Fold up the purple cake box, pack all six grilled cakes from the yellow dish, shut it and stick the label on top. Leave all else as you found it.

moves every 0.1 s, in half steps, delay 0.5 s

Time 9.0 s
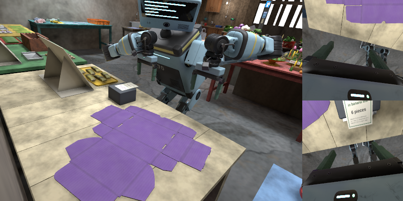C527 R500593493500600501430499571110e443570531 L567582429500600500429500571110e639531456

hold
R500494500 L500494500
R500482500e498476504 L500482500e502490498
R500464500e501458506 L500466500e504478498
R500452500e503450506 L500452500e502468498
R500450500e504456504 L500450500e502466500
R500458500e504462504 L500460500500500500500e502468500
R500464500e504464504 L500464500e502468500
R500468500498500502500e503466506 L500466500e502468500
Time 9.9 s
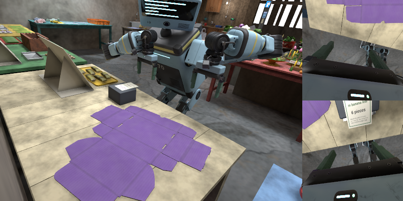C527 R500590493500600500430499571110e443569532 L567579429500600500429500571110e639530456

R500464500e503464506 L500464500e502466500
R500462500500500500500e503462506 L500462500e502466498
R500466500e503464506 L500466500e502466498
R500478500e501472508 L500478498e502472496
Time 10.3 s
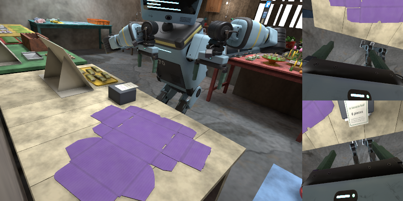C527 R500580493500600501430499571110e443559532 L567570429500600500429500571110e639523456

R500492500502500498500 Le500488496
hold
R500502500
hold
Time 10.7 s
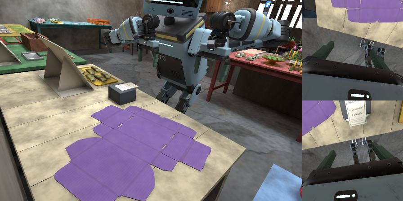C527 R500572493499600500430499571110e444551533 L567561429500600499429500571110e639516456

R500498500
hold
B500502500
B499505500
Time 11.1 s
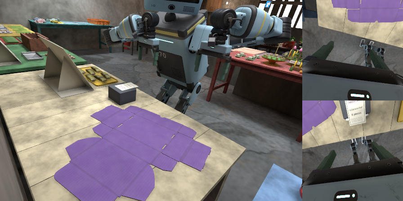C527 R500571493500600501430500571110e444548534 L567560428500600500430500571110e639512455

L500500500 B499508500
B499511500
B498514499
B498518499
B498520499
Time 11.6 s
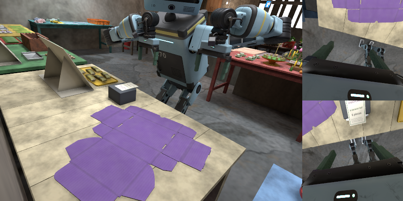C527 R500571493500600501430500571110e445547534 L567560428500600500429500571110e639512455

B497523500
B496525499
B496527499
B497529499
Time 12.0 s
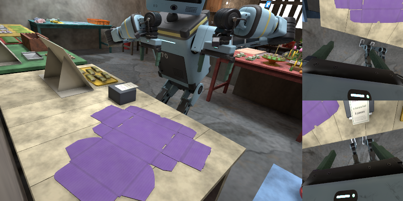C527 R504571490500600501430500571110e448547532 L570560426500600500430500571110e643512452

B497532499
B496534499
B495535499
B495536499
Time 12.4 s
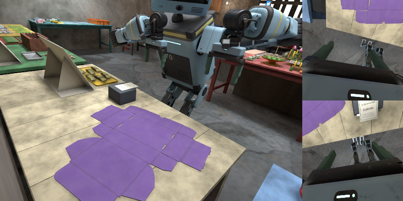C527 R511571484500600501430500571110e456547526 L578560420500600500430500571110e650512446

B495537499
B495539499
B496540499
B496540499
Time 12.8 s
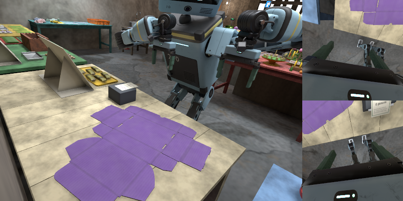C527 R521571476500600501430500572110e466547518 L588560411500600500430500571110e660512437

B495540499
B495540499
B495540498
B495539498
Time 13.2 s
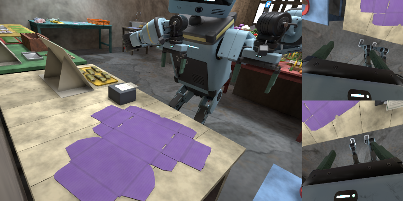C527 R534571466500600501430500572110e479547508 L600560401500600499430500572110e673512427

B495538499
B495537499
B495536499
B496535499
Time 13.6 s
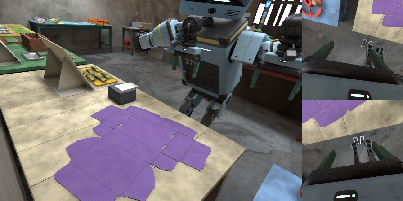C527 R547571455500600501431500572110e492547497 L613560390500600500430500572110e686512416

B496534499
B496532499
B496529499
B497527499
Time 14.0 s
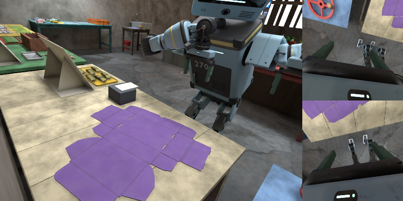C527 R560571445500600501431500572110e505547487 L626560380500600500431500572110e698512405

B497525499
B497522500
B498519500
B498517499
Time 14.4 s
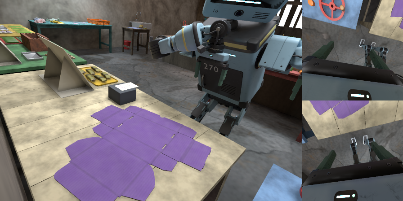C527 R571571436500600501431500572110e516547478 L637560370500600500431500572110e710512395

B498514499
B499510500
B499507500
B499504500
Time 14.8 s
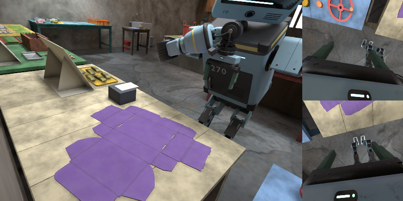C527 R580571429500600501431499573110e525547472 L645560363500600500431500572110e718512388

hold
hold
hold
hold
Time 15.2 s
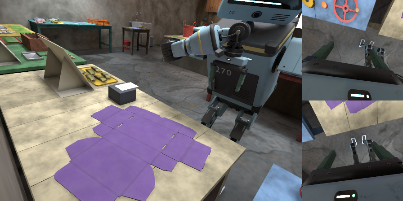C527 R584571425500600501431499573110e529547468 L650560359500600500431500573110e722512384

hold
E496500
E476501
E445502
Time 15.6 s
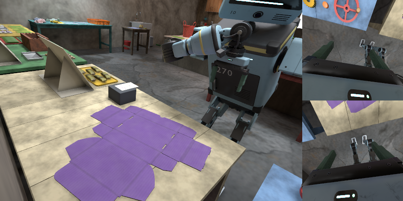C527 R585571425500600501431500573110e530547468 L650560359500600500431500573110e723512384

E411503
E389504
E384504
E399504
E431502
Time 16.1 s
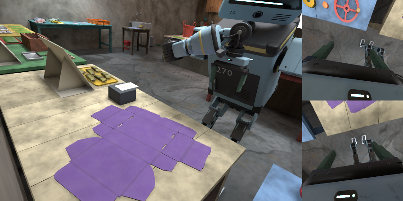C527 R585571425500600501431500573110e530547468 L650560359500600500431500573110e723512384

hold
hold
hold
hold
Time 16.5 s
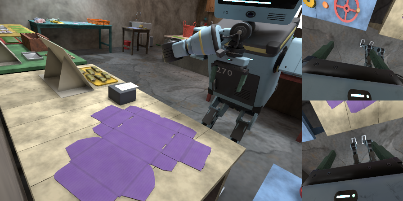C527 R585571425500600501431500573110e530547468 L650560359500600500431500573110e723512384

hold
hold
R484504499499500501497e487488510
R465508496497498503500e471474525
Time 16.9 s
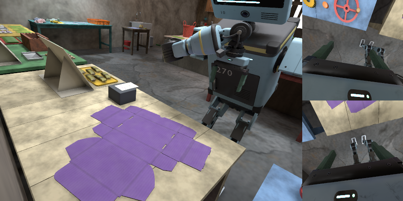C527 R585571425500600501431500573110e530547468 L650560359500600500431500573110e723512384

R435516493494496503491e451458545
R412522490493496504481e439450561
R397524489492496506500e441452568
R391524489490494507491e449472567
R391522487490494507500
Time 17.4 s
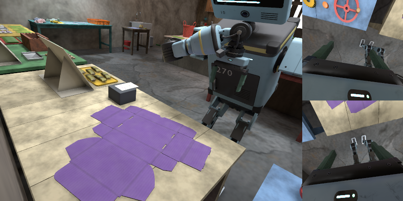C527 R584571425500600500431499573107e529547468 L650560359500600500431500573110e723512384

R389528488490494507490
R389530488490494507500
R389524488489494509491
R392524488492494509500
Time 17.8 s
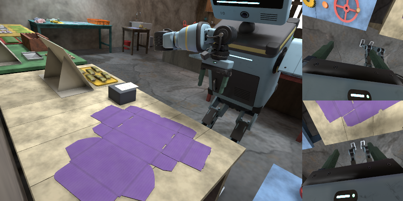C527 R567576423496600496429500571088e518537480 L650560359500600500431500573110e723513384

R391526487492494509491
R391526487490494507500e482512539
R389526488489494509490e484510540
R389524488489494509500e488512533
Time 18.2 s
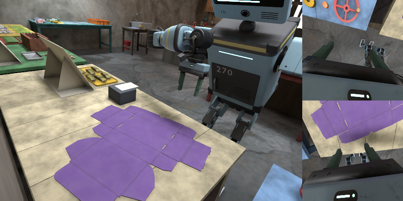C527 R543581420491599489426501567069e510539492 L650560359500600500431500573110e723512384

R389524488490494507491
R392526488490494507500
R392524488490494507490
R391524487490496510500
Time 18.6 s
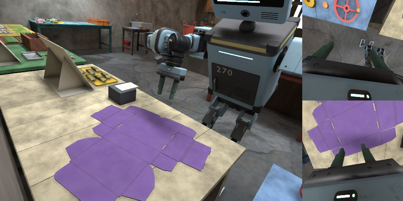C527 R520587418487597482423501563051e505543501 L650560359500600500431500573110e723512384

R391524487490496510491
R392526488490494507500e504510490
R394524487490494507494
R396522487489494509500
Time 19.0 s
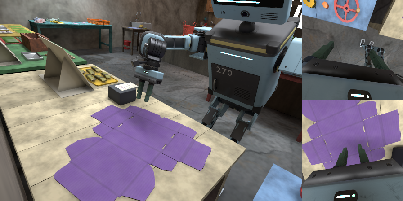C527 R496592416483595474420502559032e504546507 L650560359500600499431500573110e723512384

R405520486490496507495
R428516489493496507500
R456510491496498504500
R479506496
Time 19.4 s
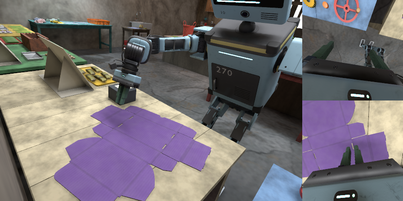C527 R473598414479592468417501556012e504549506 L650560359500600500431500573110e723512384

hold
R501500499499500501500
hold
hold
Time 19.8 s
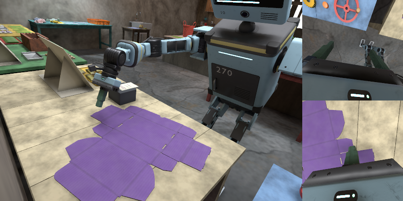C527 R453603412476589461415500553000e507552498 L650560359500600499431500573110e723512384

hold
hold
L500502494500498503500
L500506489503494506500
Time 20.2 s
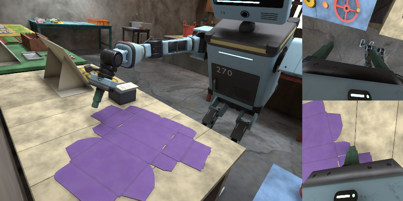C527 R450603411475588460415500552000e508552496 L650560359500600500431500573110e723512384

L498510484504492507500
L497514480504490510500e507534490
L497518475506488511500e507544487
L495524470507486513500e505550486
L492530468509484514500e501552484
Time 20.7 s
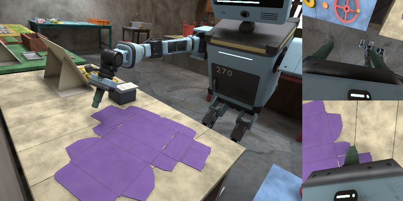C527 R450604411475588460415500552000e508552496 L650560358499600500430499572110e723513384

L487536465509482514500e500558483
L481542465510482515500e494566480
L475548465513484515500e488572478
L467554465516484515500
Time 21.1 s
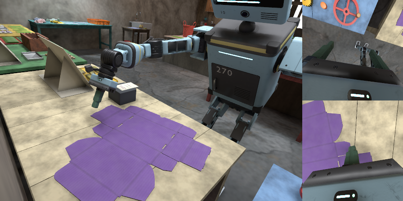C527 R450604411475588460415500552000e508552496 L650563353491600504425491566110e725519382

L457558467514484514500e468574472
L446564470516484512500e460574473
L434566476516486510500e446574470
L423568485516490507500e437568470
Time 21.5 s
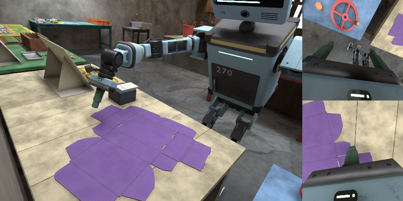C527 R450604411475588460415500552000e508552496 L647571346479597510419477554110e724532378

L412566490514494505500e426560470
L401564496513496501500e416556472
L393560505511498500500e406548474
L386554512508500497500e401536477
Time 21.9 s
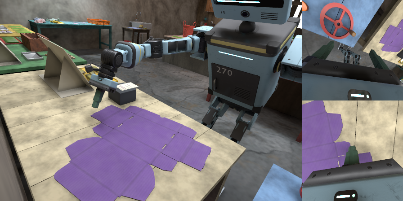C527 R450604411475588460415500552000e508552496 L637584339468593519417463541110e718548372

L382546519506502494500e394526481
L380540526501504493500e389518485
L383530529497506492500e389506491
L387522531493506490500e388496495
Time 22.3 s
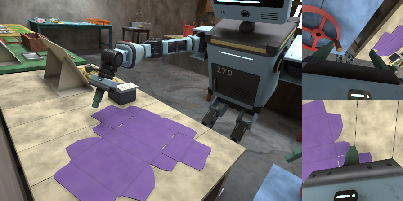C527 R450604411475588460415500552000e508552496 L617599338465589528416457533110e702562366

L389512532488506489500e391486501
L396506533486506489500e394478506
L403498532483508489500e400472512
L411492529480508489500e406468517
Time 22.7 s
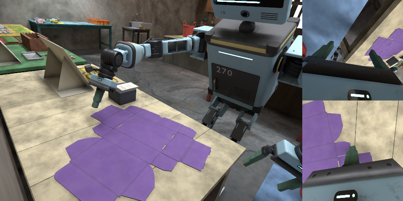C527 R450604411475588460415500552000e508552496 L592608342470590532415460533110e678569362

R500500500 L418488524479506491500e414464520
L427482521477504492500e423462523
L437478517476504493500e431462523
L444476515476504493500e437464525
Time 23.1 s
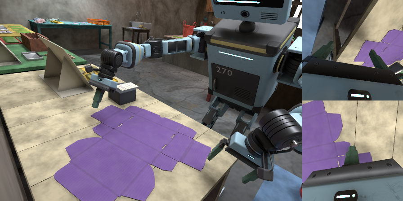C527 R450603411475588460415500552000e508552496 L569611349479594526413470540110e654566362

L451476511477504495500e445468525
L456474508480504495500e455468526
L466476506483502498500e461474521
L472478506484502499500e472478518
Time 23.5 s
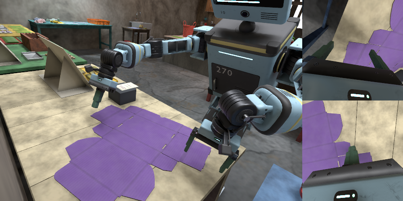C527 R450603411475588460415500552000e508552496 L552608354487599511414484548110e635559366

L477484503487502499500e476484516
L484488502493500499500e483486512
L492494500496500499500
hold
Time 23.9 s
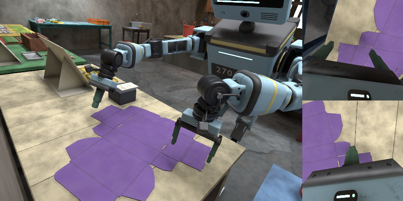C527 R450604411475588460415500552000e508552496 L542603357492600496415495552110e623551372

hold
hold
R499522501 L500506500500500500490
R497546503 L501514501500500500470
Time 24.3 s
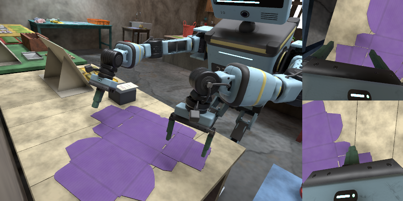C527 R450604411475588460415500552000e508552496 L537599357493599488415500552110e618547376

R499572504 L501524501
R499580504 L501530499501500501471
R500572506 L501534499
R501548501 L501532499500500500472
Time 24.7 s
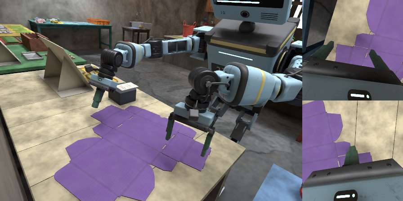C527 R450604411475588460415500552000e508552496 L537599357493599488415500553109e617547376

R501528501 L501532501
R500518500 L501532501500500500473
R500512500 L503532500
L500536500500500500476
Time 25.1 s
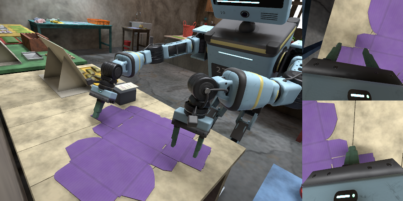C527 R450619412475588460415500552000e510559495 L538605357492599488415500553059e618549376

L499534499
L499534499
L500532500
L499530501
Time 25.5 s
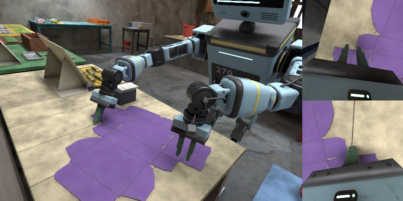C527 R450623412475588460415500552000e512562494 L538612357492599488415500552018e618553376

L497524500
L497518500
L499510499
hold
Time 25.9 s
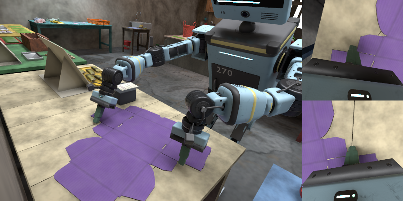C527 R450623412475588460415500552000e512562494 L538619357492599488415500552000e618557377

hold
R504512501 L499510501503500500500
R507510501 L500508503
R514510500 L503508503503500497500
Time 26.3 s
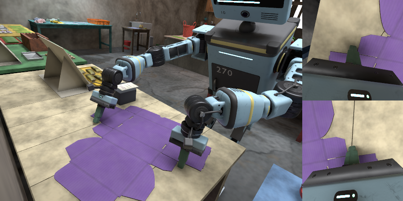C527 R450623412475588460415500552000e512562493 L538622358492599488415500552000e617559378

R524508498e492496514 L509506503503500497500
R537508494 L517506497504500499500
R545508488 L527506490506502497500
R549508483503500494500 L538506481506502494500
R556508479506502494500 L542506476506502494500e529496478
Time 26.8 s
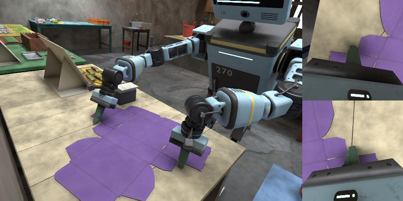C527 R450623413474588460415499553000e511562495 L538622358493599489415499552000e617559378

R560508480508502494500 L543506475506502494500
R562510487511502491500 L543506478504504493500
R561510497514504486500 L539506485504506493500
R562510507517506483500 L538506489506508494500
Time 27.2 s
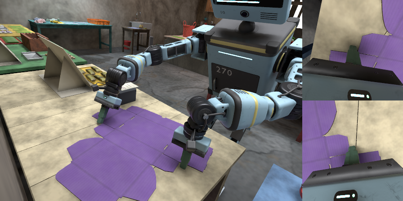C527 R456623412474588460415499553000e509562498 L541622357493599492415499553000e619559376

R563512519521508481500 L539506494506510494500
R563512530525510480500 L537506502504510496500
R562514540528510477500 L530506509503512497500
R560514547528512477500e500494500 L530506515501512499500
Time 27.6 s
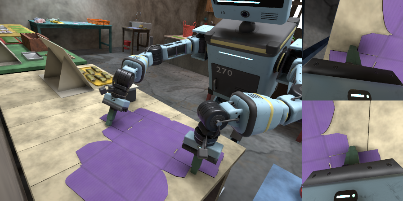C527 R466623409476591467417498555000e509561498 L550622353496600496417499555000e626559372

R562514554524512478500e492496511 L527506521501512499500
R562514560522512480500 L526508525501512499500
R559514560515510484500 L520506528501512499500
R556514560510510490500 L520506531501512499500
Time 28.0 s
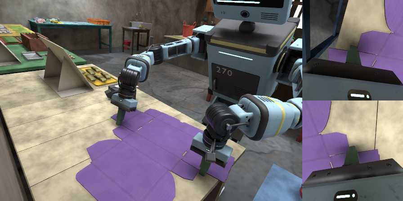C527 R477624414485597482421500561000e510560496 L557622352499600499420500561000e631559368

R552512556507510493500 L519508529501510499500
R546514550507508493500 L516508527503508500500
R535512536 L510508521
R522512524503504497500 L505506515503504497500
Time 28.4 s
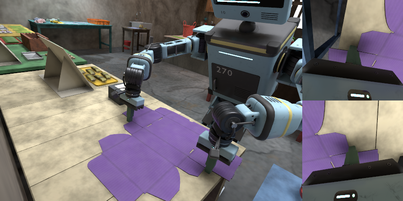C527 R488624423497600497426500568000e508559499 L562622356499600499426500567000e638560365

R510510513 L500504508
R502508507 L496502501
R496504501 L493498496
R492502500503500497500 L491496492501500501500e494490500
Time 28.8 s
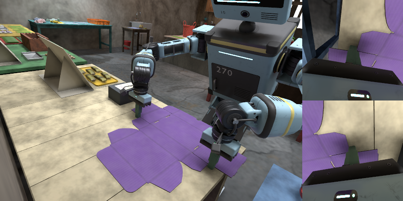C527 R496624433498600499431500572000e505560509 L566622360499600499431500572000e642560364

hold
hold
hold
R492498500 L497496494
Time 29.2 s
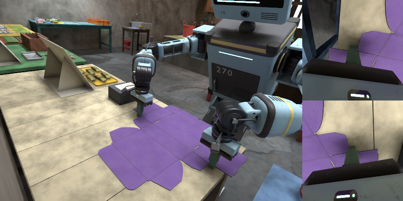C527 R497624434499600499432500573000e504560511 L566622360500600500432500573000e642560364

R487496499 L494494489
R484498496 L490496487
R486502495 L487502490
R491504495 L491506495
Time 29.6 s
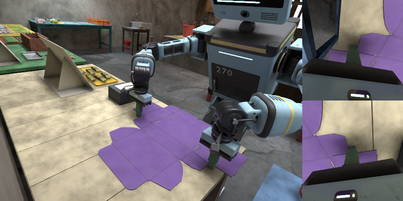C527 R496624434500600500432500573000e504560510 L565622359500600500432500573000e641559364

R499506499 L496508499
R501508499 L499508501
R501512499 L497508503
R504512496 L496506504
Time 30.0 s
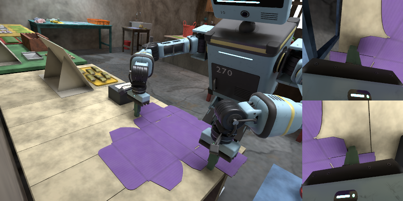C527 R494624434500600500432500573000e504560510 L563621357500600500432500573000e640559364

R507512493e501498496 L493506507
R511512488 L490506510
R512512487 L490504510
R514512488 L492500506
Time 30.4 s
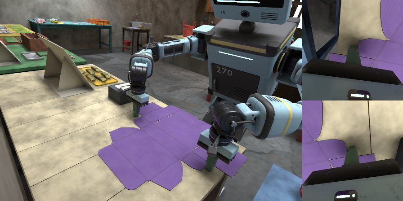C527 R493624433500600500432500573000e505560509 L563622357500600500432500573000e639559365

L494494503501502501500
L497484500504502504500
L497476503509500508500
L496474504516500515500
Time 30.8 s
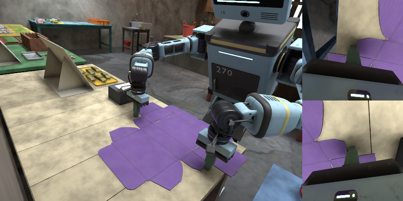C527 R493624433499600501432499573000e505559508 L562622358500600500431500573000e638559365

L493478504522500521500
L492480506526500522500
L490480510527500523500
L488482513526500525500
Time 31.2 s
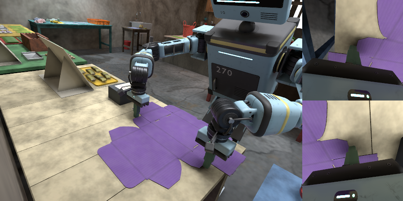C527 R494624433499600501432498573000e505559507 L561620359498600502432497573000e638559365

L483484517523500522500
L474488527e493502502
L461494540501500499500e466494509
L456504546487500488500e444486515
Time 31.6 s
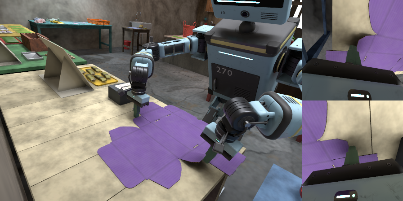C527 R494624433499600501432498573000e505559507 L560615360483597518434476571000e644560363

L456514546478500482500e428484523
L457524545478500482500e428488528
L460532539483500483500
L469540529487500488500
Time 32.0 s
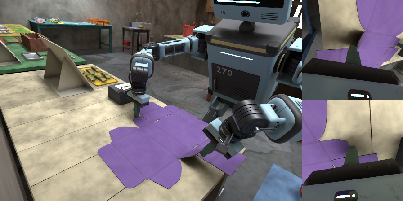C527 R494624433499600501432498573000e505559507 L555611365472591529438459567000e647562363

L479542519490500490500
L489534512494500494500
L494524506497500497500
L497518503
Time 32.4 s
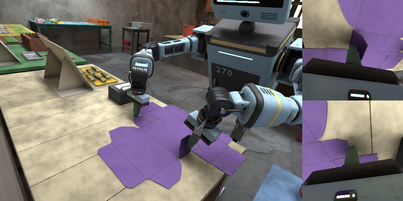C527 R494624433499600501432498573000e505559507 L546615375484597517434477571000e634560367

hold
hold
R511512494
R510512496
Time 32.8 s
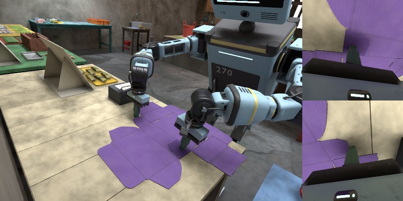C527 R494624433499600501432498573000e505559507 L542621379490599510433486573000e625561373

R510512498
R510512501
R510508501
R511502500
R510490498496500493500
R510480496491500489500
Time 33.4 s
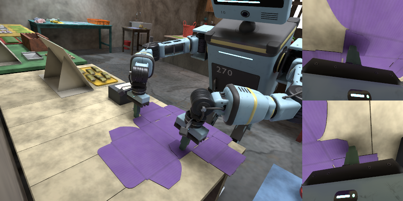C527 R494624433499600501432498573000e505559508 L542621379490599510433486573000e624561373

R511476491484498482500
R511478488477498478500
R514478486474498475500
R515480484473498474500
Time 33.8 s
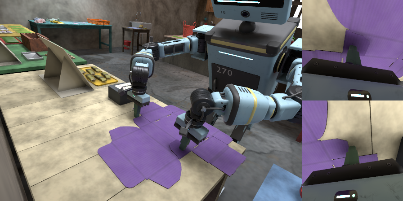C527 R494624433499600500432499573000e505559508 L542621379490599510433486573000e624561373

R518482481473498474500
R522486477475500476500
R532490467
R542498457500498497500e505496466
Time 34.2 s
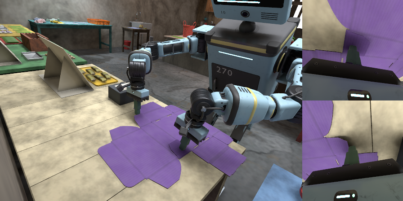C527 R495619433509599490433514573000e503559514 L542621379491599510433486573000e624561373

R546502450513498510500
R544514451520500519500
R543524452520500519500
R539534457517500517500
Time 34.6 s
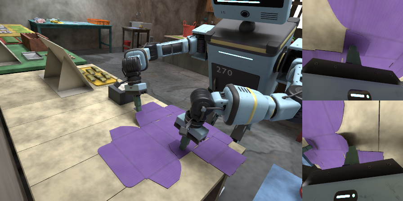C527 R497614430525592472437538568000e503562520 L542621379491599510433486573000e624561373

R528542468514500511500
R519542477510500507500
R510536487506500506500
R504526493
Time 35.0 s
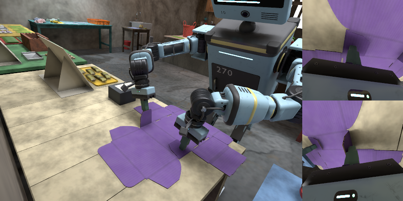C527 R507615421520595478435530570000e505560509 L542621379490599510433486573000e624561373

R506526494501500501500
hold
hold
L496512507
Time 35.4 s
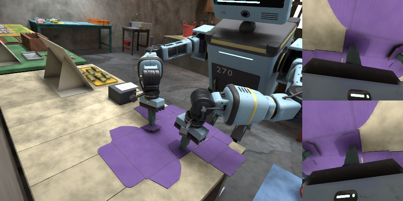C527 R513622413511599489433516572000e510562496 L542621379490599510433486573000e624561373

L496504513500500500514
L501494525500500500506
L506486534499500496508
L522484532494500494500
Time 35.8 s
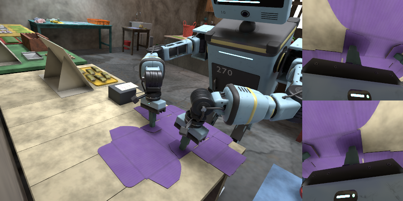C527 R513622413508599490432513573000e511561495 L542621379490599510433486573000e624561373

L530488532491502492525
L527498523493502493500e507488493
R503526497 L516504515497500494525
L510506507499500496500
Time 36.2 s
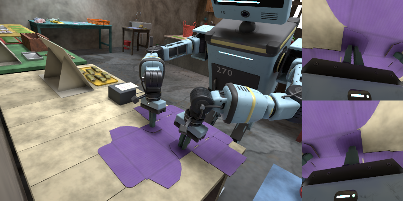C527 R513622413509599490432513572000e511561495 L542620382491599509433487573002e624561373

L507508504499500496526
L506508503497500497500
L507508504497500497522
L507510504
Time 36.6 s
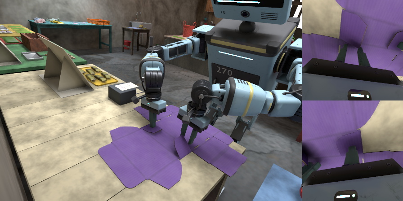C527 R514622413509599490432513572000e511561495 L548618389495600503433495574032e625559372

L506514503499500499504
R501524499 L503520500
R504522499 L501524499
R510512501499500499500 L499524499
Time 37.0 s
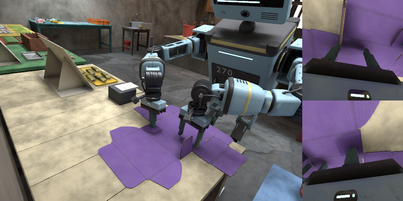C527 R514622413509599490432513572000e511561495 L550619390498600501433498574072e625559372

R519500507497502497500 L499524499501500499500
R540486519493502496500e482496533 L499524499
R552474533489502495500e474494553
R566474547484504496500e472498570
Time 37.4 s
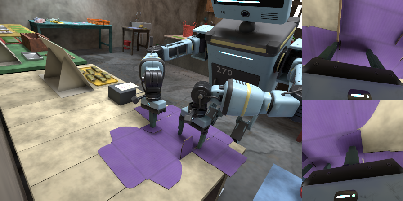C527 R514622413509599490432513572000e511562495 L552621391499600500433499574089e626560372

R577480555484504496500
R586488558489504500500
R590492556490502504500
R590496556492502506500
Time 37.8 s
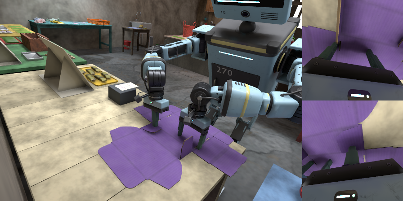C527 R518621414509599487433516573000e509561498 L552622391500600500433500574089e625560372

R589498555493502504500e499508513
R590500556493502504500e503510503
R587504556493502507500e507518493
R585512553492502506500e512528487
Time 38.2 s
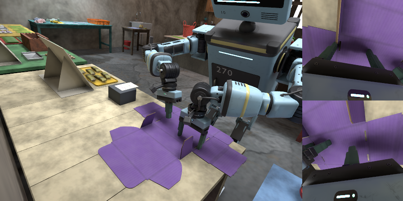C527 R534616426509597476435524572000e505562511 L552622391500600500433500574089e625560372

R577520549493502504500e514534483
R556518537496502501500
R534514522497502500500
R516510510
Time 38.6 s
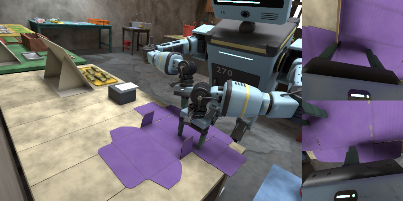C527 R554615438504595470435526572000e504564515 L552622391500600500433500574089e625560372

R503506503500500500500
hold
hold
hold
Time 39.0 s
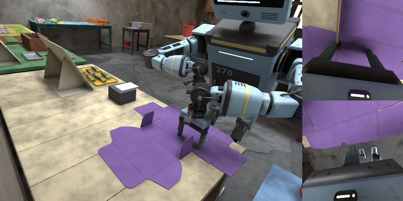C527 R570617448500593464436527571000e507570512 L552622391500600500433500574089e625560372

hold
R496502496
hold
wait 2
R493520496
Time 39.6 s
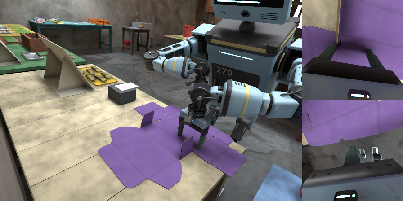C527 R572618450499593463436528571000e508572511 L552622391500600500433500574089e625560372

R489538492
R487556488
R486562486e507520513
R488552489
R491532492
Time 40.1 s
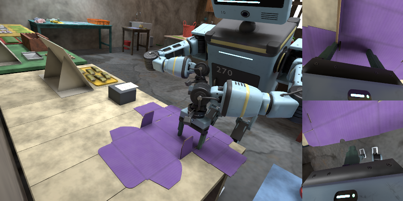C527 R572618449499593463436528571000e508572511 L552622391500600500433500574089e625560372

R494512494
R494494497
R494482494
R494474494
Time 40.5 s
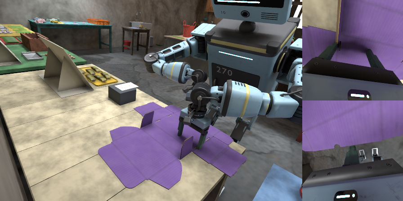C527 R570629447499593464436527572000e509577514 L552622391500600500433500574089e625560372

R493468493
R490460490
R481450482
R474444475e487458488
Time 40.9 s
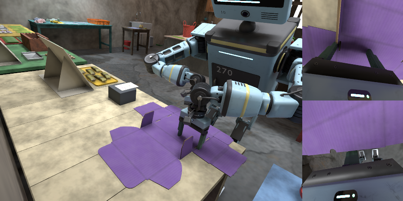C527 R569632447499593464436528572000e509578515 L552622391500600500433500574089e625560372

R462444464e486452489
R455448454
R448462450
R447478449
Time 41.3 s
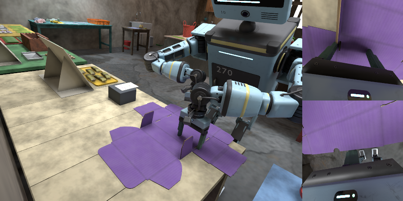C527 R568625446500593464436527572000e508574514 L551622391500600500432500574089e625560372

R447498452
R450516454
R458530463
R467538471e503506497
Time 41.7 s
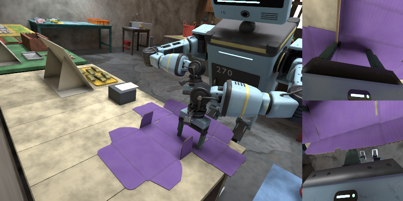C527 R562614440500593464436527571000e505566512 L551622391499600500432500573089e625560372

R476540479e504510499
R481542485e506518500
R483544486e506520500
R484546488501502501500e504518498
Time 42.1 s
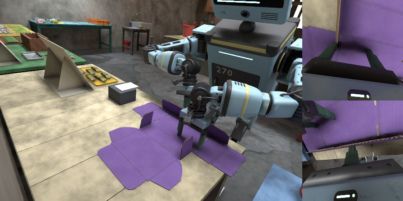C527 R552612431500593464436527571000e505564512 L551622391499600500432500573089e625560372

R486544489
hold
hold
hold
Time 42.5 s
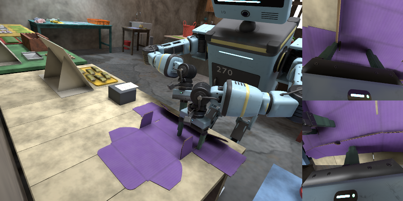C527 R548616428500593463435528571000e505565512 L551622391499600499432500573089e625560372

hold
hold
R491532495
hold
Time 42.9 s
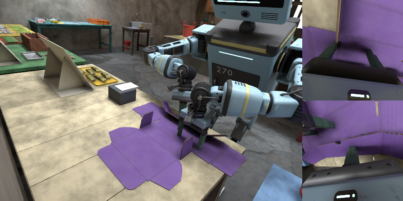C527 R548618427499592462435529570000e505565512 L551622391499600499432500573089e625561372

hold
hold
hold
hold
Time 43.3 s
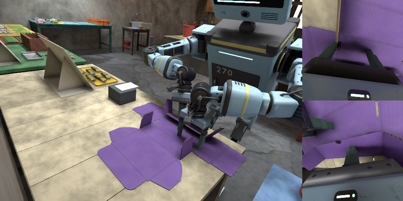C527 R547619426499593462435528571000e506566512 L551622391499600499432500573089e625560372

R491510495
R490494493
R489474492
R491456495
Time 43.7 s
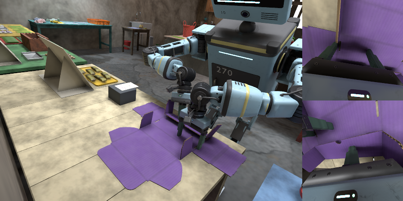C527 R547620426499593462435528571000e506566512 L551622391499600499432500573089e625560372

R506452508
R519452526
R522458546e489474523
R520466563501500499500e488476536
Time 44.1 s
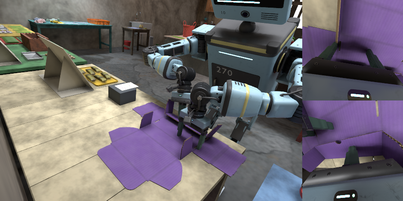C527 R547619426500593463435528571000e505566511 L551622391499600500432500573089e625560372

R513478576507498498500e487482546
R503488581513496496500e488486553
R492496575521494493500e492482545
R486502567529494490500
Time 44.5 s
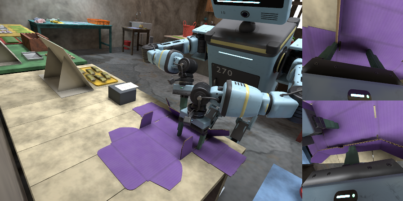C527 R548608429499593463436528571000e504561512 L551622391499600500432500573089e625560372

R484512557532492489500
R485528547528494491500
R485558530515496495500
R480580515504498496500
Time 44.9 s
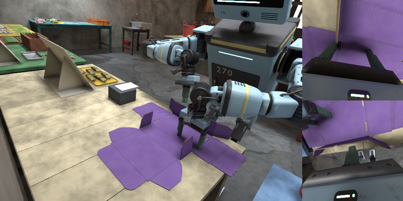C527 R551603444501594467435526572000e502557521 L551622391499600500432500573089e625560372

R458572507494500492500
R434552503488500489500
R423530485489500492500
R429514462493500496500e500496500
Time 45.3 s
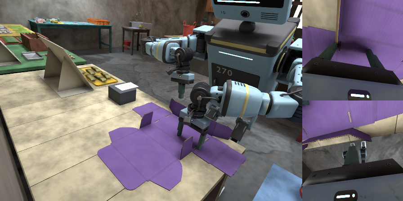C527 R548605457509599487433515573000e501555528 L551622391499600500432500573089e625560372

R448506439e496496460
R470502424
R500502419
R525500425
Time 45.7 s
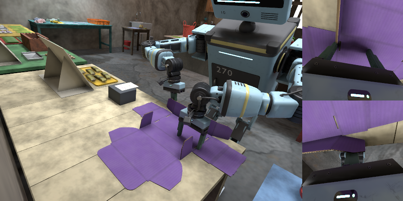C527 R540619460514598485433521571000e502561538 L551622391499600500432500573089e625560372

R553500442
R569500460
R566502483
R554502499e505502480
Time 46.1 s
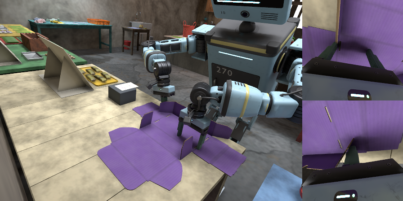C527 R529621449517597482433524571000e502561532 L551622391499600500432500573089e625560372

R530502504
R507502501
R483504500
R459504499
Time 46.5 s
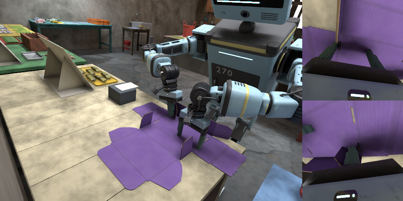C527 R539621436516597482434524571000e504564518 L551622391499600500432500573089e625560372

R431502508
R416500519504500501500
R412498505510500507500
R425496480514500514514 L503522500500502500488
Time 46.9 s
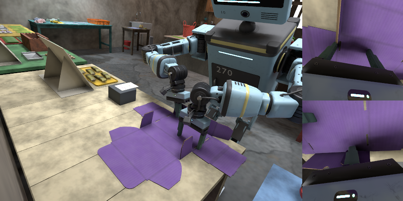C527 R546621436515597482434524571000e504564515 L551622391500600500432500574089e625560372

R465496450517500517507e511478422 L504510499
R509498433517500517521e523482398 L510492496501500499467
R544498440514500514500e529490403 L518468495503500500500
R563500461509500511534e528496424 L528440497503500506472
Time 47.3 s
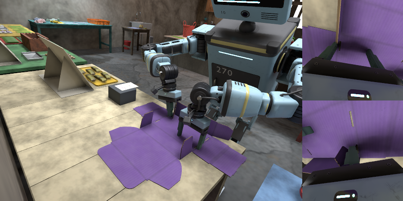C527 R533621438516597483434523571000e503563521 L551622391499600500432500574089e625560372

R558502480506500508500 L540430502503498506500
R544504492 L541434503504498504500
R523504497 L526462502
L508486500503500500500
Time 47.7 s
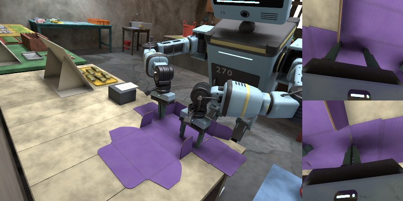C527 R525620430506600495432508573009e505559507 L552621391500600500432500574064e626560372

R500502500 L500500500
hold
hold
hold
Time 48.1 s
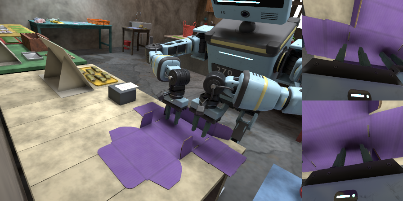C527 R536620424500600500432500573043e510559496 L560608390496600502432496573036e634555366

R501500501
R503500503
hold
R500500500
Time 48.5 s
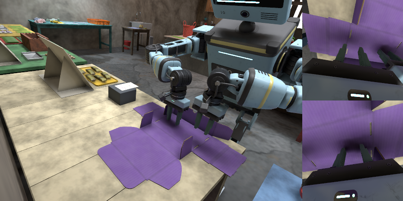C527 R537621424500600500432500573043e510559496 L561606390496600503432495573036e636554365

hold
hold
R507504501500500500519 L523478508503498503483
R511510503500500500523 L548460519504498504476e545480479
R511518503 L569468535506500506500
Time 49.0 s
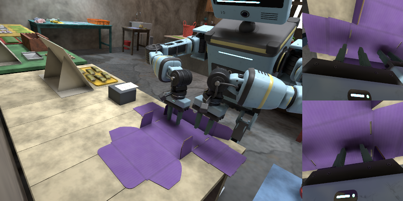C527 R538621424500600500432500573043e510559496 L561606391496600503432495573036e636554365

R507524501 L577490552504500504487
R501526501 L583500561506500503500
R501528501 L582502562506500503495
R501530501 L576514556506500503500e548510491
L563528547506500503500e541514495
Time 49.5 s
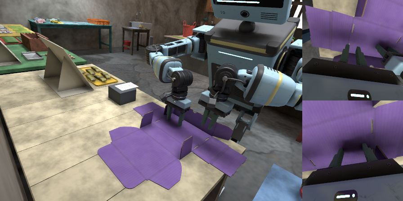C527 R539622424500600500432500573065e510560496 L567601393494600505431492572014e640552363

L537556522e534530499
L517580494504500501500e537542502
L506576459510500507500e559532502
L500554434513500510500
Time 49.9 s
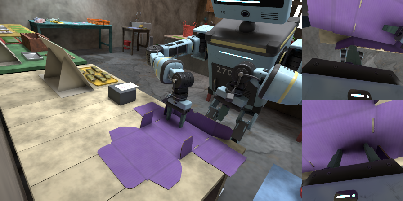C527 R539623424499600500432499573067e511561495 L585601406491599508432488572000e652554360

L481530424510500510500
L459516430
L435506449
L420502473
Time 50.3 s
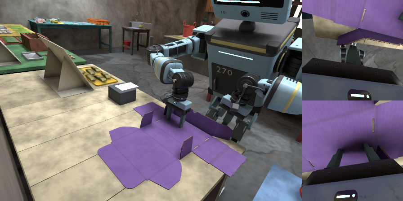C527 R539623424499600500432499573067e511561495 L592614409489599511432484572000e660559359

L418500504
L426498528e422502511
L445500555e435502513
L463500570500500503500e447506515
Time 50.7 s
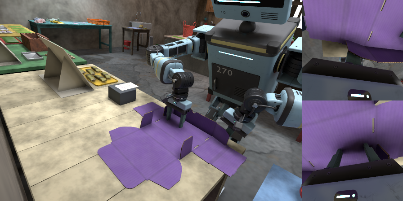C527 R539623424499600500432499573067e511561495 L587620394483597517433476570000e669562359

L486500567
L502500552
L505502530
L502502507
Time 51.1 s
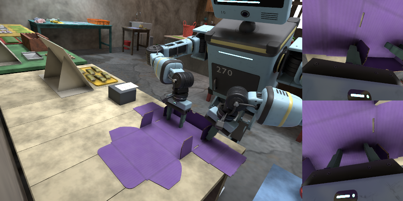C527 R539623424499600500432499573067e511561495 L571619397484597517433476570000e654563361

L498504490
L498504473
L502502449
L506500431500500497500
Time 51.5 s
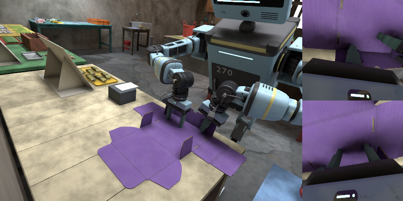C527 R539623424499600500432499573066e511561495 L569619410482597517433476570000e646564364

L511492422497500494500
L513480421494500492514
L499460429493502485512
L479444438493502479527e455452501
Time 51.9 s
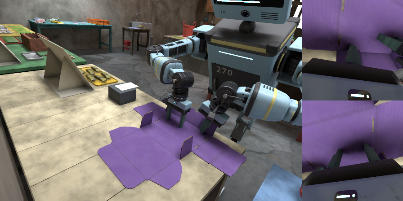C527 R539623424499600500432499573066e511561495 L569619407482597517433475570000e647565364

L458438449497502477500
L444444454500500477526
L434460456500500480500
L428474459501502482512
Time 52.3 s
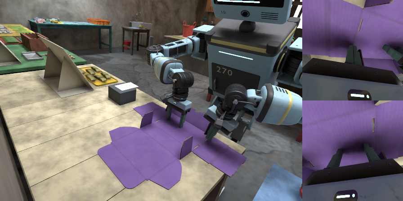C527 R539623424499600500432499573066e511561495 L572616391487598515432480571007e652562361

L433486463503502486500
L440490467503500489500
L448496470501500490504
L454496475500500492500
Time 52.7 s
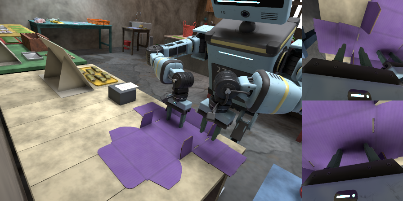C527 R539623424499600500432499573066e511561495 L562603380503599513431492572040e639553364

L466498481500500494500
L481502488
L493504493499500499500
hold
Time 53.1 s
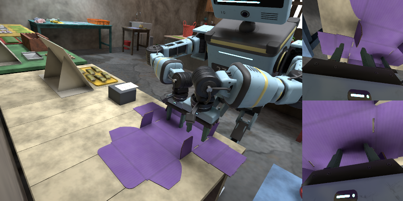C527 R539623424499600500432499573066e511561495 L549600373513598516431497572056e620548374

L497502497
L497504497
L497514500
L499526504500502500500
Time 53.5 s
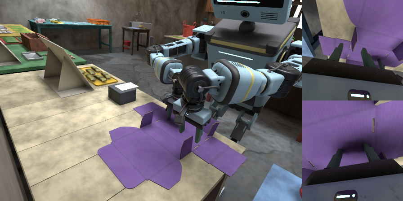C527 R539623424499600500432499573066e511561495 L544599371517597517431499573056e607546385

L500542506
L501552504500502500500
L503548500
L503538497
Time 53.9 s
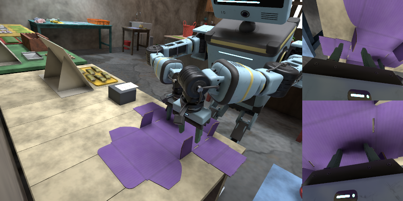C527 R539623424499600500432499573066e511561495 L543599371517597517431500573056e607546386

L500522497
hold
hold
L499502499501500499481
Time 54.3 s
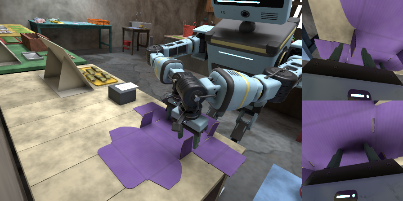C527 R539623424499600500432499573066e511561495 L544608372517597516432500574056e608550386

hold
L497502497500500500500
hold
L500502497500500500482
hold
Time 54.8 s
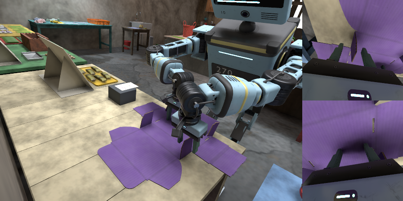C527 R539623424499600500432499573066e511561495 L544611372517597516432500574056e608553385

L499504499
hold
L497502497500500500481
L497502497
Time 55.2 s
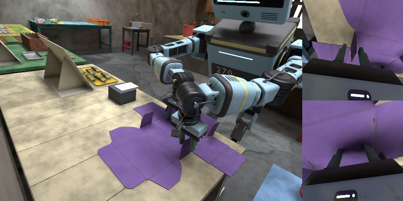C527 R539623424499600500432499573066e511561495 L544611372517597516432500574037e608553386

hold
hold
hold
hold
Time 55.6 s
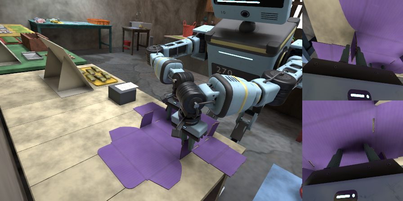C527 R539623424499600500432499573066e511561495 L544611372517597516432500574019e608553386

L503496506e512492484
L512492514
L520486522499500504500
L525484529495502509500
L523488528490502516500
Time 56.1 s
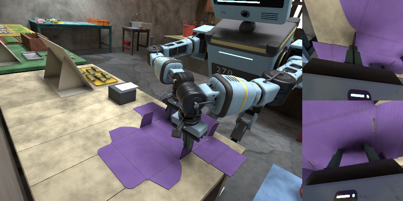C527 R539623424499600500432499573066e511561495 L545611372518597516432500573002e608553386

L517492525486504520500
L515496522483504523500
L513498524482504524500
L513500524482504524500
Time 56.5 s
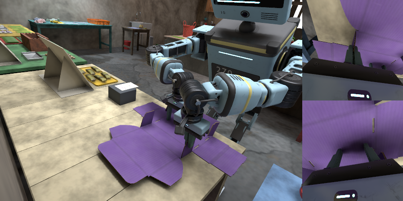C527 R540623424499600500431499573067e510561495 L547610373515598513431501573003e614552379

L515502525482504524500e543496478
L515506525483504523500
L518510528483504523500
L523518533486504517500
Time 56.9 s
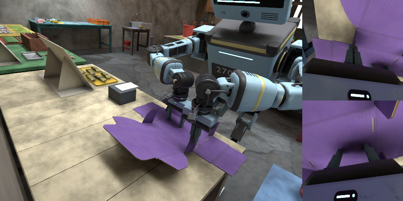C527 R540623424500600500431499572067e511561495 L551608376500600498431501572002e627551370

L528528538492504511500
L528540538501506504500
L525550535510506493500
L515554525519504483500
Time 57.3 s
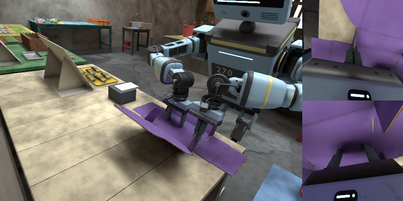C527 R540623424499600500431499572067e511561495 L554608379481596481431501572002e636551365

L505554518525504477500e487514507
L497554509525504480500e487512507
L494550503518504487500
L494540500510504493500
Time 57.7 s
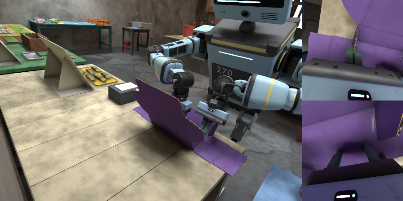C527 R540623424499600500431499572067e511561495 L559611384470591470431501572003e642554363

L493534499
L493534499
hold
hold
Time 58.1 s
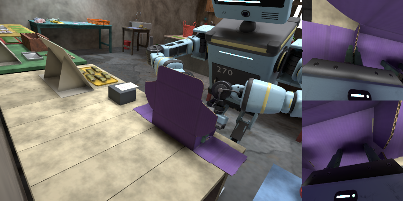C527 R540623424499600500431500572067e511561495 L562618387481596481431501572003e640556364

L493530499504504499500
hold
hold
R500506503500502497490
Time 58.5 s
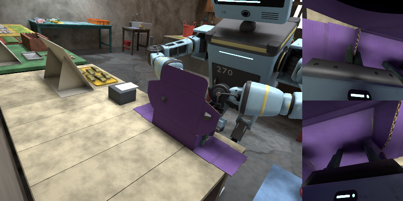C527 R540623424499600500431499573066e511561495 L562620387484597484431501572003e639557364

R502478507500502497473
R504442510
R510414515499500499468e486454509
R518412528e485450513
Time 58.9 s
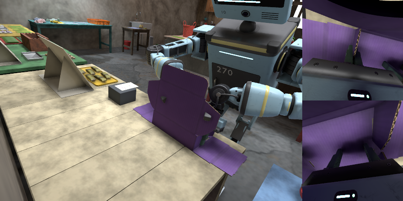C527 R540623424499600500431499573066e511561495 L562620387484597484431500572003e639557364

R526424542501500499484
R538446556
R547470564501502499491
R552488573
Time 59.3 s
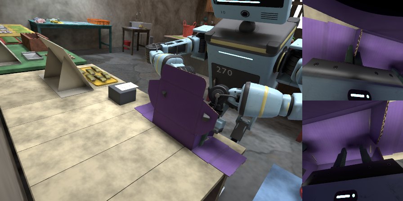C527 R541615426500600500432500573033e509558496 L561621387484598485431500573002e639557364

R552502573
R538526561e495510520
R521546545503502500500
R502552524
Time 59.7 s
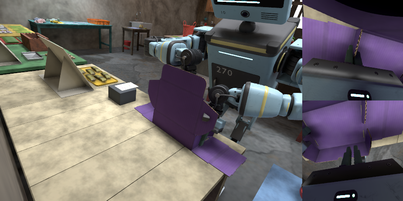C527 R548600436500600499432500573003e506550500 L561621387484598485431500573002e639557364

R492546506501500499500
R480528492
R470512485
R454504478
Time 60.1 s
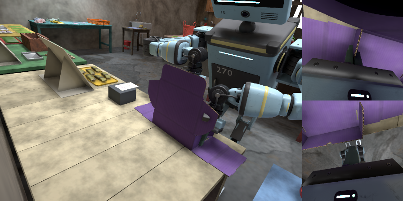C527 R557602450499600499432500574000e504551505 L561621387484598485431500573002e639557364

R446502478
R443502501
R445502528
R436504547
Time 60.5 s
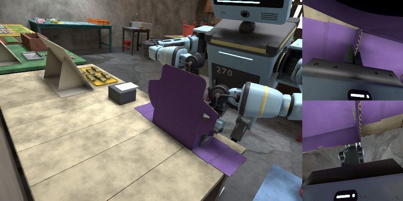C527 R555610452500600500433500574000e504556509 L561621387484598485431500573002e639557364

R425506552e486488592
R412508548e492484589
R403508543500500500500
R398510540
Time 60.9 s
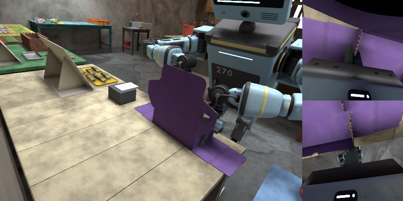C527 R545610451500600500433500574000e503555513 L561621387484598485431500573002e639557364

R399514539
R410530536
R426546528
R449552518
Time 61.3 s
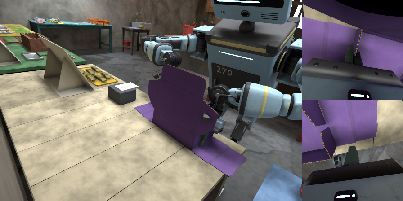C527 R528611462500600500433500574000e500553531 L561621387484598485431500573002e639557364

R473546508
R489534500
R497522497e499498499
Re499496499
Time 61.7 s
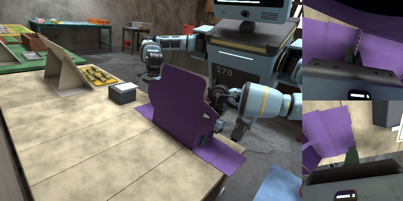C527 R508615470501600500433500574000e501553545 L561621387484598485431500573002e639557364

R499508499
hold
hold
R504508496
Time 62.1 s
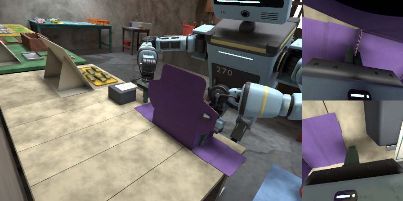C527 R503624472500600500433500574000e502556548 L561621387484598485431500573002e639557364

R511508494
R515508493
R518506493499500499500
R514502494499502499500
R507494496
R507484493497502494500
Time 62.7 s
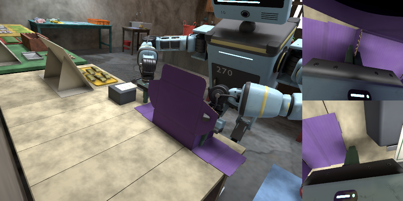C527 R503624472500600501433499574000e502555547 L561621387484598485431500573002e639557364

R505476491491502492500
R508474489483502486500
R508474486476500479500
R511476483471500475500
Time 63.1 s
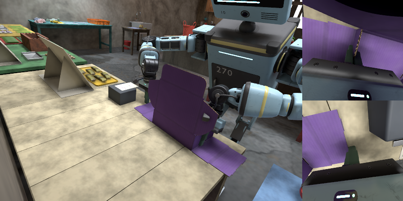C527 R506624472499600500433499574000e502555547 L561621387484598485432500573002e639557364

R512478481471500475500
R515478478471500475500
R518480476473500477500
R526480464483500483500
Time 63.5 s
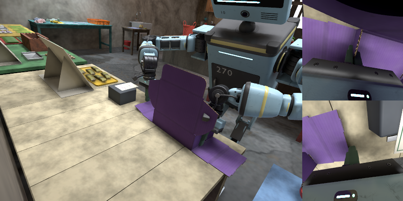C527 R506619472504600495434506575000e502554550 L561621387484598485432500573002e639557364

R536478457491500492500
R536468457e490490471
R528462466499500499514
R523464470494500494509
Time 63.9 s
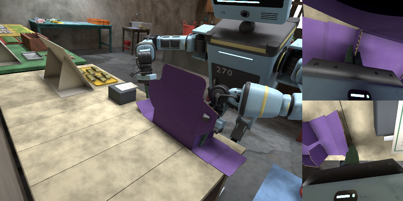C527 R508614470521595476438532571000e505554558 L561621387484598485432500573002e639557364

R522474471490500490525
R522484471487500488500
R525492468486500486534
R530500463484500485500
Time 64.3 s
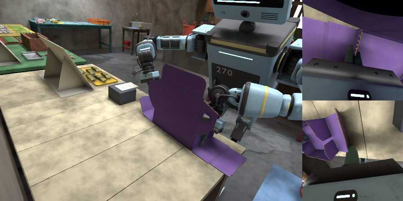C527 R514609462528591468440542568000e504553556 L561621387484598485432500573002e639557364

R536506457483500483528
R540510453484498485500
R543510450488498489512
R541506451496500496500
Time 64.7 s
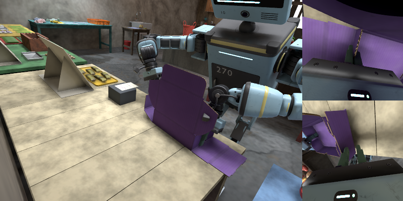C527 R519603457532587463443549566029e503553554 L561621387484598485432500573002e639557364

R536500457504500504491e491496449
R529500467516498512500
R522504477526496516494
R515512487531494514500
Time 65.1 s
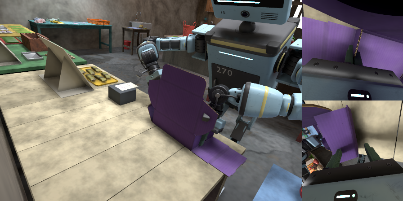C527 R526603448541578452449563559071e503557551 L561621387484598485432500573002e639557364

R513520496533492509500
R509528503535490506500
R507532507538490503497
R506530508538490501500
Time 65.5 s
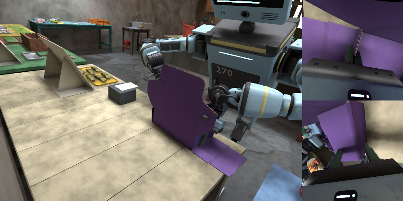C527 R534603439540580455448561560066e501557540 L561621387484597485432500573002e639557364

R504530510538492501495
R504530510538492501500
R503532514540494499494
R502532513538496501500
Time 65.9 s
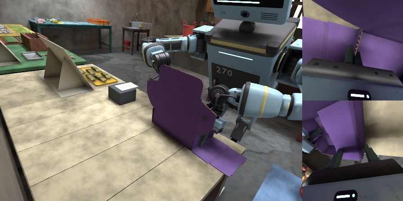C527 R537606438535590476441542569065e501555526 L561621387484598485432500573002e639557364

R499534510534498502495
R499534507526498505500
R497532506517498505500e511502474
R494520506
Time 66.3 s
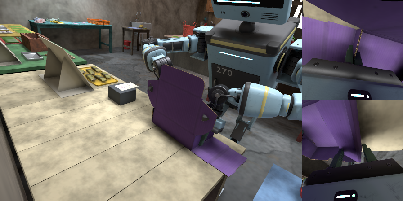C527 R539611440536593503436522574057e503555513 L561621387484598485432500573002e639557364

R492510503503500503490
R492508506
R490508507501502499486
R487508510
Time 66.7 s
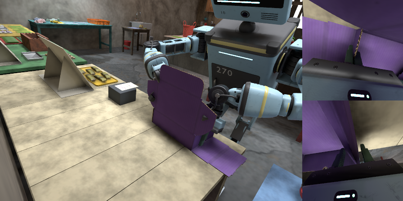C527 R539617442535590525434504575047e506557503 L561621387484598485432500573002e639557364

R488508513503502497484
L501524499501500499500
R493508510504502499490
R495508509504502499491
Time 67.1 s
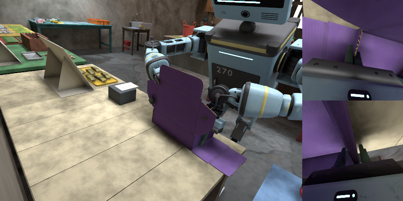C527 R539619443532590528434500575038e507556501 L561621387484598485432500573002e639557364

R494508506503502497492
R494506506503502497492
R496506504503502497493
R497506503503502497494
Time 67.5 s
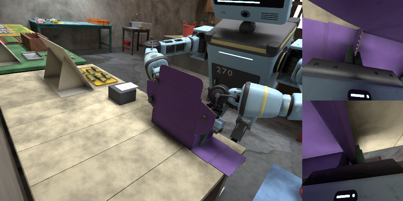C527 R538619443532591528434501575018e506556503 L561621387484598485432500573002e639557364

R497506503503502497494
R497506503503500497494
R499506501503500497495
R499506501503502497495
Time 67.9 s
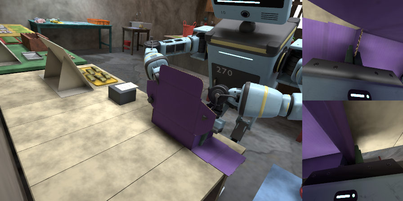C527 R537619444532591528434500575013e506556503 L561621387484598485432500573002e639557364

R499506501501502496495
hold
hold
hold
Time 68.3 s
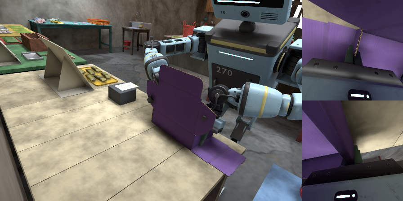C527 R537619444532590528434500575010e506556503 L561621387484598485432500573002e639557364

hold
hold
R500510500500500497507
R500516500
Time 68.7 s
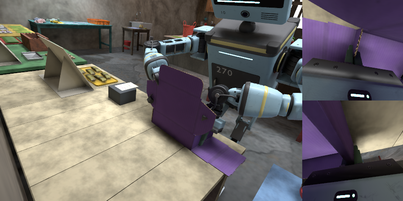C527 R537619444532590529434499575009e506556503 L561621387484598485432500573002e639557364

R500522500
R499528501503502497507
R499532501
R500534503
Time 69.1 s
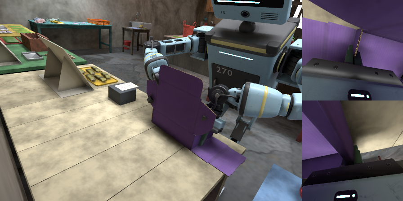C527 R537619444532590529434499575009e506556503 L561621387484598485432500573002e639557364

R500532503
hold
R503530503505500491500
hold
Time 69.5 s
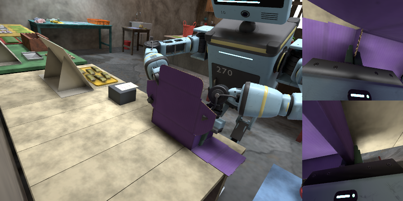C527 R537620444531591528434500575010e506556503 L561621387484598485432500573002e639557365

hold
R504530504
R504532504
hold
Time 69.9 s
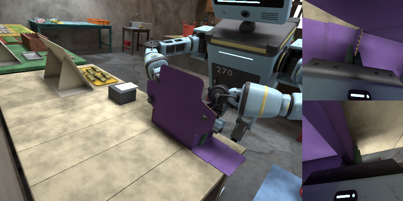C527 R537621444529592527434499575010e506556503 L561621387484598485432500573002e639557365

R504532504
hold
hold
hold
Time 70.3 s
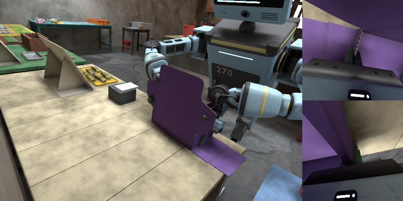C527 R536621444529592526434500575009e506556503 L561621387484598485432500573002e639557365

hold
hold
hold
hold
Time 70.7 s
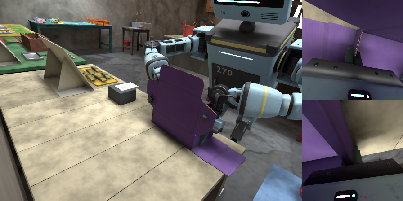C527 R536621444528592526434499575009e506557504 L561621387484598485432500573002e639557365

hold
hold
hold
hold
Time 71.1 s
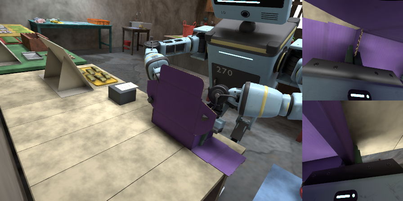C527 R536621444528593525434500575009e506557504 L561621387484598485432500573002e639557365

hold
hold
hold
R506532506
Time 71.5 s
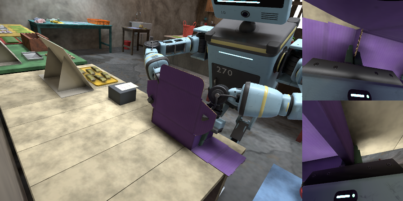C527 R536621444528593525434500575009e506557504 L561621387484598485432500573002e639557365

hold
hold
R506532506
hold
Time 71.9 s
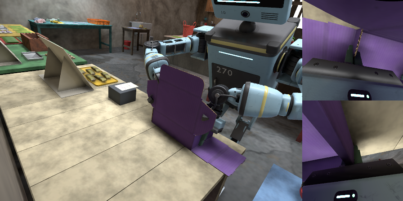C527 R536621444528593525434500575009e506557504 L561621387484598485432500573002e639557364

hold
hold
hold
hold
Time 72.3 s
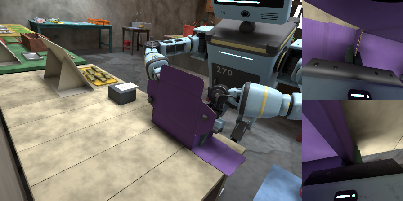C527 R536621444528593525434500575009e506557504 L561621387484598485432500573002e639557365

hold
hold
hold
R506532506
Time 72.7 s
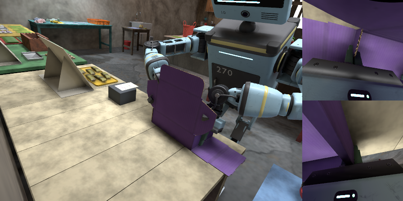C527 R536622444528593525434500575009e506557504 L561621387484598485432500573002e639557365

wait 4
L500516500501500499514
L500510500501500499523
L500500500
L500490497
L500474500501502499500
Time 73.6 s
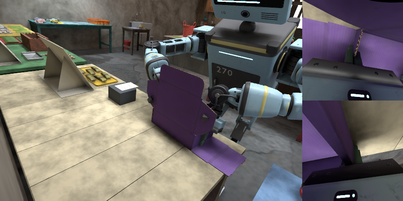C527 R536622444528593525434500575009e506557504 L561621387484598485432500573002e639557365

L500460503504502496500
L504436504508502491500
L513420504511502488492e500454494
L531428497512502487500
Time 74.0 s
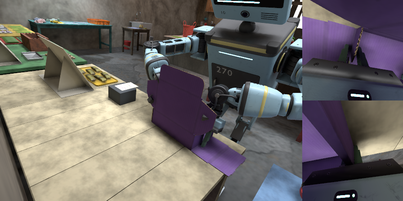C527 R536622444528593525434500575010e506557504 L561621388485598486432500573025e639558364

L553456485512502484487
L573486467511502486500
L581510453508500489500
L581530447507500493500
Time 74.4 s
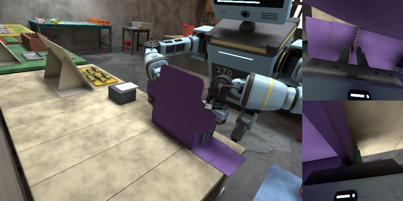C527 R536622444528593525434500575009e506557504 L563609389488599490433500575025e639553364

L575538445504500496492e587508487
L572544442501500499500e585506493
L567546442
L551554444
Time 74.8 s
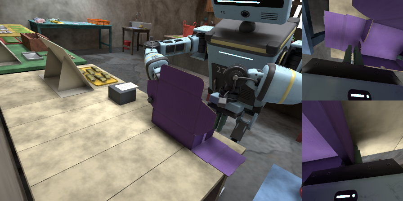C527 R536622444528593525434500575010e506557504 L576601385497600498434500575008e647547360

L533562448
L515556464
L505546480
L498532490
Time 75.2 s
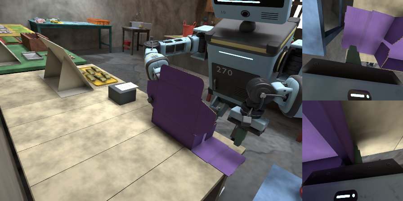C527 R536622444528593525434500575010e506556504 L592609373499600500434499575000e665549358

L496522496
hold
hold
hold
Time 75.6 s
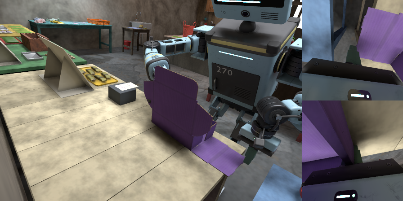C527 R536622444528593525434500575010e506556504 L599620365499600500434499575000e675554358

hold
hold
L496504496
hold
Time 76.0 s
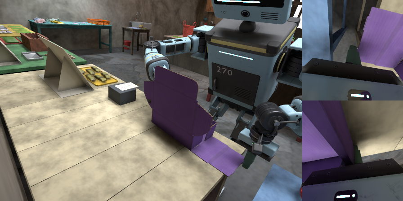C527 R536622444527593525434500575010e506556504 L599623364499600500434500575000e674555358

L496504496
hold
hold
L494502500
L492502503
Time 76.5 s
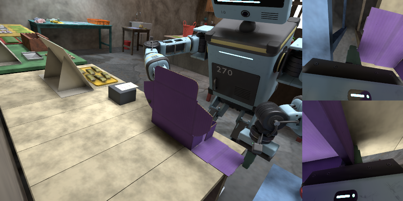C527 R536622444527593525434500575010e506556504 L599623364499600500434500575000e674555358

L489502503
L490502502
L489496503
L489490503503500503500
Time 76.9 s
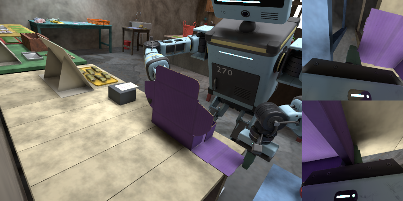C527 R536622444527593525434500575010e506556504 L599623364499600500434500575000e674556358

L489480506509500508500
L487474507516500515500
L485474510524500521500
L483478512529500525500e534494502
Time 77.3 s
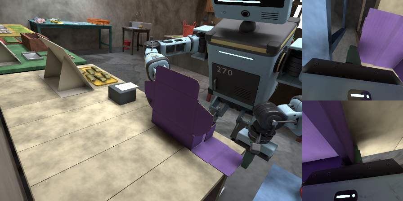C527 R536622444527593525434499575010e506556504 L598623364500600499434500575000e673556358

L482480513530500526500
L479480516529500525500
L474480525526500522500
L467478532522500518500
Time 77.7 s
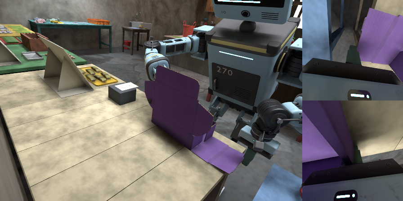C527 R536622444527593525434499575010e506556504 L598619365495600504434493575000e676555358

L463474539510500510500
L464466538501500501500
L467464532501500501500
L472466526507500504521
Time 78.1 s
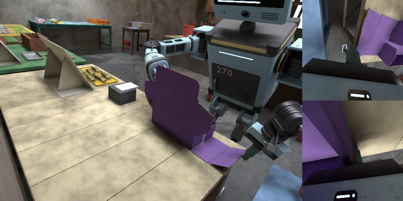C527 R536622444527593525434499575010e506557504 L596614367479595524438468571000e683554359

L472476526511500508500
L471486527516500512540
L467494532517500514527
L463500536519500515534e493512502
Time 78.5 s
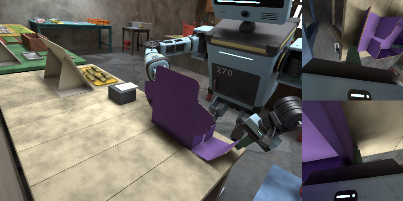C527 R536622444528593525434500575010e506557504 L589608374472591532441458568000e681554359

L458508543519500515500
L454514548516500515520
L454512548509500508500
L457504545503500500492
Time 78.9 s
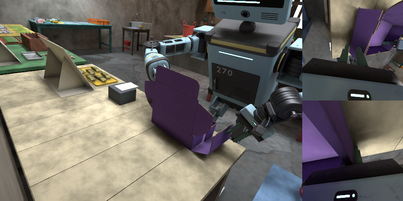C527 R536622444528593525434500575010e506557504 L584602380467586538443450565030e679554358

L464500538491502489500
L472500529483502481488
L483510520481504474500e432470499
L495518511484508468500
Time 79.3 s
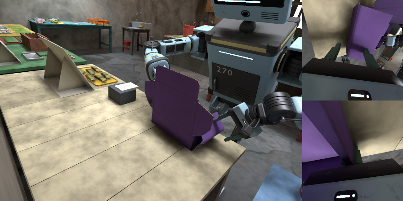C527 R536622444527593525434500575010e506556504 L576602389457576548450436558076e676558359

L502524507487510465500
L506528506491510463500
L507530504494510463500
L509530503495508462494
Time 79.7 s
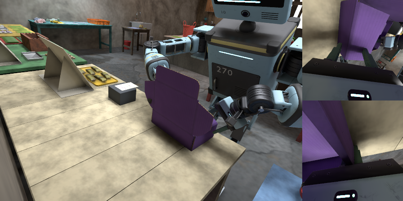C527 R536622444528593525434500575010e506556504 L569602397462581544447442561063e665558359

L509530503495508462500
L508530500495506462488
L510530498494504463500
L508534497492502465495
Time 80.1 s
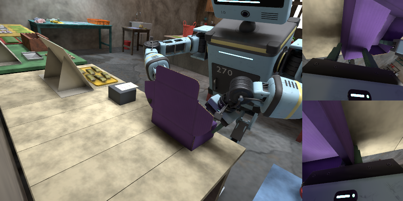C527 R536622444528593525434500575010e506557504 L569606400486592538439462569064e651554360

L506536497492502473500
L504534496493502485500
L504522493494500492500
L501510493497500497490
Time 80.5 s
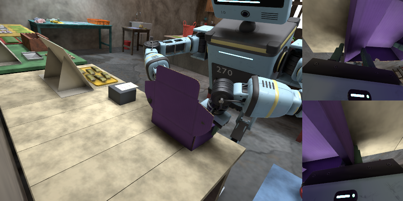C527 R536622444528593525434500575010e506557504 L571611401513593535435482574051e638554364

L501504493500500500500
L503504491500500500487
L504504490
L508506486500500497482
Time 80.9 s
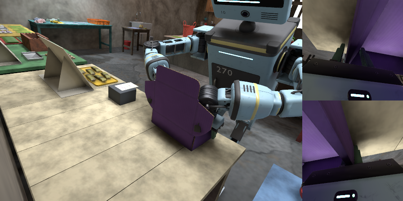C527 R536622444527593524434500575010e506557504 L573618401531590530434498575047e629556369

hold
L507508490499498496490
L504508493499498496491
L503508494499500496492
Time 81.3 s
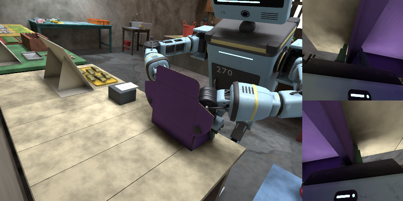C527 R536622443527593524434500575010e506556504 L573619401532590529434499575028e630556369

L503508494499500496493
L501508496499500496494
L500508497499500496495
L500508497500500497495
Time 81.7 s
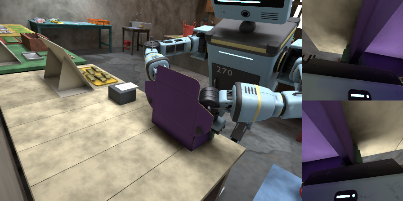C527 R536622443528593524434500575010e506557504 L574618399531590529434498575016e631556368

L499508499500500497495e496496501
L499508499
hold
hold
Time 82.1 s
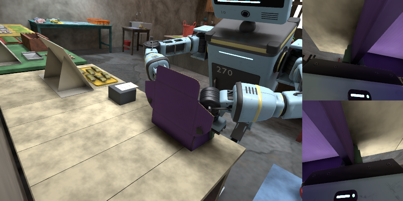C527 R536622443528593524434500575010e506557504 L575618399531590529434499575010e631556368

L499512499501500499507
L499518499
L499524499501498499507
L499528499
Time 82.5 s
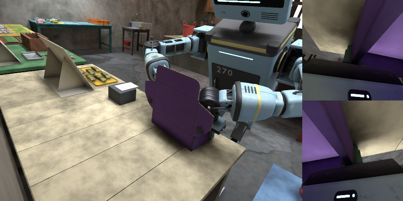C527 R536622443528593524434500575010e506557504 L575618399532591528434500576009e631555368

L500532500
L500532500
L501530501507498493507
hold
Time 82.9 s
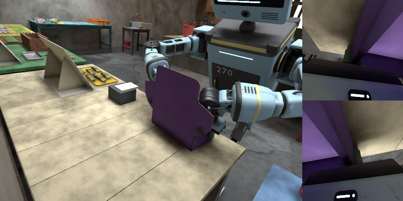C527 R536622443528593524434500575010e506557504 L575619399532591528435500576009e631555368

hold
hold
hold
E491500
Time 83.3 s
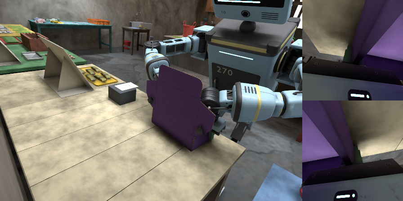C527 R536622443528593524434500575010e506557504 L574620398529592526435500576010e631555368

E469500
E441500
E421500
E423500
E445500
hold
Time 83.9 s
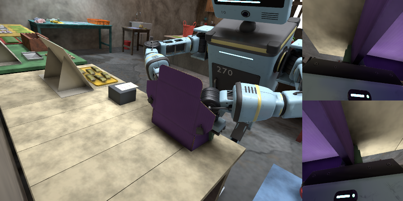C527 R536622443528593524434500575010e506557504 L574620398529592525435500576009e631555368

hold
hold
hold
hold
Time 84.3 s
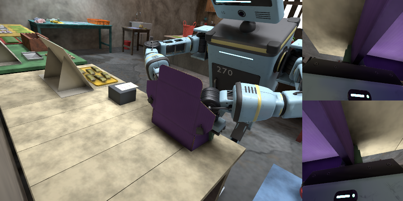C527 R536622443528593524434500575010e506557504 L574620398529592525435500576009e631555368

hold
R503526508512500487490 L501526503507498492490
R503522508511500489500 L501522503
R502516505507500492500 L499516502506498496500
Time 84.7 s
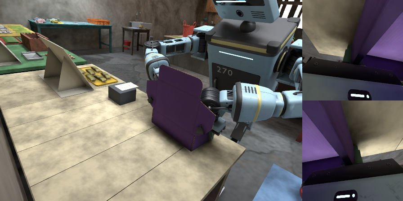C527 R536622443528593524434500575010e506557504 L574620398529592525435500576009e631555368

R501508503504500495500 L497508501503498497500
R502498501501500496500 L498500499503500499500
R503490497501500498500 L499492497502498501500
R513484490500498500500 L510486491
R523484479 L522484483
R537488467498496499500 L539490472500496500500
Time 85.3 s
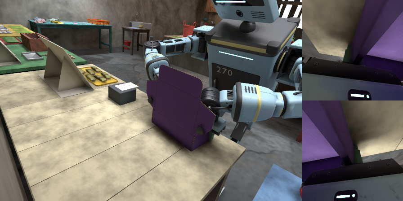C527 R536622443527593524434500575009e506557504 L574620398529592525435500576009e632555368

R544494459498494499500e521496452 L547494467500494500500e553488476
R547498456498494499500e524496449 L551498464500494500500e556488477
R543498461498494499500 L548498467500494500500e552492482
R533498470 L535500477
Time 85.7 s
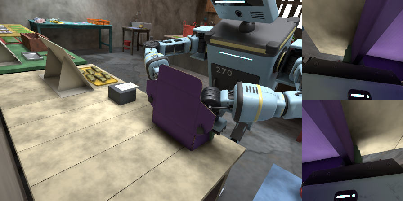C527 R537620442527593524435499576009e506556503 L575619397529592526435499576009e633555367

R523500481498496499500 L521500485500496500500
L509500493
hold
hold
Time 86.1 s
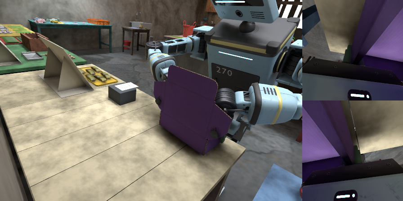C527 R545618435527593525433499574009e510555494 L584617391528592526433499574009e643552362

hold
R503500499 B500497500
B500493500
B501488500
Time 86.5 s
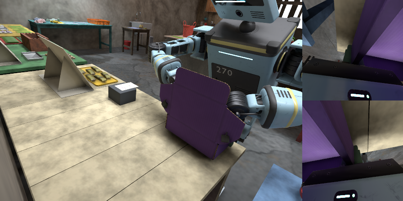C527 R550618430526593526431499573009e513555489 L590617387528592527431500573009e649552360

B501483500
B501478500
B501474499
R499500502 B501471499
B501468500
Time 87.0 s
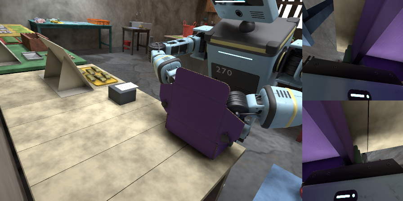C527 R550618431526593526431499573009e512555490 L590617388528592527431500573009e649552361

L497500501 B501466500
R500500500 B501464499
B502463499
B502462500
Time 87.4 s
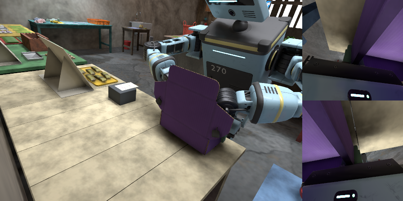C527 R543618437526593526432499573009e506555496 L583617394528592527431500573009e642552367

B501463500
B501464499
B501466499
B502469500
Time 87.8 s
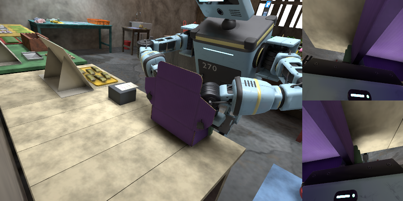C527 R533618448527593525432500573009e495556506 L572617404528592526431500573009e632552377

B501472500
B501475500
B501479500
B501483500
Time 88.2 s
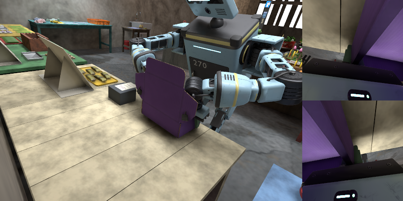C527 R521618459527593525432500573009e484556518 L561617416528592526432500573009e620552389

B500488499
B500493499
hold
hold
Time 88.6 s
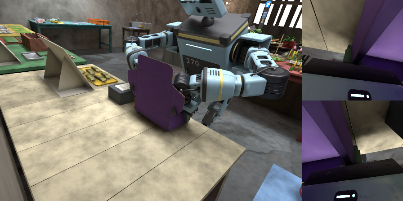C527 R512618468527593525432500573009e475556526 L552617424528592526432500573009e611552397

R501502498500500500500 L501502498500500500500
R501504498 L501504498
R500508496 L501508496
R501510492 L503510493
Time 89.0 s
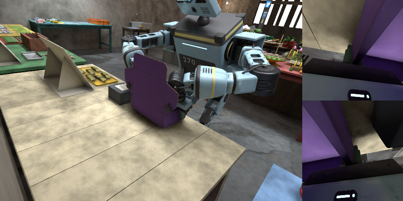C527 R508618472527593525432500573009e471556531 L547617429528592526432500573009e607552401

R503512493 L505512493
R502512494 L504512495
R501510498 L503510499
R500506500500500500515 L500508500500500500514
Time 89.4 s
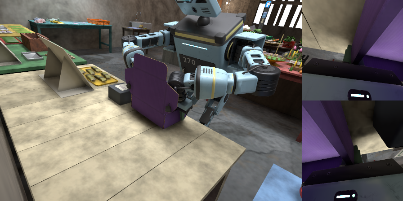C527 R508619471527593525432500573009e471556530 L548617428528592526432500573009e607552401

R500504500501500498506 L499506502501500498506
hold
R500504500503500499500
R499504502503500499515 L502504501503500499515
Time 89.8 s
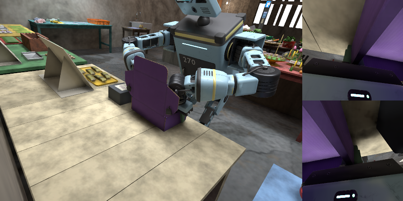C527 R509621470527593525432500573009e472557529 L548619427528592527431500573009e607553401

hold
hold
hold
R499500502 L502502501501500498500
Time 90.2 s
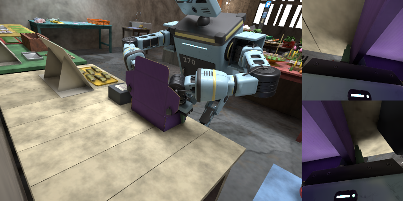C527 R509622470526593524432500573015e472557529 L548620427527593526431500573015e608554401

R499488502499500502500 L501490503497500501500
R498470506495500507500 L499474502494500504500
R497444507487500512500 L497448503489500513500
R496428509483500517500 L499432504482500519500
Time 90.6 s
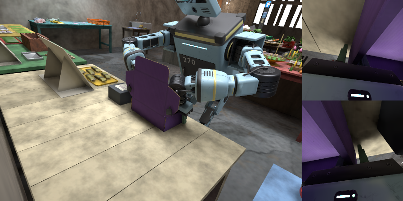C527 R509622470526593525432500573030e472557529 L548620427527593526431499573030e608554401

R495428507479500522500e479440526 L498430499478500524500
R492438503477502525500e485444522 L498440495477502525500e535458492
R480448507480508522500 L500452489482506525500
R466456517485514518503 L503462482487510523500
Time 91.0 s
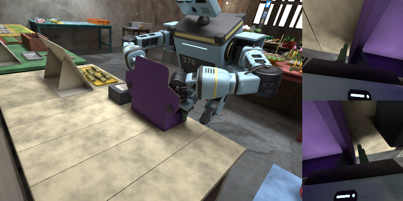C527 R508617471523595522432499573030e471556530 L548616427524594523431500573030e609552401

R447466531492524510500 L512472470496516520500
R432470542497532503500 L518478460502524516500
R425476550500536500500 L522486455507528516500
R425482554500538500503e479490576 L523488453509530514500
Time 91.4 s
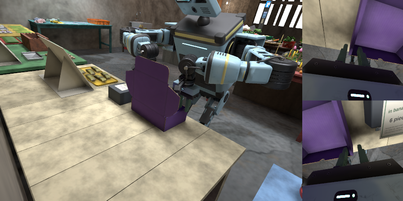C527 R507603472506600506432500574030e467544535 L548602427507600507432500574030e616544399

R426490557500538500500e482490579 L523488453509532514500e558502506
R425496561500538500500e487496583 L525488454509532514503
R425498561500538500500e492498581 L518486455509530516500
R424504563503538499503 L512492458509530516505
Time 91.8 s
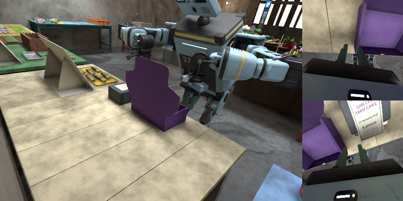C527 R495595479500600500448500585033e462540547 L551597420493600505444492582030e627541398

R427502561502538501500 L503492460505530519500
R426504563500538500500 L497494464503530520507
R426502563500538500500 L491494468503530520500
R426502563500538500503 L488496470503528520507
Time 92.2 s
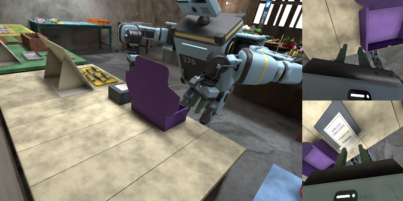C527 R479593492500600499474501597036e459538564 L556594410484598515466481592033e640542399

R425500561500538500500 L486494469502528522500
R425500561500538500500e511496554 L488494470502528522507
R427502561500536500500 L488494470502528522500
R426502563500538500504 L488494470502528522507
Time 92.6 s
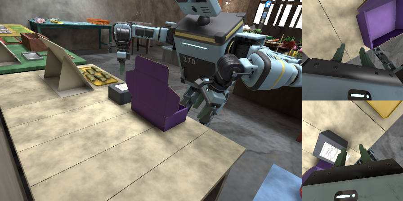C527 R463594506500600500503500600039e458539581 L556592401475594523490474596045e646543400

R426502563502538501500 L486492469501528524500
R427502561502538501500 L488494470502528522506
R427502560500536500500 L490496470503526520500
R433502555500534500500 L491496475503524520503
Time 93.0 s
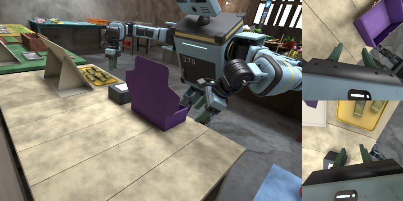C527 R447594519500600500531500595042e460540594 L554591395465588531515472595059e646545400

R449500542499526502500 L493496480500518515500
R468500528499516502503 L496498488501512509500
R484500513 L498498495
R497500503502502501500 L499500497
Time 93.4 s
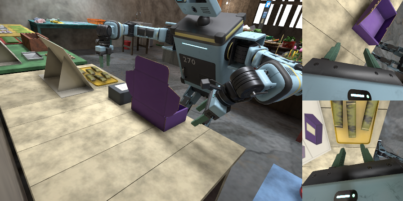C527 R431595533501600500556499583046e463540602 L551589388459581541539475589072e643548400

R500500500e500492500
R501500498500500500500
hold
R500500500
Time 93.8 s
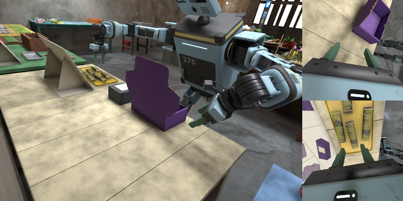C527 R422595541500600500569500572049e464541605 L550588385456576547552478583075e639550399

hold
hold
hold
hold
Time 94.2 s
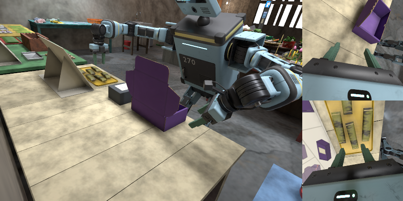C527 R422595541500600500569500572049e464540605 L550588384456576547552478583075e639550399

hold
L503498503
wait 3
R499520502500500500497
R499544504
R498572506
R498586506500498500500
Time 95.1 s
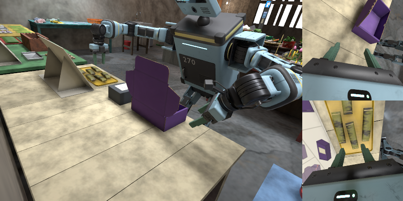C527 R422595541500600500569500572049e464540605 L550588385456576547552478583075e640550399

R499584504
R499570502
R500548500
R500532500
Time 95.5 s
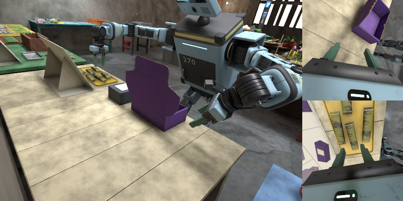C527 R421599541500600500569500572046e464542605 L550588385456576547552478583075e639550399

R500516500
hold
hold
R500500500500500500497
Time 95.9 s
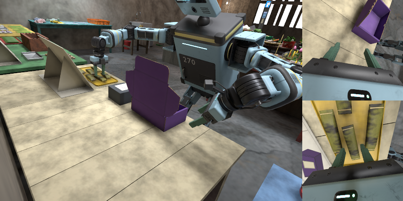C527 R421616542500600500569499573046e464547604 L550588385456576547552478583075e639550399

hold
R500500500500500500497
R500498500500500500497
R500498500500500500497
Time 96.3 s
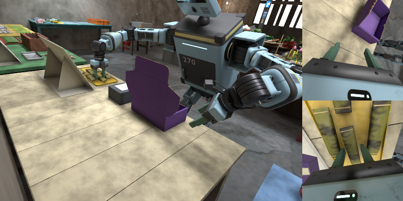C527 R421621542500600500569500573046e464548604 L550588385456576547552478583075e639550399

R500500500500500500497
R500500500500500500497
R500500500500500500497
R500500500500500500497
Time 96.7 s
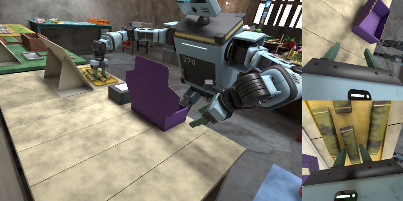C527 R421621542500600500569500573041e464548604 L550588385456576547552478583075e639550399

R500500500500500500497
hold
R500500500500500500497
hold
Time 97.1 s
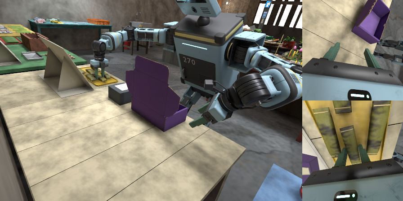C527 R421620542500600500569500573035e464548604 L550588385456576547552478583075e639550399

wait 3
R500498500
R500486500e498488499
R501468498 Le502494501
R506442496500498500500
R513422490500492500500
R528414479500484500500
R542418465500478500500
R555438453500472500500
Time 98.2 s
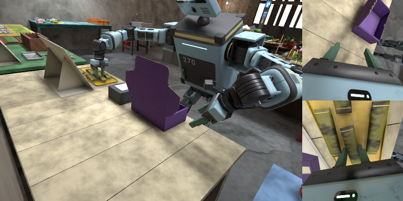C527 R421619542500600500569500573034e464547604 L550588385456576547552478583075e639550399

R565460444500470500500
R572480436500470500500
R578492432501470498500
R581498431501470498500e486492454
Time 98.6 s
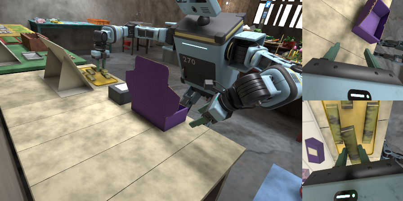C527 R425602539500600500562500578034e464542605 L550588385456576547552478583075e639549399

R581500431500470500500
R583500431500470500500
R583500430500470500500
R582500429500470500500e490496427
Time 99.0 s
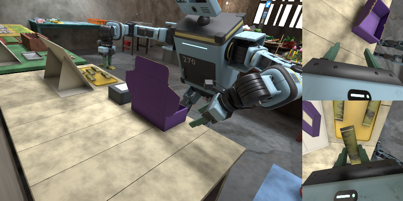C527 R439595526500600500544500590034e463540601 L550588385456576547552478583075e639549399

R581500431500470500500e493492424
R583500431501468498500e496496421
R581498431501470498500e501498415
R581500431500470500500e506498414
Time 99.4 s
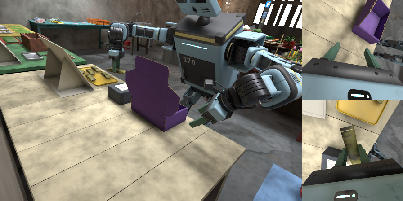C527 R457595511500600500523500597034e460540590 L550588385456576547552478583075e639549399

R579500430500470500500e512498408
R578502427500470500500e518498406
R575502424498470499500e524500406 Le502496501
R571504423498470499500e533498405
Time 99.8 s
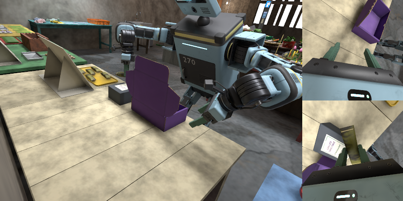C527 R474595496500600501500499600034e458539574 L550588385456576547552478583075e639549399

R570504420498470499500
R572508421500470500500
R572506421500470500500
R570504420497468501500
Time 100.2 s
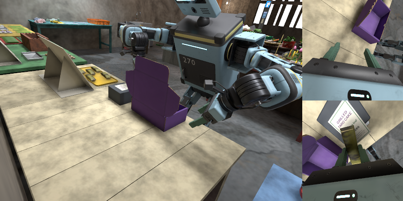C527 R491595480500600501478499597034e460538554 L550588385456577547552478583075e639550399

R569506422497470501500
R570506420500472500500e567502423
R567506417500474500500e574502426
R558506417497480501500e579500430
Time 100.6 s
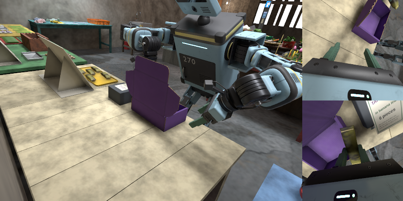C527 R506596463500600501456499590034e468539533 L550588385456576547551478583075e639548399

R550506423497488501500
R534506440
R519504462
R507502481498500499500
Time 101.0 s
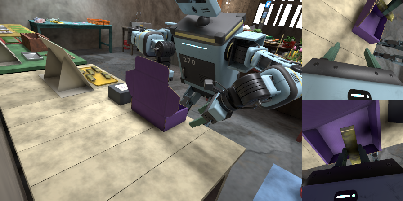C527 R521598446500600501438499578034e482540515 L550588385456577547552478583075e640549399

hold
hold
hold
hold
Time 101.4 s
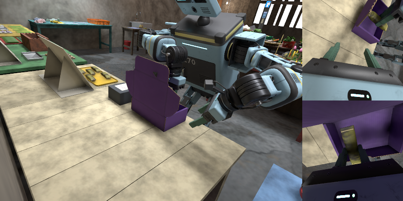C527 R530599432500600501432499573034e498541502 L550588385456576547552478583075e640549399

hold
R498498499
hold
hold
hold
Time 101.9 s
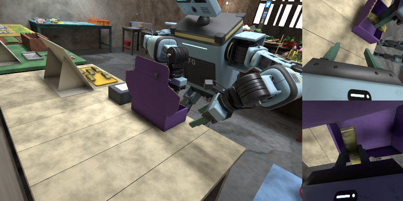C527 R531599430500600500432500573034e500542501 L550588385456576547552478583075e640549399

R500514494
R501534487
R501560487
R502576490
R500574494
R501562498e510528497
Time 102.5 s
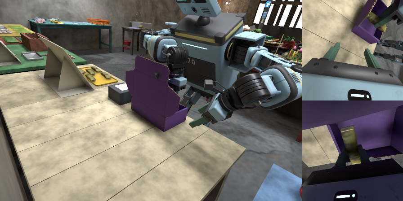C527 R531599430500600500432500573034e500541501 L550588385456576547552478583075e640549399

R500542500
R500524500
hold
hold
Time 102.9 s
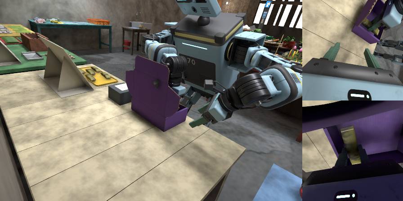C527 R531610428500600500432500573034e503548499 L550588385456576547552478583075e640549399

hold
R498500499500500500506
hold
hold
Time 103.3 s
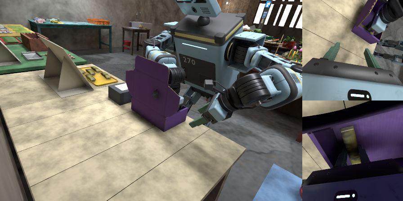C527 R531620427500600500432500573034e505553499 L550588385456576547552478583075e640549399

hold
R502498501
R502484501
R499466502
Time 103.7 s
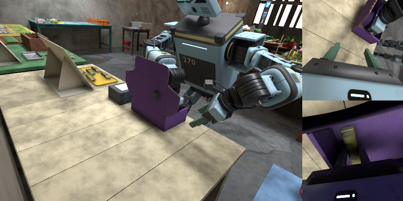C527 R531621427500600500432500573040e505553499 L550588385456576547552478583075e640549399

R500438506
R500420515500502500500
R490422531500508500500e460452519
R472438549502516501500
R450460566503526499500
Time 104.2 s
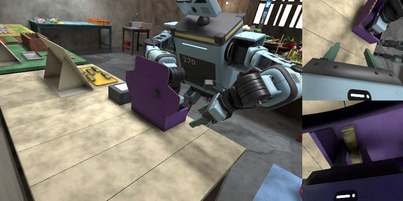C527 R531618427500600500432500573040e505553499 L550588385456576547552478583075e640549399

R435480578501532498503
R429490582501536498500e414490576
R428492586501536498500e422488579
R428492586502536501500e428492586
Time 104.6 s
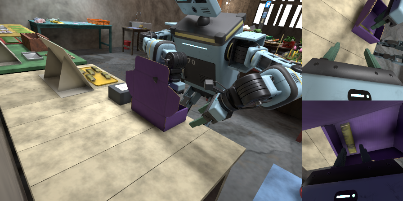C527 R529603432500600499435500576040e499544501 L550588385456576547552478583075e640549399

R426490585502536501500e439490586
R426490585503538499500
R426492585501538498500
R428496586501536498500
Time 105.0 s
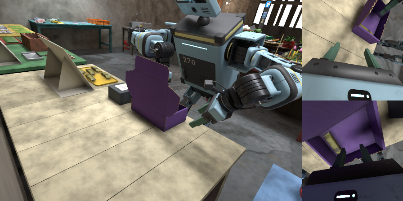C527 R516598448500600499454501589043e482541515 L550588385456576547552478583075e640549399

R426492585502536501500
R429496584503536499500e471496596
R430498584501536498503e478494601
R430502586500536500500e484496606
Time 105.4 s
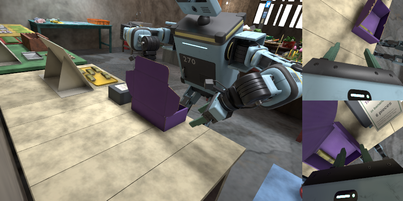C527 R501596467500600500480500598043e468538534 L550588385456576547552478583075e640548399

R430502586500536500500
R431506589503536499500
R430504586502536501500
R430504584500536500500
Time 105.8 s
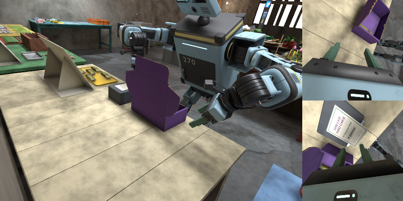C527 R485595485500600500507500600043e460539555 L550588385456576547552478583075e640549399

R430504586500536500500
R430502586500536500500
R430502586500536500500
R430504586502536501500
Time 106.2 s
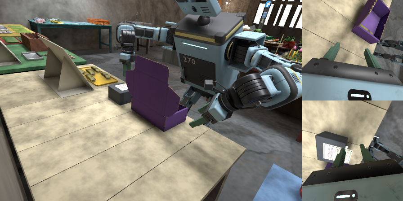C527 R470595504500600500533500594046e458539577 L550588385456576547552478583075e640549399

R430504586502536501503
R430506584500532500500
R430512584500530500500
R435522578500522500500
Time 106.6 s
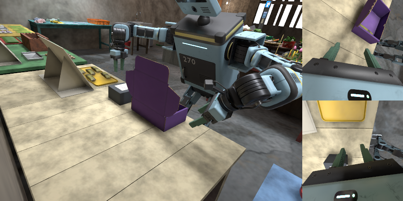C527 R456596522500600499557500582046e461541597 L550588385456576547552478583075e640549399

R443528570500512500500
R457528554
R472520534501502503500
R485510516
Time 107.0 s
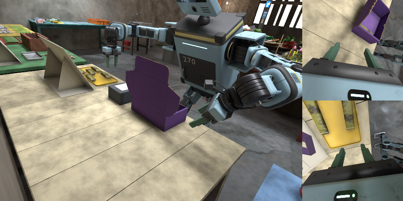C527 R441597541500600500576500565049e467542612 L550588385456576547552478583075e640548399

hold
R500500500
hold
R500502500
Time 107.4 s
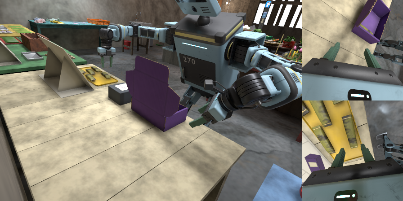C527 R430603555501600500581500558049e471543619 L550588385456576547552478583075e640549399

R496512505
R491526512500498500500
R487542516
R487552516500498500500
R492552510
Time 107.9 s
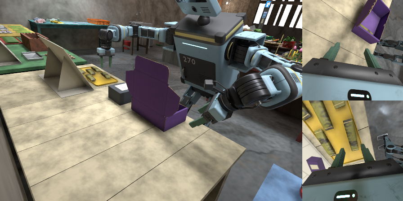C527 R429603556500600500581500558049e472543620 L550588385456576547552478583075e640548399

R497546503e495500496
R500534500
R498520499
hold
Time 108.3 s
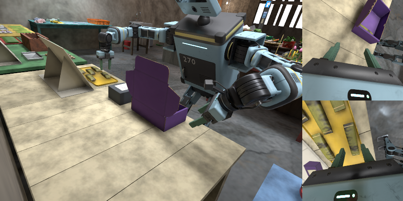C527 R427610558500600500581500559049e472544620 L550588385456576547552478583075e640548399

R500504500
hold
R500500500500500500497
hold
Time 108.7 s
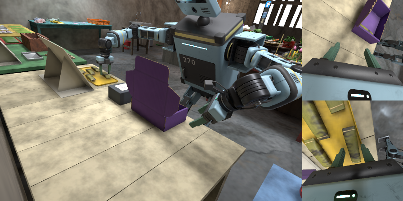C527 R426619559500600500580500559049e471545619 L550588385456576547552478583075e640549399

R500500500500500500497
hold
R500500500500500500497
hold
R500500500500500500497
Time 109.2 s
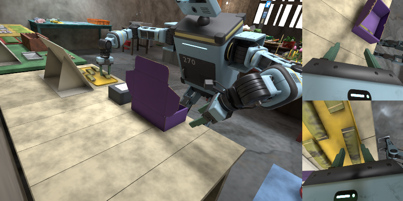C527 R426620559500600500580500559046e471545619 L550588385456576547552478583075e640549399

hold
R500500500500500500497
hold
R500500500500500500497
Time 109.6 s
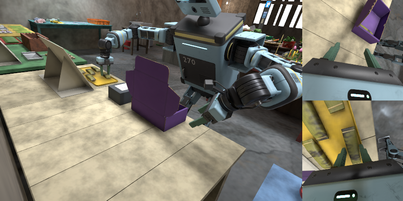C527 R426620559500600500580500559040e471545619 L550588385456576547552478583075e640549399

hold
hold
hold
hold
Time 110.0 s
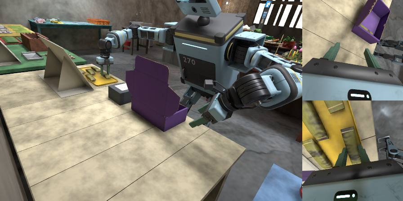C527 R426620559500600500580500559034e471545619 L550588385456576547552478583075e640549399

R500500500500500500497
R500492500
R500478500
R503454497500498500500
R507430492500494500500
R516416481500486500500
R528416466501478498500
R539428451500472500500
R547448439500468500500
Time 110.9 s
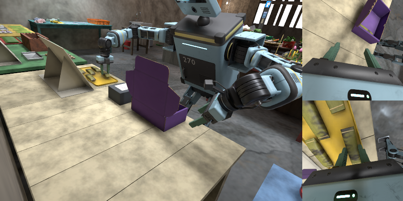C527 R426617559500600500580500559034e472545619 L550588385456576547552478583075e640549399

R557472430501466498500
R563488422501466498500e474490456
R567498417500466500500
R567500417500468500500
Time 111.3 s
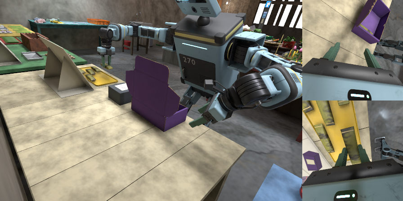C527 R431599554500600500573500569034e472542620 L550588385456576547552478583075e640549399

R569502417500466500500
R567500417500466500500
R567500417500466500500e477492422
R569500417500466500500e480490419
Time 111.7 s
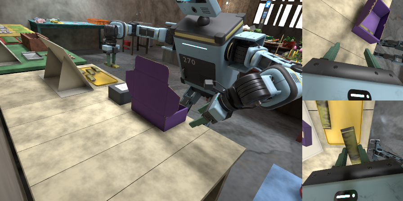C527 R443594538500600500553500585034e468541613 L550588385456576547552478583075e640549399

R566500419498466499500e485494419
R566500419498466499500e489496414
R566500419500468500500e493496407
R567500417500466500500e499494403
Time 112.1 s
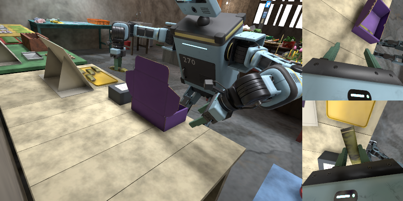C527 R457594520500600500530500595034e462540599 L550588385456577547552478583075e640549399

R567500417500466500500
R566500419500466500500
R569504417500466500500
R568504419500466500500
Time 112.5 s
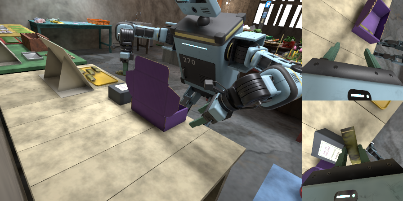C527 R471594502500600500506500600034e458539581 L550588385456577547552478583075e640549399

R568504419498466499500e530498407
R568504419498466499500e536498409
R570506420500466500500e541504411
R570508420499466502500e549504412
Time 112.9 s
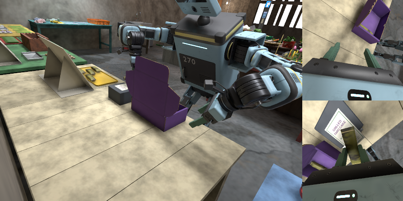C527 R486595485500600501480499598034e459538559 L550588385456576547552478583075e640549399

R567508421497468501500e554504418
R566506419498470499500e563504417
R562510419500476500500e567508423
R555508420499482502500e572504427
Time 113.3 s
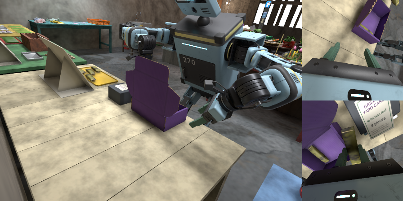C527 R500596467500600501456500590034e466538539 L550588385456577547552478583075e639549399

R541508432498490499500
R526504450498496499500
R511502472
R504502489
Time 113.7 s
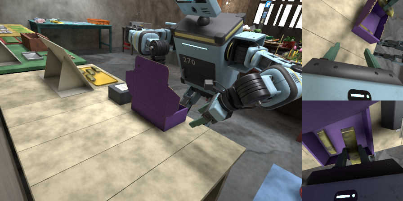C527 R515597449500600501436500577034e477540520 L550588385456576547552478583075e640549399

hold
R500500500
hold
R500508500
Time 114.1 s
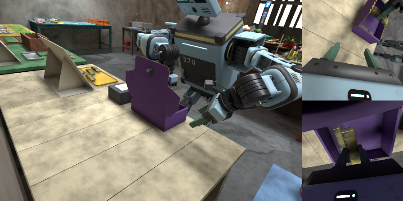C527 R523599436500600501431500573034e490541507 L550588385456576547552478583075e640549399

R500524500
R498546499
R498568499
R500574500
R500564500e504530500
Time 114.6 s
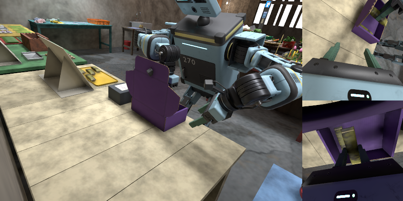C527 R523599436500600500431500573034e492541506 L550588385456576547552478583075e640549399

R500546500e505518498
R500530500
R500514500
R500506500
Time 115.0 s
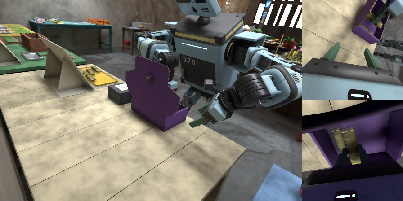C527 R523608436500600500432500573034e492547506 L550588385456576547552478583075e640549399

hold
hold
R500500500500500500506
hold
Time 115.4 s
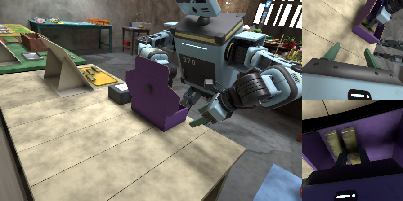C527 R523619436500600500431500573034e493552506 L550588385456576547552478583075e640549399

hold
hold
R499492502
R499478502
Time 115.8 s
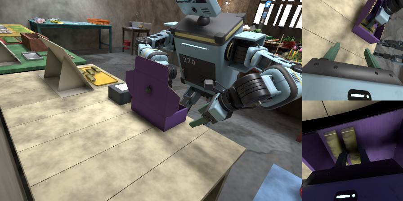C527 R523620436500600500431500573034e493552506 L550588385456576547552478583075e640549399

R501456503
R503432508500502500500
R496422520500506500500
R484430537500510500500e465456525
R466450553502518501500
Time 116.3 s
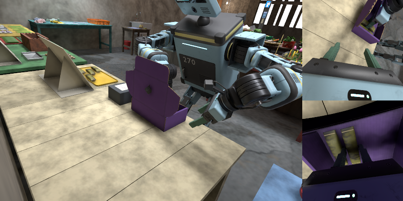C527 R523619436500600500431500573040e493552506 L550588385456576547552478583075e640549399

R450468568502528501500
R438482577502534501503
R432488581502534501500e435488578
R432490581502534501500e439488584
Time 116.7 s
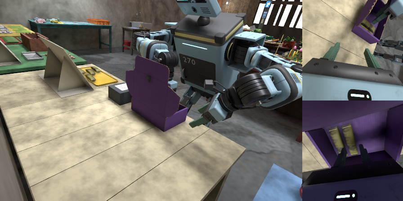C527 R523605439500600500434500575040e490546508 L550588385456576547552478583075e640549399

R430488580499536502500e444490588
R430488580501536503500e453488587
R430490580502536501500
R429492577502536501500
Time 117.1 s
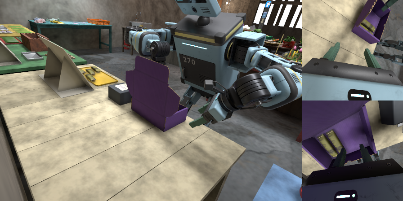C527 R511598454499600500450499587043e478540519 L550588385456576547552478583075e640549399

R424496573502534501500
R418498567501534503500
R415500563501536503500e484498580
R414502561499536502503e489496577
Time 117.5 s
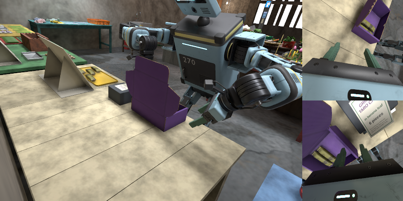C527 R497596471497600501475499597043e466538538 L550588385456576547552478583075e640549399

R412502560499534502500e493500572
R412504560501534503500e496502569
R412504560502534501500e499506562
R412502560499536502500e502504561
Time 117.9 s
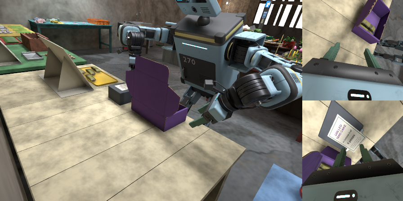C527 R480595486496600502501498600043e460538557 L550588385456576547552478583075e640549399

R412504560499536502500e504502555
R412502560501534503500
R412502560501534503500
R412504560501534503500
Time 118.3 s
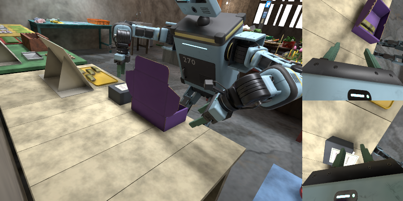C527 R461595500496600503526499596046e458538573 L550588385456576547552478583075e640549399

R412502560499536502500
R414506561499534502500
R415510559501530503500e504496517
R416516555501522503503
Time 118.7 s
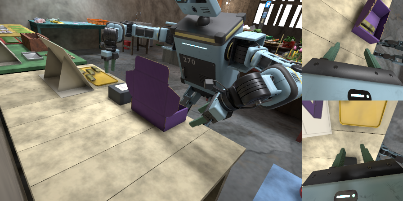C527 R443596513496600504551499586046e459539585 L550588385456576547552478583075e640549399

R425524550499514502500
R441528541499508502500
R456524530
R474514516
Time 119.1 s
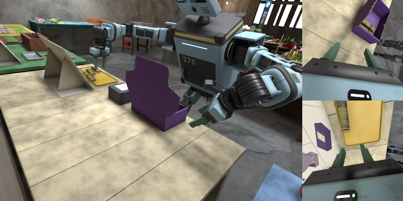C527 R424597526496600505571499571046e460540592 L550588385456576547552478583075e640549399

hold
hold
hold
hold
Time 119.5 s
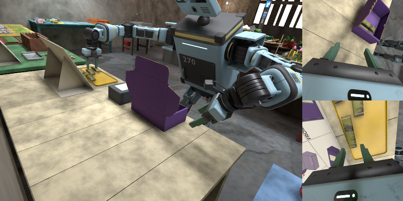C527 R410602536496600506578500563046e460541593 L550588385456576547552478583075e640549399

hold
hold
R493512506
R489526513500502500500
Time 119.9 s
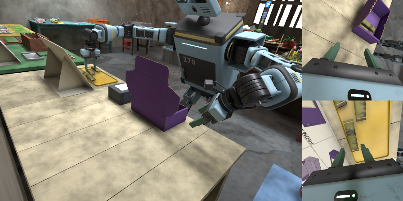C527 R408603537495600506577500563049e460542593 L550588385456576547552478583075e640549399

R485542518
R483550517500502500500
R487552512502502501500
R494546504
R500534500
R500522500
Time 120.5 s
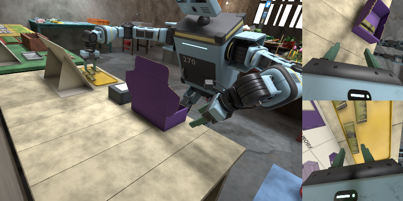C527 R406607539495600506578500563049e460543593 L550588385456576547552478583075e640549399

hold
R500502500
R500500500498500499497
hold
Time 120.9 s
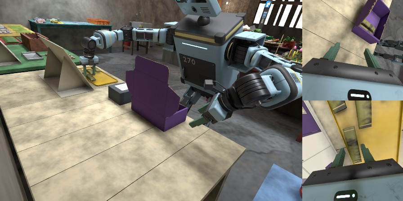C527 R404617541495600507578500562049e460547591 L550588385456576547552478583075e640549399

R499500502500500500497
R500500500500500500497
R500500500500500500497
R500500500500500500497
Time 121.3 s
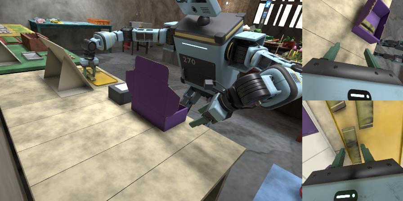C527 R404619541495600506578500562049e460548591 L550588385456576547552478583075e640549399

R500500500500500500497
R500500500500500500497
R500500500500500500497
R500500500500500500497
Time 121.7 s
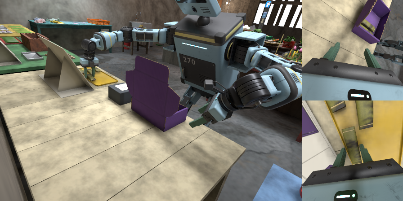C527 R404620541495600506579500562041e460549591 L550588385456576547552478583075e640549399

R500500500500500500497
hold
R500500500500500500497
hold
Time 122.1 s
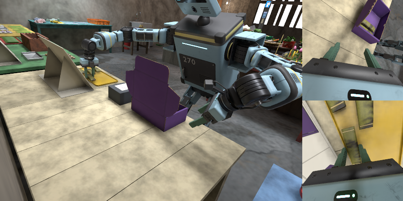C527 R404620541495600506579500562035e460549591 L550588385456576547552478583075e640549399

R500498500
R500484500500500500497e499486502
R501466498
R506440496500496500500
R516422491500490500500
R530414479500482500500
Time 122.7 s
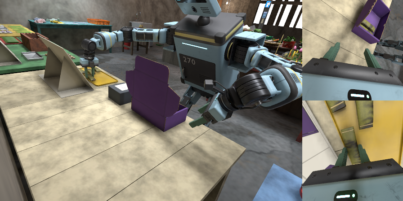C527 R404620541496600506578500562034e460549591 L550588385456576547552478583075e640549399

R545420468502474501500
R560440457502468501500
R574460449500464500500e502482505
R583482442501464498500e500486496
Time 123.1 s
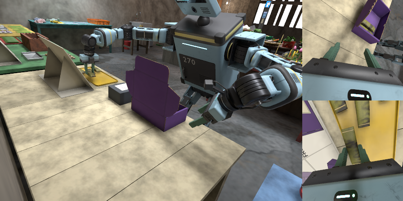C527 R405610541495600506577500564034e460545592 L550588385456576547552478583075e640549399

R586494439501466498497e496494483
R589502436501464498500e494500476
R589500436498464499500e494500476
R589502438500464500500e493498467
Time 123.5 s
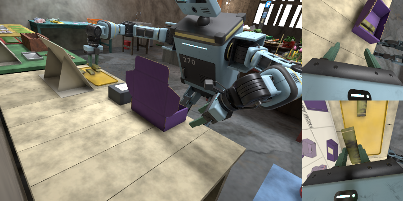C527 R415595533493600505563500578034e461540595 L550588385456576547552478583075e640549399

R589502438501464498500e493496458
R589498436501464498500e493494452
R591502439501466498500e494498444
R589500438500466500500e495500440
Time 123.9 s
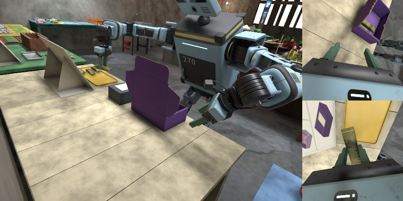C527 R434594520493600503539500592034e460538592 L550588385456576547552478583075e640549399

R589500436498464499500e498496433
R589502438500464500500e500494434
R589500438500464500500
R589502438500464500500
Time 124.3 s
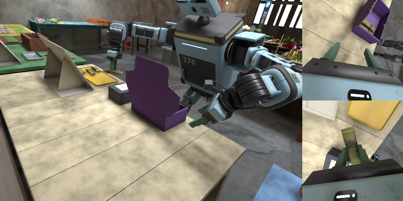C527 R453594506492600502514499599034e459538584 L550588385456576547552478583075e640549399

R587502437500464500500
R583504431500464500500e518498415
R579504426498466499500e527496410
R576506422498464499500e531504411
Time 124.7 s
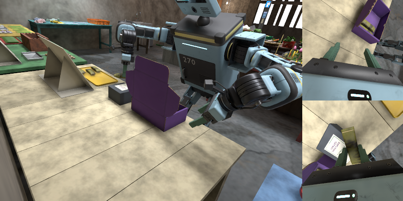C527 R472594493492600499487500599034e458537570 L550588385456576547552478583075e640549399

R573510419500464500500e538506409
R569512417500466500500e543510412
R566506414500468500500e551504415
R560512418500476500500e555506419
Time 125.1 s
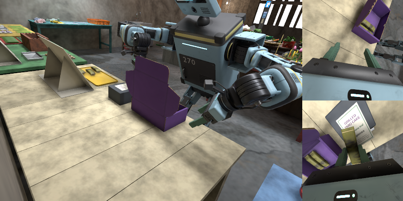C527 R490595478492600497461499592034e461537552 L550588385456577547552478583075e640549399

R550510423498486499500
R534508440498494499500
R521504459
R508500480
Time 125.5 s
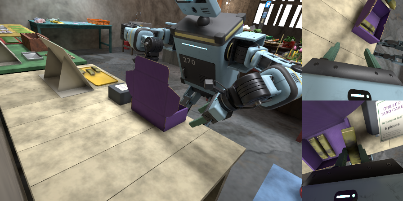C527 R505597460494600496439500579034e469538532 L550588385456576547552478583075e640549399

R502500494
hold
hold
R500516500
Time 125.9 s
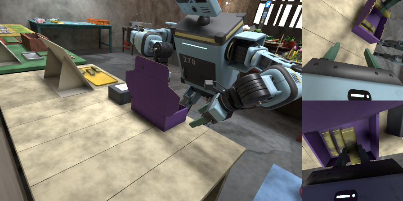C527 R515599446495600495432500573034e480540517 L550588385456576547552478583075e640549399

R500536500
R500560500
R498574499e503534497
R498572499
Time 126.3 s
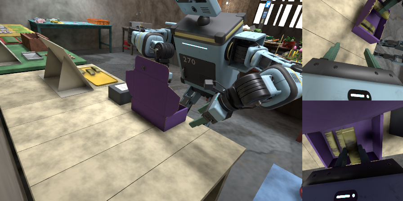C527 R515599444495600495432500573034e482540515 L550588385456576547552478583075e640549399

R500556500
R500536500
R499520502
R500508500
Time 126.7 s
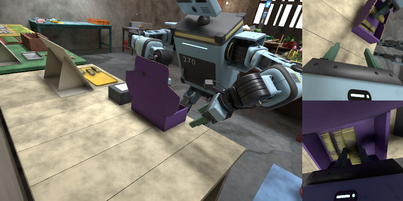C527 R515608444495600495432500573034e482544515 L550588385456576547552478583075e640549399

hold
hold
R500502500500500500515
R500502500500500500506
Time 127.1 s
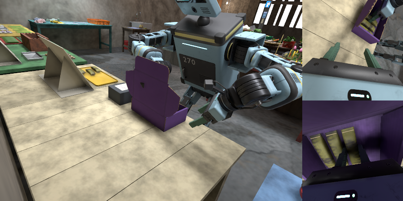C527 R515619444495600495432500573034e483550514 L550588385456576547552478583075e640549399

hold
hold
R500496500
R500484500
R499468502
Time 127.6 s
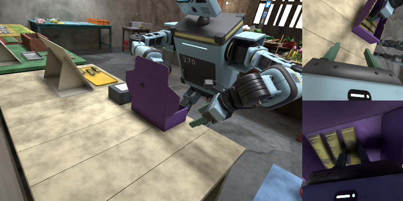C527 R515620444495600495432500573034e483551514 L550588385456576547552478583075e640549399

R502444505
R501426513500502500500e488454508
R491424529500508500500
R475436546502514501500
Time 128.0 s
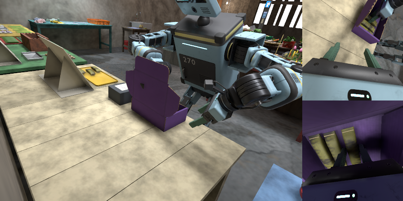C527 R515620444495600495432500573040e483551514 L550588385456576547552478583075e640549399

R456458562502522501500
R443474574500528500500
R434484580501532503500e447486580
R434484581501534503503e453484582
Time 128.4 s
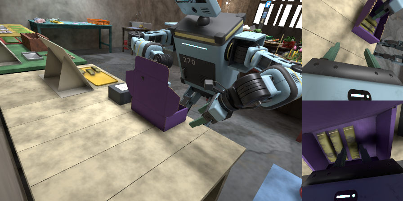C527 R515609445495600495432500573040e481545515 L550588385456576547552478583075e640549399

R434486581502534501500e458486585
R432488581502534501500e464490587
R428492579501534503500e470492587
R427496577501532503500
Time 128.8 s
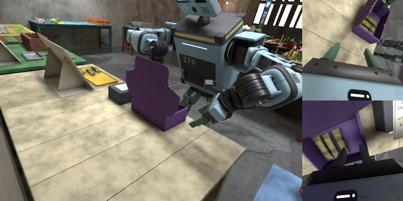C527 R507599458493600496444500583040e472539527 L550588385456576547552478583075e640549399

R424500573502532501500
R423500571502532501500
R422502573501534503500
R422502573499534502500e496502582
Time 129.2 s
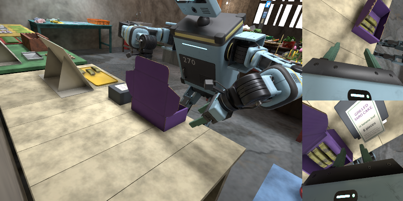C527 R493595476491600498467499594043e463536545 L550588385456576547552478583075e640549399

R422502573499532502500e501496580
R420502572501532503503
R421500570501534503500
R422506573501534503500
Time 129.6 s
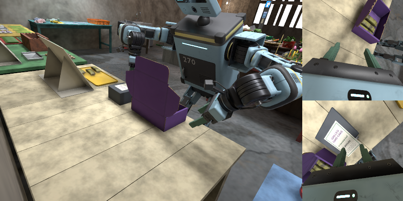C527 R477595492489599501490498600043e459537564 L550588385456576547552478583075e640549399

R422502573501532503500
R420502574501532503500
R420502572499534502500e513500548
R423502571499534502500e514498546
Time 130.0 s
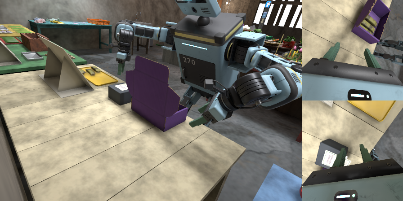C527 R460595507488599503515498599046e459537582 L550588385456576547552479583075e640549399

R423502571501532503500e512500535
R422502573501532503500
R422502573501534503500
R422504573501532503500
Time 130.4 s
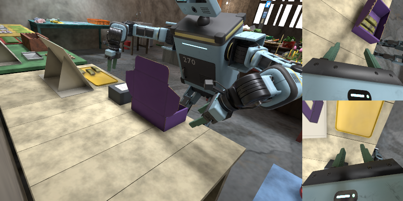C527 R443596523488599507539498592046e461539596 L550588385456576547552478583075e640549399

R423506571500530504500
R423512571499526504503
R429522567499518502500
R437528557502510501500
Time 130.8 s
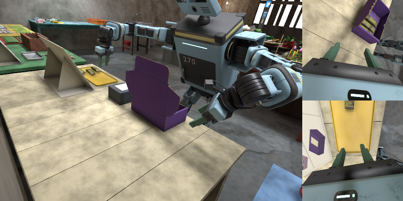C527 R427596539489599510560499580046e464539604 L550588385456576547552479583075e640548399

R454524540e497500492
R471518525
R487508512499500502500
hold
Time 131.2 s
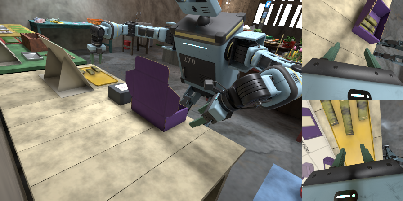C527 R410598555490599513577500564047e465541607 L550588385456576547552478583075e640548399

hold
R500500500
R499502502
R493512508
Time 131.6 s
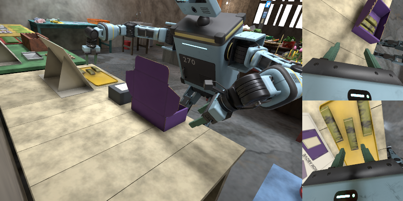C527 R400603564491599514580499560049e464542606 L550588385456577547552478583075e639549399

R486524518500500500497
R482540525
R478552528
R484556519
R493550508
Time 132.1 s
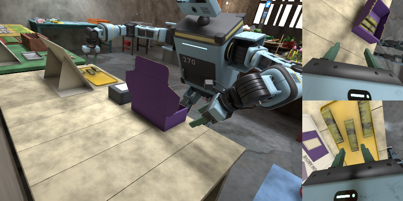C527 R400604565490599513580500560049e464542606 L550588385456576547552478583075e640549399

R499536502
R500524500
R500512500
hold
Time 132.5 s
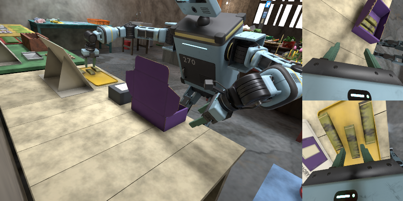C527 R396611570491599513580499560046e464544605 L550588385456576547552478583075e640549399

hold
R500500500500500500497
hold
R500500500500500500497
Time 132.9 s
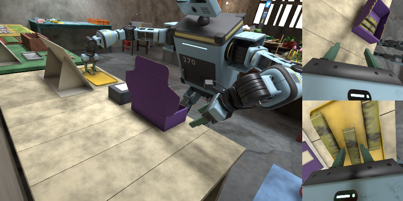C527 R395620571490599513580500560046e464547603 L550588385456576547552478583075e640549399

hold
R500500500500500500497
hold
R500500500500500500497
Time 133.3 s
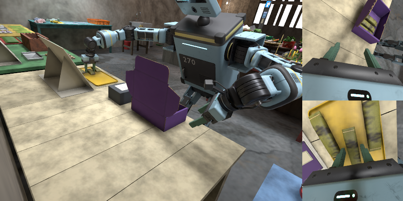C527 R395620571490599513580500560043e464547603 L550588385456576547552478583075e640549399

hold
R500500500500500500497
hold
hold
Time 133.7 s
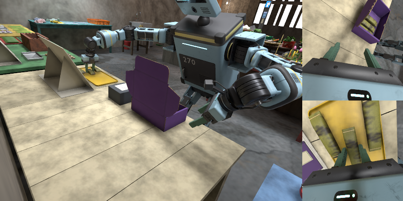C527 R395620571490599513580500561037e464547603 L550588385456576547552478583075e640549399

R500500500500500500497
R500498500
R500484500
R502466501
R507440494500496500500
R514420486500490500500e506470517
R527412474500482500500
R541420462500476500500
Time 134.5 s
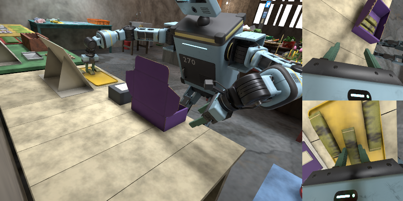C527 R395620571490599513580500561034e464547603 L550588385456576547552478583075e640549399

R555440448500470500500
R565462438500468500500
R575482430501466498500
R579494426501466498500
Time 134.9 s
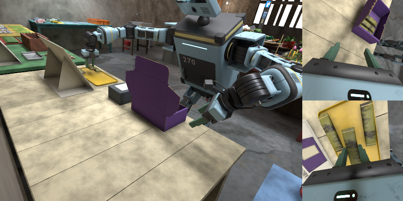C527 R396609569490599513577500563034e465543606 L550588385456576547552478583075e640549399

R581500424501466498500e494492489
R579500424500468500500
R580500422498466499500
R582502423499466497500
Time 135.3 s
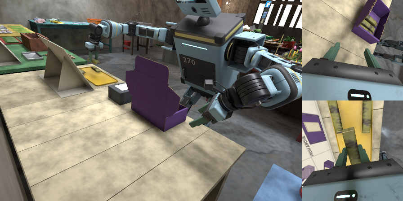C527 R407595559487599510563500578034e466540610 L550588385456576547552478583075e640549399

R581502424501468498500
R581500424500468500500e484492457
R579500424500466500500e484490448
R580498422501466498500e483490440
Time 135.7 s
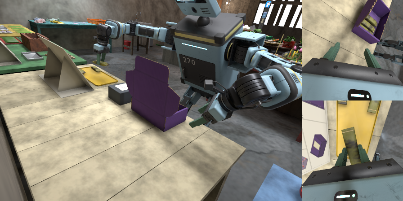C527 R424594543484599507541500591034e466539608 L550588385456576547552478583075e640549399

R581500424501466498500
R581500424500466500500
R581500424500468500500
R579500424498468499500e493494418
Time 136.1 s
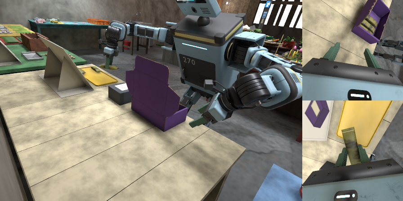C527 R441595526484599503518500598034e463539601 L550588385456576547552478583075e640549399

R579500426498466499500e498492418
R581500424500466500500e501490415
R580498426500466500500
R579500424500466500500
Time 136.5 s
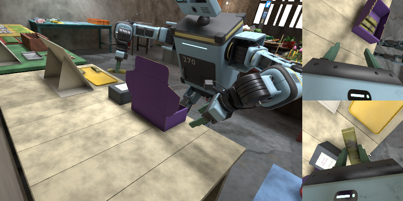C527 R458595510483599499492499600034e459537587 L550588385456576547552478583075e639549399

R576504420500466500500
R574508420500468500500e523502408
R571512418498468499500e529504410
R566514414498470499500e535506411
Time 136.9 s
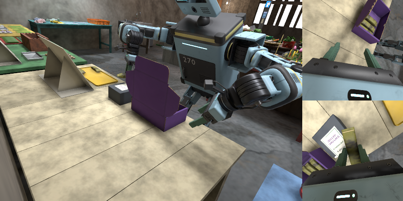C527 R475595493484599495468500595034e458536569 L550588385456576547552478583075e640549399

R558512413500478500500e544504410
R552510417500486500500
R536508437
R520506460498498499500
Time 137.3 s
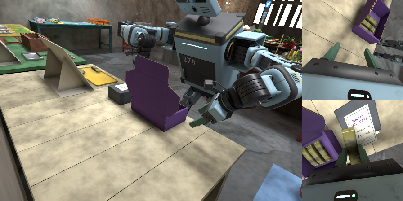C527 R492595476486599492446499584034e462536548 L550588385456576547552478583075e640549399

R507502481
R502500494
hold
hold
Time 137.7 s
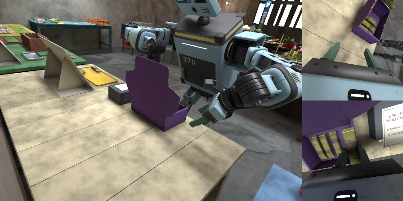C527 R505598458488599490432499574034e471537529 L550588385456576547552479583075e640549399

R500516500
R500538500
R499562502
R500576500e504536495
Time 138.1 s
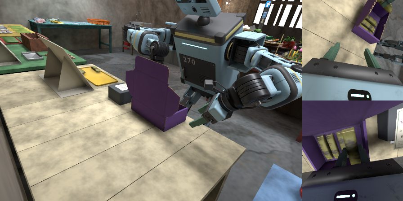C527 R507599453488599489432500573034e474539524 L550588385456576547552478583075e640549399

R500574500
R500558500
R499540502
R498524499
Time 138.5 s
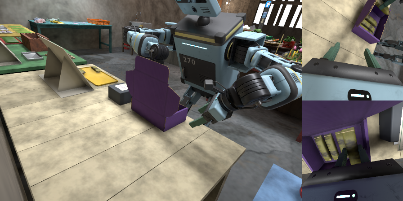C527 R507604452488599489432500573034e474541524 L550588385456576547552478583075e640549399

R500510500
hold
hold
R500500500500500500506
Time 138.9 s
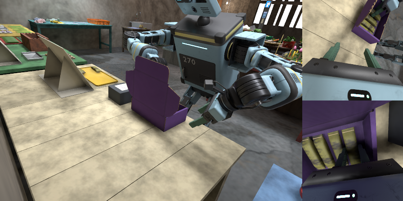C527 R507619453488599489432500573034e475548523 L550588385456576547552478583075e640549399

hold
R500498500
R500486500
R500468500
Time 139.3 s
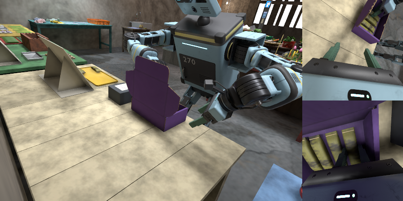C527 R507621453488599489432500573034e475550524 L550588385456576547552478583075e640549399

R502442505
R501422513500502500500e490452509
R492420527500508500500
R479432543500514500500
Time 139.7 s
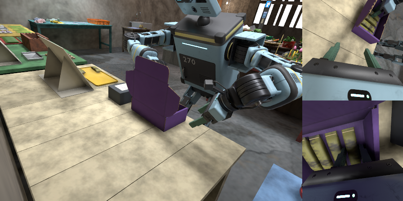C527 R507620453488599489432500573040e475550524 L550588385456576547552478583075e640549399

R459452561501520498500
R445468575501528498500
R438478581501532498500e461484583
R436482582501532498503e466484588
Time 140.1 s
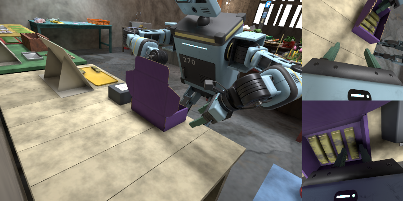C527 R507607454488599488433500574040e473544525 L550588385456576547552478583075e640549399

R433486583503534499500e472488588
R434492581503534499500
R434496581501532498500
R433504583501532498500
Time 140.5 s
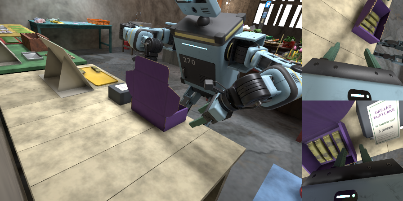C527 R498597468487599490446501584040e466538537 L550588385456576547552478583075e640549399

R431502583500534500500
R432502581500534500500e499500590
R432502581501532498500e504498594
R431502583501532498500
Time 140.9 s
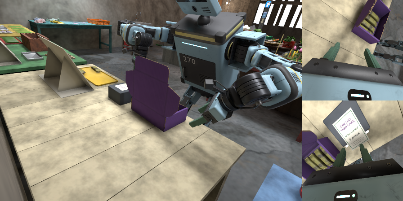C527 R484595486486599494468501595043e460536557 L550588385456576547552478583075e640548399

R429500582501532498500
R432502581501534498500
R432502581500534500500
R431502583500534500503
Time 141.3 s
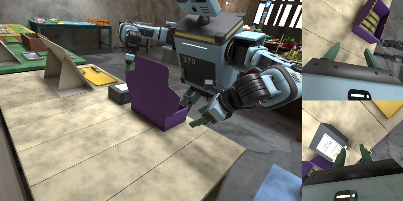C527 R469595504486599498493501600043e458537577 L550588385456576547552478583075e640549399

R431502583500532500500
R431504583500532500500
R432504581503532499500
R432502581501532498500
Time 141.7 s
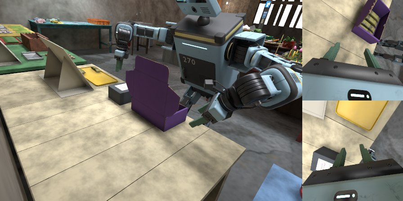C527 R455595522487599501517501598043e461539596 L550588385456576547552478583075e640549399

R432502581500532500500
R431502583500534500500
R431502583500534500500
R431502583500532500500
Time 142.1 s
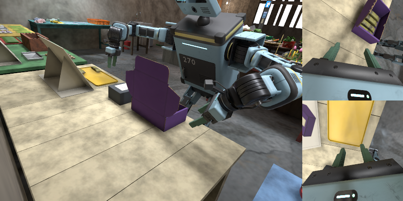C527 R440596540488599504541501591046e467541611 L550588385456576547552478583075e640549399

R432506581500530500500
R435512578502526501503e504496506
R439522575502518501500e501498503
R445528564500510500500e498502499
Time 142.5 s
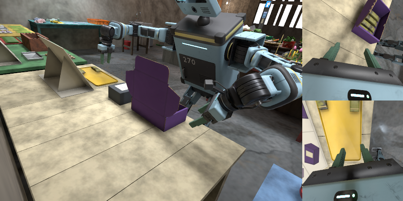C527 R426596558491599507562500578046e471542619 L550588385456576547552478583075e640549399

R459526549e498504499
R474516528
R488508515
hold
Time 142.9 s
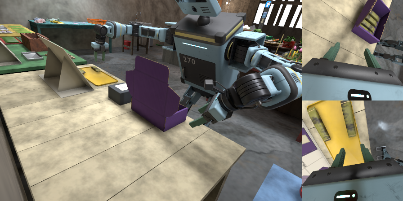C527 R412598575493599509577500564049e473542621 L550588385456576547552479583075e640548399

hold
hold
hold
hold
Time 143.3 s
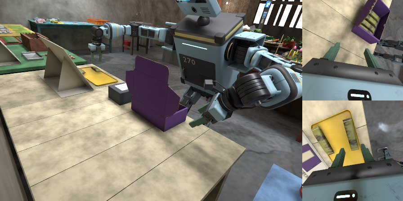C527 R404603584494599509579500562049e473542621 L550588385456576547552478583075e640549399

R501502498
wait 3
R493510506500498500500
R487524512500496500500
R484540519500494500500
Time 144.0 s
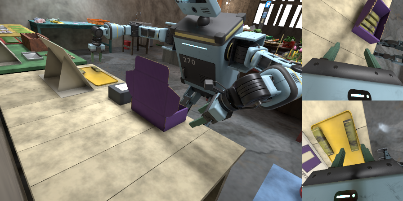C527 R404603584493599509579500562049e473542621 L550588385456576547552478583075e640549399

R482550519500492500500
R489552513
R493546506
R497534501
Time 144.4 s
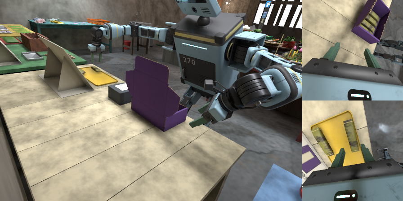C527 R403605585493599509578500563049e472542621 L550588385456576547552478583075e640549399

R500522500
R502512501
hold
R500500500
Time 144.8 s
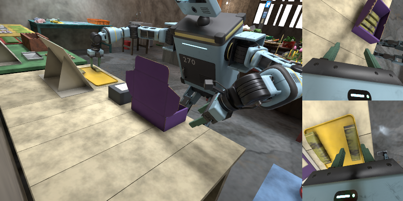C527 R401615588493599509575499566049e471544619 L550588385456576547552478583075e640549399

R500500500500500500497
hold
R500500500500500500497
hold
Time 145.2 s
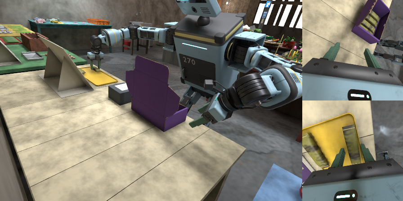C527 R400620588493599509575500566049e471546618 L550588385456576547552478583075e640549399

R500500500500500500497
hold
R500500500500500500497
hold
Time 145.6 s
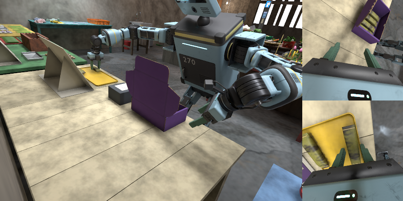C527 R400620588493599509575500566043e471546618 L550588385456576547552478583075e640549399

R500500500500500500497
hold
R500500500500500500497
hold
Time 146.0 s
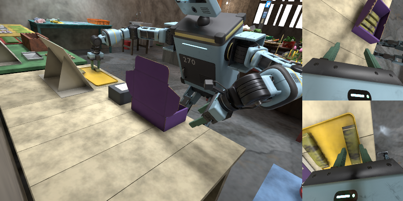C527 R400620588493599509575500566037e471546618 L550588385456576547552478583075e640549399

hold
R500500500500500500497
R500496500
R500484500
R501466498
R505442493500496500500
R512420485500492500500
R524414473500486500500
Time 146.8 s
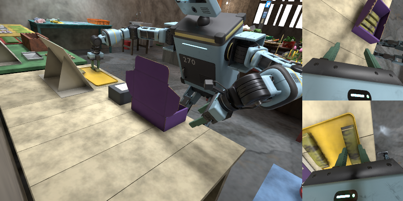C527 R400620588493599509575500566034e471546618 L550588385456576547552478583075e640549399

R535420460500480500500
R546440443500476500500
R557460432500474500500
R564482424501474498500
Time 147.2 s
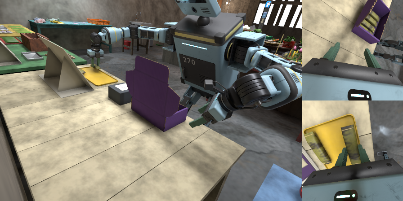C527 R401613588493599508575500566034e472544619 L550588385456576547552478583075e640549399

R569494417501474498500
R570500414500474500500e491492486 Le500502500
R570502416498474499500e488490482
R570500416499474497500
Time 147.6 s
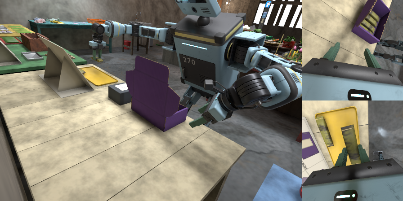C527 R408596579491599507565500576034e474542622 L550588385456576547552478583075e640549399

R571502418501474498500
R571502416500474500500
R570500416500474500500
R570500416499474497500e474490451
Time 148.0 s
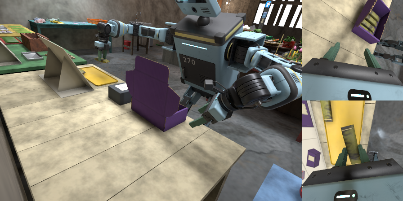C527 R422594562490599506549500587034e473541621 L550588385456576547552478583075e640549399

R571500416499474497500e474488440
R569500417500474500500e475490439
R569500417500474500500e475492426
R569500417500474500500e478492425
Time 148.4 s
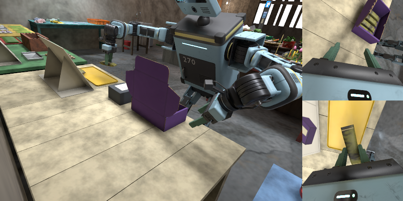C527 R437594544489599504531500595034e469540615 L550588385456576547552478583075e639549399

R571500416500474500500e480496419
R571502418500474500500e485496412
R571502416500474500500e490496406
R570498416498474499500e496490406
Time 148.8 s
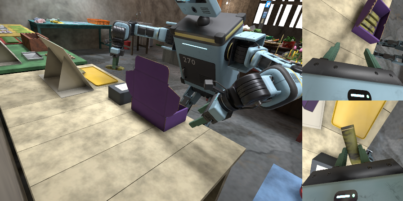C527 R451594526489599502512500599034e463538602 L550588385456576547552478583075e640549399

R569500417501474498500
R569500417500474500500
R569502417498474499500
R569502417498472499500
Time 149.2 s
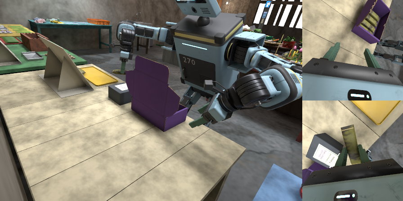C527 R466594508489599500493499600034e459537584 L550588385456577547552478583075e639550399

R571504418500472500500e527496403
R571506418500474500500e533498405
R571506418499474502500e538502409
R571508418498474499500e547502409
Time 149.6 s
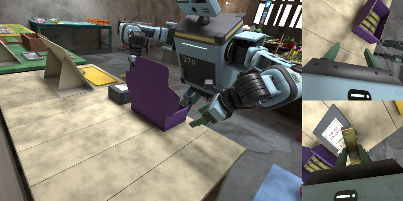C527 R481595490489599498474499596034e459536563 L550588385456576547552478583075e640549399

R571506416498474499500
R571506416498476499500
R569510417499478502500
R560508418499482502500
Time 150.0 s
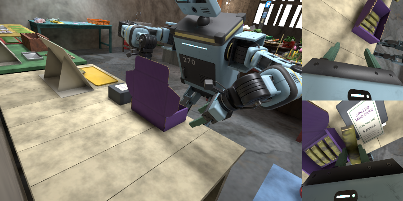C527 R496595472490599496455499589034e464536542 L550588385456577547552478583075e639549399

R550508423498488499500
R535506438498494499500e550504455
R521504459e535500471
R508500480e518498486
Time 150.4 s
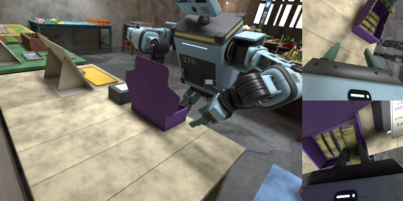C527 R511597454492599494439500579034e475537523 L550588385456576547552478583075e639549399

hold
hold
hold
hold
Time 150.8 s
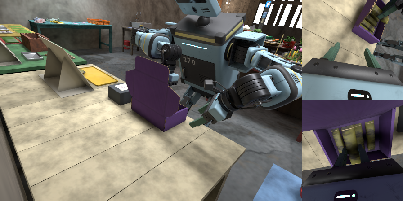C527 R522599438492599493431500573034e488540509 L550588385456576547552478583075e639549399

hold
R500518500
R500540500
R500560500
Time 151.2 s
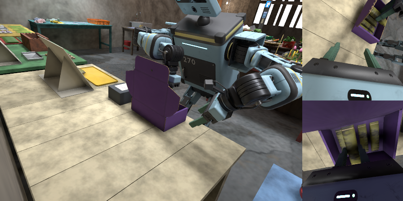C527 R523599436492599493431500573034e491539507 L550588385456576547552478583075e640549399

R500562500
R500548500
R500526500
R500512500
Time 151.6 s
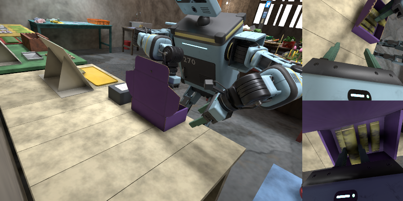C527 R523602436492599493431500573034e491540507 L550588385456576547552478583075e640549399

hold
hold
R500500500500500500506
hold
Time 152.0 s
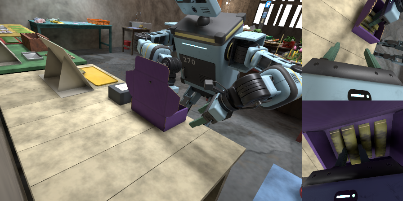C527 R523613436492599493432500573034e491547507 L550588385456576547552478583075e639549399

hold
hold
R499498502
R499484502
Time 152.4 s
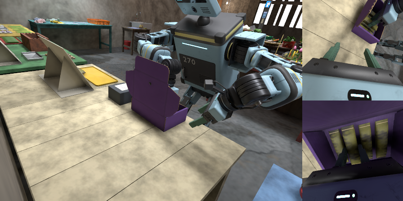C527 R523614436492599493431500573034e491548507 L550588385456576547552478583075e640549399

R499468502e495476502
R497450512500502500500e489464506
R491440529500506500500
R475446548501514503500
R457466567500520504500
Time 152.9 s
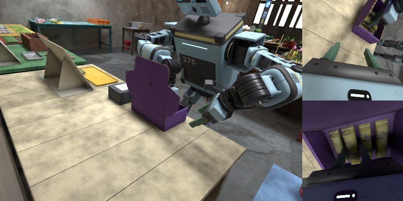C527 R523613436492599493431500573040e491548507 L550588385456576547552478583075e640549399

R442478576500524504500
R432486581500526504503e441478567
R429490582502526505500
R431488583502528505500
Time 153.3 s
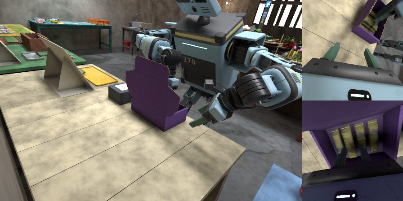C527 R522602440491599492434500575040e488542509 L550588385456576547552478583075e640549399

R429488582502528505500
R429490582500528504500
R427492581500528504500e463490584
R424494578502528505500e470486583
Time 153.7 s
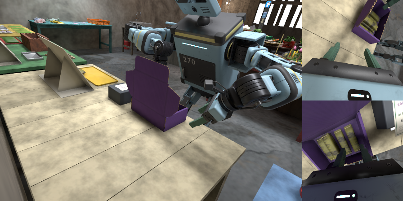C527 R509598456486599494448498586043e476537522 L550588385456576547552478583075e640549399

R420496572502528505500
R415500568500528504500
R414504567500526504500
R414502567502526505500
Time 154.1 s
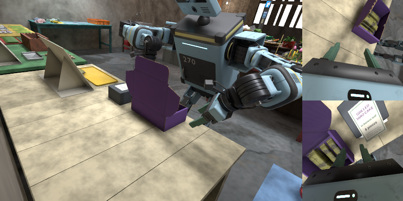C527 R494595474482598498467496594043e466535539 L550588385456576547552478583075e640549399

R414502565502528507500e492498574
R414502565500528506503e497498574
R414500565500528506500e500504566
R412500565500528506500e502504565
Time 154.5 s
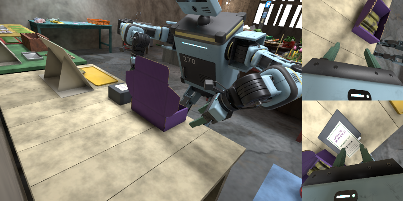C527 R477595490478598502487495599043e460534557 L550588385456576547552478583075e639549399

R412504565500526504500e505504560
R414500565500526506500
R414502567502528507500
R414502567502528507500
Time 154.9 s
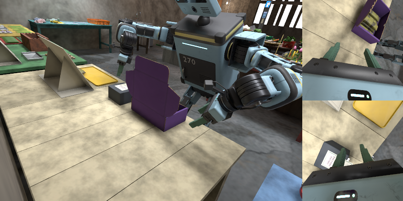C527 R458595504475597507508495600046e458535574 L550588385456576547552478583075e640549399

R414502565500528504500
R414502565500528506500e506502528
R414502565500526506500e507500526
R414500567500526506503e505502519
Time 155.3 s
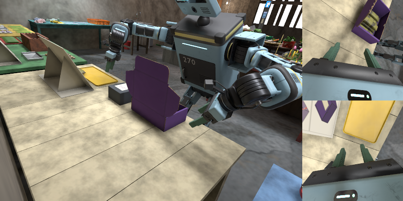C527 R440596518473596513528495596046e459536587 L550588385456576547552478583075e640549399

R414502565500526506500e504504512
R412502565500528506500e502502505
R417508564500526504500
R417512564502522505500
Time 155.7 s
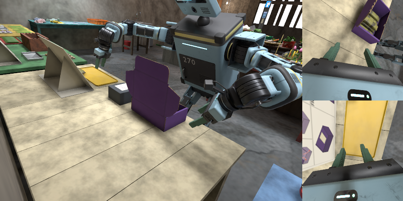C527 R422596533473594519547496588046e461537595 L550588385456576547552478583075e640549399

R424520558500514504500
R433528551500508504500
R449524538
R468518522
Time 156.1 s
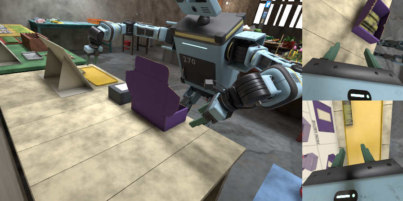C527 R403597547474594524564499577049e462538597 L550588385456576547551478583075e640549399

R484510509
hold
hold
hold
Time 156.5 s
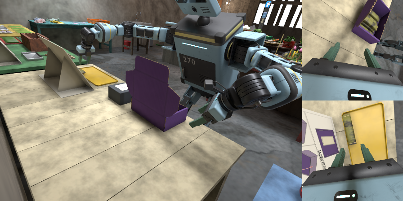C527 R388602560474593527572499570049e461540595 L550588385456576547552478583075e640549399

R489508513
R473518526
R459532538e497508480
R454542542
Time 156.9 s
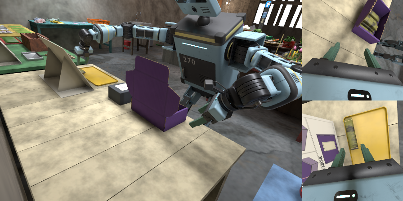C527 R385603561474593527571500570049e460542593 L550588385456576547552478583075e640549399

R466546532
R483548515
R493540506
R497528501
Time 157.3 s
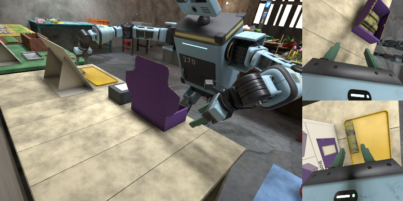C527 R381606565474593527571500570049e460543592 L550588385456576547552478583075e640549399

R500516500
R501506498
hold
R500500500500500500497
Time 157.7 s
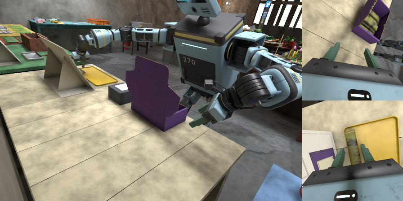C527 R375616571474593527571500570049e459547586 L550588385456576547552478583075e640549399

hold
R500500500500500500497
hold
R500500500500500500497
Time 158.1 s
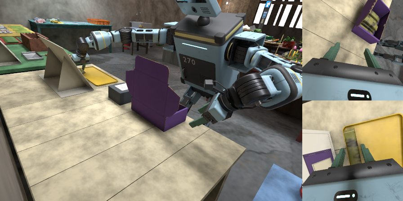C527 R375619571474593527571500570049e459549585 L550588385456576547552478583075e640549399

hold
R500500500500500500497
hold
R500500500500500500497
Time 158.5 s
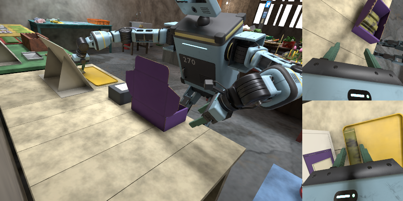C527 R375619571474593527571500570043e459549585 L550588385456576547552478583075e640549399

hold
R500500500500500500497
hold
R500500500500500500497
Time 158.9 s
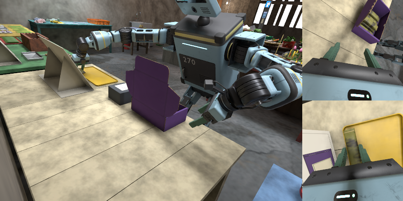C527 R375619571474593527571500570037e459549585 L550588385456576547552478583075e640549399

hold
R500496500
R500484500
R503466499
R509440495500498500500
R515418489500492500500
R530412477500486500500
R545420466500480500500e512458552
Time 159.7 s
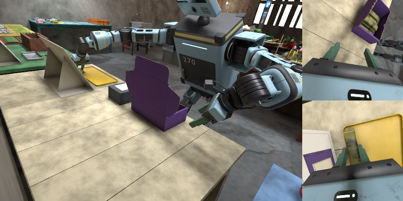C527 R375618571474593527571500570034e459549585 L550588385456576547552478583075e640549399

R561442453500476500500
R572464442501474498500
R581486437501474498500
R585498432501474498500
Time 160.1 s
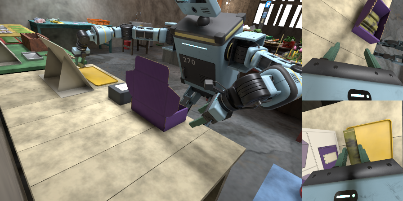C527 R378605569473593526568500573034e460544590 L550588385456576547552478583075e640549399

R588504429501474498500
R588502429498472499500e502496507
R590504430499472497500e500494500
R590504430501474498500e497494492
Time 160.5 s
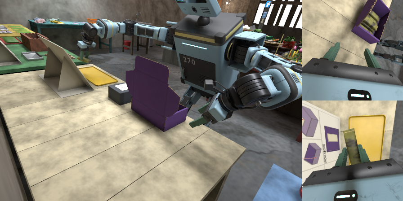C527 R391593558468593521554500584034e463538601 L550588385456576547552478583075e640549399

R590504430501474498500
R590502430500472500500
R590502430501472498500
R590502430501474498500e487492461
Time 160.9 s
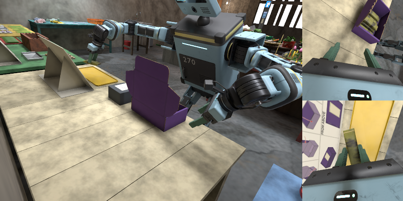C527 R409593544464592514536500593034e464538604 L550588385456576547552478583075e639549399

R588504429501474498500e487488456
R588502429500472500500e488490448
R589502432500472500500e488494442
R589502432499474497500e490494438
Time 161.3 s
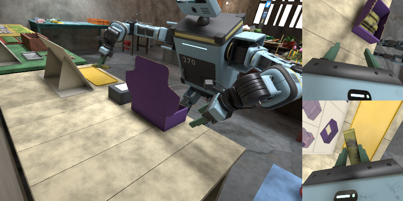C527 R428594529462592507517500599034e463537601 L550588385456576547552478583075e639549399

R589502432501474498500e492494428
R589500432500474500500e494490422
R589502432500474500500 Le500498500
R589500432500472500500
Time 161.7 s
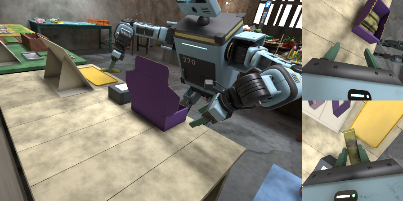C527 R447594513462592499497500600034e460535592 L550588385456576547552478583075e640549399

R588498429498472499500
R587506431501474498500
R584504428500474500500
R581504424500472500500
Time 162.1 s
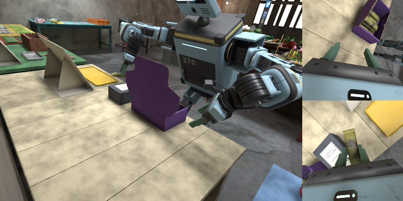C527 R466595499463593492478499597034e458534576 L550589385456577547552478583075e639550399

R579506419498472499500e531502411
R573510417498474499500e536502413
R570510416500474500500e542504415
R568510413500476500500e548508416
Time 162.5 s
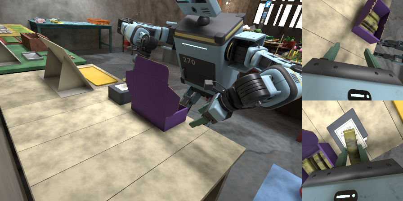C527 R485595483466593485459499591034e460533557 L550588385456576547552478583075e640549399

R564510413500482500500e550510423
R553510420498488499500e551514430
R537506437e541506450
R522504459498498499500
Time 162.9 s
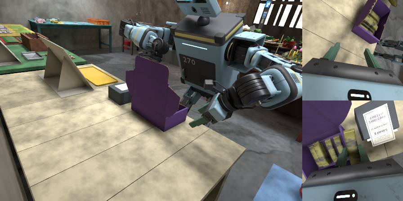C527 R501597466470593478441500581034e466534538 L550588385456576547552478583075e639549399

R508500480
hold
hold
R500500500
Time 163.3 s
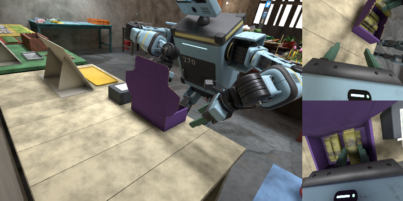C527 R514599448473593475432500573034e477536520 L550588385456576547552478583075e640549399

R500502500
R500520500
R500538500
R500554500
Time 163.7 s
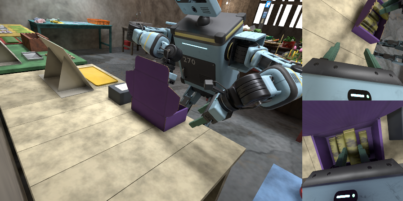C527 R515599444473593475432500573034e481536516 L550588385456576547552478583075e640549399

R498558499
R500546500
R499528502
R500512500
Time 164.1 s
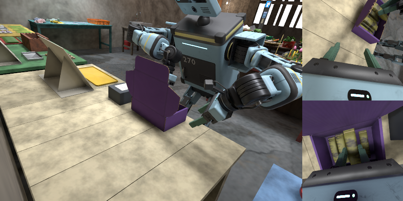C527 R515602444473593474432500573034e481537516 L550588385456576547552478583075e640549399

hold
hold
R500504500502500501506
hold
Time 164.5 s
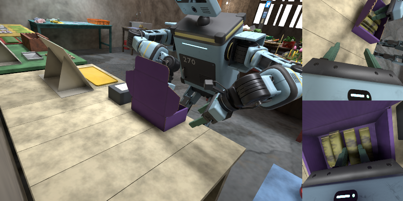C527 R515612444473593475432500573034e481544515 L550588385456576547552478583075e640549399

hold
hold
R502496501
R502478501e497480501
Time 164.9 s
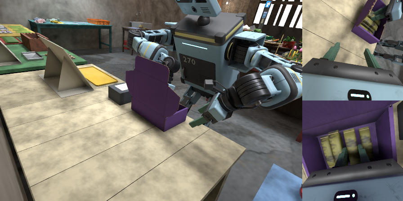C527 R515613444473593474432500573034e481545515 L550588385456576547552478583075e640549399

R501458503500498500500
R505444510500494500500
R507442520503490499500
R506460522507482498500
R505484519509472499497
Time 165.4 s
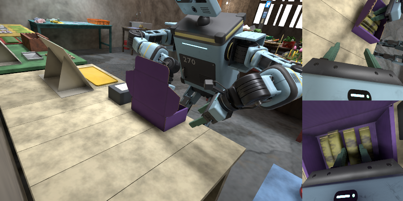C527 R515613444472593475432500573040e482545515 L550588385456576547552478583075e640549399

R504498517511466500500
R504502517511464500500e487490516
R504502517510466497500
R503500519511466498500
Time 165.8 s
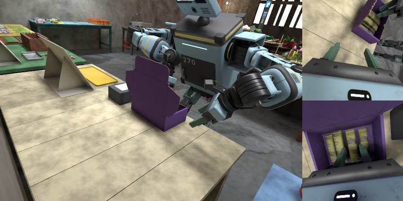C527 R516603446474593474429499570040e480538517 L550588385456576547552478583075e640549399

R504502517511466500500
R504500517511466500500
R503500519511466498500
R503500519510466497497
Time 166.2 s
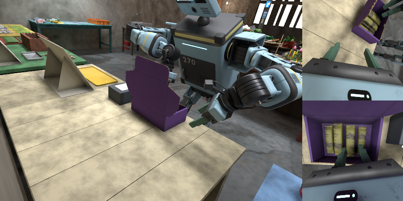C527 R517601450480595476414495552037e477536520 L550588385456576547552478583075e640549399

R503502519509466499500 L498500499
R503502519511466500500e495494507 L494500498499502502500
R504502517511466498500e499490504 L484502496501506509500
R502500516511466498500e495498507 L471502493500510517500
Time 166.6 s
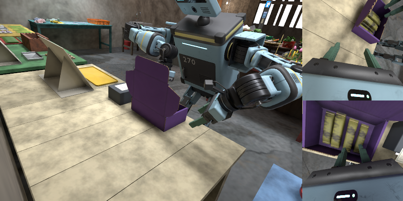C527 R518601454487597479404493528037e475536523 L550588385456576547552478583075e640549399

R502500518511466500500e496504505 L455504489501514524500
R503502520511466500500e496502505 L444508489502518527500
R503498519509466499497e499498502 L439506487501520530500
R502500518509466499500e499498502 L437506490501518530500
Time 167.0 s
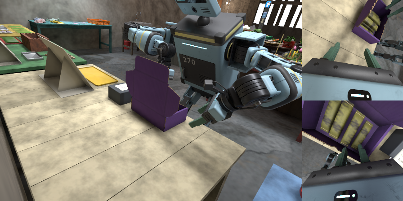C527 R519601458493598484400493502034e474536525 L550588385456576547552479583075e639549399

R502502518511466498500 L438506506501514524500
R502502518511464498500 L440506522500510517500
R500508515508464501500 L452508529
R500518511504466500500 L467506524
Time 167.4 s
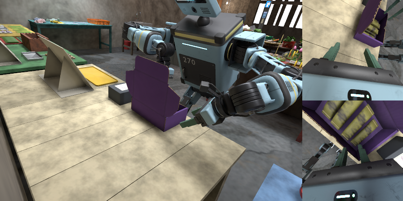C527 R520601462497600491403495476034e473536526 L541589383449568553563487577075e631553399

R502532507502470501500 L483502515500500500500
R500540504500478500500
R499538502500488500500
R500532500
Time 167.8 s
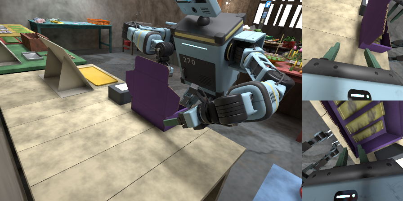C527 R520601466500600498413499451031e473536527 L528590384444558560573499569075e617557400

R500518500500498500500
R500506500
hold
hold
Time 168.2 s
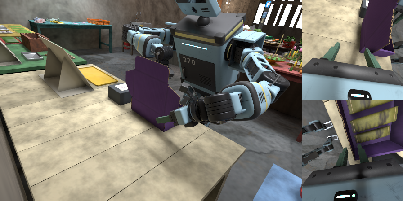C527 R520607467500600500426500433031e472540527 L523591387444558560573500568075e615558400

R500500500500500500484
hold
hold
hold
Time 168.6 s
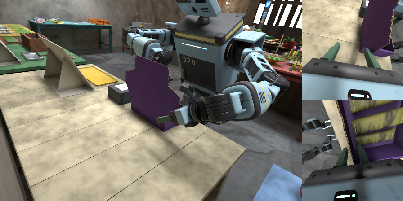C527 R520612468500600500427500431031e472542526 L523591387444558560573500568075e615558400

R500500500500502500485
L503500503
R500502500 L512500513
R500506500 L526502527
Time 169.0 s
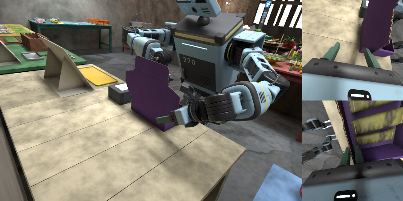C527 R520612468500600500427500431015e472542526 L523591387444558560573500568075e615558400

R500510500 L533500543e562502496
R500514500500500500500 L531496557502502501500e563496497
R500516500e501500498 L516488564
L497480563
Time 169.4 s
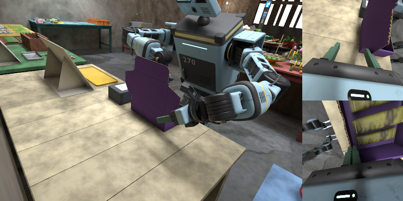C527 R520612468500600500427500432003e472542526 L524591388444558560573500568075e616558400

L478472556500500500489
L463470550
L455470545505500504479
L452476541510500508500
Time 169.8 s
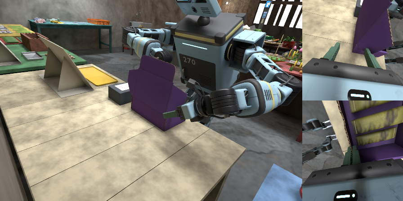C527 R520612468500600500427500432003e472542527 L530591397444558560573500568074e627558400

L457484533513500511484e473510502
L469494524513500511500e484510502
L482500514510498508500
L491502507
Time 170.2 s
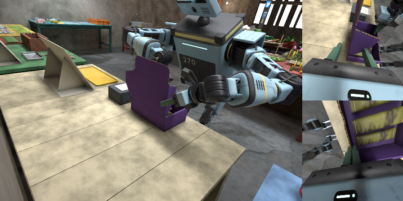C527 R520612468500600500427500432003e472541526 L525585409444558560573500568057e629557399

L496500500502500501500
hold
L499502497500500500490
L501502498500500500490
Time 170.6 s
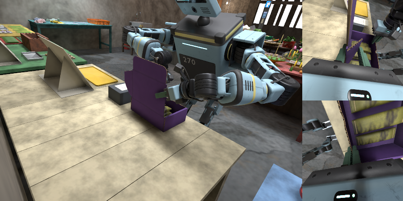C527 R520612468500600500427500432003e472541526 L517582416440548564573500568034e624559400

L501502498500500500490
L499502497500500500490
L499502497500498500490
hold
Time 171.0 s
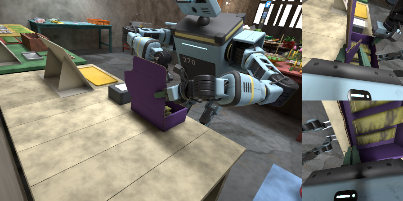C527 R520612468500600500427500432003e472541526 L517582416440547565573500568034e624560400

L501500498500500500500
hold
L499500497500500500492
L499500497500500500492
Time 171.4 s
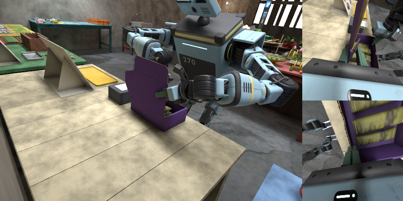C527 R520612468500600500427500432003e472541526 L517582416440547565573500568016e624560400

L501500498500500500495
L501500498501500498495
L501500498501498498495
hold
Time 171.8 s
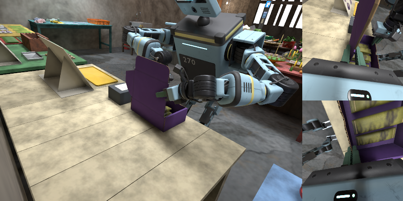C527 R520612468500600500427500432003e472541526 L517582416440547565573500568010e624560400

hold
R500500500
hold
hold
hold
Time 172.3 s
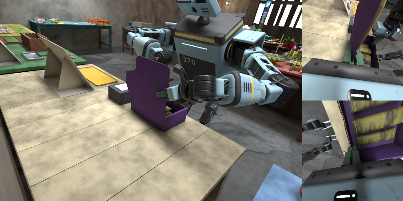C527 R520612468500600500427500432003e472541526 L517582416440547565574500568009e624560400

R500500500500500500514 L500500500500500500500
R500500500500500500507
hold
hold
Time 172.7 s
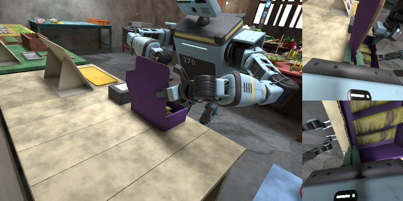C527 R520612468500600500427500432003e472541526 L517582416440547565573500568009e624560400

R500500500500500500515
R500498500
R499492502
R494464504
R484434507498502499494
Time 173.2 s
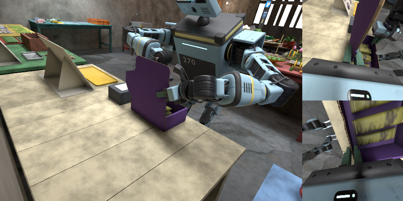C527 R520612468500600500427500432009e472541526 L517582416440547565574500568009e624560400

R462432509492504493500
R437452514486504486487
R418468517482506480500e452502600
R409474518480506479496
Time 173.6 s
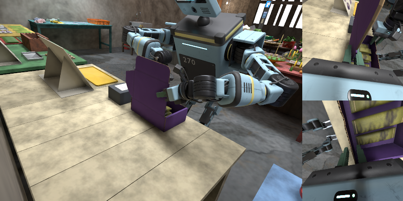C527 R520611468500600500427500432024e472541527 L517582416440547565574500568009e624560400

R405476519480508479500
R405478517480508479495
R408480505480508479500
R414484490479508477500
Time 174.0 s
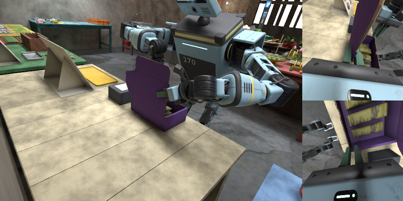C527 R512598470505600494426500433011e467537537 L517582416440547565574500568009e624560400

R421492471480510475500e497524525
R428498453480512473500e501524498
R436500443482512474500
R445500442482512476500
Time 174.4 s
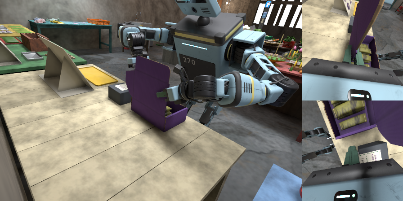C527 R492593474520596479422503437000e459540559 L517582416440547565574500568009e624560400

R481504445484510481500
R525506454488506487500
R554504478494502493500
R562502507e497496514
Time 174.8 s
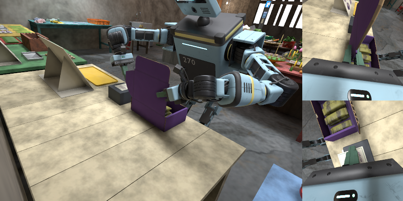C527 R475591468535586464419509442000e458545565 L517582416440547565574500568009e624560400

R563496520504500506500
R565488515510498513500
R563476497516496515500
R555464481518496515500
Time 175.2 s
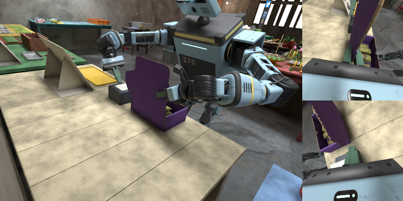C527 R471592457545576452417515446000e460552559 L517582416440547565574500568009e624560400

R539464477512498513500
R525470480507498509500 L497502501
R512480485
R505490493
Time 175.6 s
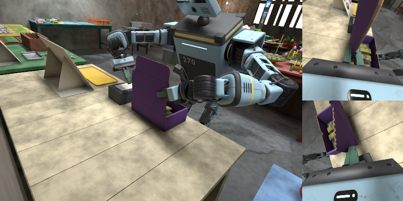C527 R484591459541579454416513447000e459549561 L517582416441547566574500567009e624560400

hold
hold
R504502501 L500502504497498503500
R507504505499500502500 L503502510493498508500
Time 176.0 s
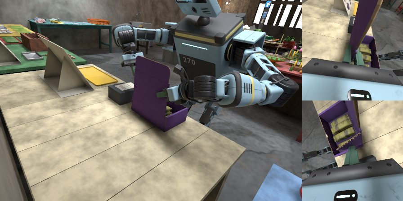C527 R492585455534586463416510446000e461541551 L517582416440547565574500568009e624560400

R512510509496500505500 L509504514485498516500
R515512512493500506500e495496517 L514504518481500521500
R517516517493500506500 L518506520480500524500
R517516517493500508500 L518508520477500525500
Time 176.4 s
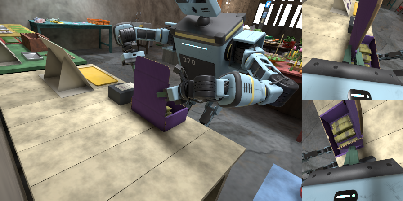C527 R493584454534587463416510446000e461541550 L517582416440547565574500568009e624560400

R519520516493500508500 L518510520477500525500
R518518515493500508500 L520512521477500525500
R516520515493500508500 L520514521477500525500
R515522512493500508500 L518514520477500525500e541506510
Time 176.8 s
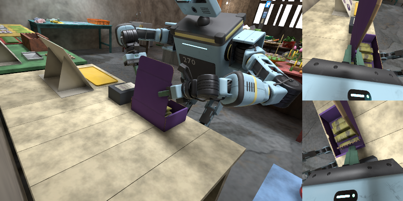C527 R495585456531587461416506446000e461541553 L519583418435547560573514567009e630561400

R515524512495500507500 L518516520477502525500e541506510
R513524510495500507500 L516518519477502525500e536512512
R512526509493500508500 L515520517479500526500e534516513
R510526508493498508500 L515520517480500524500
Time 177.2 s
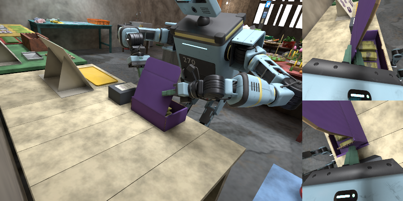C527 R498589460526586456416498446000e460541557 L523584422427544552568539563009e639563401

R508526507494500509500 L514520514480500522500
R507522505495500507500 L512518513481502521500
R505516504496500505500 L509516510485502516500
R503510503497500503500 L506510507492500510500
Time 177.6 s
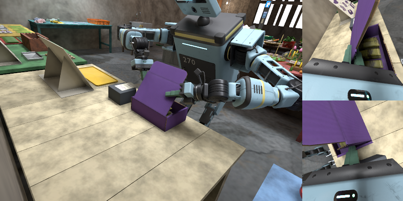C527 R501594462521586453416491446000e459543559 L527587425419537545558561554009e648565404

R502506501 L503506503498500506500
L501504503
hold
hold
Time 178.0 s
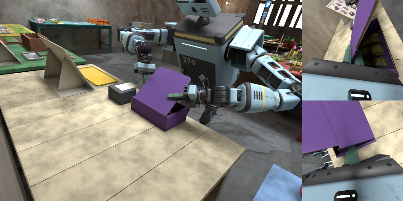C527 R503599464516584449417483447000e459546560 L529591428413530540546578542009e654568406

R489494513
R476482527501500503514
R476458534503498508513e497462531
R490438531508496514528
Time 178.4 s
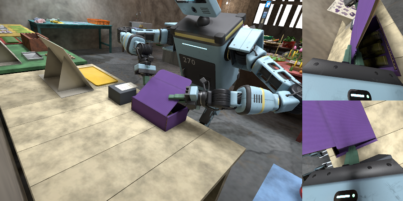C527 R503601464515584448417481447000e459547561 L530592429412527538542582539009e655570408

R505418521511496521500
R519410512513496527527
R529408503514496529500
R535418492515498527511e529414432
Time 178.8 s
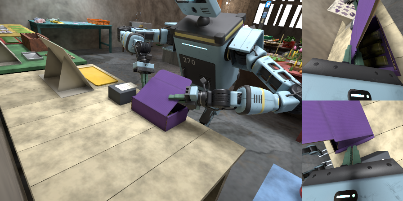C527 R500598468514584448418481447012e458545564 L530592429412527538542582539009e655570408

R548444470513500527500
R562470447513500527507
R567484434513500527500
R568488430512502524504e583458380
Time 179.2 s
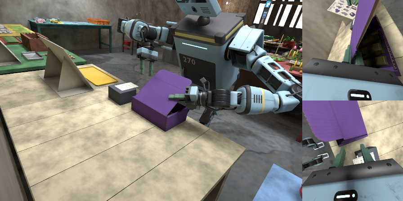C527 R502580472501589455423472442050e459533563 L530592429412527538542582539009e655570408

R570494431509502521500e590468391
R570502431507502516500e589482404
R569512435503500510500e579500419
R563524443e566512436
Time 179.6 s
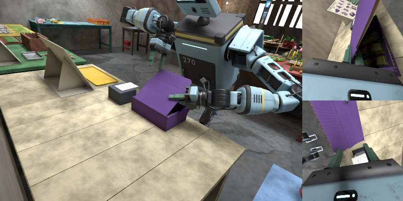C527 R513570464483592464430463438064e468517543 L530592429412527538542582539009e655570408

R550540470
R536548497
R520558508
R512566507
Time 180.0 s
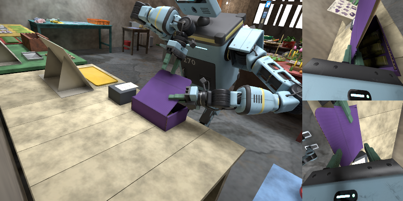C527 R528569449470591471435458437068e486510520 L530592429412527538542582539009e655570408

R500568496
R490566487e497532490
R476556478
R467544470
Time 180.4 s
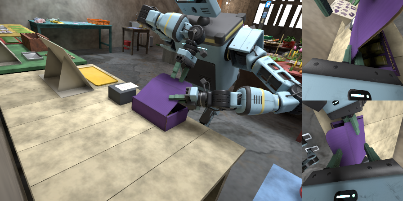C527 R537577444469590471436457437068e496514509 L531593429412527539543582538009e655571408

R465528469
R471516476
R482506486
hold
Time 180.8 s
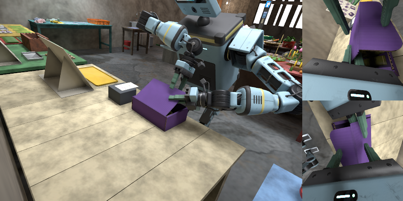C527 R537589443469591471436458436068e496520507 L530593429412528539543582538009e655571408

R496502499
hold
hold
R498502499 L501500503499500502500
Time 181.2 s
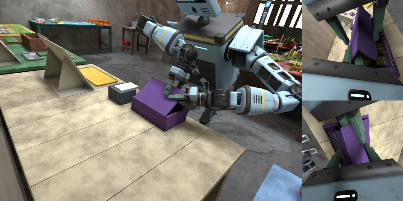C527 R531594437470591471435458436069e495525506 L530593429412527538542582539009e655570408

R500504500 L503502503496500505500
R499508502500502500500 L504506506494500509500
R501512503 L506510507492500510500
R503512503 L506512507490500513500
R503510503497502501500 L506514507490500513500
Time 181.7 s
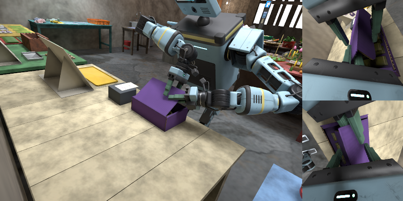C527 R531595437470591471435458436069e495525506 L530593429412527538542582539009e655570408

R503506503 L505514509489502513500
R504504506 L505514509488502515500
R506502507500500500500 L506514507490500513500
R505502509 L506514507491500512500e508526518
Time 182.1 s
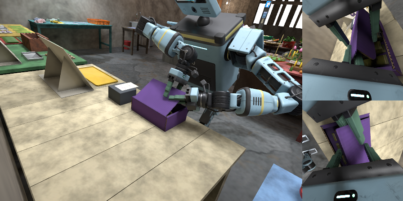C527 R531597438470591472435459437069e495526506 L531594429410524537537586534009e656572409

R508504512 L504510506494500509500e505520515
R511506517 L502508505497502507500e504518512
R512508524 L503506503e503514510
R511512526 Le502512507
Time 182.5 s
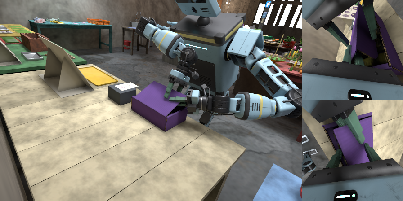C527 R532598439469591471434458438069e495527505 L531596430408519535529592526009e658577412

R509510521 L501502503502500501500
R509508514
R506508511
hold
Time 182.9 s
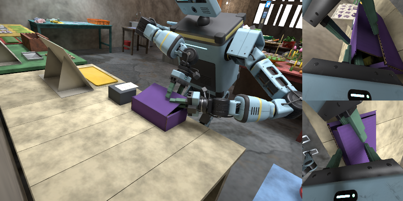C527 R535599442469591471434458438069e495527505 L532598430407516534524595521009e659581414

hold
L498496495502498501515
L498492495502498501517
L497490497
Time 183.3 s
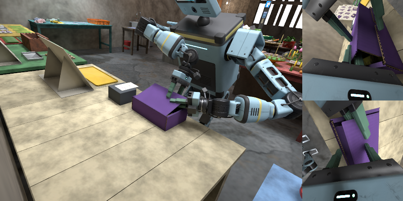C527 R536600444468590470435456438070e495527506 L532598431408516535524595521009e659581415

L499492497
L509492495
L519492490
L536490484e536498518
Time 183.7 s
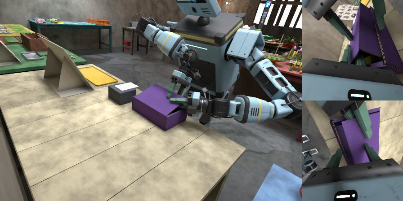C527 R536601445468590470435456438069e495527506 L532598431407515534524595521021e659581415

L553488480e549502530
L563486477e557500535
L565484476e555496535
Re500496500 L563474475e551490533
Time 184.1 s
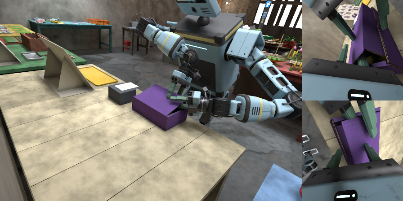C527 R536601445469590470435456438069e495527506 L533597430407516534524595522027e660581415

L558466478e547492533
R500504500 L543468484e532500528
R501510503 L527474491e520506521
R503520503 L513486494e508506512
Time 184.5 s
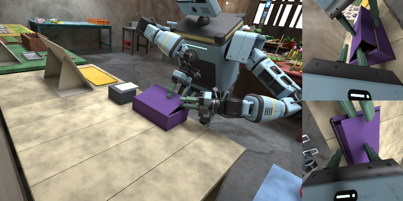C527 R536601445469590470435457438069e495527506 L544594426407516534524595522026e669580420

R503528503 Le502504505
R503532503 L500500500
R501530503
R501526503
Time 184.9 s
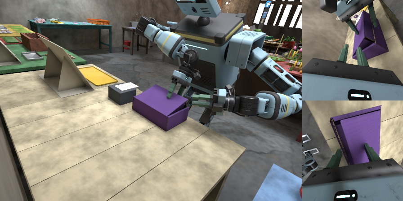C527 R536601445469590470434457438069e495527506 L555587422407515534524595521026e679578426

R500520500
R500510500
hold
hold
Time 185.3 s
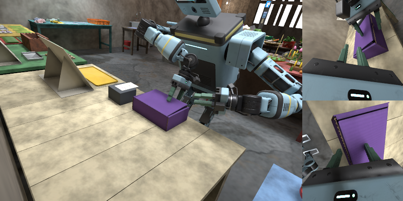C527 R537607446469590470434457438069e496529505 L556586421407515535523595521026e680579428

hold
hold
L499500497
hold
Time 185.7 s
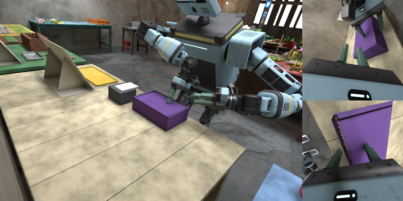C527 R537609446468590470435456438069e496531504 L556586422407515535523595521026e680579428

L501502498
L501502498
hold
R500506500
R500492500
R500474500
R500442500
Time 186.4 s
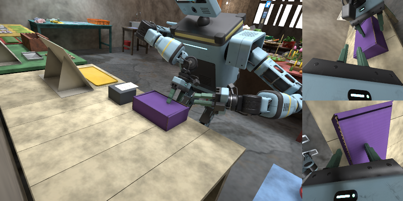C527 R537609446468590470435456438069e496531504 L556586421407515535523595521026e680579428

R502424501e497454512
R502432501
R502454501
R500478500
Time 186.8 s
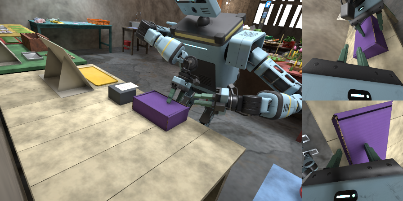C527 R537608446469590470435457438068e496531504 L556586421407515535523595522026e680579428

R498492499
hold
hold
B499500500
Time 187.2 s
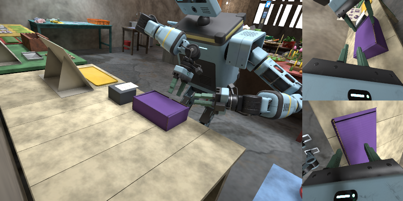C527 R537594446469591471434458438068e495523507 L556586421407515535523595522026e680579428

R500500500 B490500500
B476500501
B465500502
B463500502
B473500501
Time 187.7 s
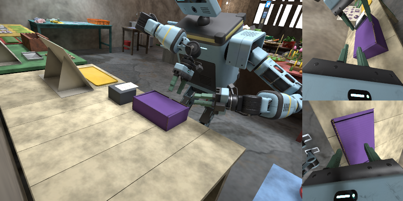C527 R537592446469591471434458438068e495522507 L556586421407515535523595522026e680579428

B489500500
hold
hold
hold
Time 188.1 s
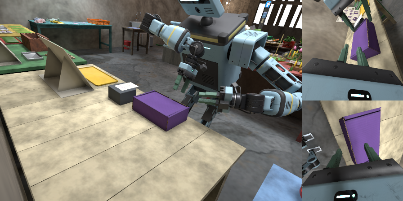C527 R545592453469591471434458437068e501522513 L564586428407515534523595522026e686579434

hold
hold
hold
hold
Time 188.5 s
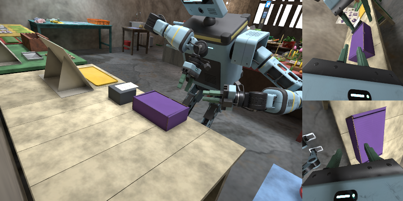C527 R549592456469591471435458437068e506522517 L568587431407515534523595522026e692579439

hold
R488500504496498500500
R470500510491494501494
R444498517482490502500
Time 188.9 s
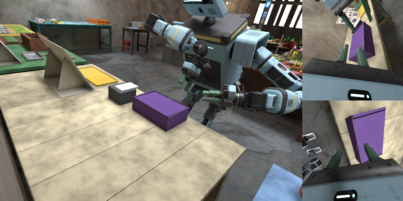C527 R549592456469591471435458437068e506522517 L568586431407515534523595522026e691579439

R424496524476486501496 L496500500501498496497
R412496527471482502500 L487500499504496489497
R409496528469480503496e414504604 L480500496507494483500
R406496530469482503500e421510613 L472500495511492477500
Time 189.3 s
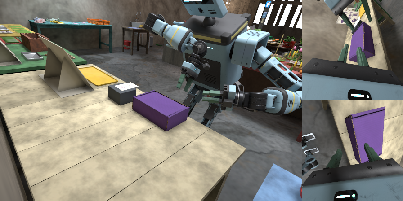C527 R547592457469590468435456438068e505522518 L568586431407515534523595522026e692579439

R407494530469482503496 L468500494514488471500
R408496530469480503500 L468500494513488468495e469458458
R408494530467480502495 L468500494513488468494e462492470
R408492532467482502500 L468500494514486469500
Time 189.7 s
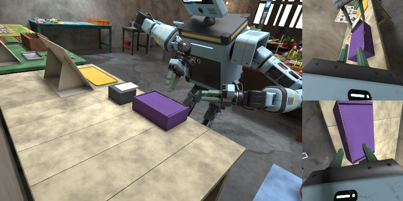C527 R531592462473582449443444440055e490522532 L566586431407519533528593524026e691576437

R409492533469482503496 L468500494515486467500
R411494534469482503500 L468500494515486467500
R416496538469482503500 L466500493513486467495
R434502551472486506500 L468500494513486467500
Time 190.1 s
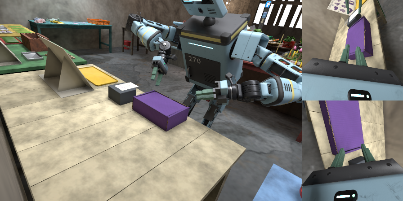C527 R511591468480567428452429448046e475526558 L559587430411536528544583535017e686565427

R456508567474490511500 L468498494514486469500
R480514578480494513500 L470498495514486469500
R495518582483498515500 L470500495513488467497
R502516565489500513500 L469500496513488467500
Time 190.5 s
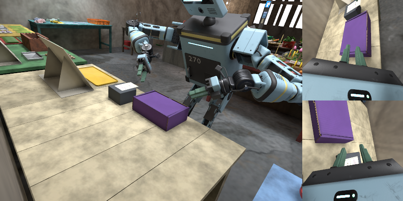C527 R491589476489548413460418460042e469537588 L553587428419553524557566549012e675568421

R503510542493500508500 L469498496513486468500
R502504518 L470498495513486468500
R500502504497500501500 L470498495514486469500
L469498496514486469500
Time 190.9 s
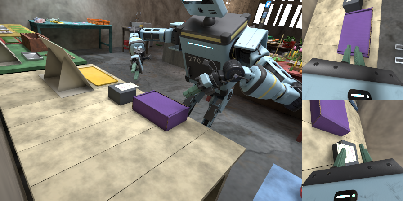C527 R484591491492532405470409472042e474549612 L546586427431569522565545561008e659571417

L471496497513488468492
L471496497513488468500
L475496497511488472500
L482498497508492480500
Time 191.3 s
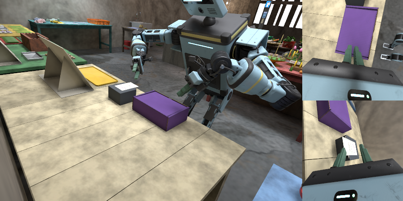C527 R484593499491527404475406476042e480553624 L539586426447581524567523571008e642570414

L487498499505494487500
hold
hold
L501500498500500500500
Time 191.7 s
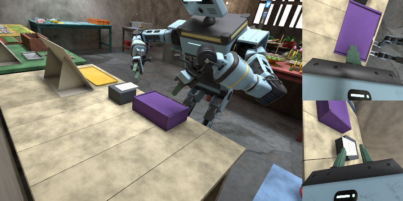C527 R484593499491526404475406477042e480554624 L533585426464589529562500578000e626566413

hold
hold
R497510501497500503496e499502497
R497522501495500507490e501514498
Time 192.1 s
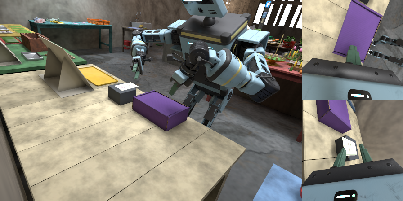C527 R484593499491526404475406477042e480554624 L531585426471591531559492580000e618564414

R496536499491500512500e505536498
R493544495489500513500e507548494
R494540487489498511500e502544484
R495528474493498506500
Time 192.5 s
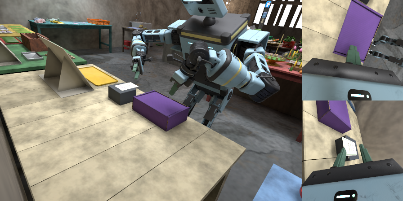C527 R484593499490526404475406477042e480554624 L531585425471591531559492580000e618564414

R496516466497500503500
R496508466 L500500500
R498504473
R498502482
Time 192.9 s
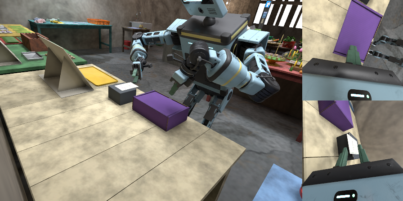C527 R483601498489518402483403484032e481560623 L531585425471591531559492580000e618564414

R499502491
R499500497
hold
R499498502500500500483
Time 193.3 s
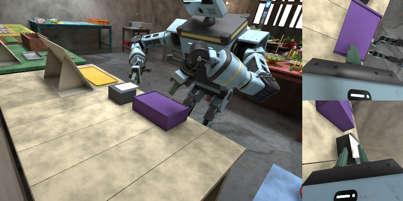C527 R482604491489516402485402486032e479566616 L531585425471591531559492580000e618564414

hold
R500500500
hold
R500500500500500500485
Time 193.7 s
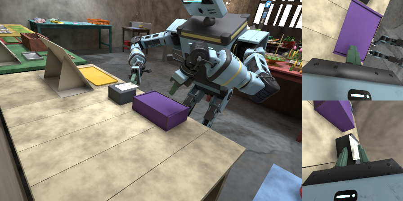C527 R482604489489516402485402486032e479567614 L531585425471591531559492580000e618564414

R500500500
hold
hold
hold
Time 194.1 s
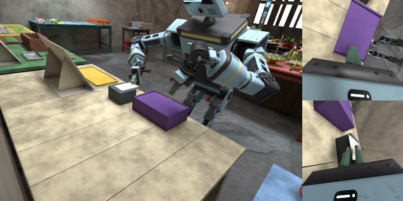C527 R482604490489516402485402486015e479567614 L531585425470591531559492580000e618564414

R501504503
R503496503
R506480507
R509460510
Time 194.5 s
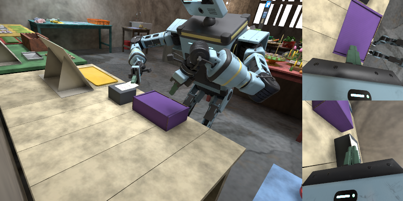C527 R482603489489514402486402487000e479567614 L531585425470590531559492580000e618564414

R509446510
R509442506
R506450502
R503466503
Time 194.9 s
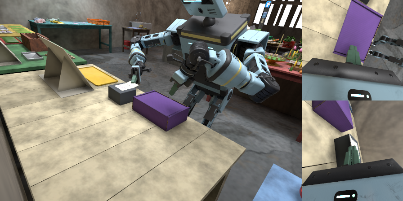C527 R482602490489515402485402486000e479566615 L531585425471591531559492580000e618564414

R501482503
hold
hold
hold
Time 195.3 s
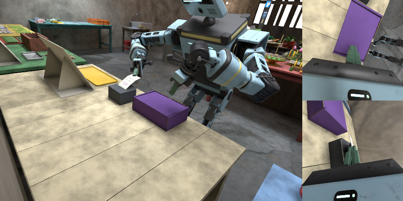C527 R484591491489516402485402486000e478559617 L531585425470590531559492580000e618564414

R510500491 L495500502497500497500
R523500479 L487498506494500493500
R543498463499500502500 L472498510488500491500
R559498450e479512429 L464496514485502488500
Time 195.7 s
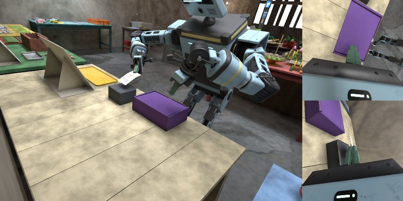C527 R484588492489516402485402486000e478557618 L531585425471591531559492580000e618564414

R569500439497500501500e477516411 L461496517484502485500
R573498434497498501500 L462496515484500485500
R578500434499498502500 L470498510487500489500
R578498434499500504500 L483496506491500494500
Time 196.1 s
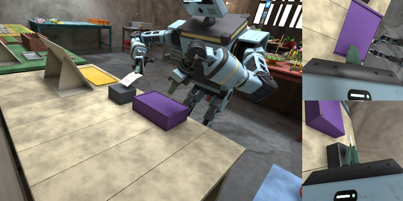C527 R487588489489516402485402486000e477557616 L529584426473592528559493580000e616563415

R576502433e505528390 L492498503
R574504433e511524390 L497500501498500499500
R567506434e519524398
R559508439e525524411
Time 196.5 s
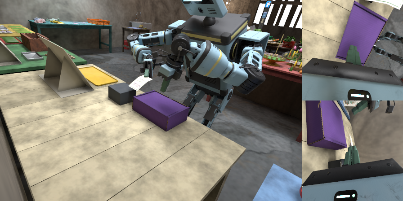C527 R502587475490514402486402487000e472561598 L521584430484597518559495580000e603558418

R542508454e521516435
R527506470
R512502485
hold
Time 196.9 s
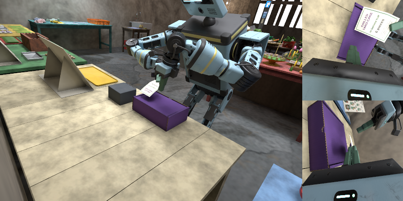C527 R518588461489514401487402488000e473567575 L519584430486598515559496581000e600556420

R500500500
hold
R500502500
R497510501 L494506504497500497500
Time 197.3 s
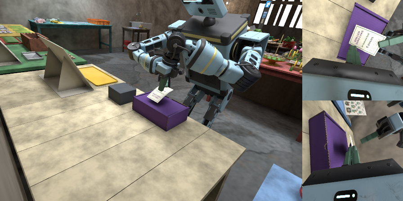C527 R526590452489514402487402488000e478571560 L519584430485598515559497581000e599556420

R497520501501498498500 L487512510494500493500
R496530500503498497500 L480518518489500489500
R496536500503498497500 L477522519485500488500
R497536501 L474524522485500488500
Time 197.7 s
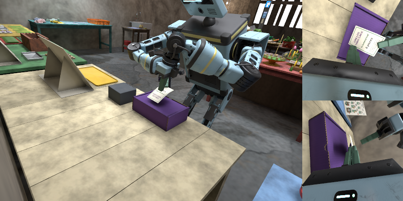C527 R526590452489514402487402488000e478571559 L519584430485598515559497581000e599556420

R501532503501500498500e505514504 L475528520486500486500e458488529
R503524503 L481536516489500489500
R503514503 L490542509493500495500
R502508501 L497546503
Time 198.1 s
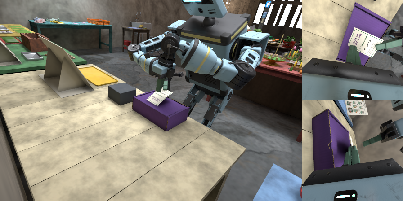C527 R526594452491515402486402486000e478573561 L516587433491599509559498581000e595556422

L500544500
R500500500 L500536500
L500526500
L500518500
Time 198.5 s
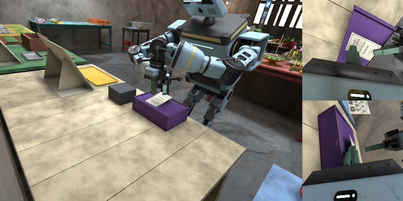C527 R526600452491516402485402486000e479576562 L512593437500600501559500581000e587554428

L500512500
L500506500
hold
hold
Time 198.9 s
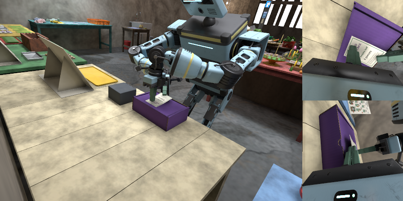C527 R526601452491516402485402486000e480577562 L512602437500600500559500581000e587559429

R500498500500500500514
R500496500
R500494500 L500506500
R501494503
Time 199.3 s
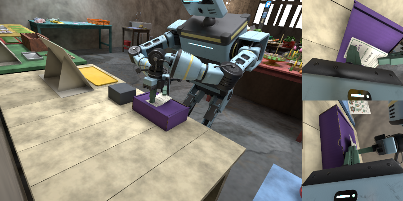C527 R526601452491516402485402486000e480577562 L512604437500600500559500581000e587560429

R502496512
R504498523
R502502538
R505504552503500497492
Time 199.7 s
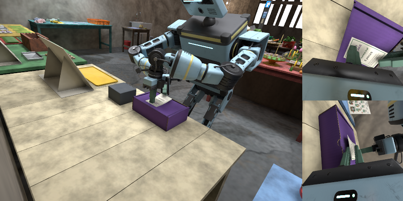C527 R526600452491516402485402486014e480577562 L512604437500600500559500581000e587560429

R511510560510500491500e491496539
R518518557514500486488e492494531
R520532536518500481500e497498514
R516542513519500480500e501502498
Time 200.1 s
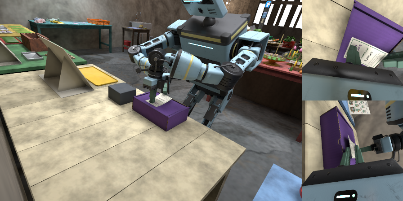C527 R527600456491516402485402486014e479577564 L512604437499600500559500581000e587560429

R507534492515500484500e503502488
R497522480510500491500e501498486
R493510480e501496487
R493504484e499496491
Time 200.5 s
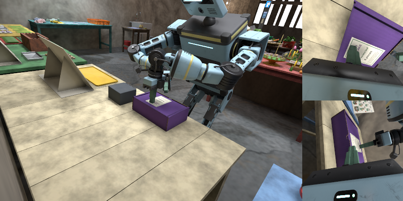C527 R530602468492524403478405478000e477576571 L512604437500600500559500581000e587560429

L507506505
L513506511
L523506522
L531508530
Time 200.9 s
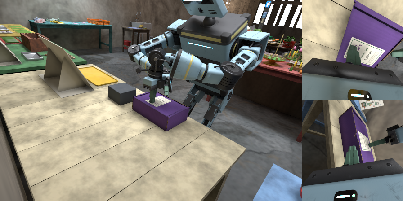C527 R531609466495534406468410470000e478577570 L512604437500600500559500581000e587560429

L534508533
L534506533
L532506532
L532506532
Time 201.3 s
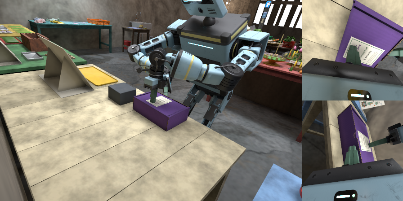C527 R530609465495534406468410469000e478576569 L513604438499600500559501581000e588560428

L534506533e516506491
L532506532e515496489
L526506526e513490488
L519506518e507490492
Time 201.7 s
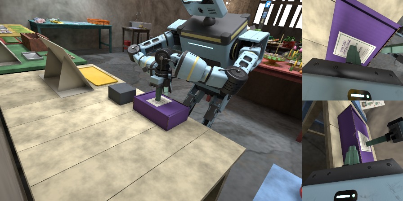C527 R530609465495534406468410469000e478576569 L520604444499600499559502581000e593563426

L511506511e504494495
hold
hold
hold
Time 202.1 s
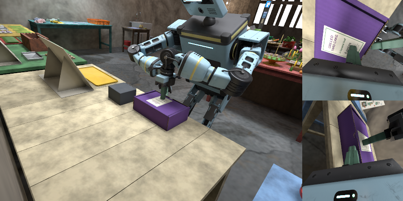C527 R530609465495534406468410469000e478576569 L526604450499600499559502581000e596564424

R496494509 L503492503
R494486521500500500514 L504476501503500499514
R488476536500498500509 L503454493502500501509e502460490
R482472545501498498522 L508446486500500500521e506446485
R475472542500496494500 L517448474e516456483
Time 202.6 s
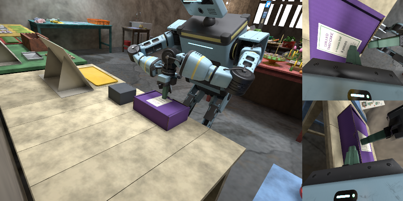C527 R530609465495534406468410469000e478576569 L527604452499600499559501581000e597562422

R472474532501494492533 L524460467501500498534e524468482
R466474525503494493500 L527466459e532470480
R465474523503494493540 L529472460500500500527e536474480
R465474523503494493530 L530474458e538472481
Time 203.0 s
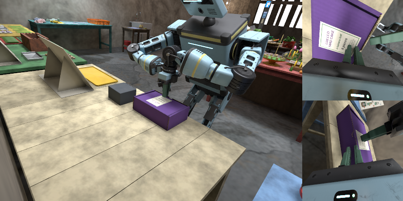C527 R529606469496534406469410469014e476574573 L528600452499600500559500581008e598559421

R465474523502494494536 L530472458500500500527e537466482
R465476523502494494500 L530470458e538470485
R465476523503494493524 L529472460501500498524
R468476522501494492500 L528474462
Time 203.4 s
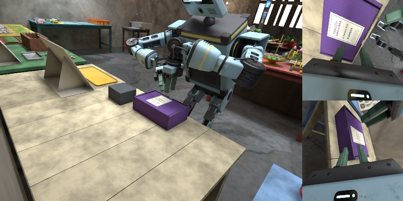C527 R523600477500535406466412467037e472566585 L533590445500600500559500581045e603551417

R470478521500496494509 L525478465500500500510
R477484515501498496500 L519482473
R486490509501498496500 L513488484
R492496503 L506496491
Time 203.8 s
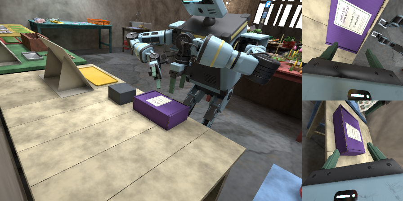C527 R515595482506537407463414464087e471557596 L539584436499600500559500581086e611544413

hold
hold
hold
hold
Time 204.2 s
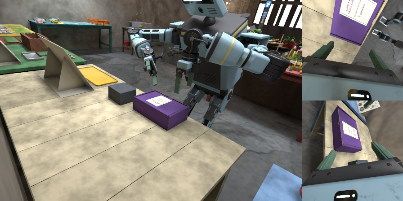C527 R509590486511537408460417462110e472550604 L544579429499600500559500581110e617542412

hold
hold
hold
hold
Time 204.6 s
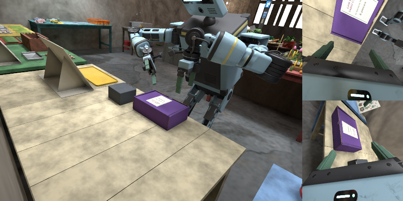C527 R508590486512537408460417461110e472549605 L545579428500600500559500581110e618542411

hold
hold
hold
hold
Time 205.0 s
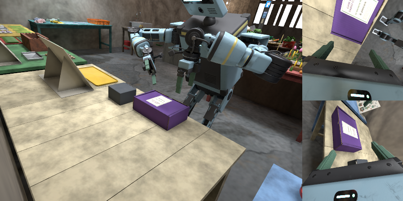C527 R508590486512537408460417461110e472549605 L545579428500600500559500581110e618542411

hold
hold
hold
hold
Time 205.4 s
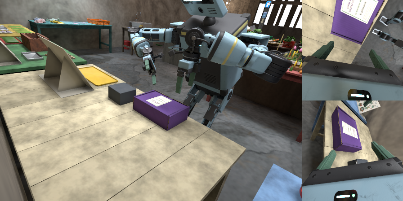C527 R508590486512537408460417461110e472549605 L545579428500600500559500581110e618542411

done
